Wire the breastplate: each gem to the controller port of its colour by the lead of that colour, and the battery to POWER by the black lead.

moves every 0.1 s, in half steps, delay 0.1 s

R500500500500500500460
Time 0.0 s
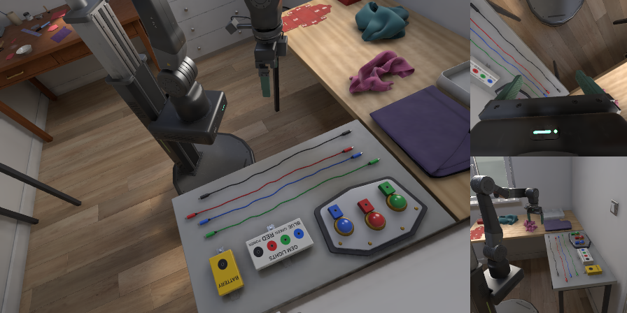C556 R505614384500600500524500597110e429524427

R508504498503506501460
R518510492507514500460
R531516486510524501500
R539520484512530500460
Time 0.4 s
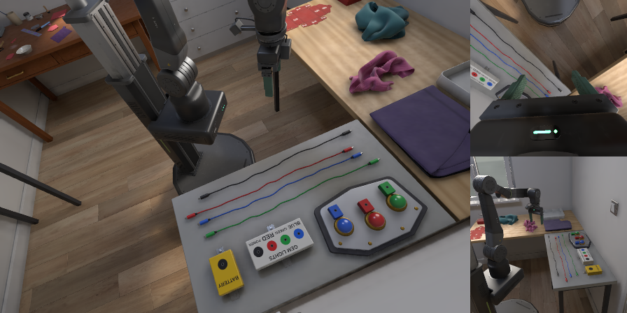C556 R507615383500600503531497595083e432524426

R543524482514534501460
R544524481516536500468
R544524481516536500500
R543522482514534501500
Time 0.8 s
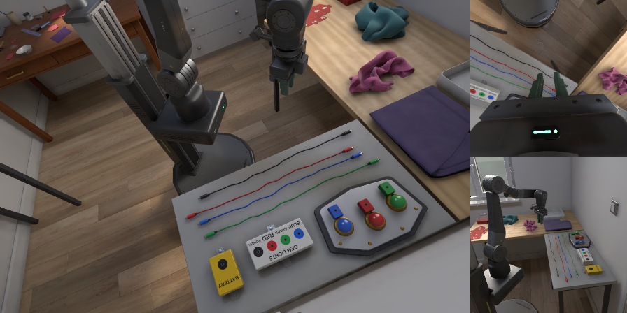C556 R517620379501599514554487583022e444526420

R543522482514534501500
R543522482514536501500
R543522482514536501500
R543522482515534498500
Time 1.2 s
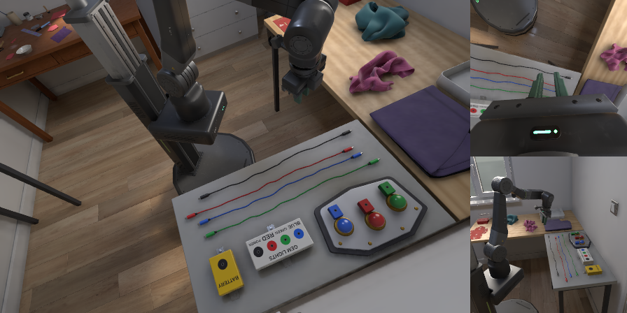C556 R527625374505597525574480564022e455530413

R544522484515534498500
R543522482514536501500
R544522481514536501500
R544520481516536500500
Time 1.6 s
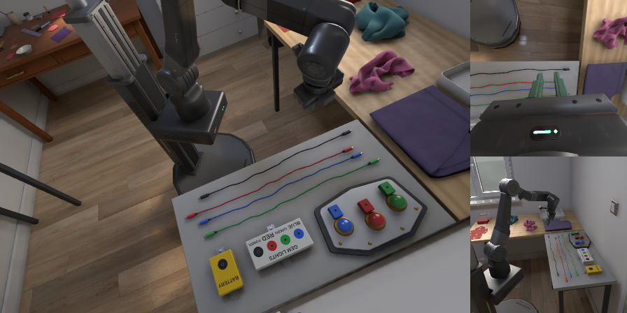C556 R537630370512594533588474540022e463535406

R543520482516534500500
R543522482514534501500
R543522482514536501500
R544522481514536501500
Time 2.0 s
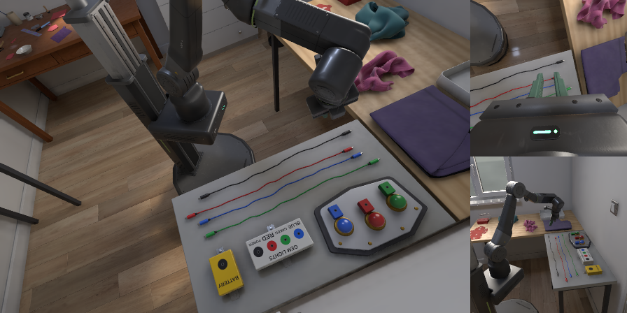C556 R546636366521590539595472512022e471540399

R544520481513534499500
R544520481513534499500
R542522480516536500500
R542524480516536500500
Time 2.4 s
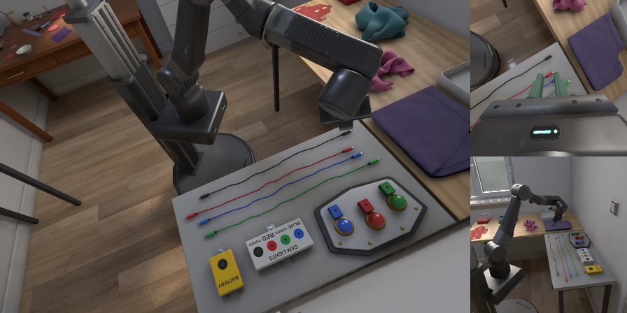C556 R556640361532585542595473484022e476545394

R542524480514536501500
R543524482514536501500
R541526483513536499500
R538530482513534499500
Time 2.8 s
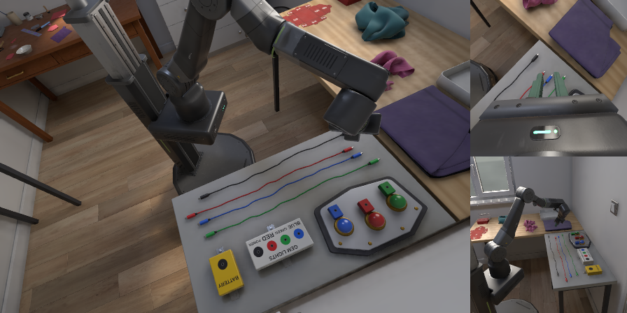C556 R566646357542581542587477456022e481551389

R537534483514534501500
R535536484516536500500
R530538485516536500500
R529538486514536501500
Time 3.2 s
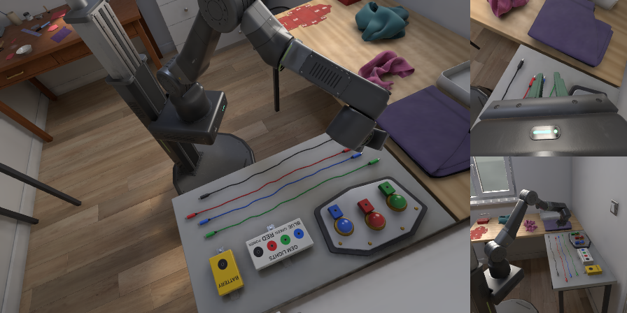C556 R574654353552576538572484433022e485557385

R527540487514534501500
R526542489514534501500
R525544488514536501500
R522544490513536499500
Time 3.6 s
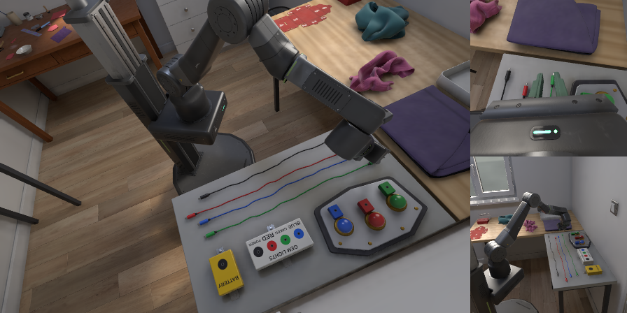C556 R580663350561573532552494415022e489562382

R516536491511528498500
R509522495507516500500
R503508498
R501500502500502500500
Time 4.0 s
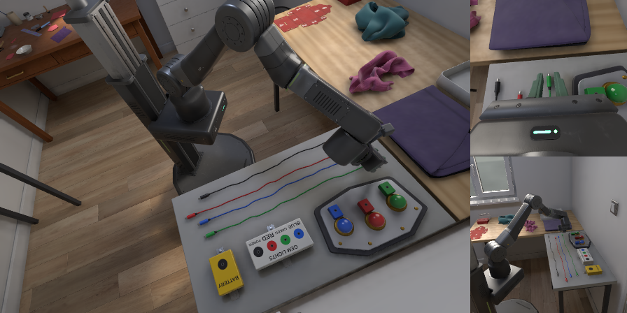C556 R583670348566571526537501407022e492566380

hold
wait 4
R498496504
hold
hold
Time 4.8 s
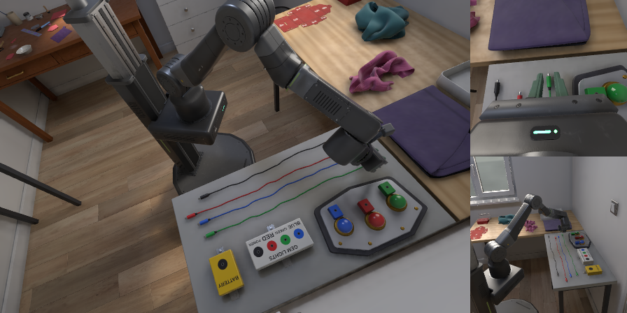C556 R584670348566571526536500407022e492566381

hold
R497514502
R495530503
R497538502
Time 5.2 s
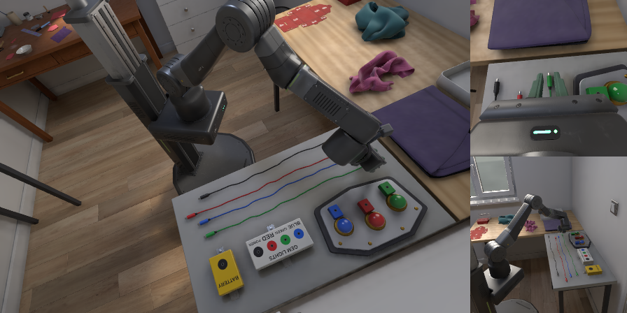C556 R583673348566571526536500407022e493567380

R497536502
R498528501
R498520501
R498510501
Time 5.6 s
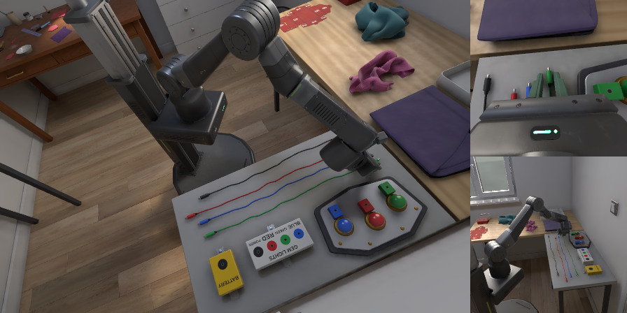C556 R583680348566571526536500407022e495571378

hold
hold
R499502503498500501479
hold
hold
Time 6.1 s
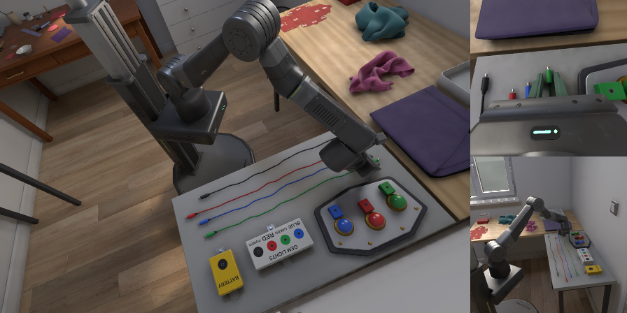C556 R583681348566571525536500407021e495572378

R499502498500500500500
hold
hold
R500502500
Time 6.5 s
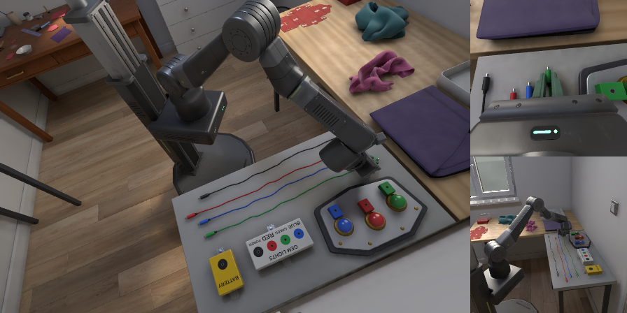C556 R583681348566571526537500407011e495572378

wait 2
R499490498496498500500
R499478498490494503500
R500468500482486508500
R498466501474480511500
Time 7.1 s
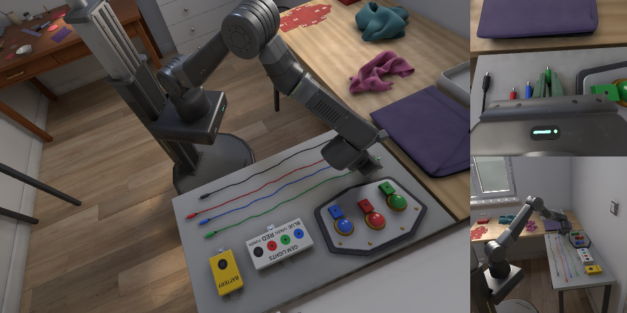C556 R583678348564573525540496408011e495570379

R498466501471476510500
R499466498469476511500
R499468498470476513500
R499466498469478511500
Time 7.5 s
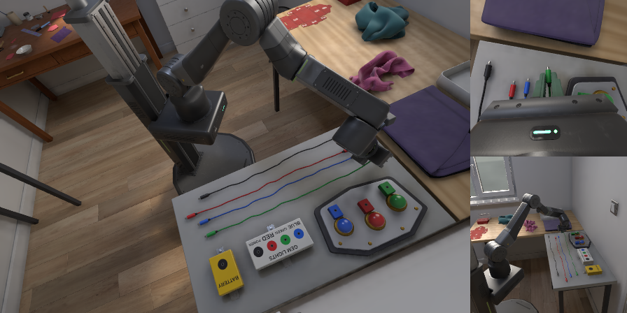C556 R583671347553583518556482419011e495566385

R498468497469478511500
R497468495469478511500
R499468494470476513500
R498470492470476513500
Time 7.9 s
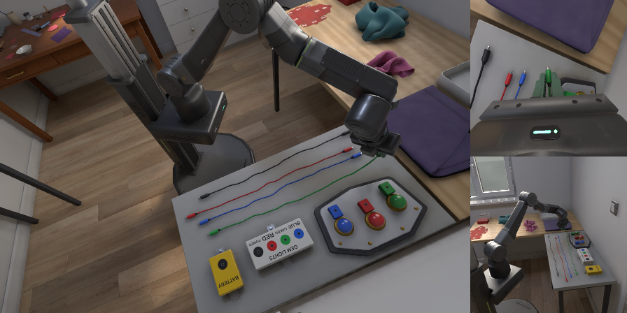C556 R583664346544590507571470436011e495562391

R498472489471478510500
R497470488471478510500
R497472483469476511500
R499474482469476511500
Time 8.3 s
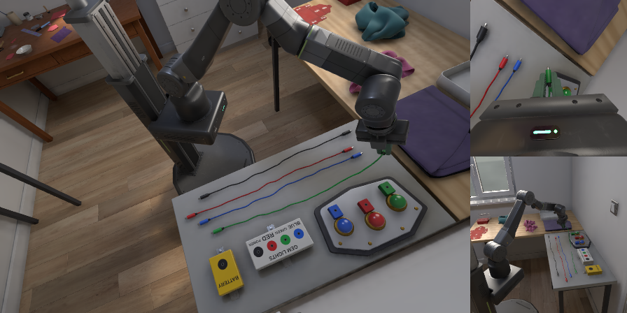C556 R582658343536593494583465456011e495560395

R500478479470478513500
R498480476470478513500
R498484473471478510500
R499486470471476510500
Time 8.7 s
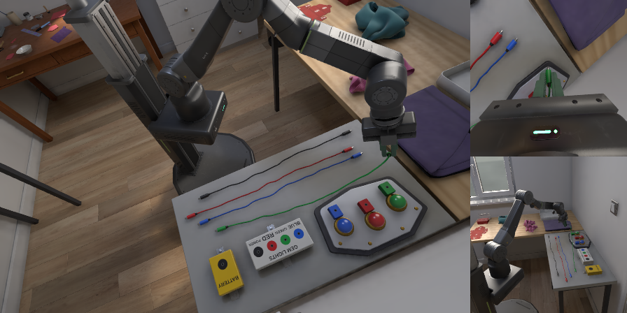C556 R582654338530593479592466480011e495560398

R498490469469476511500
R498494469469478511500
R498500469469478511500
R500504468469476511500
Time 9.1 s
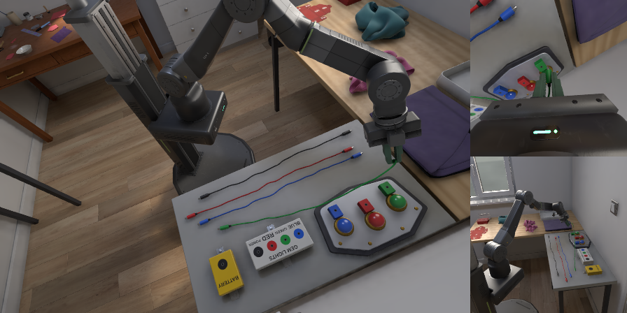C556 R582652331527589464596472503011e496560398

R499510470471476510500
R498516473471478510500
R497522479469478511500
R498528485469476511500
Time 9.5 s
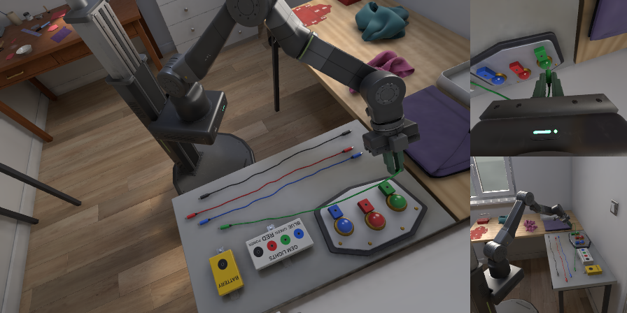C556 R582655325528582449595483525011e498562397

R497528490469476511500
R497528495471478510500
R499524498481484507500
R500516500490492503500
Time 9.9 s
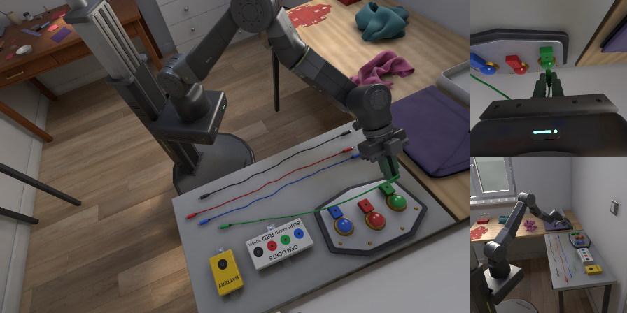C556 R582662323530572438591498542011e500565396

hold
R498500501
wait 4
R497498499
hold
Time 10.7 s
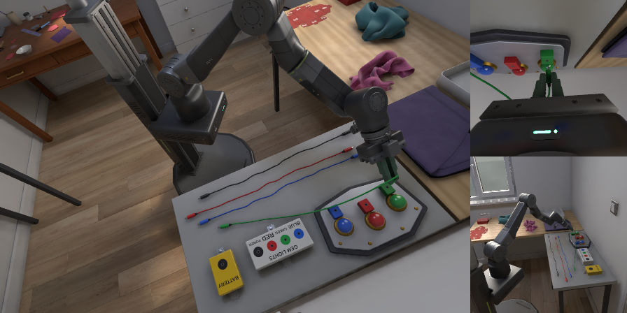C556 R582664323531571437590500544011e501567395

hold
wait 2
R499508498
R499516498
R500518500
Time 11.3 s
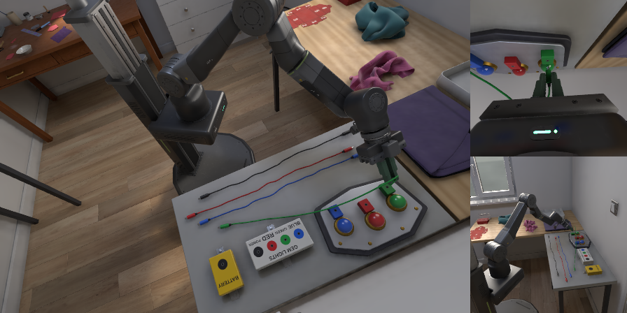C556 R582664322531571437590500544011e501567394

R498514501
R498514501
R498516501
R498522501
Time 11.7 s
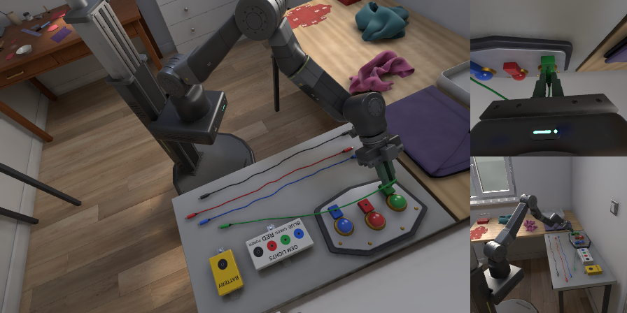C556 R582668322531571437590500544011e502569393

R499522498
R499518498
R499512498
R499504498
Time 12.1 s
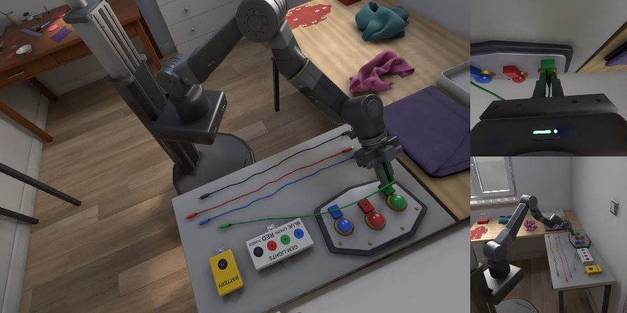C556 R582670322532570436590500544011e503571393

R497496499
R497494499
hold
hold
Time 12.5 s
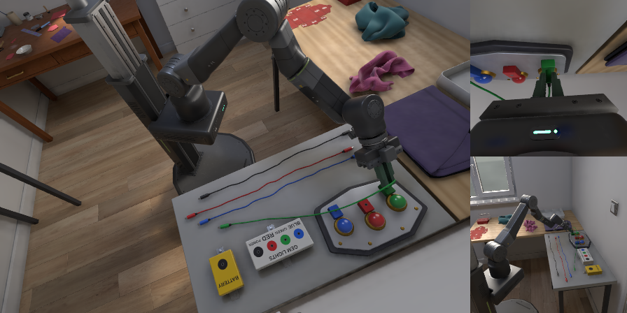C556 R582670322531571437590500544011e503570393

R498494501497500499510
R498494501497500499507
hold
hold
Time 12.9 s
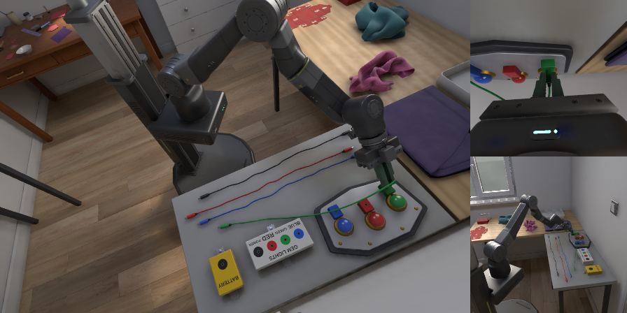C556 R582670322532571437590500545011e502570393

R498496501
hold
hold
hold
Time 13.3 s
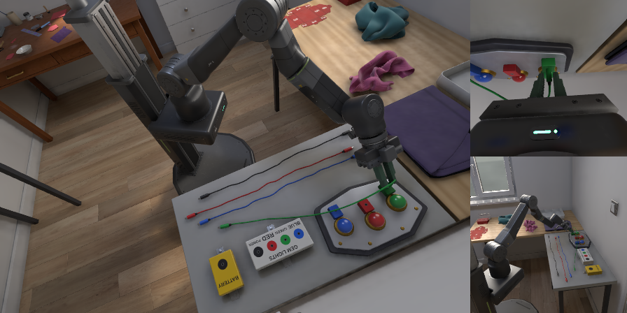C556 R582669322532570436590500544018e502570393

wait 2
R494488510
R487474521501500502500
R478456538504494507500
R471444549506490515500
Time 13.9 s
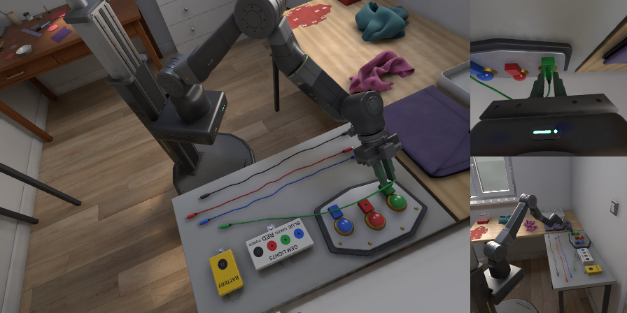C556 R581667324531571437590500544018e501567395

R460436554510486522500
R446436550513482527504
R426446536515480530500
R411460518515480530500
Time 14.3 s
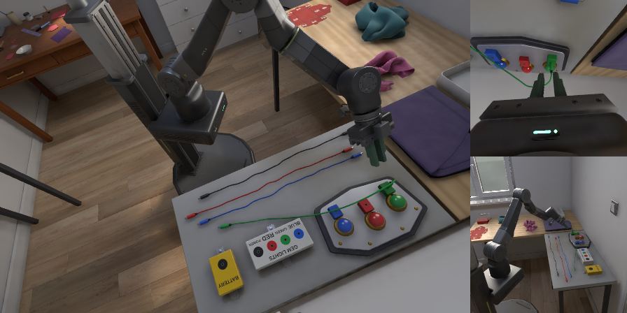C556 R573654334527579445584509554018e492554403

R402478495515482530500
R400492480514482531500
R401500470514480531500
R400502468515480530500
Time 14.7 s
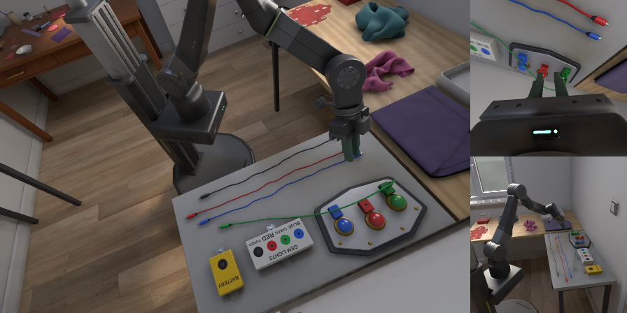C556 R553649335515589457572520567022e481546403

R399502466515482530500
R400502468513482530500
R402502467513480530500
R402502467514480529500
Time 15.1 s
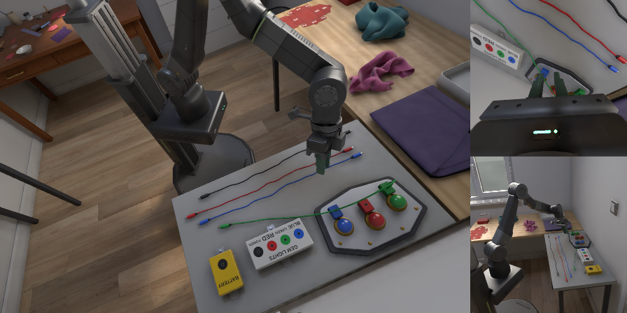C556 R532649327501595468555526579022e475543398

R402502467514482529500
R402502467514482531500
R403502469514480531500
R405502468513480530500
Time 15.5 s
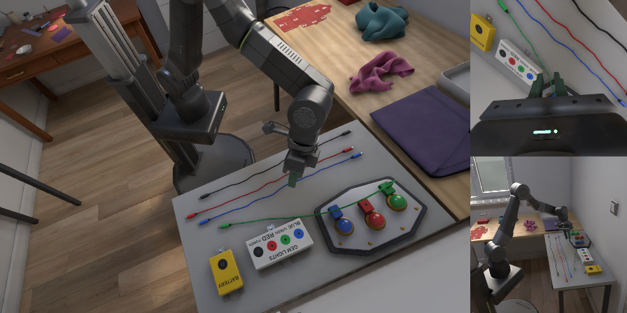C556 R511650320484596477537527589022e470543391

R402502467513482530500
R402504467513482530500
R405508468513480530500
R407516468513480530500
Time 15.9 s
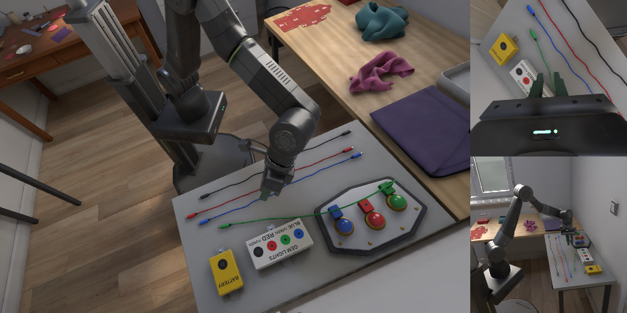C556 R490651312466593483518524596022e468545385

R411530471513482530500
R417542472513482530500
R425556475513480530500
R434564478514480529500
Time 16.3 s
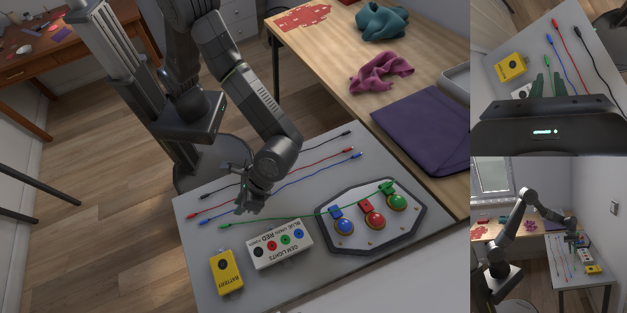C556 R471658305449585487499515599022e467550375

R451558484514480529500
R466546490512482528500
R481528495507486519500
R489514497503492510500
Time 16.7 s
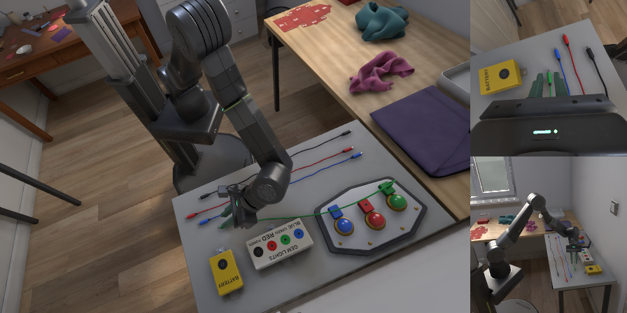C556 R460670301433573487483503598022e471560365

R494504501
hold
hold
hold
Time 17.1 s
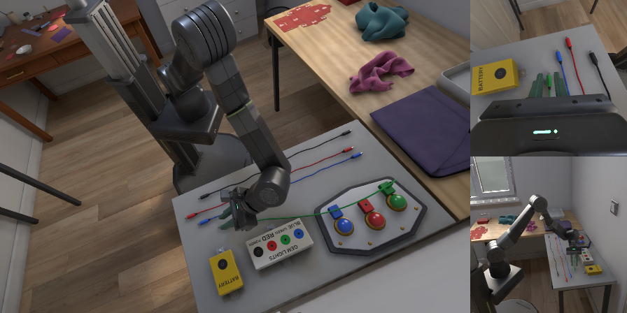C556 R459672301431571485479500598022e472562364

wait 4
R501524502502500492500
R503546501504500486500
R500542500
R498524501500500496500
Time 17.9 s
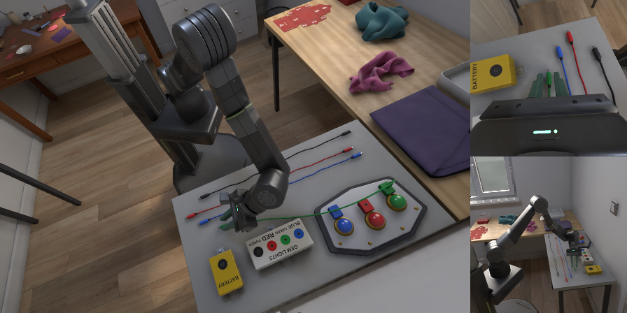C556 R459678301434574486479500598022e473564362

R499510503
hold
R499500503500500500479
hold
hold
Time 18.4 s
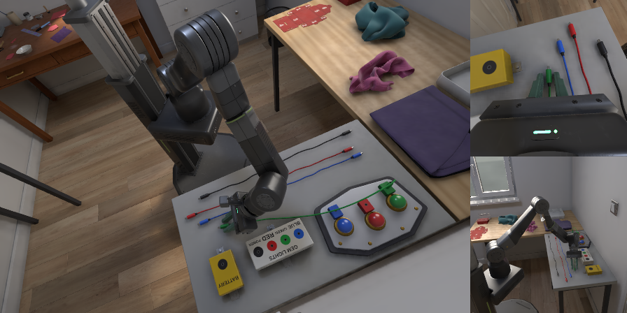C556 R459681301436575486479500598021e473565361

hold
hold
hold
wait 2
R499490503500502496500
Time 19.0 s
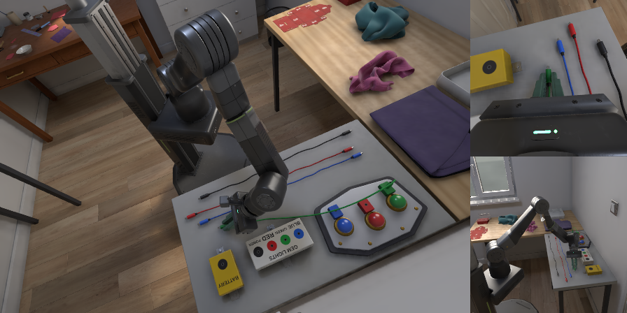C556 R459681301436575486479500598011e473566361

R503478501498504489500
R506460499497508479500
R509450499497510467500
R512446500497512463500
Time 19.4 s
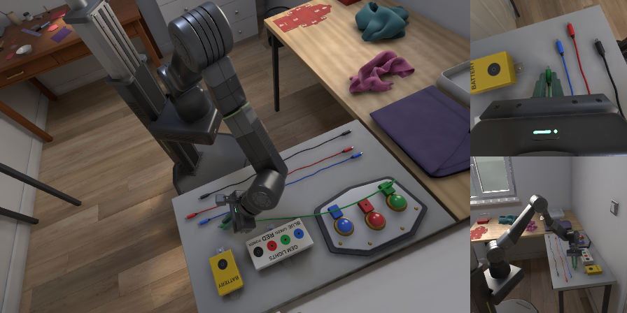C556 R460677300442580487482503598011e470561363

R515448498497512463500
R520450495495512464500
R525452495495512464500
R531456493497510463500
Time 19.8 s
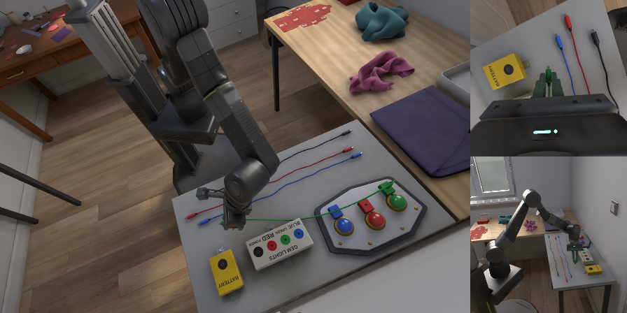C556 R464666300465593489493509599011e460550370

R536460490497510463500
R541466487495512464500
R544474488495512464500
R548478488497510463500
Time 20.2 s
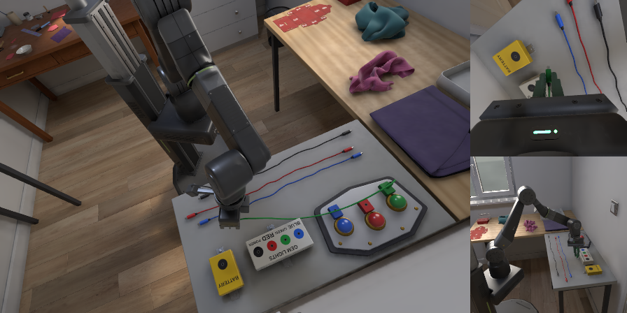C556 R471657297491599488504513599011e454544375

R550482487497510463500
R550488487497512463500
R553492488495512464500
R555494487495512464500
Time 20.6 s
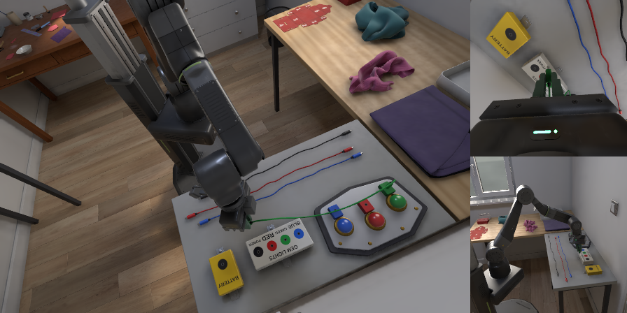C556 R482654294517597485516513598011e451542375

R553496488497510463500
R552500486497510463500
R552506486495512464500
R550516487495512464500
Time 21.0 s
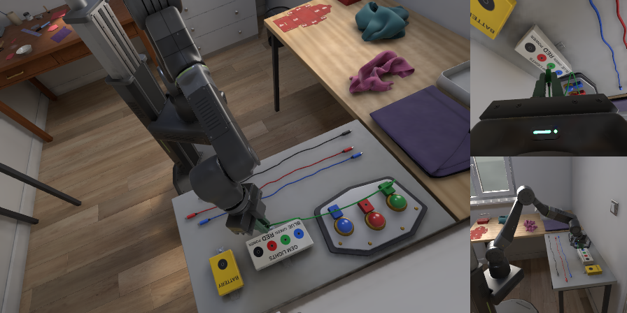C556 R494654291541589479528509596011e450543374

R545526490497510463500
R533536492497510463500
R519544496496510465500
R509534499498508476500
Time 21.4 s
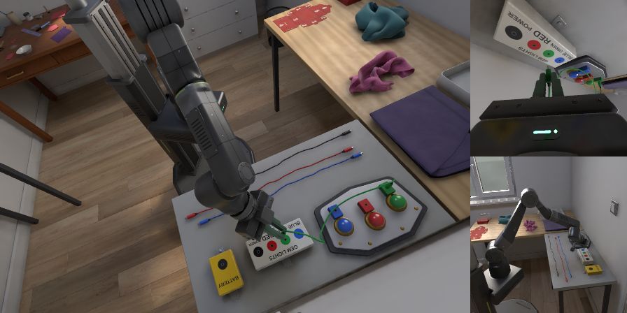C556 R504659288561574472538503593011e450548367

R501518502499504487500
R500506504
R499502503499500498500
hold
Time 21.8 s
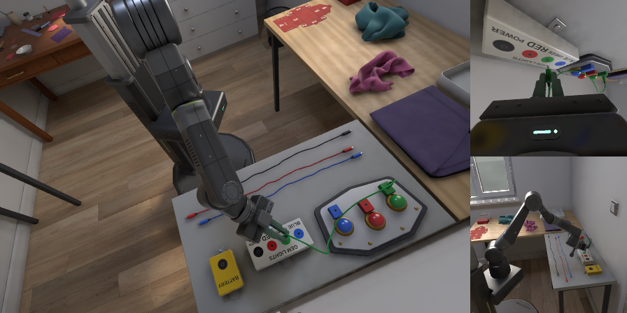C556 R505664287568566469542500591011e449551362

hold
R498506504
R498514504498500501500
R497516502
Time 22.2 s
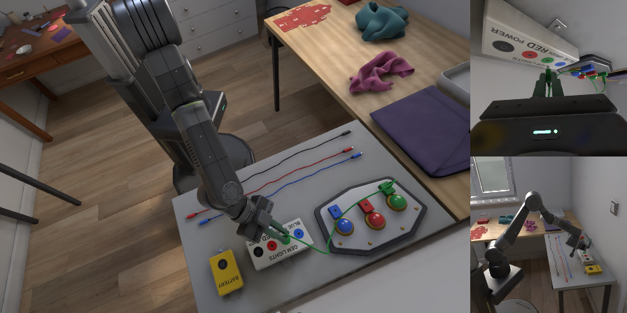C556 R505665287568566469542500591011e449552362

R498514501
R498514501
R499516503
R499520503
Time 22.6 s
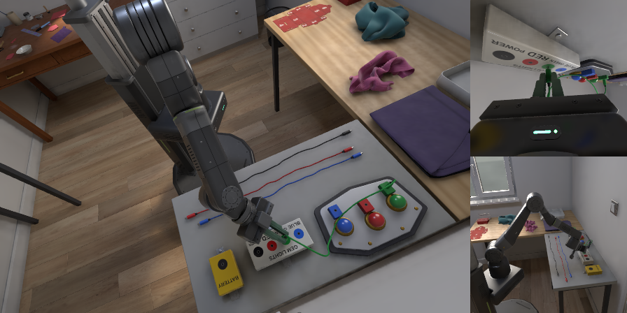C556 R505669287568566468541501591011e449553360

R499522503
R499516503
R499514503
R499506503
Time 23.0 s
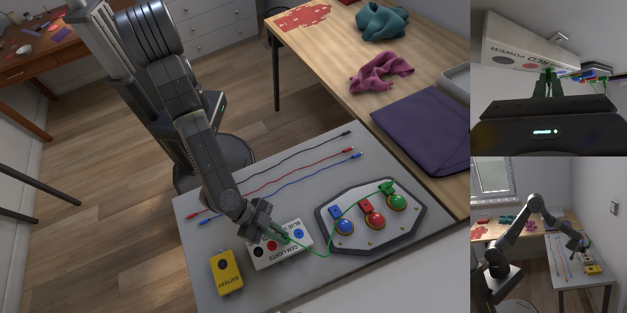C556 R505670287569565468541501591011e449555358

R499498503
R499496503
hold
hold
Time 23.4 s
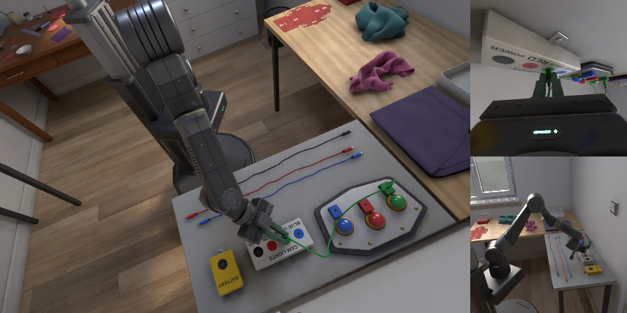C556 R505670287568566468542501591011e449554359

R499496503500500500510
R499496503500500500506
hold
hold
hold
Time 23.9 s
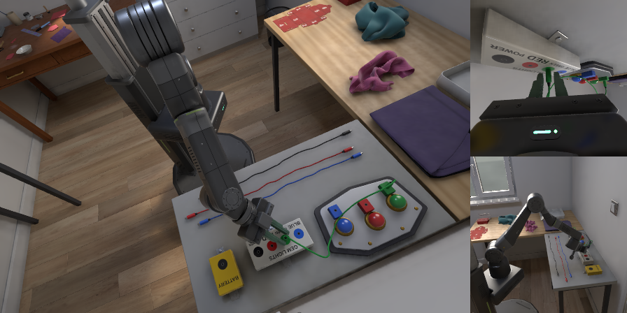C556 R505670288568566468542501591021e450554359

R498498501
hold
hold
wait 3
R488488507
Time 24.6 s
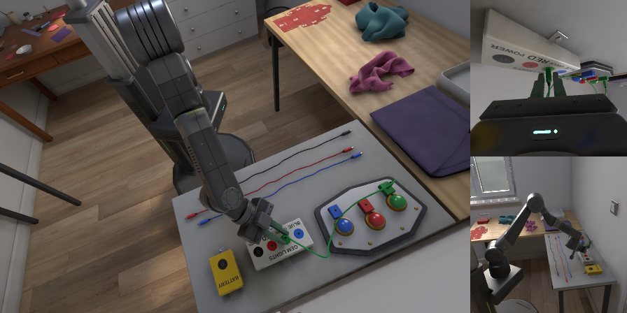C556 R505670287568566468542501591017e449554359

R478476513
R464464518507506500500
R458458523516512500500
R456454524522518499500
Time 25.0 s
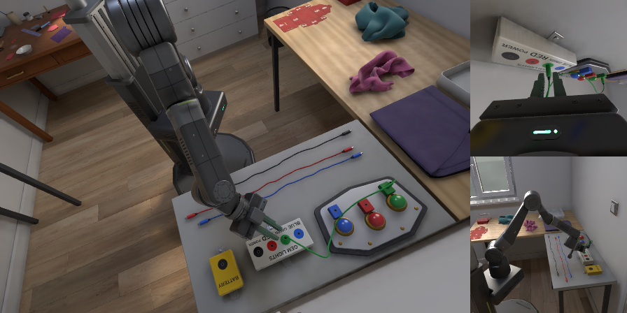C556 R499664290567567469544497590017e447550363

R458454527527524498504
R466452534528526500500
R477454544529526502500
R499462549530526499500
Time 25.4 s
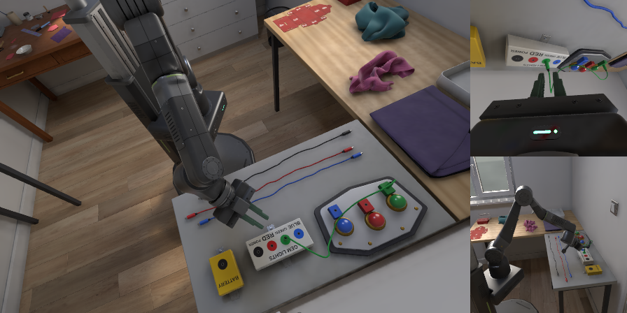C556 R491654296562573471559481578017e442542373

R521472552530526499500
R539484551530524499500
R550492545530524499500
R555500542530526499500
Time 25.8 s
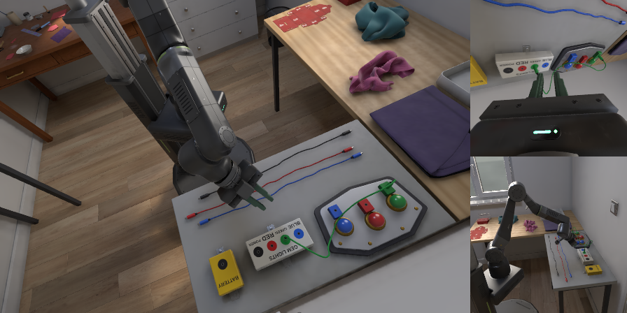C556 R496649307558578477572465560021e443536383

R557500541530526499500
R557500541530526499500
R555502539530526499500
R557502538531526498500
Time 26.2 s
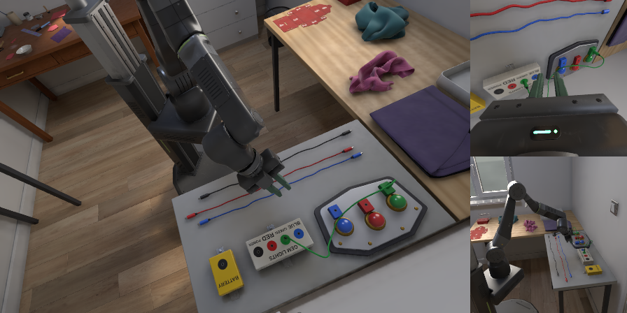C556 R509650316554582484581454536021e449536387

R557500538531526498500
R555500539530526499500
R555500539528526497500
R555500539528524497500
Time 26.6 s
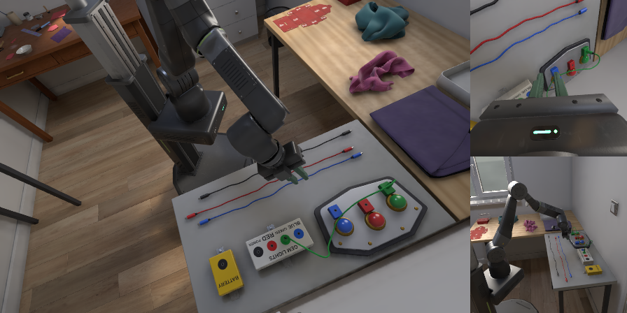C556 R521650323552585492585448508021e455537389

R555500539530524499500
R555500539530526499500
R555500539530526499500
R554500538530526499500
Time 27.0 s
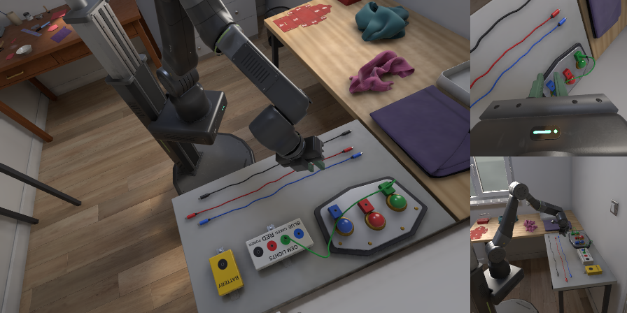C556 R533651332552585501584449480021e461539390

R554502538530526499500
R555502539528524497500
R554502538528524497500
R554506538530526499500
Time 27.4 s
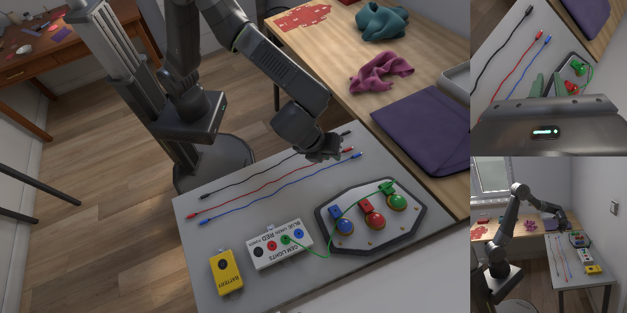C556 R546651340554584509577455454021e467542390

R553510536530526499500
R551518535528524497500
R549524532528524497500
R546534531530526499500
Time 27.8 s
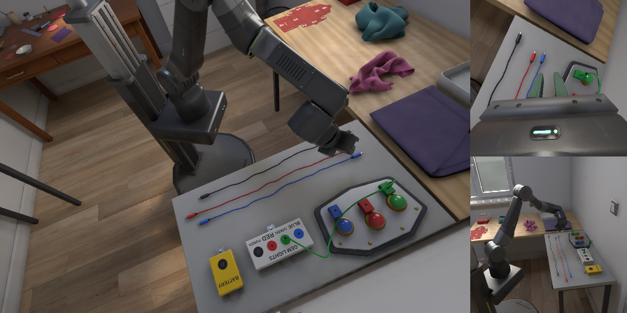C556 R557655347557580517566468432021e474546389

R542538529530526499500
R537544527528526497500
R535546524528526497500
R530546520530524499500
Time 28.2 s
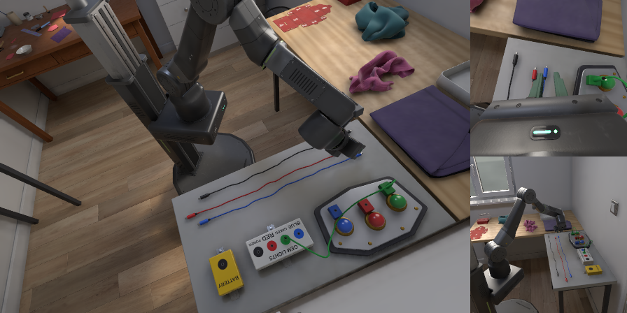C556 R567664353562575522550484415021e481552387

R522542515527524498500
R513530511518516499500
R507516508509508499500
hold
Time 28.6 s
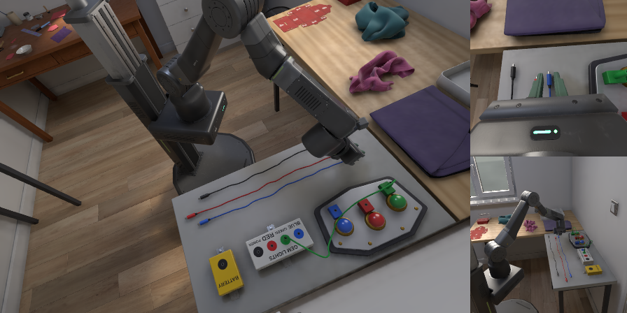C556 R571672355565571526537499407021e487559383

hold
R498498501500500500500
hold
R498502501
R498520501
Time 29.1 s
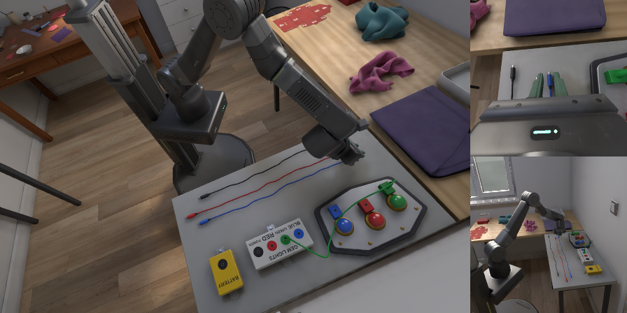C556 R572673355566571526537500407021e488560383

R500538500
R500536500
R498524501500502500500
R498510501
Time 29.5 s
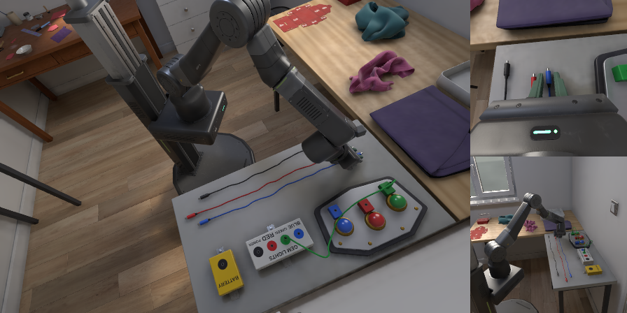C556 R572680355566571526537500407021e490564381

hold
R499500503
R499500503500500500479
hold
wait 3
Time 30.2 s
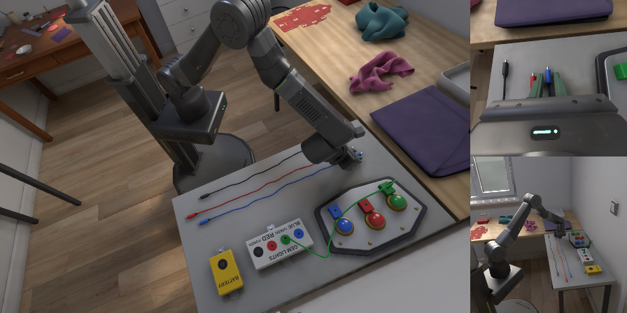C556 R572681355566571525536500407021e491564380

hold
hold
hold
R498490501497496502500
R496476498491494505500
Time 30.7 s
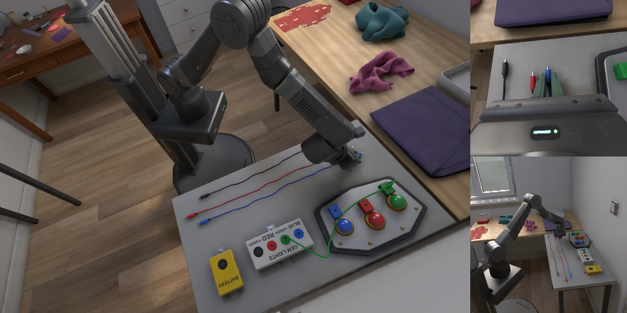C556 R572680355566571525536500407010e491564380

R494460494483488510500
R491452493476484514500
R490450492472482516500
R490450487472480519500
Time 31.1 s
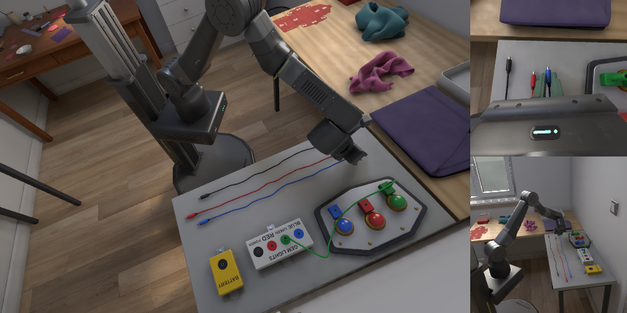C556 R571672354557579521545491411010e489559385

R488452484472480519500
R486454480471480517500
R483456475472480516500
R481462472473482518500
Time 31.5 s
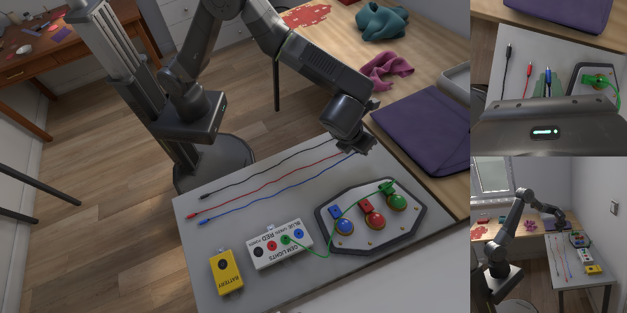C556 R568662349543589511560480423010e486554392

R479468468471482517500
R477472465471480517500
R475478461472480516500
R473482458473482518500
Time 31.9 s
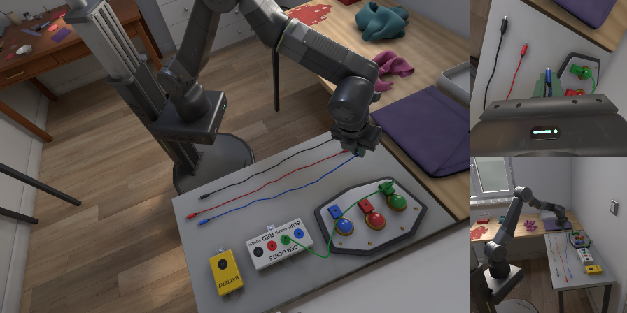C556 R563656342531595497574474437010e485551395

R472486456472482519500
R472490456471480517500
R472494456471480517500
R472494456471480517500
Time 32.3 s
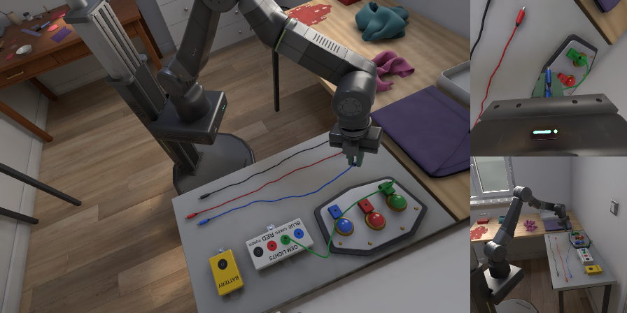C556 R558653332520596481585473455010e485551395

R472496456472480516500
R470496457472482516500
R469496455471482517500
R471498454471480517500
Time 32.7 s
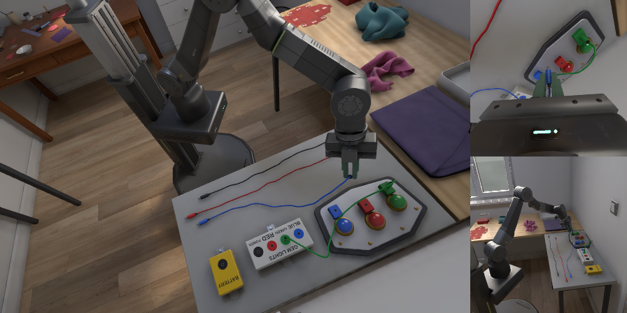C556 R552653322512592463593477473010e484551394

R473504453473480518500
R472510456473482518500
R473518458471482517500
R476526463471480517500
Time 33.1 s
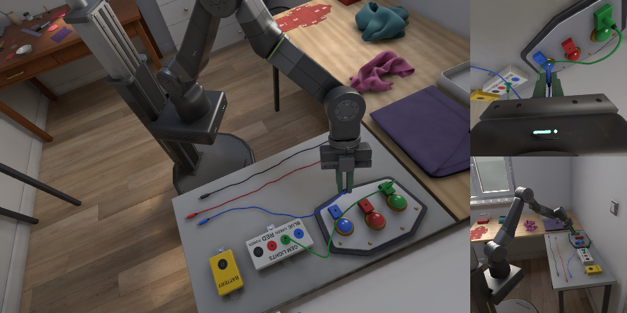C556 R546654312506584446599487491010e485552392

R482536473471480517500
R488540484472482516500
R494534494481486511500
R497518499491492505500
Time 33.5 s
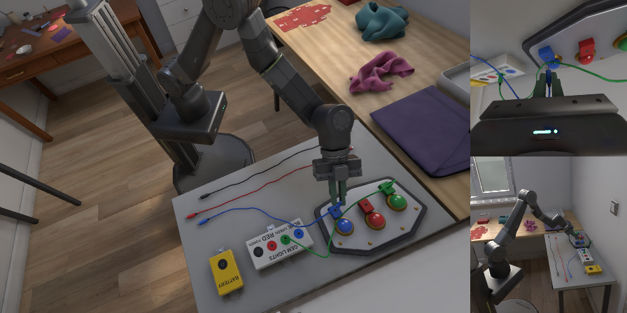C556 R543663307505573431600499506010e487557388

R498506501
hold
hold
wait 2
R499504503499500498500
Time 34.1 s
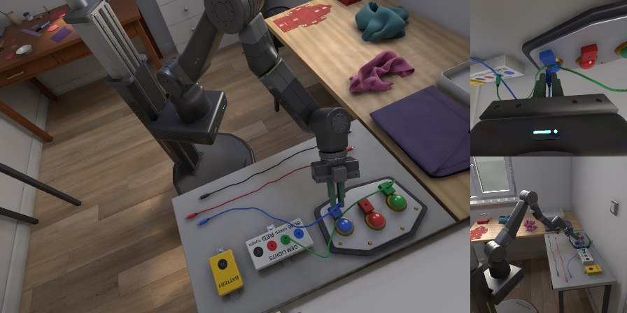C556 R543665306506571430600500508010e488558386

R499512503
R499516503
R501514502
R498514501
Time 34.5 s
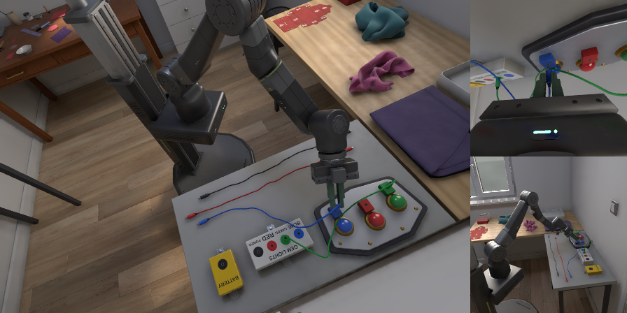C556 R543667307506571430600499508011e489560385

R498516501
R498520501
R498520501
R498516501
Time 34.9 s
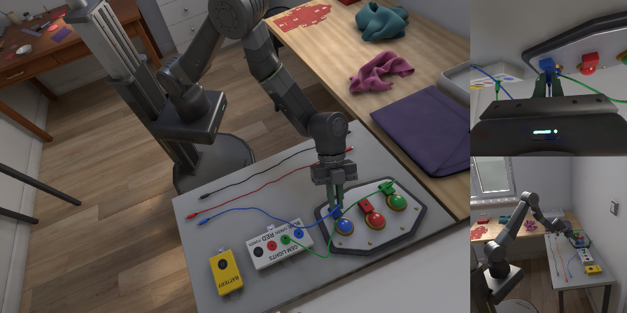C556 R543670307506570429600499508011e490561384

hold
R498504501
R498496501
R498494501
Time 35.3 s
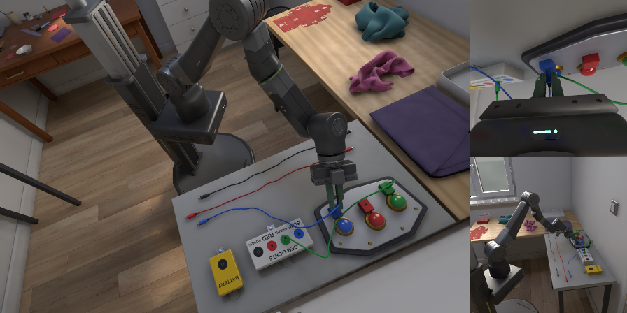C556 R543670307506570429600500508011e490562384

hold
hold
R498494501498500501510
R498494501498500501507
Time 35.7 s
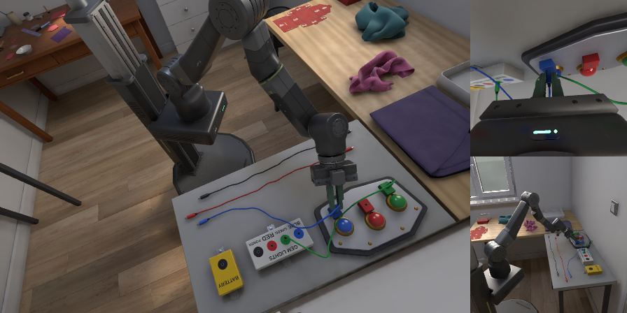C556 R543670307506571430600500508011e490561384

hold
R498494501499500498500
hold
hold
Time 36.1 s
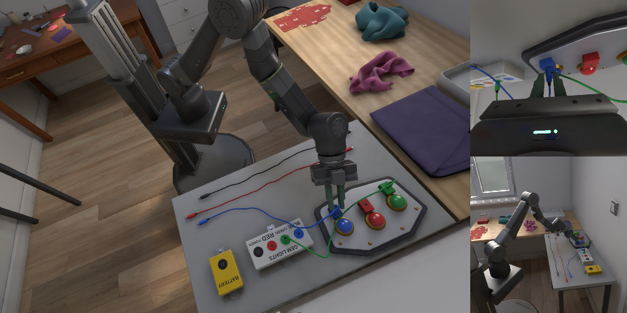C556 R543669307506571430600499508018e490561385

hold
hold
R498488513
R496476525
R495460540504494507500
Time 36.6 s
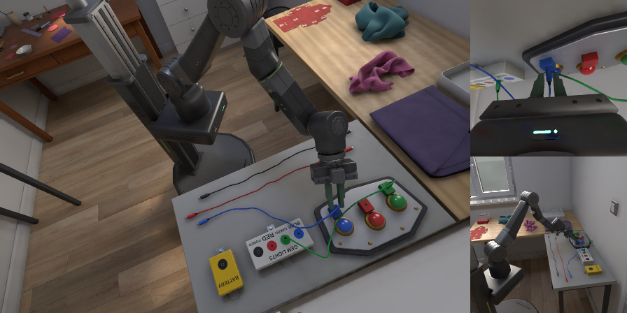C556 R543668308506571430600499508018e490560385

R493450551508486514500
R487444554511482519500
R479446552512478525504
R466452545513476527500
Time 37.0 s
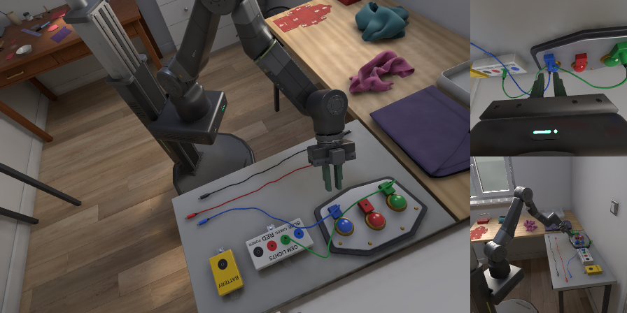C556 R541657318505576435598509519018e485552394

R452458537515476526500
R439468522516476528500
R429480509516474528500
R426492497515474526500
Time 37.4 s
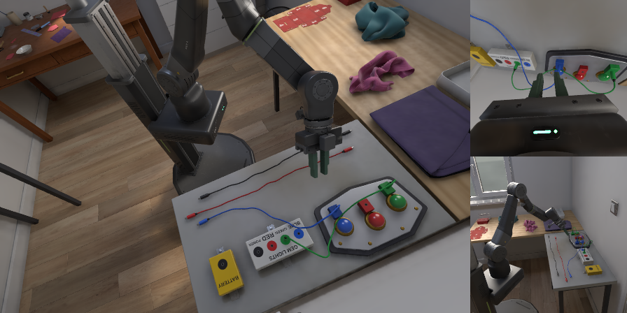C556 R530650325501583444589525539022e476543400

R424498489515476526500
R425502486514476529500
R424502484514476529500
R424500484515476526500
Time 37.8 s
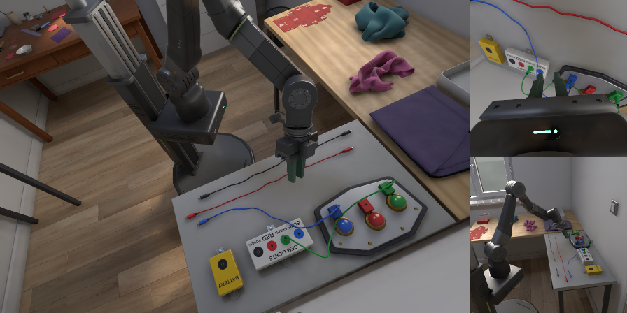C556 R514650322493588454574536558022e468539399

R424500484515476526500
R426502485513474527500
R426502485513474527500
R425502486515476526500
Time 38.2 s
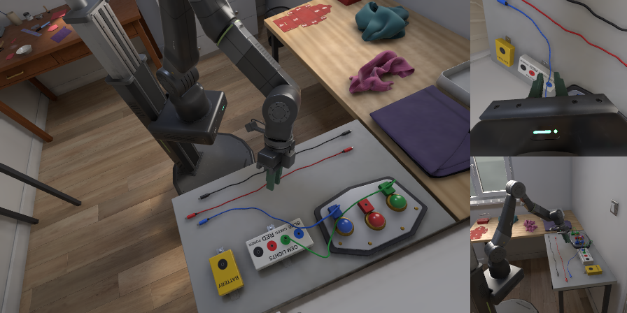C556 R498650319484591461553541574022e463538396

R425502486515476526500
R425502483513476527500
R425502483513476527500
R426502485513476527500
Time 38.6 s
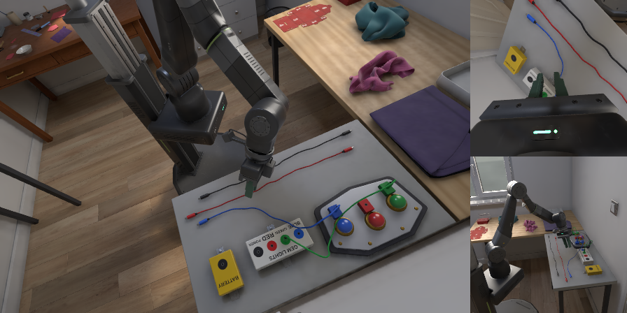C556 R482651315473591468531540586022e460538392

R426502485514474529500
R428504484515474526500
R428508484515476526500
R429516486513476527500
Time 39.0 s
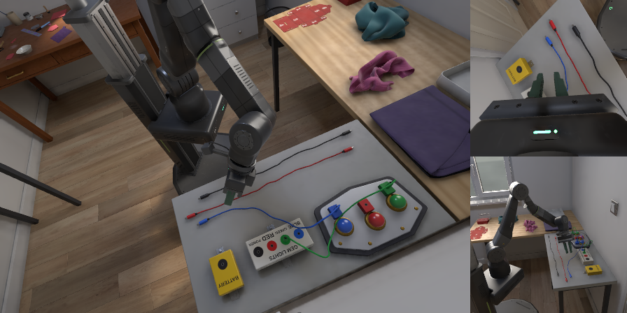C556 R466652311461588472506533594022e457538387

R435524487513476527500
R439534487513476527500
R442540488513476527500
R447548489515476526500
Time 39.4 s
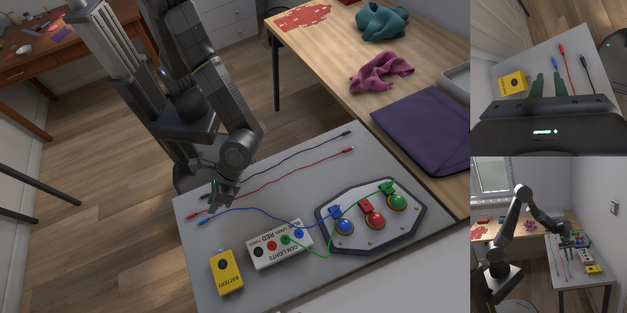C556 R452658308449581473483522596022e457542380

R453552491515476526500
R464550493513474527500
R474544495511476523500
R482530497509484516500
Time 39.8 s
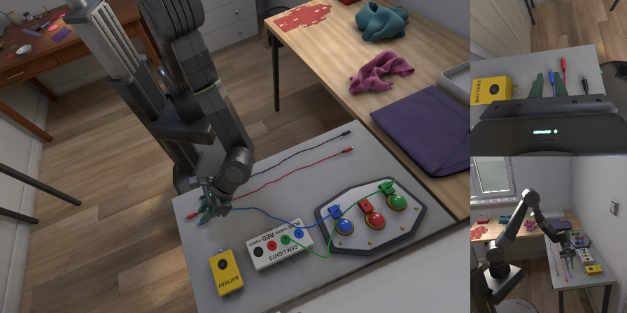C556 R443669305439573471462505592022e459549370

R490516499505492509500
R496506500
hold
hold
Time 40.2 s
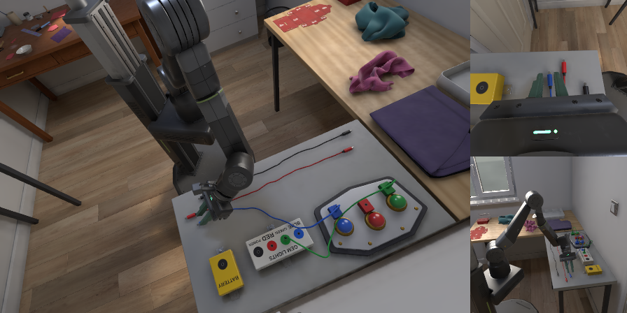C556 R441673305436571470457500590022e461554366

hold
R499518503500498500500
R498538504
R498538504
R499524503
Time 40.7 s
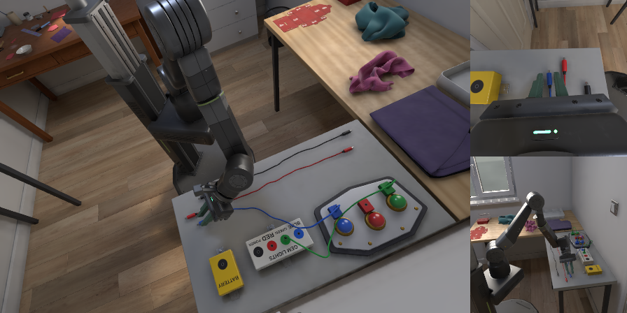C556 R441677305436571469456500590022e462556363

R499512503
hold
hold
R498500501500500500479
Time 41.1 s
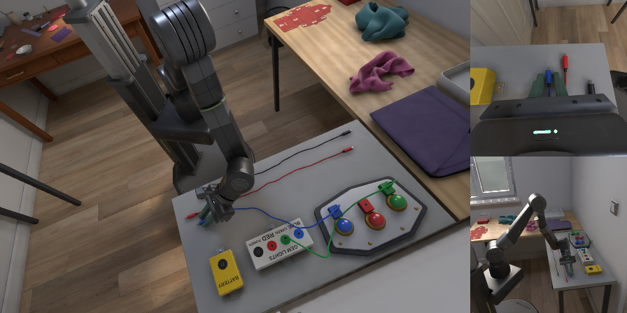C556 R441681305436571469456500590021e463558362

hold
hold
hold
hold
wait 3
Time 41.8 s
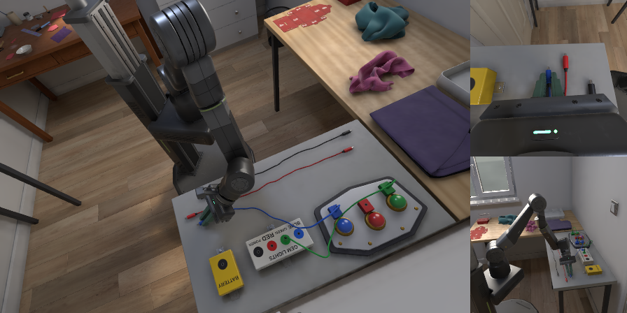C556 R441681305436571469456500590011e463558362

R501490502500502496500
R507476500500504488500
R513454499499510478500
R518440499499514470500
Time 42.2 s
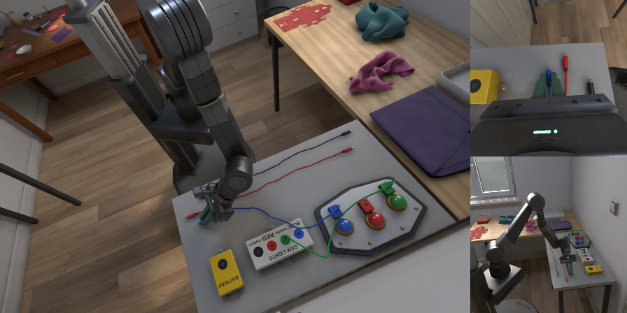C556 R442677305440574471458502591011e462556363

R527436498499516466500
R533438497499516466500
R539442496499516466500
R544450493499518466500
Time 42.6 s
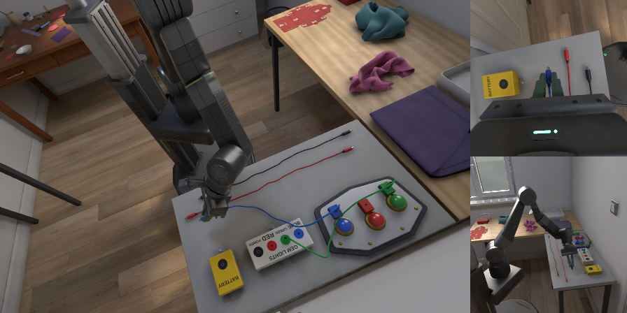C556 R448664304457587476471512595011e455545373

R553458492499518466500
R561466490499516466500
R566476489499516466500
R568484490498516464500
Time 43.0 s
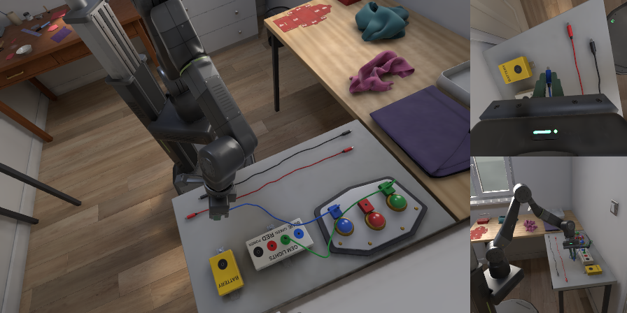C556 R460656301477595479488519597011e451540379

R568490490498516464500
R568492490499516466500
R569494487500516465500
R570494489499516463500
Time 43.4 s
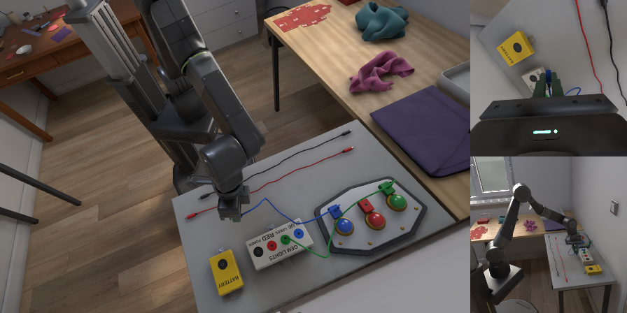C556 R476654299500598479505521598011e452540380

R570494489498516464500
R570494489499516466500
R570494489499516466500
R570496489498516464500
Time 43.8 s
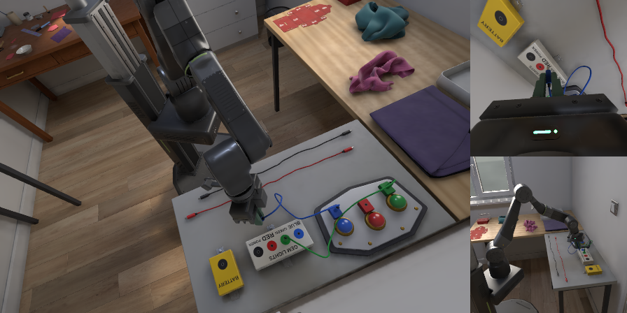C556 R491653296522595477522518596011e453541379

R572500488498516464500
R570506489498516464500
R566518489498516464500
R558528492498516464500
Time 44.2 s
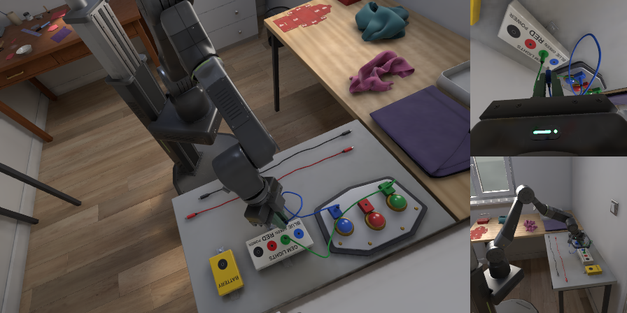C556 R506654293543586472538511592011e455543377

R541540495499516466500
R524544498500516468500
R509534499500510477500
R501518502499504487500
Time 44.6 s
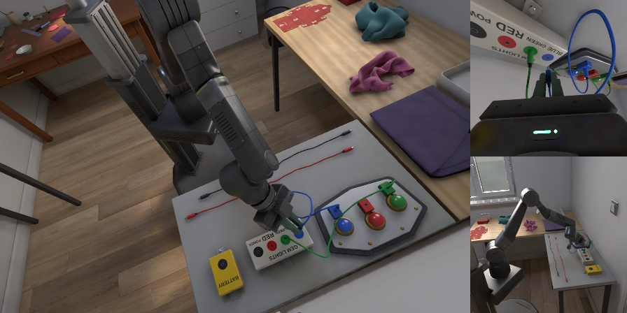C556 R515663291558573465550501586011e458548371

R499506503
hold
hold
hold
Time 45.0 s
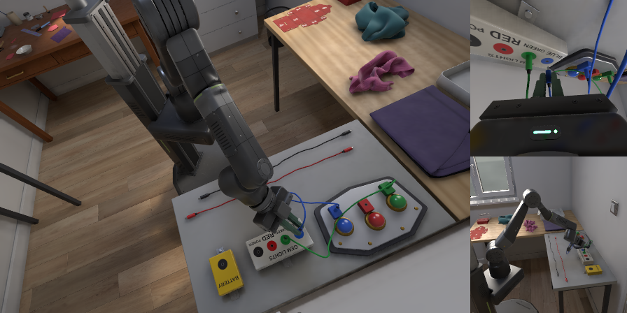C556 R515665291561571464551500586011e457550368

hold
hold
hold
hold
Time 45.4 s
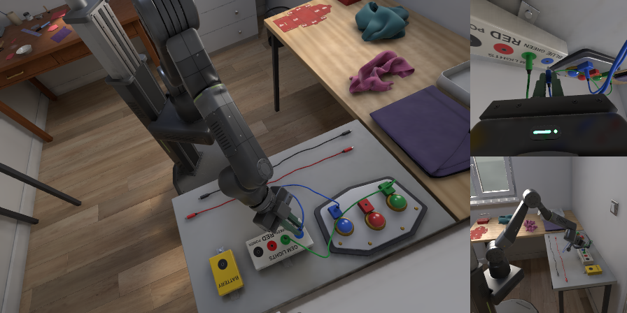C556 R515665291561571464551500586011e457550368

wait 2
R498506501
R497514502
R497516502499502498500
R499514503
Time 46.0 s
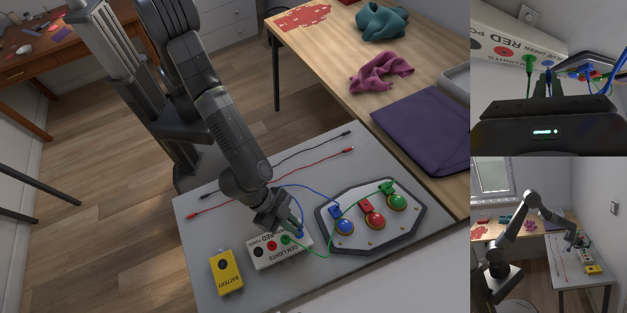C556 R515667291561571464551500586011e457551367

R499514503500500500500
R499516503
R499520503
R499522503
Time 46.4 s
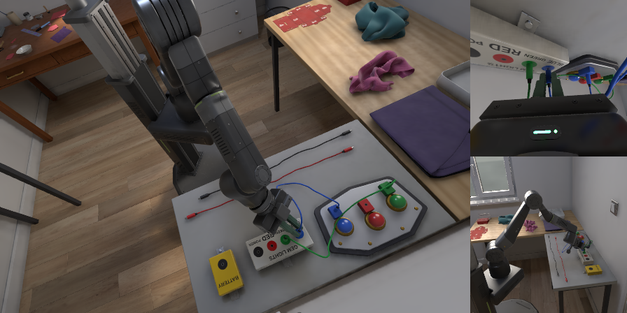C556 R514669291561570463551500586011e458552365

R499520503
R499514503
R499506503
R499496503
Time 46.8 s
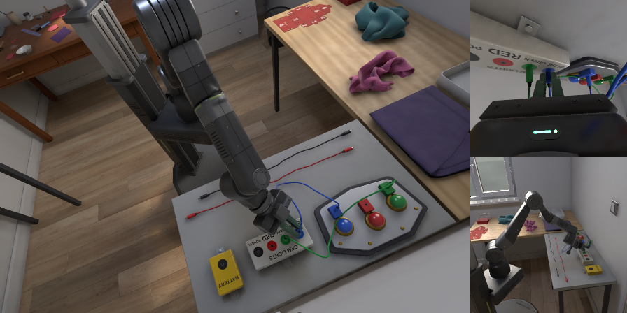C556 R514670291562570463551500586011e458553364

hold
R499494503
hold
hold
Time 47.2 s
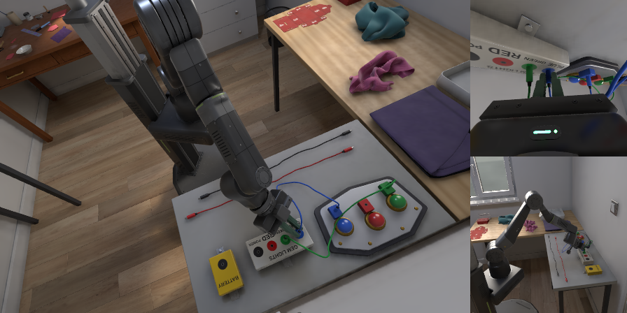C556 R515670291561571464551500586011e458553365

R499498503
hold
hold
hold
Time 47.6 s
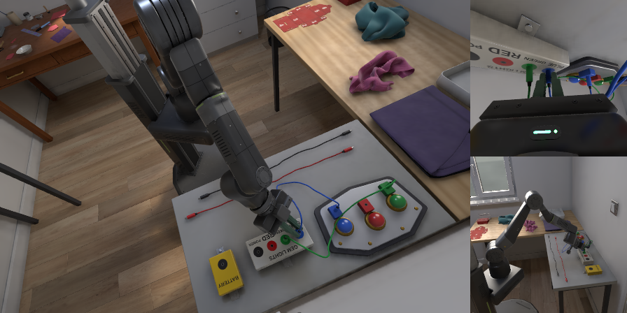C556 R515670291561571464551500586011e458553365

R499498503500500500510
R499498503500500500507
hold
hold
hold
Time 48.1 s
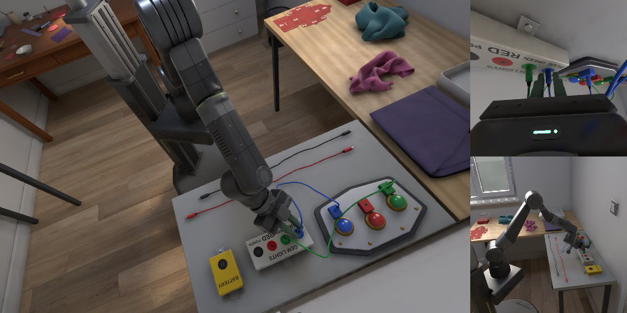C556 R515670292561571464551500586018e458553365

R498498501
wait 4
R489486509
R479472515
R465458520500496507500
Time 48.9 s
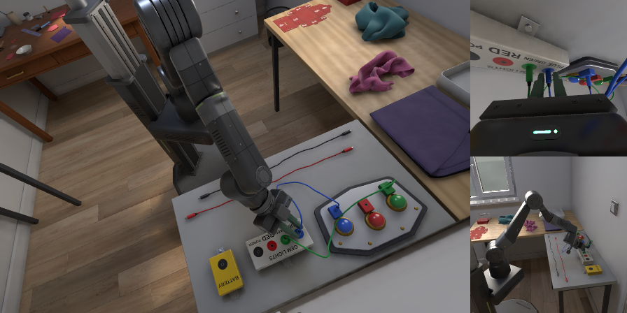C556 R514670292561571464551500586018e457552366

R459452524501492518500
R453450527502488527500
R451452527502486531504
R444456523503486533500
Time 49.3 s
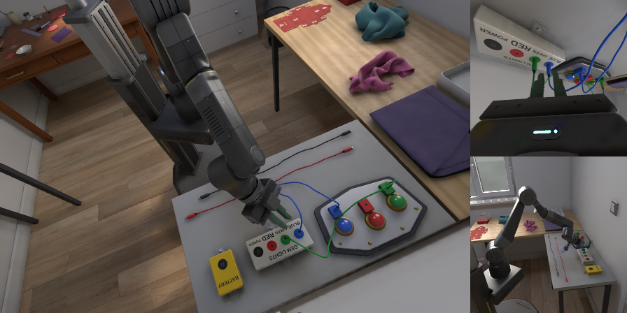C556 R506660297554578468546505589018e453544375

R440462524504486535500
R435470524502486536500
R433476521502486536500
R431482517503486533500
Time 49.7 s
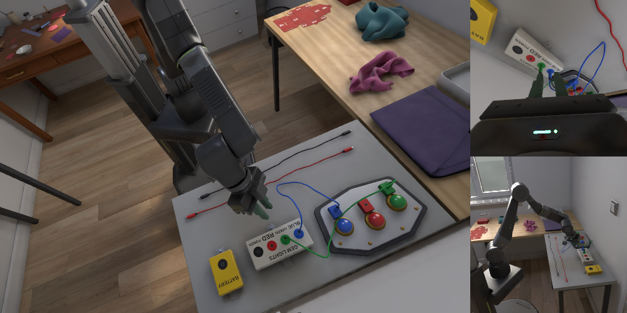C556 R493652301536590474534513593022e449538383

R428490516503486533500
R427498515502486536500
R428500512502486536500
R429502509503486533500
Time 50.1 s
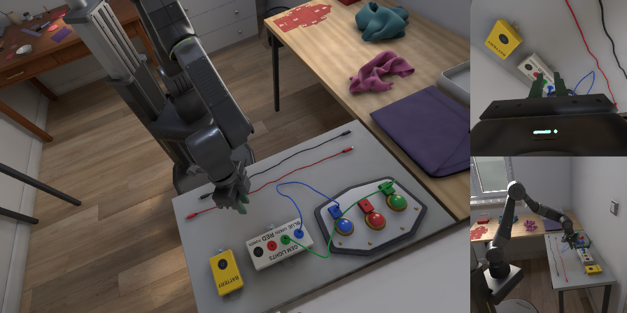C556 R478650305515597479520518596022e447536386

R429502509503486533500
R427504510501486534500
R428504512501486534500
R430506511503486533500
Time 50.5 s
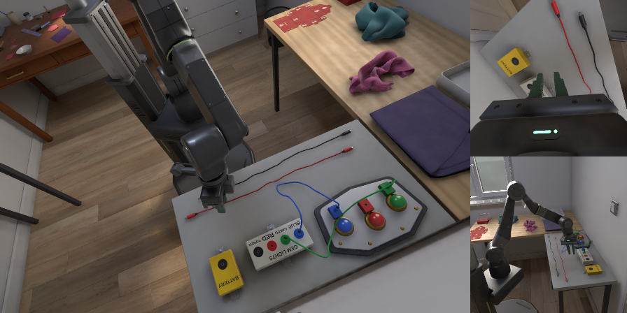C556 R462651306493598482505519598022e446535386

R430510511504484535500
R432516510504484535500
R434522511501486534500
R441532509501486534500
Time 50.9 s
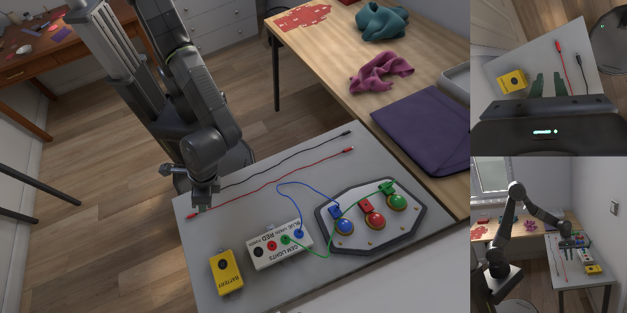C556 R447653308471594482489515598022e446536384

R445542509501486534500
R454550508503486533500
R460554507503486533500
R471552506501486534500
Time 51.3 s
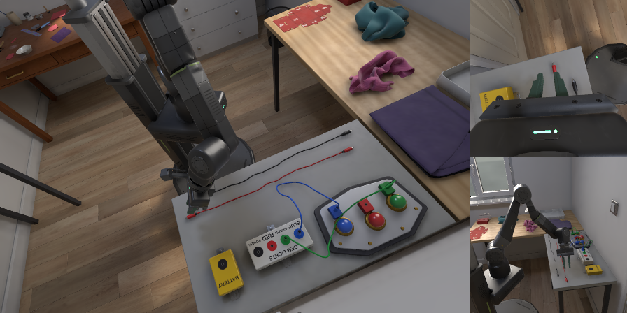C556 R435662310450584480476509597022e449541377

R479546503502486531500
R488532503501490522500
R492518502500496512500
hold
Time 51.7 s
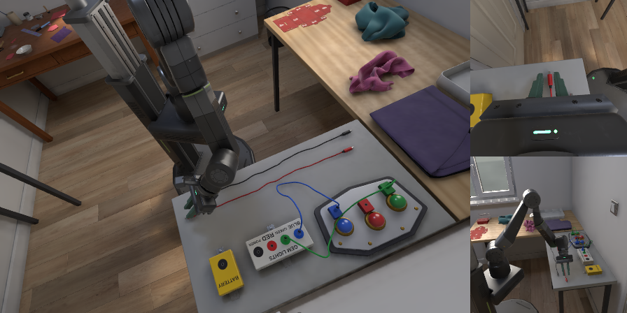C556 R430672310435572476465501594022e455550367

R498500504
hold
hold
R500522500500498500500
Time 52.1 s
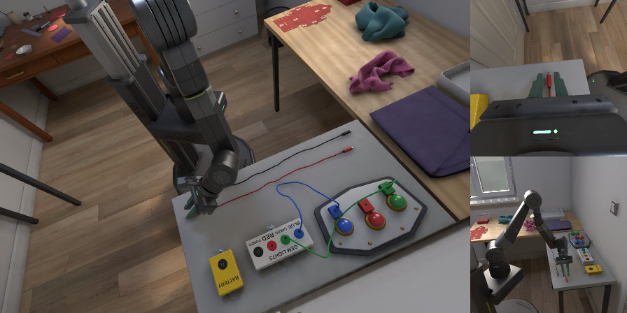C556 R430673311434571475465500594022e456551366

R500542500
R499540503
R499524503
R499510503
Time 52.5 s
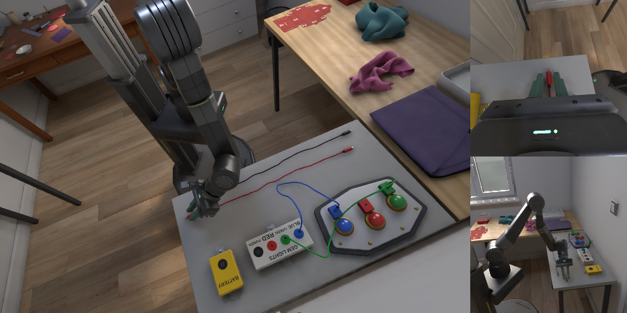C556 R430679310434571475464500593022e458555362

hold
R501500502500500500479
hold
hold
hold
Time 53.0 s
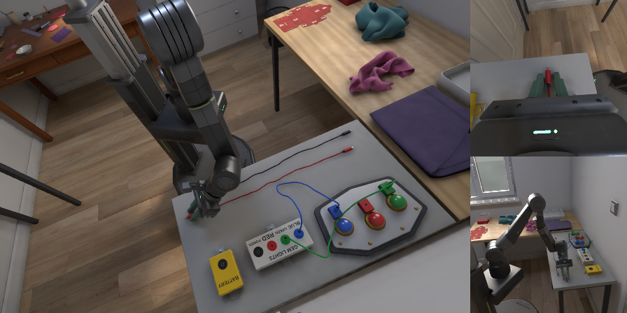C556 R430681311434570475464500593022e458556361

hold
R498500501
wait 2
R502490499500502496500
R506476499500504488500
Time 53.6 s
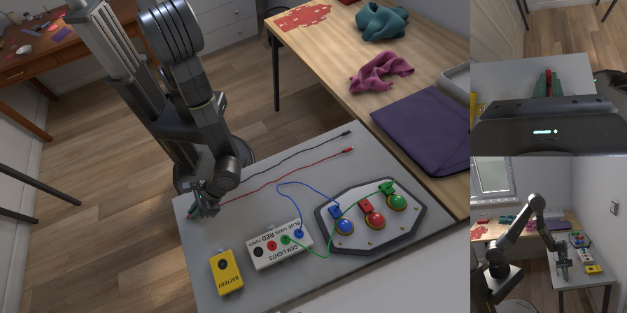C556 R430681311434570475464500593010e458556361

R512456497497510479500
R516444495496514470500
R521438492497516467500
R527440491496516465500
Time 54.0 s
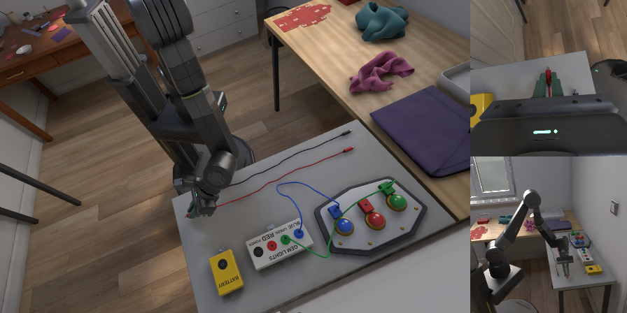C556 R432673310443579478471506596010e453548368

R535444489496516465500
R540450486497516467500
R547458482497516467500
R551464480496514465500
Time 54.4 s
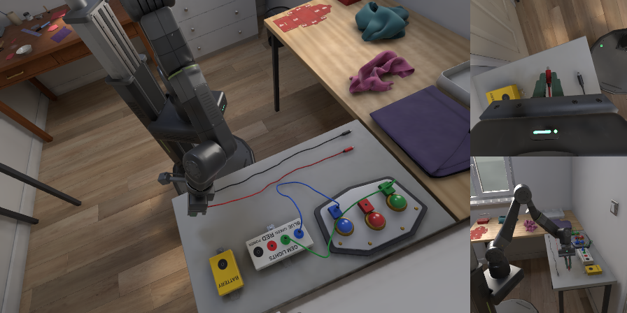C556 R440661307463591481486514598010e447540378

R555474479496514465500
R559482477496516465500
R562488475496516465500
R562492475496516465500
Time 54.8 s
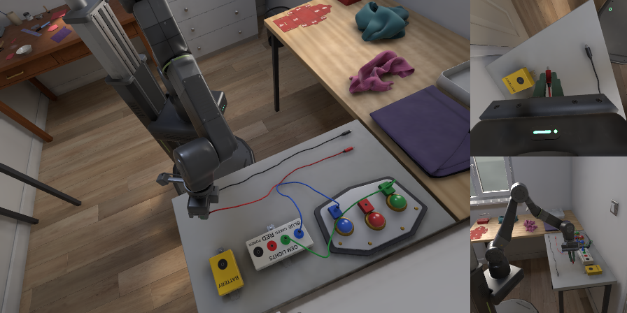C556 R452655302485597481501519598010e445538381

R563494477496514465500
R563496477496514465500
R563494477496516465500
R562494475496516465500
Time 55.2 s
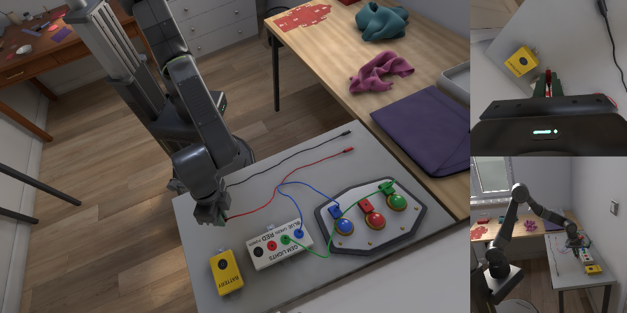C556 R465654296508597479518520596010e445539379

R564494474496514465500
R564496474498514464500
R563500477498516464500
R560506476496516465500
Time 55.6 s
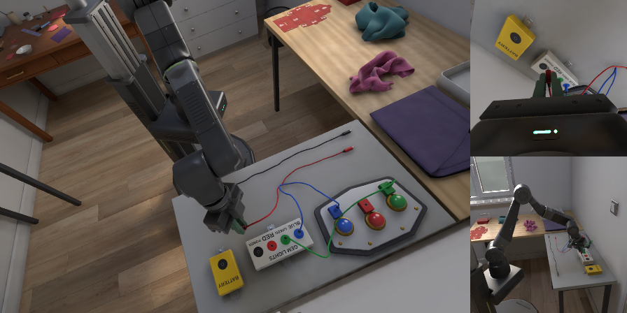C556 R479653290529592475533515593010e446541376

R559518477496516465500
R553530480496514465500
R537540488496514465500
R519544493495514468500
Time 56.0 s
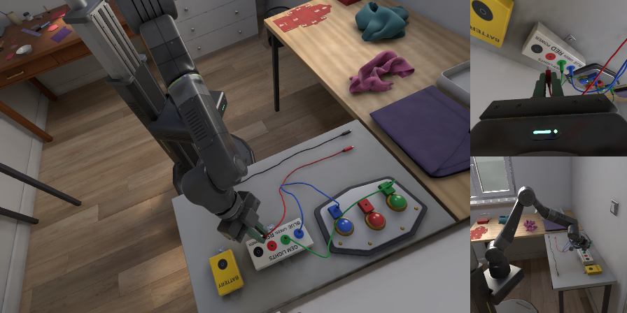C556 R492657285548581468547507588010e448545370

R508534498498510476500
R501518502499506487500
R499506503
hold
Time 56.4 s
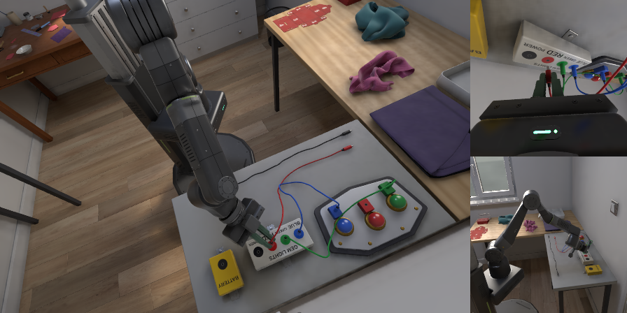C556 R495664284559571462554500584010e447549364

hold
hold
hold
hold
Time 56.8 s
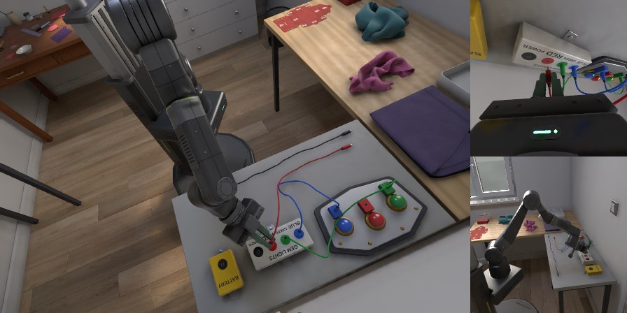C556 R495665284559571462555500584010e447549364

hold
hold
hold
R499508503
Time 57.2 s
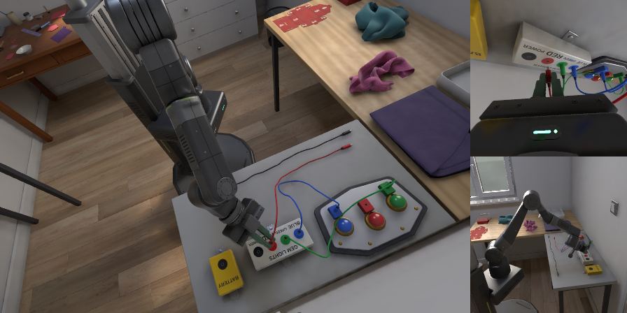C556 R495665284559571462555500584010e447549364

R499516503502500499500
R499516503
R499514503
R499514503
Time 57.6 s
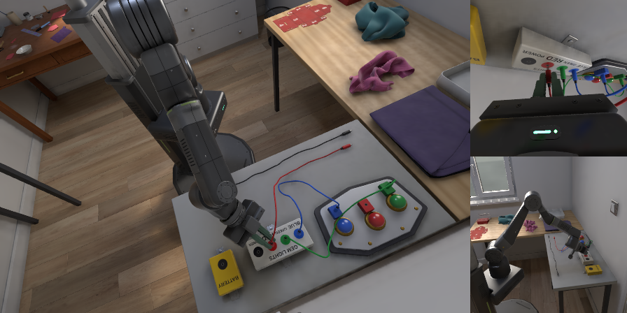C556 R495668284559571462555499584010e447551362

R499516503
R499522503
R499524503
R501522502
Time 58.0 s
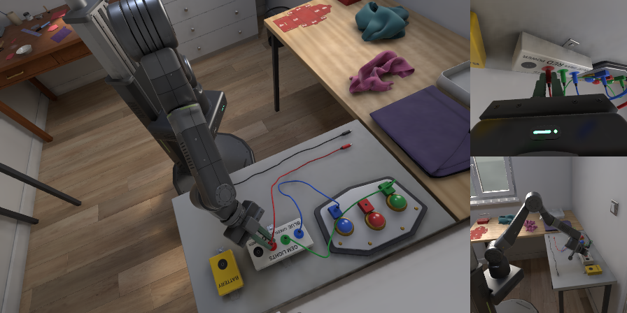C556 R495669284560570462555499584010e447552361

hold
R501506502
R501498502
R499496503
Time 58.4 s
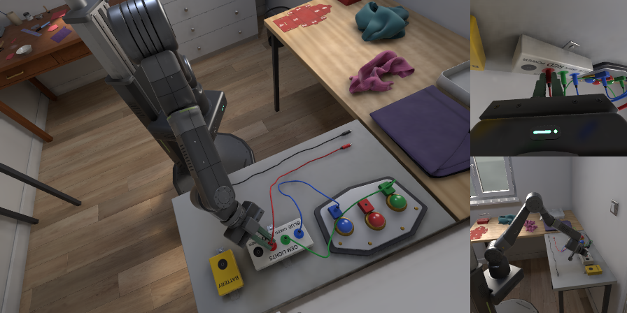C556 R495670284560570462554499584010e447553360

hold
R499496503
hold
R499496503500500500510
R499496503500500500507
hold
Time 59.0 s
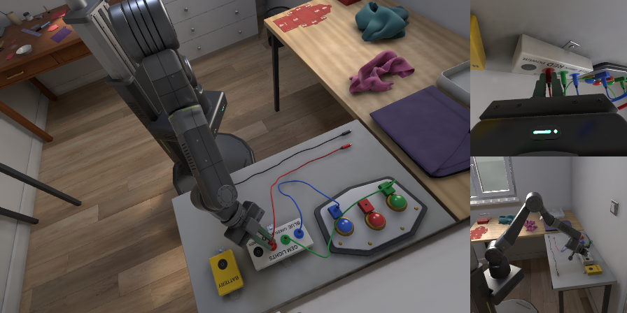C556 R495670284559571462555499584010e447552361

hold
hold
hold
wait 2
R491488508
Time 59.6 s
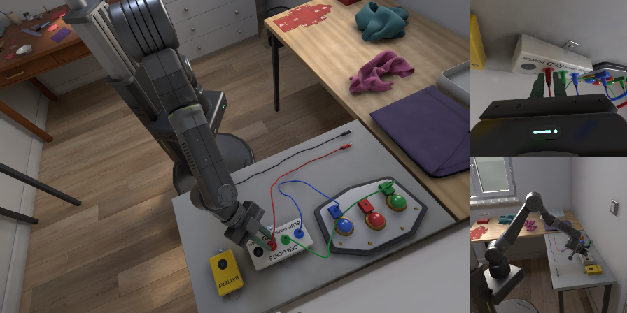C556 R495670284559571462555499584017e447552361

R480474514
R466458522506506499500
R460450530515514498500
R460446535521520497500
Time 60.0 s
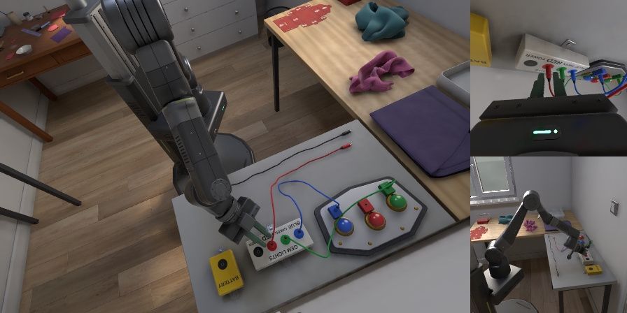C556 R491665286559572463556497583017e445548365

R466446541526524496504
R482450548528526497500
R501456557528526497500
R522470561530526496500
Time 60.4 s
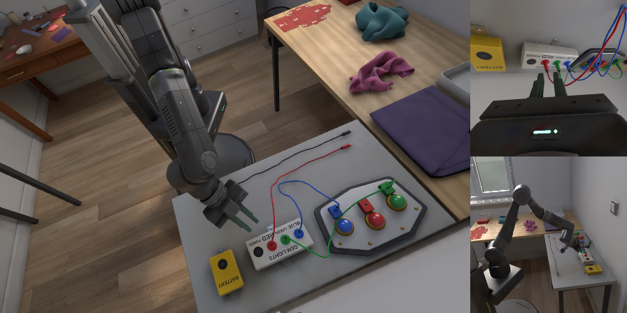C556 R484654295555577467569481570021e441539377

R540480560530526496500
R551492556531526498500
R556498553528526497500
R557502550528528497500
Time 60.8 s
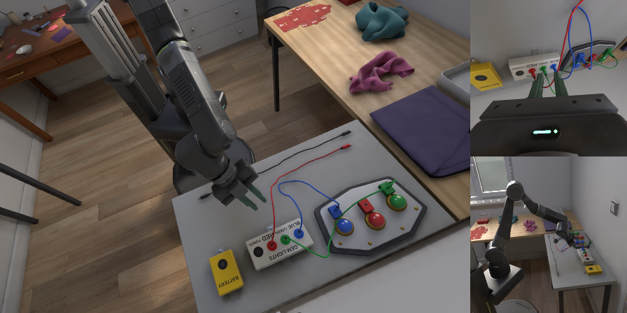C556 R492649307551582474580466550021e443535386

R559502549530528496500
R560502551530526496500
R559502549530526496500
R559500549530526496500
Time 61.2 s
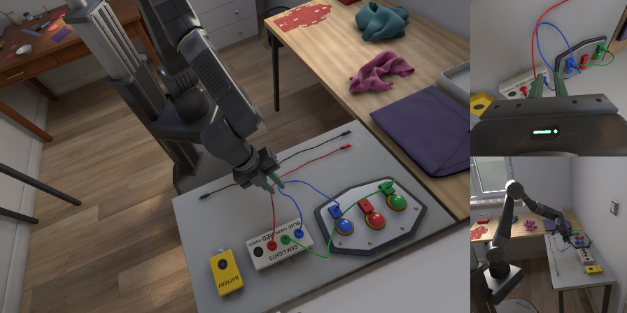C556 R504650318548586483587456524021e449535390

R559500549529526494500
R559500549527526495500
R559500549528526497500
R557500550530526496500
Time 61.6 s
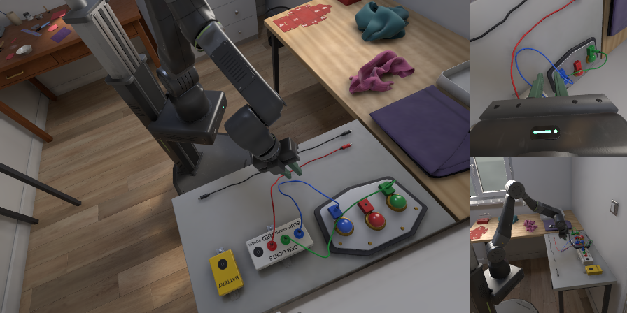C556 R517651328548587492587452497021e455536392

R559500549529526494500
R559500549530526496500
R557500550530526496500
R558500547527526495500
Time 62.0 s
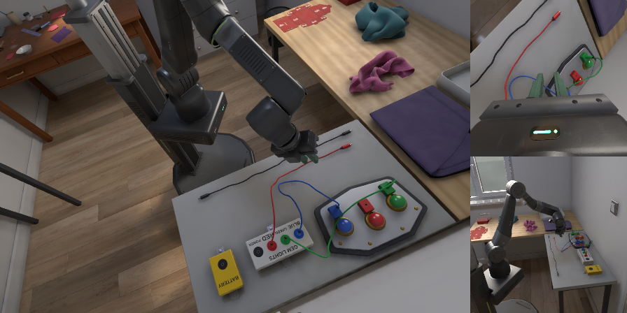C556 R530651338549587502583454469021e460537393

R556502548527526495500
R558504547530526496500
R557508546530526496500
R554516545528526497500
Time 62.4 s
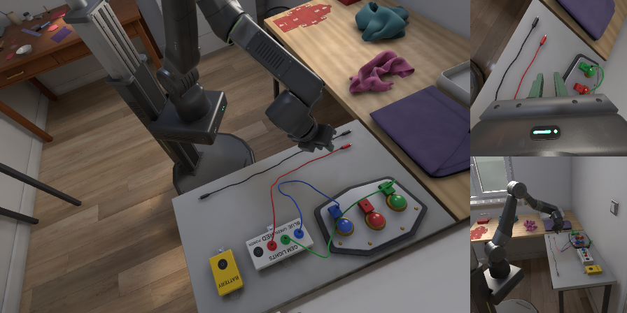C556 R543652348553584511573461444021e466539395

R551524544527526495500
R549532541529526494500
R545540536529526494500
R541546534530526496500
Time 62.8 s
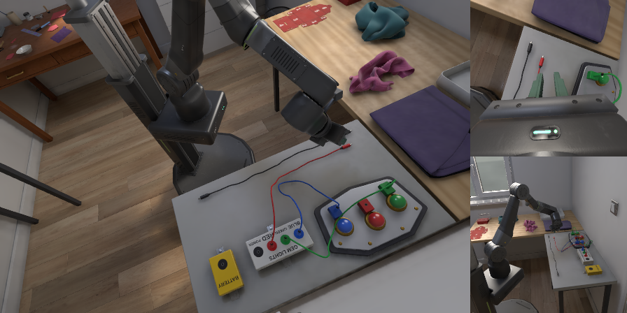C556 R555657358558580518559474423021e474544394

R536550530528526497500
R530550524527526495500
R523544519527526495500
R514528512520518498500
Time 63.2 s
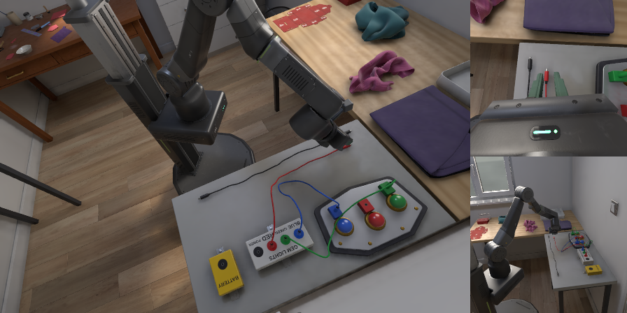C556 R563668364564574522542491410021e482551390

R507514508511508498500
R502504503
hold
hold
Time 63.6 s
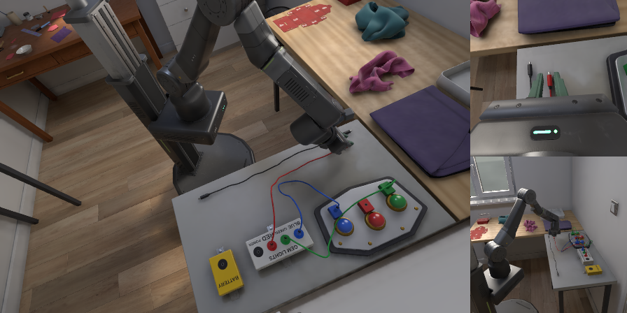C556 R566673365567571524533500406021e485554388

hold
R498520501
R498540501
R498540501
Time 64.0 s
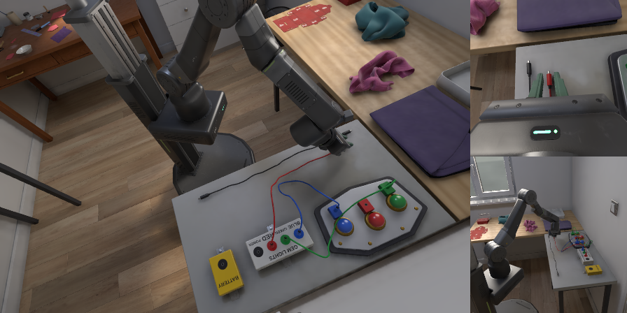C556 R566676365566571524534500406021e486555387

R498524501
R498510501
hold
hold
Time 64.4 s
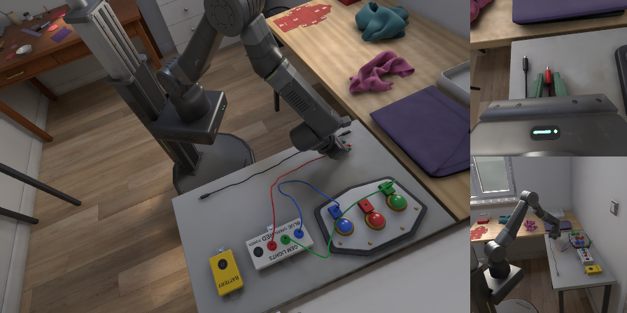C556 R566681365567571524534500406021e488559385

R498500501500500500479
hold
hold
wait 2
R498500504
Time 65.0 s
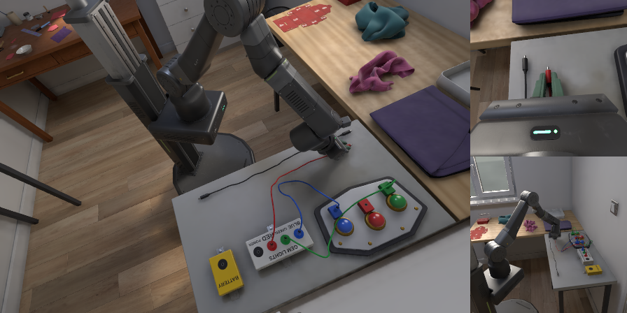C556 R566681365567570524534500406011e488559385

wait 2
R498490501495498503500
R498476497491494505500
R499462494483488507500
R498456492477482511500
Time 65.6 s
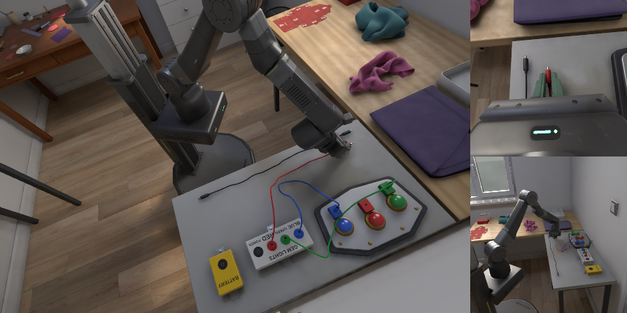C556 R565678364564573523537497407011e487558386

R499454491471480514500
R500452488471480514500
R500454484471480514500
R498458480472478516500
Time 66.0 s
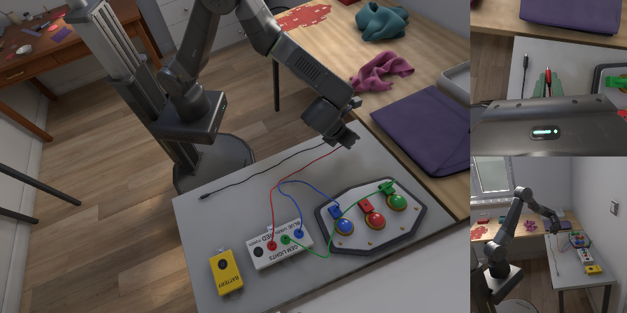C556 R565668362553583516551483416011e485551394

R498460476472478516500
R499462470471480514500
R498466469473480513500
R499470466473480513500
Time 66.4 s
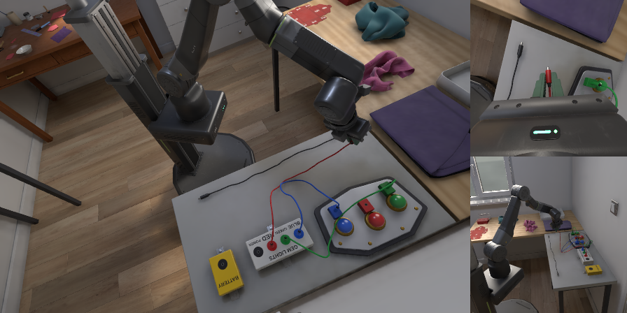C556 R565660356542591505566474430011e483549398

R497476460471478514500
R498480457471478514500
R497484455473480513500
R499488454473480513500
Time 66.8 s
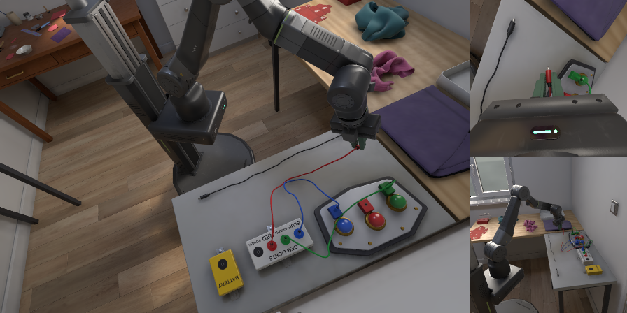C556 R565655347532595492579469447011e484549399

R498492453471478514500
R498494453471478514500
R498494453471480514500
R498494453471480514500
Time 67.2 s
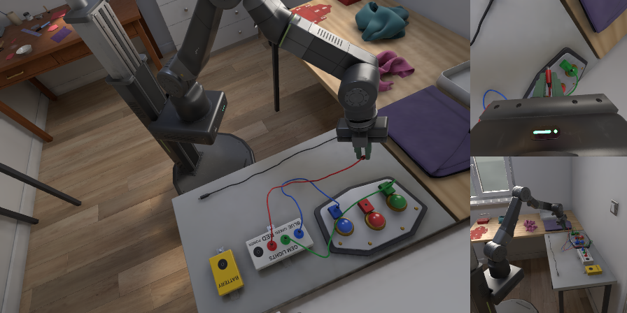C556 R565653337524594477590470468011e487551398

R498496453471480514500
R498496453473480513500
R498498453473478513500
R498500453471478514500
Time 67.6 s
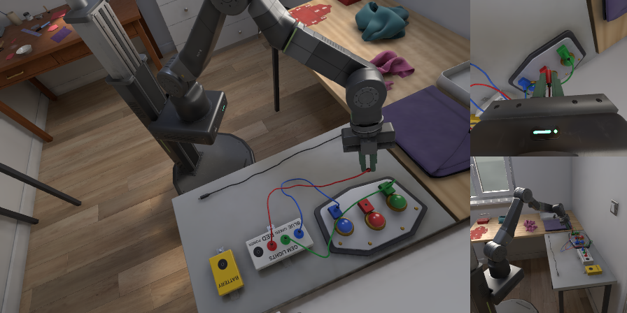C556 R565653326519590462596475488011e489554397

R498506453470480513500
R496510454472480512500
R496518458473478513500
R497526463471478514500
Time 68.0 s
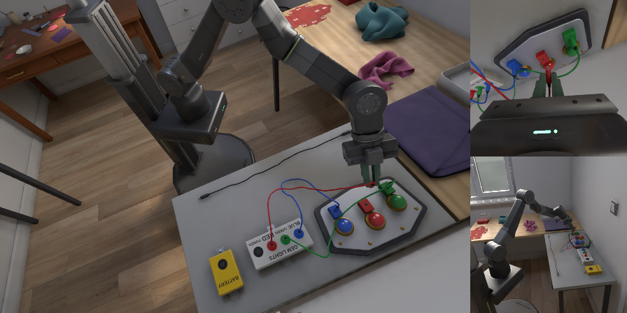C556 R565655315517583446599485508011e492558394

R498536473471480514500
R498540485473480513500
R499530494482486508500
R499518498490492503500
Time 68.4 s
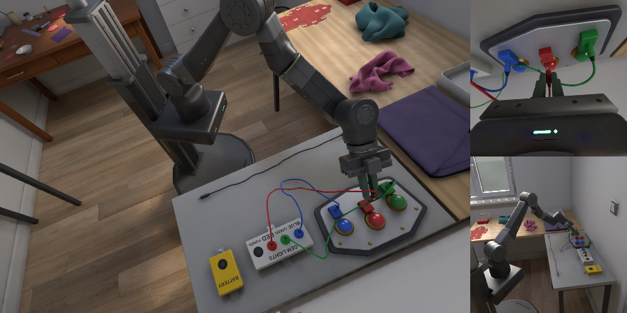C556 R564663310517573434597499524011e495563390

hold
hold
hold
R499498503
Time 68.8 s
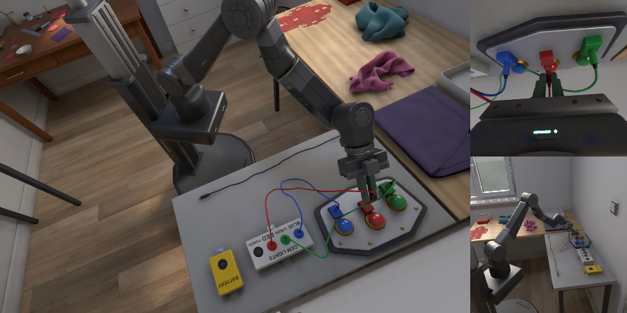C556 R564664310518571432597500526011e496564389

hold
R498500501
R498506501
R498512501
R498516501
R498514501
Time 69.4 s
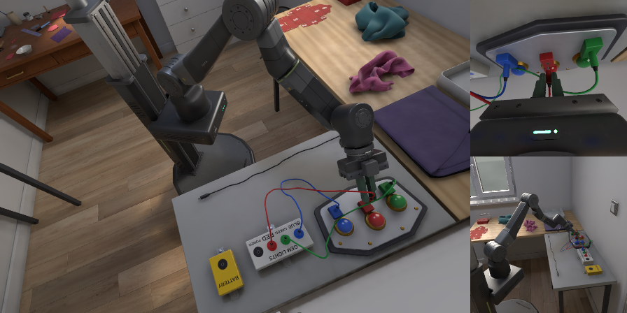C556 R564666310518571432597500526011e496565388

R498514501
R498516501
R498522501
R498524501
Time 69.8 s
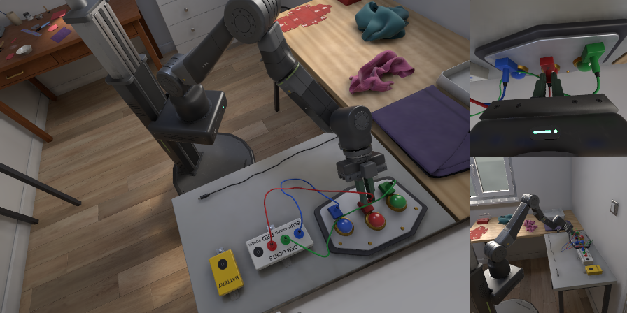C556 R564668310518571432597500526011e497567387

R498524501
hold
R498510501
R498498501
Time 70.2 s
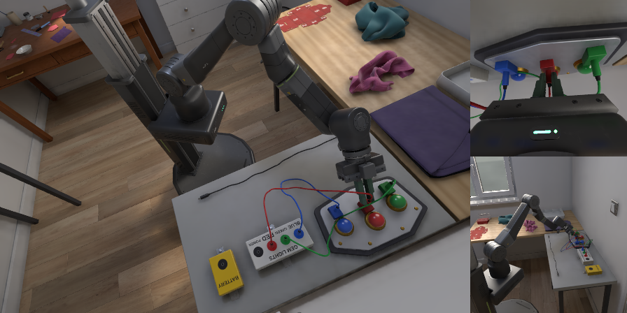C556 R564670310518570431597500526011e498568387

R498496501
hold
hold
hold
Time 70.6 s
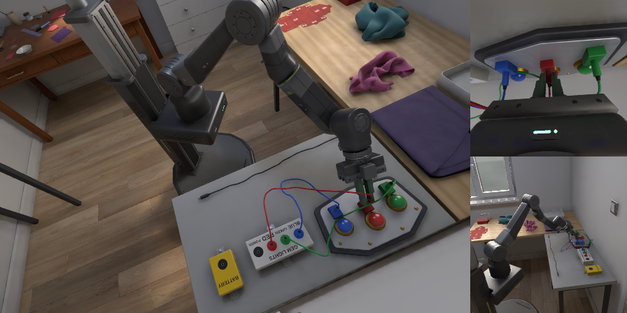C556 R564670310518571432597500526011e497567387

R498496501500500500510
R498496501500500500506
hold
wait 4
R495488512
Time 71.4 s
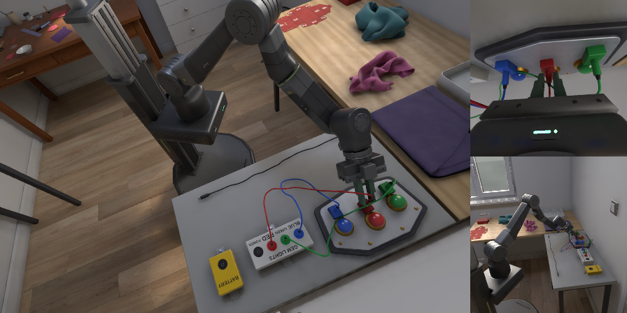C556 R564669310518571432597500526017e497567387

R494474525500498500500
R488456542503494505500
R482444552508488514500
R472438558510482522500
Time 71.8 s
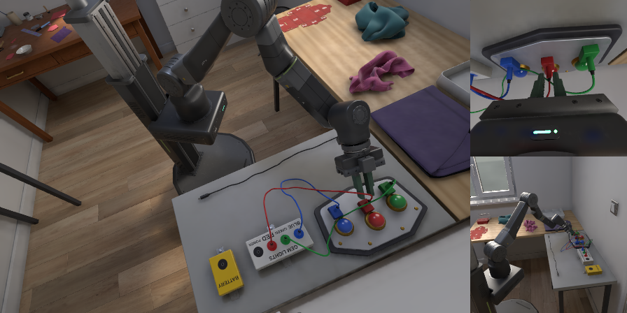C556 R563665314518572433596501528017e495562391

R460440558512478525504
R444450551514478529500
R429460541514478529500
R416474526514476529500
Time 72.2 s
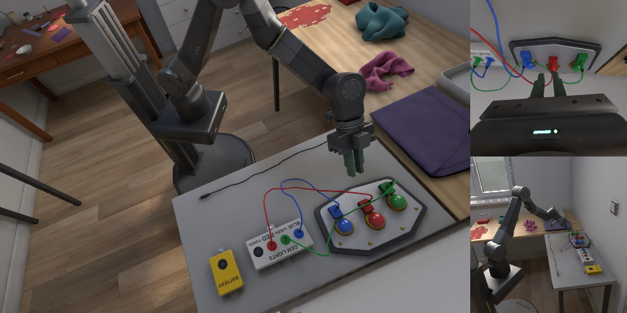C556 R555652326514580442589515543017e486550400

R406486513513476530500
R405496504513478530500
R405502500514478529500
R405504500514478529500
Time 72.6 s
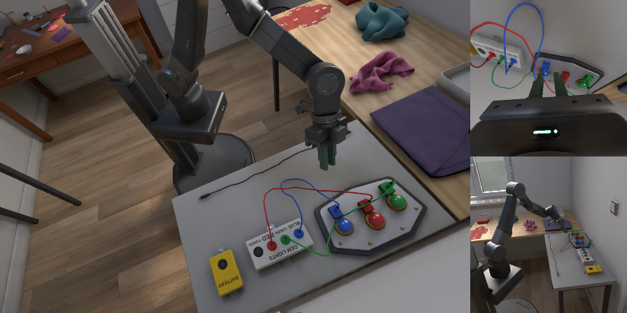C556 R536649330506588452576527560021e475542402

R404502498514478529500
R404502498514476529500
R405502500513476530500
R405502500513478530500
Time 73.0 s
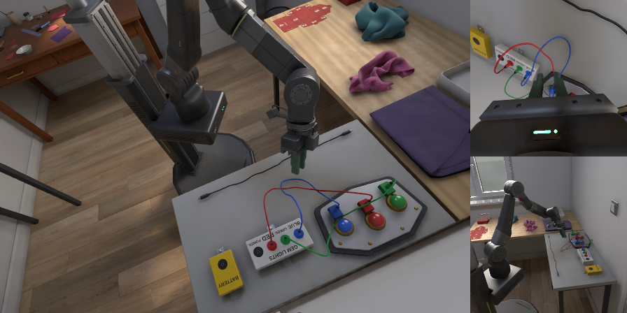C556 R516650329494593463557534575021e467538401

R405502500514478529500
R407502499514476529500
R407502499512476528500
R407502499512478528500
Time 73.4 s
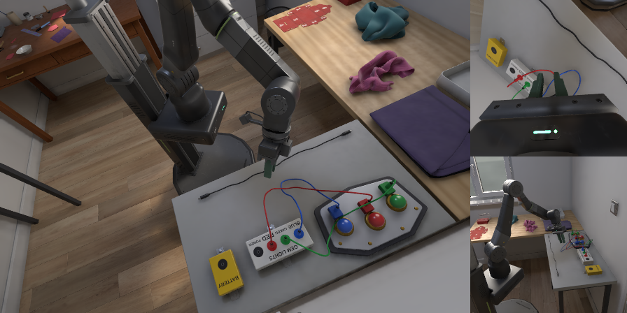C556 R495651329481593470535535587021e462536399

R407500499514478529500
R407502499514478529500
R407504499513478530500
R408512498512476528500
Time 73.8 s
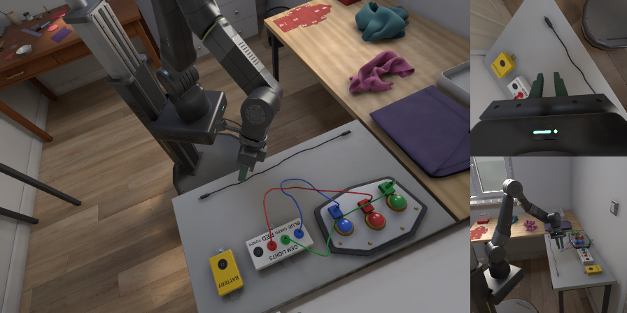C556 R475651329466591475513531594021e457535397

R411520499513476527500
R417532500514478529500
R423544499513478530500
R430556499512476528500
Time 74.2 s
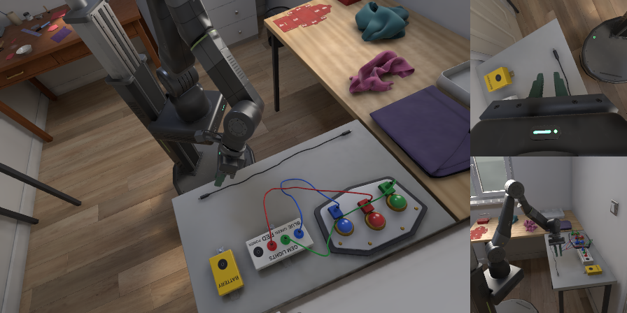C556 R456656328452585477490521597021e456536392

R439560499512476528500
R452554501512476528500
R468546500512478525500
R479530500508486518500
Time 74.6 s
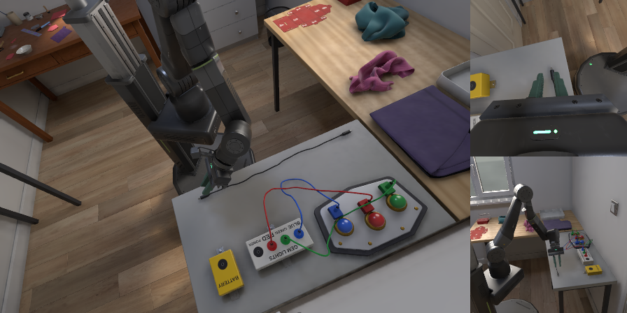C556 R443668327439575475470507595021e461543380

R487516501503492510500
hold
hold
R501498502500500500500
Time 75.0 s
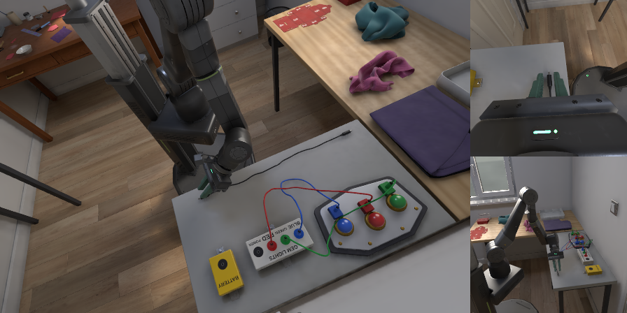C556 R440673327435571473462500593021e464548375

hold
R499502503
R499520503
R501538502
R501536502
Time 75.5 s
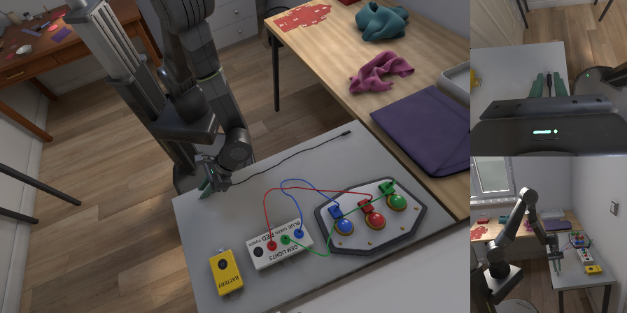C556 R440675327435571473462500593021e465549374

R501524502
R499512503
hold
hold
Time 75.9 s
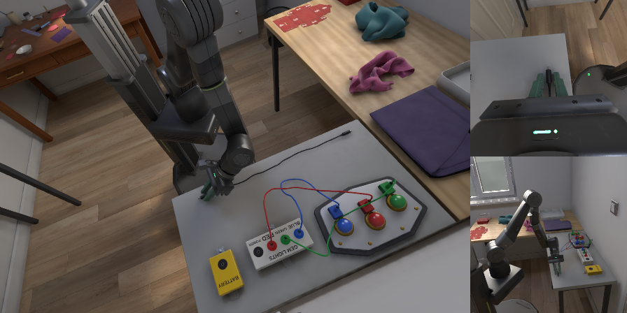C556 R440681327434571473462500593021e468553370

R498500501500500500479
hold
hold
hold
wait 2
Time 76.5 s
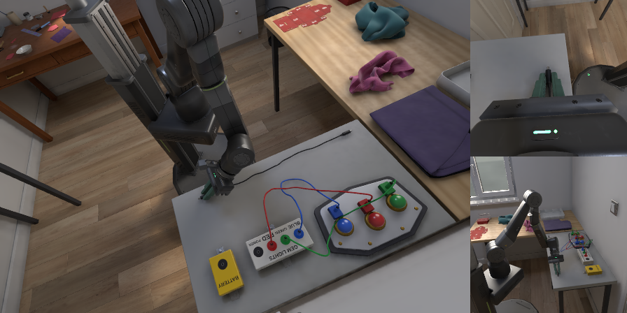C556 R440681327434570473462500593011e468553370

hold
hold
R499490498500502496500
R501478495498506489500
R502462492495510480500
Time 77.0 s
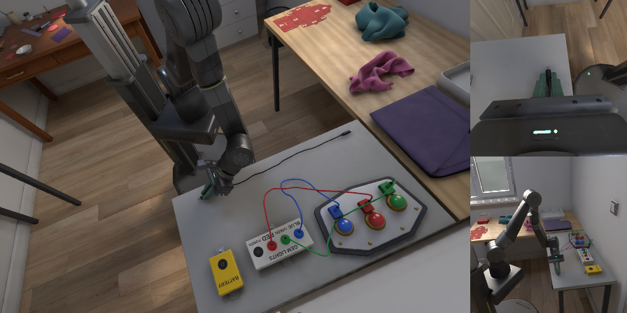C556 R440679327436572474463501593011e467553371

R503452489494516474500
R502448487493518469500
R505450485492518467500
R507452480493518469500
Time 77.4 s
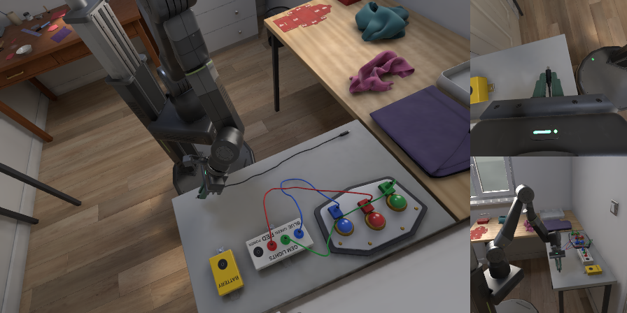C556 R441670324449583477476511596010e457543378

R509456476493518469500
R511460471493518469500
R512464465493518469500
R514470461493518469500
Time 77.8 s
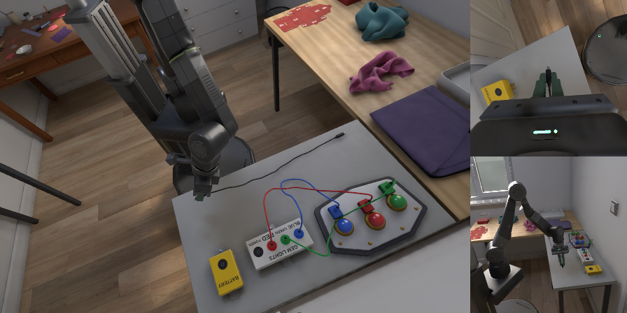C556 R443661318467592479493520598011e447536385

R515476459492518467500
R516480456492518467500
R515484454493518469500
R517490453493518469500
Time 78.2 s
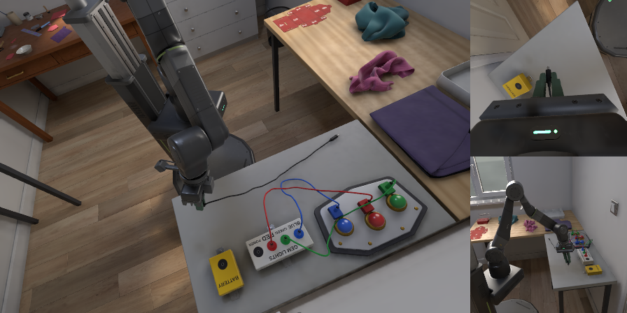C556 R446656308486596477512524596011e442535386

R517494453492518467500
R517494453492518467500
R518494452493518469500
R518494452493518469500
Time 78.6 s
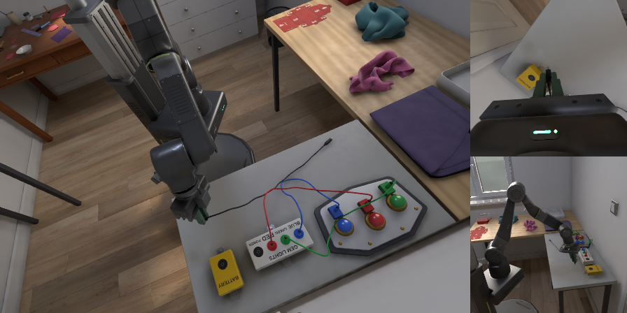C556 R450655297506596473530524592011e439536382

R518496452492518467500
R518496452492518467500
R518498452493518469500
R518504452493518469500
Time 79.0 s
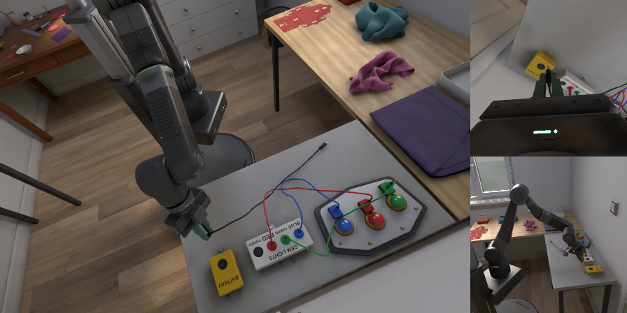C556 R454654286524591466548519586011e437538377

R518508452492518467500
R516518456492518467500
R514526461492518467500
R513536474493518469500
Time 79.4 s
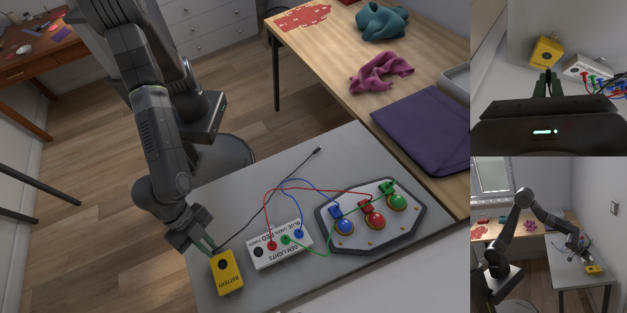C556 R458657276540581457563510577011e435543369

R507542484493518469500
R503534494494512478500
R502518499497506488500
R502506503
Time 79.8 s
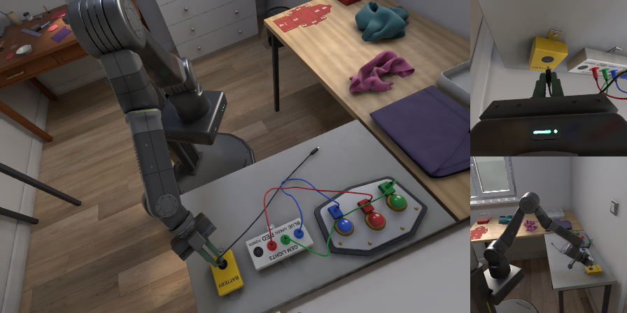C556 R459665272549571449572501570011e431548361

hold
hold
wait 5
R501506502
R500514500
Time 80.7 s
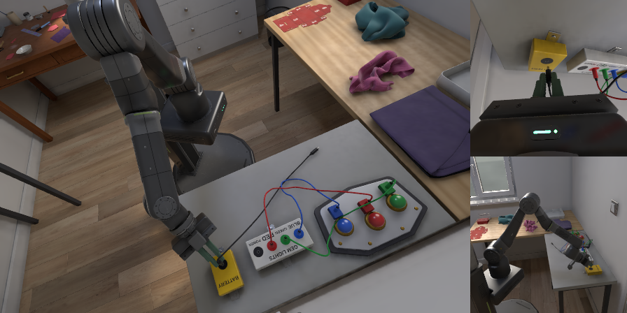C556 R460666273549571449572500569011e431549360

R500518500
R498516501
R499516503
R499516503
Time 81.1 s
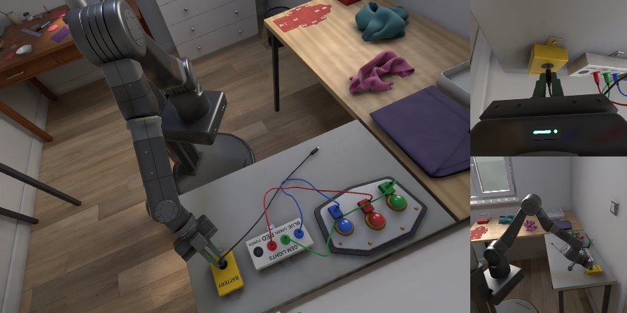C556 R460669272549571449572500569011e431551358

R501520502
R501524502
hold
hold
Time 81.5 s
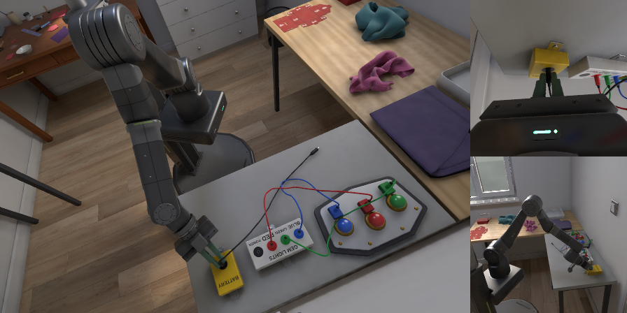C556 R459671272550570449572500569011e430552356

R502506503
R502498503
R502496503
hold
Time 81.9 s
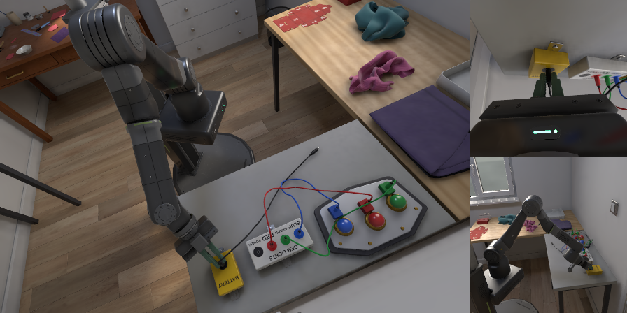C556 R459671272549570449572500569011e430552357

hold
R501496502499500498510
R501496502499500498507
hold
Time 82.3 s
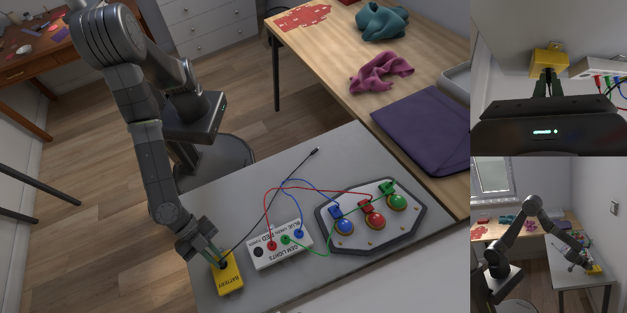C556 R459671272549571449572500569011e431552357

hold
hold
hold
hold
hold
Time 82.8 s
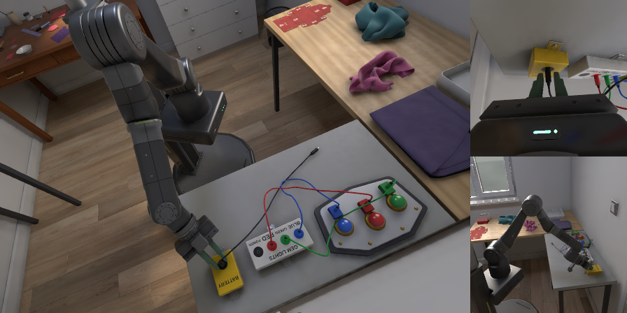C556 R460671272549570449572500569021e431552357

hold
hold
hold
R493488511
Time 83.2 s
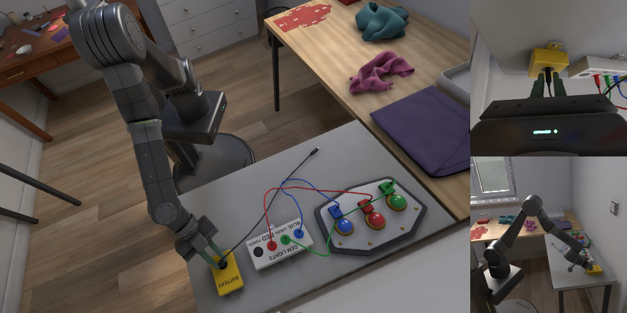C556 R460671272549570449572500569018e430552357

R484474521
R472456531507506500500
R464446542516512500500
R467440554524518498500
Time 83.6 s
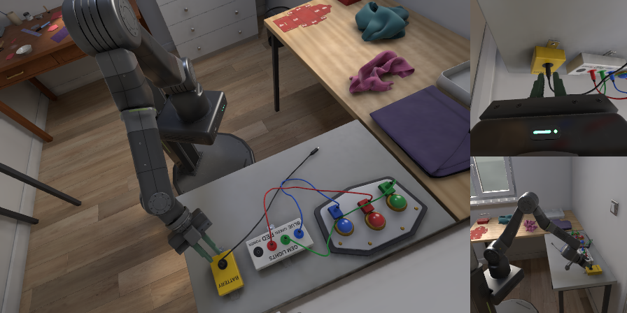C556 R455664277548572450574497567018e429547362

R475440561530522499504
R498446568531522498500
R523458575531522498500
R545476573532522500500
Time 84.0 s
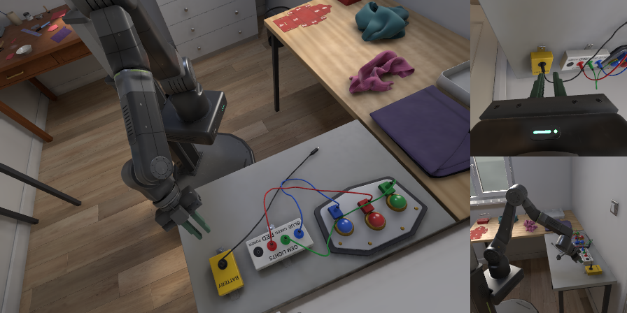C556 R452652291542581460583483553020e429537377

R561488569532524500500
R570498564531524498500
R573500561531524498500
R573502561531522498500
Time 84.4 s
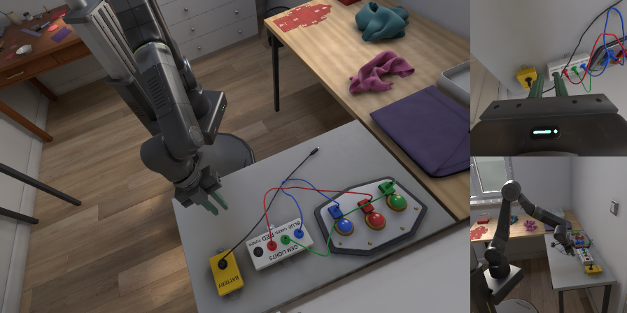C556 R465650305537589473590472532022e435533387

R573502561531522498500
R572502560530524496500
R572500560530524496500
R572500560533522497500
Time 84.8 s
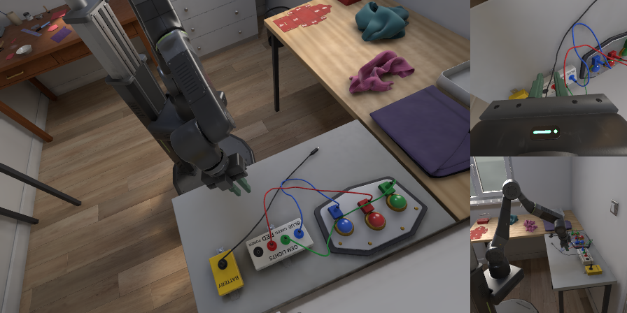C556 R481651318535593487594466509022e441532391

R572500560533522497500
R574502559530524496500
R572502560530524496500
R572500560531522498500
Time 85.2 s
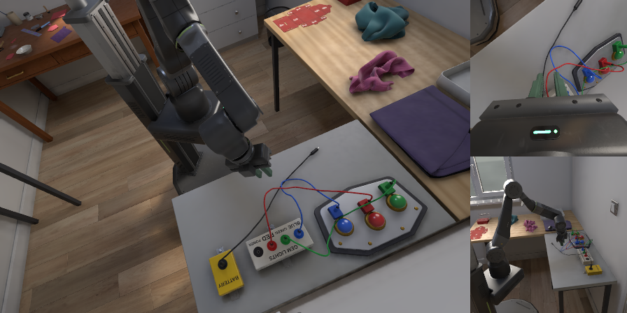C556 R497651331536593503592465484022e448533392

R572500560531522498500
R572502560530522496500
R571504558532522495500
R568510557533522497500
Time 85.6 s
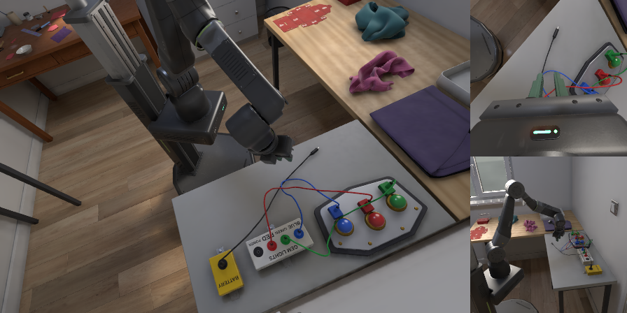C556 R513652343539590518587470461022e454535392

R567518556531522498500
R566530554530522496500
R562542550530524496500
R553554543531524498500
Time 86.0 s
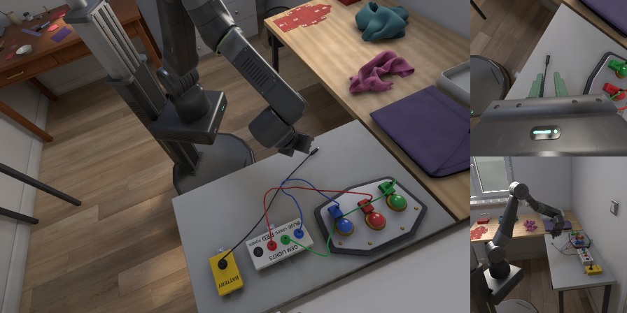C556 R528657355545584532578480441022e462540390

R546560538531522498500
R536556530530522496500
R527544522527522495500
R514528512520516498500
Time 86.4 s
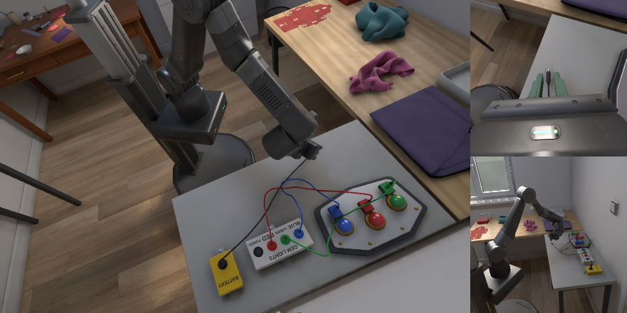C556 R537670362552575542567495426022e473548383

R507516508511508498500
hold
R499500503
R499498503500500500500
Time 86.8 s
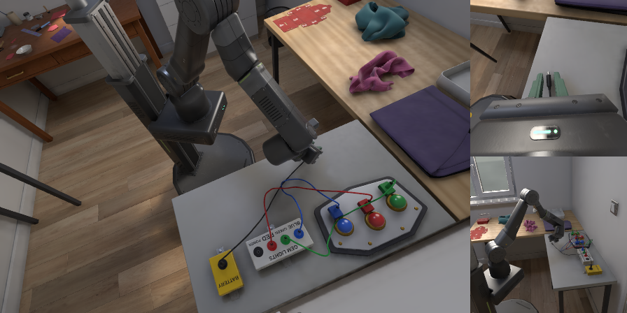C556 R539673363555571544562500422022e475553379

hold
R499502503
R497520502
R497536502
R497536502
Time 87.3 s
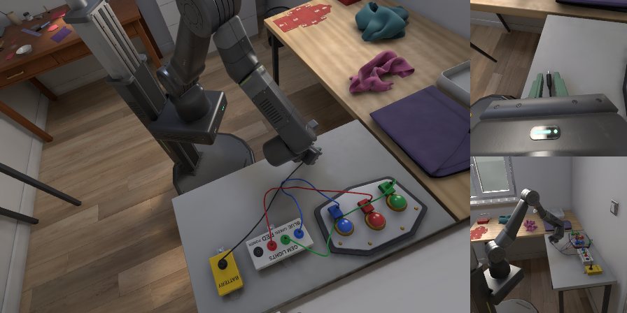C556 R539676363555571544562500422022e476554378

R498524501
R498510501
hold
hold
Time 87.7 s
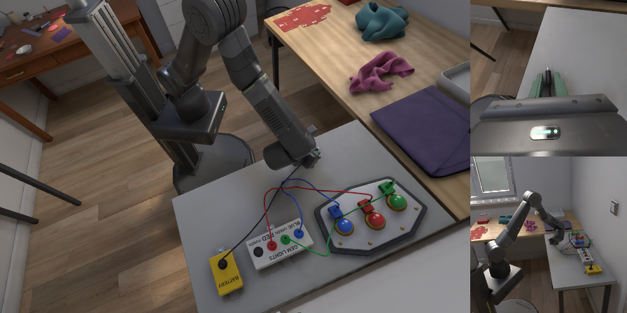C556 R539681363555571544562500422022e478557375

R499500503500500500479
hold
hold
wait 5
R495490499497498502500
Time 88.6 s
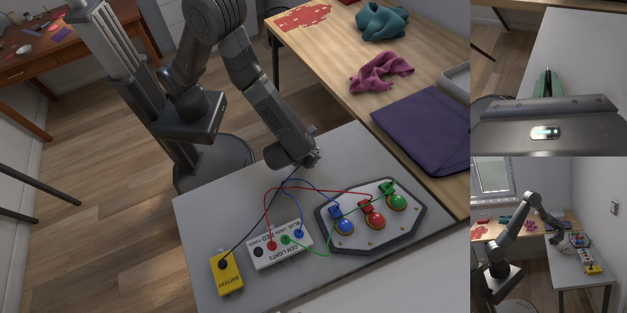C556 R539681363555571544562500422011e478557375

R491478493490496506500
R488458488481492511500
R486442480472490516500
R476428468467488519500
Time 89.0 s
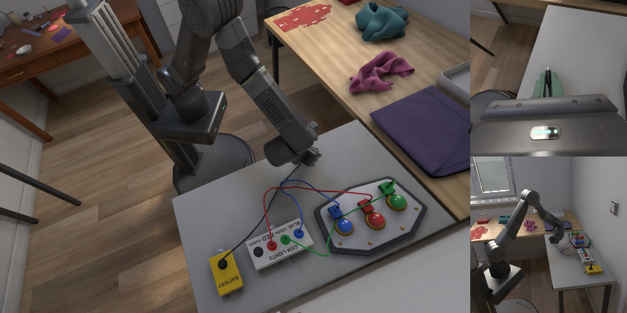C556 R537676362551576541565497424011e476553380

R469422455468488521500
R462430443468488521500
R456444433467488519500
R451460424467486519500
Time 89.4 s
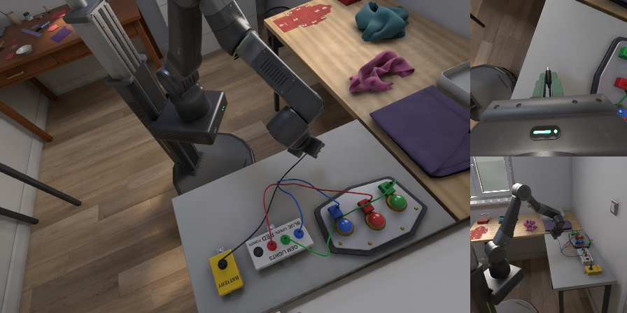C556 R531661352536590525572490432011e469543390

R445474418468486521500
R443486415468488521500
R442492413467488519500
R442496413467488519500
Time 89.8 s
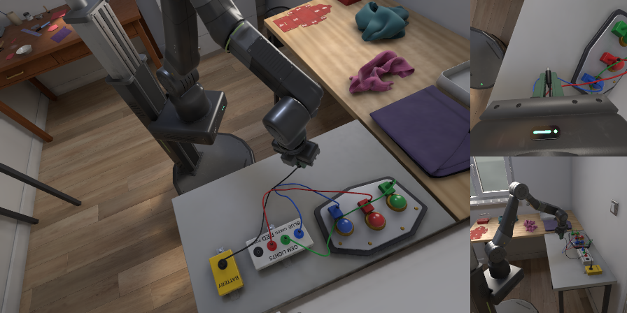C556 R520655335520598506580487442011e465540391

R442496413467488519500
R441496414467488519500
R441496414467488519500
R442496413467488519500
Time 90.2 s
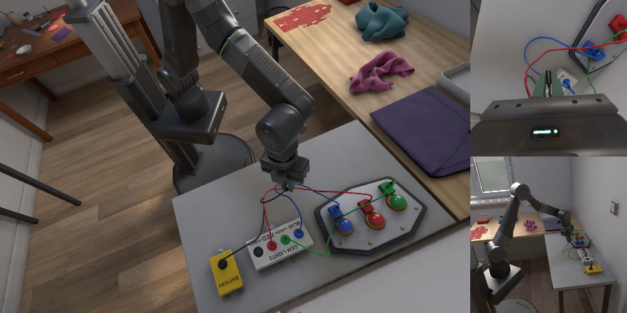C556 R508654316507598483587486453011e464541388

R442496413466488522500
R441498414466488522500
R442504413467486519500
R444520417467486519500
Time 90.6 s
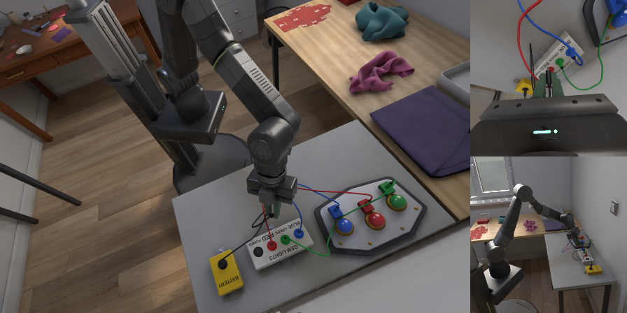C556 R496653297495592461593490464011e463543383

R447536425467488519500
R463544450467488519500
R481548476471488517500
R493540495479490512500
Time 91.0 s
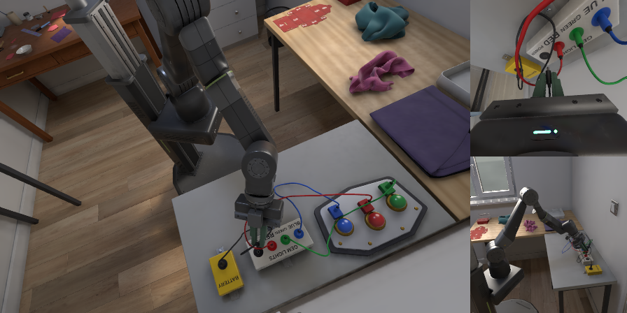C556 R486659281487579440597496475011e462549373

R496526500488494507500
R498510501
hold
hold
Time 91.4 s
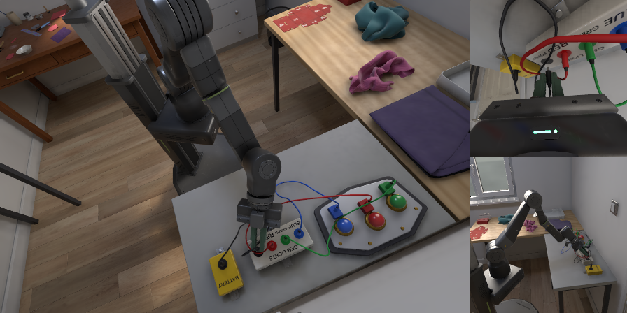C556 R486665280486571431598500480011e463553368

hold
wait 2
R497498502
hold
hold
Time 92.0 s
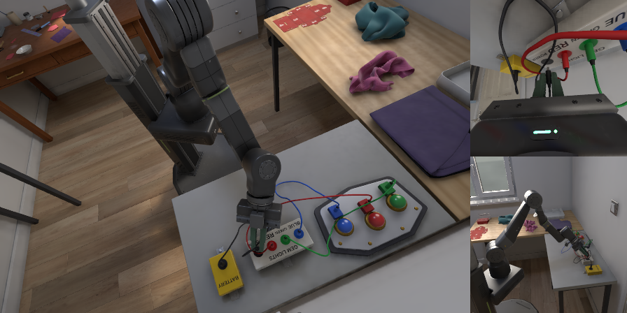C556 R486665280486571431598500480011e463553368

R498500501
hold
R498502501
R498508501499500498500
R498514501
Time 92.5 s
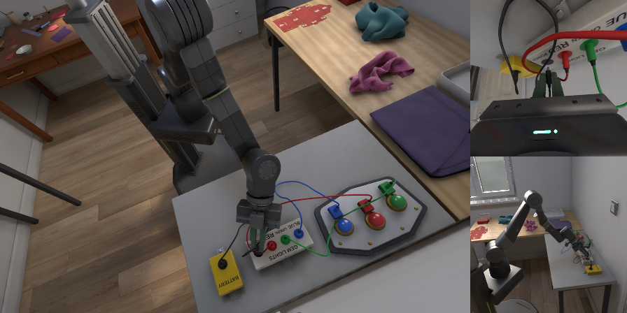C556 R486665280486571431598500480011e463553368

R499514503
R499512503
R498510501
hold
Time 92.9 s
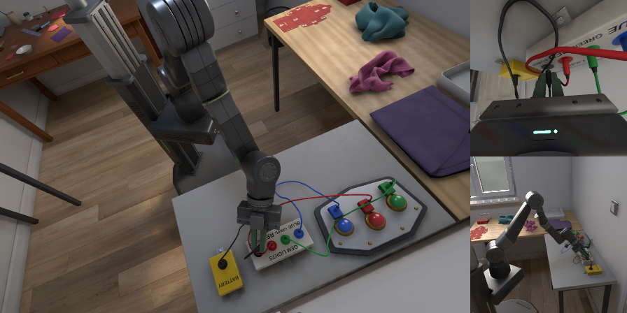C556 R486668280486571431598499480011e463555366

R498504501500500500500
hold
hold
R498510501
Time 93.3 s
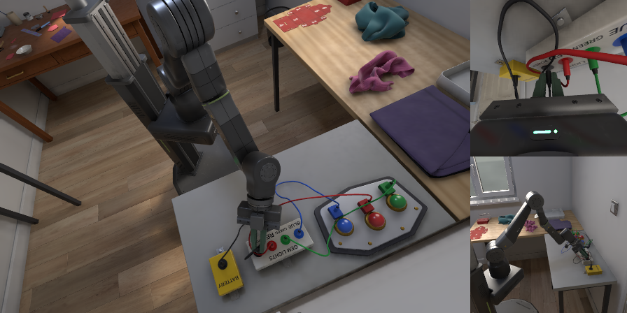C556 R486669280486570430598499480011e463555366

R498516501
R498522501
R498524501
R498524501
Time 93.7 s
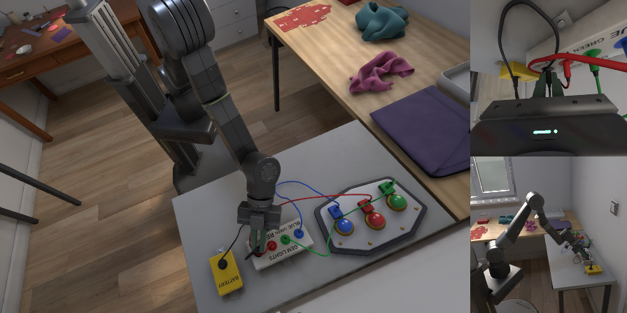C556 R485670280486570430598499480011e464556365

R498516501
R498506501
R498498501
R498496501
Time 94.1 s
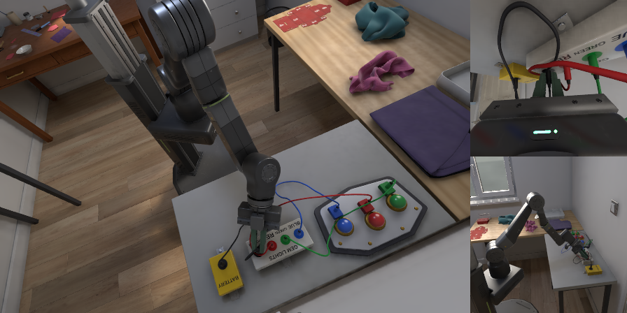C556 R485671280486570430598499480011e464556364

hold
hold
R498496501500500500510
R498496501500500500506
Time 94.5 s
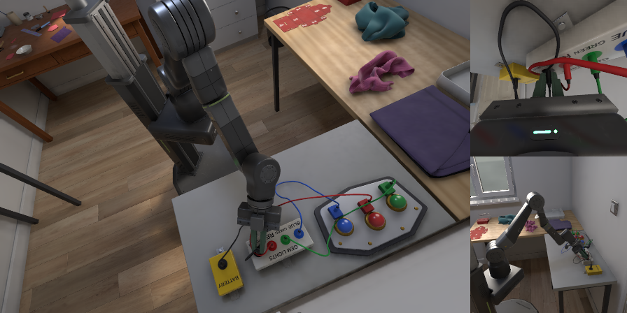C556 R485671280486571431598499480011e463556365

hold
hold
R501494509
R504484519500500500504
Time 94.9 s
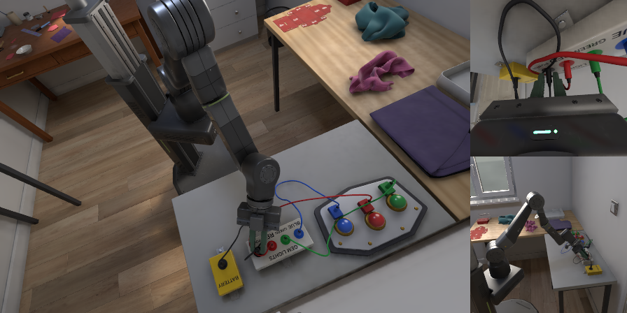C556 R485670280486571431598499480017e463555365

R506466534
R508450549
R509440559
R511438563
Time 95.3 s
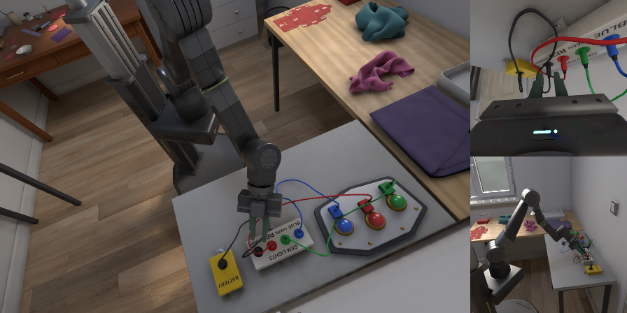C556 R487662288486571431598499480021e463550372

R511436563
R511436563
R508444558
R507456544
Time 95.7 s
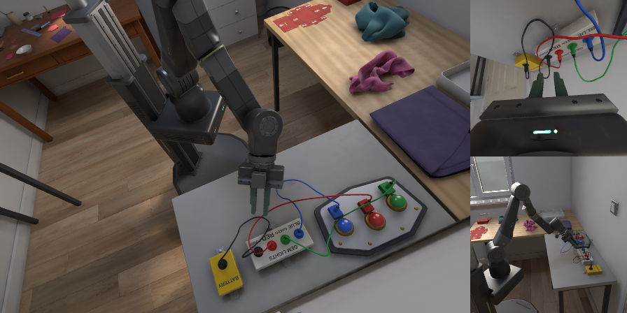C556 R490649301487571431598499480021e460540386

R505472527
R503486512
hold
R498500501
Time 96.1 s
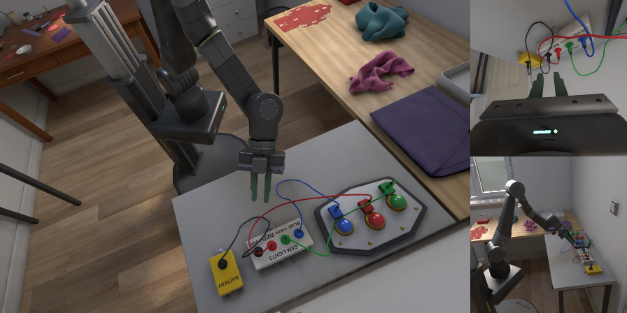C556 R491644306486571431598499480021e458536393

hold
hold
hold
hold
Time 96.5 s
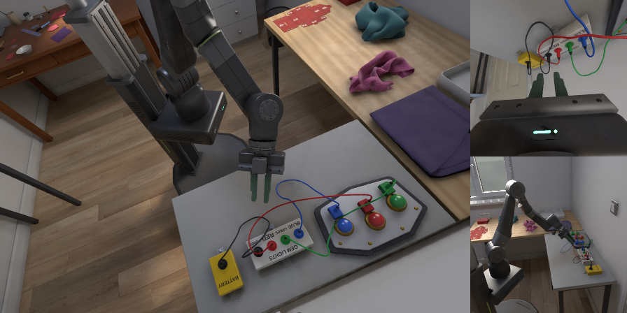C556 R491644306486571431598499480021e458536393

hold
hold
hold
hold
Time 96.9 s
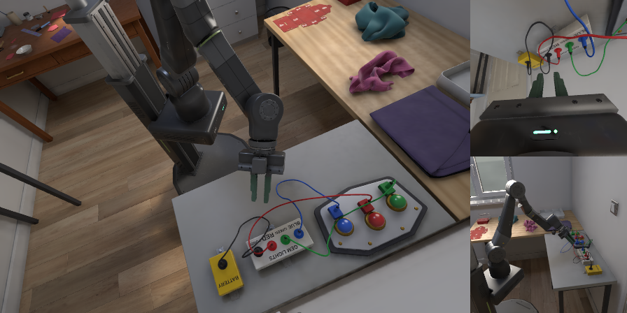C556 R491644306486571431598499480021e458536393

done
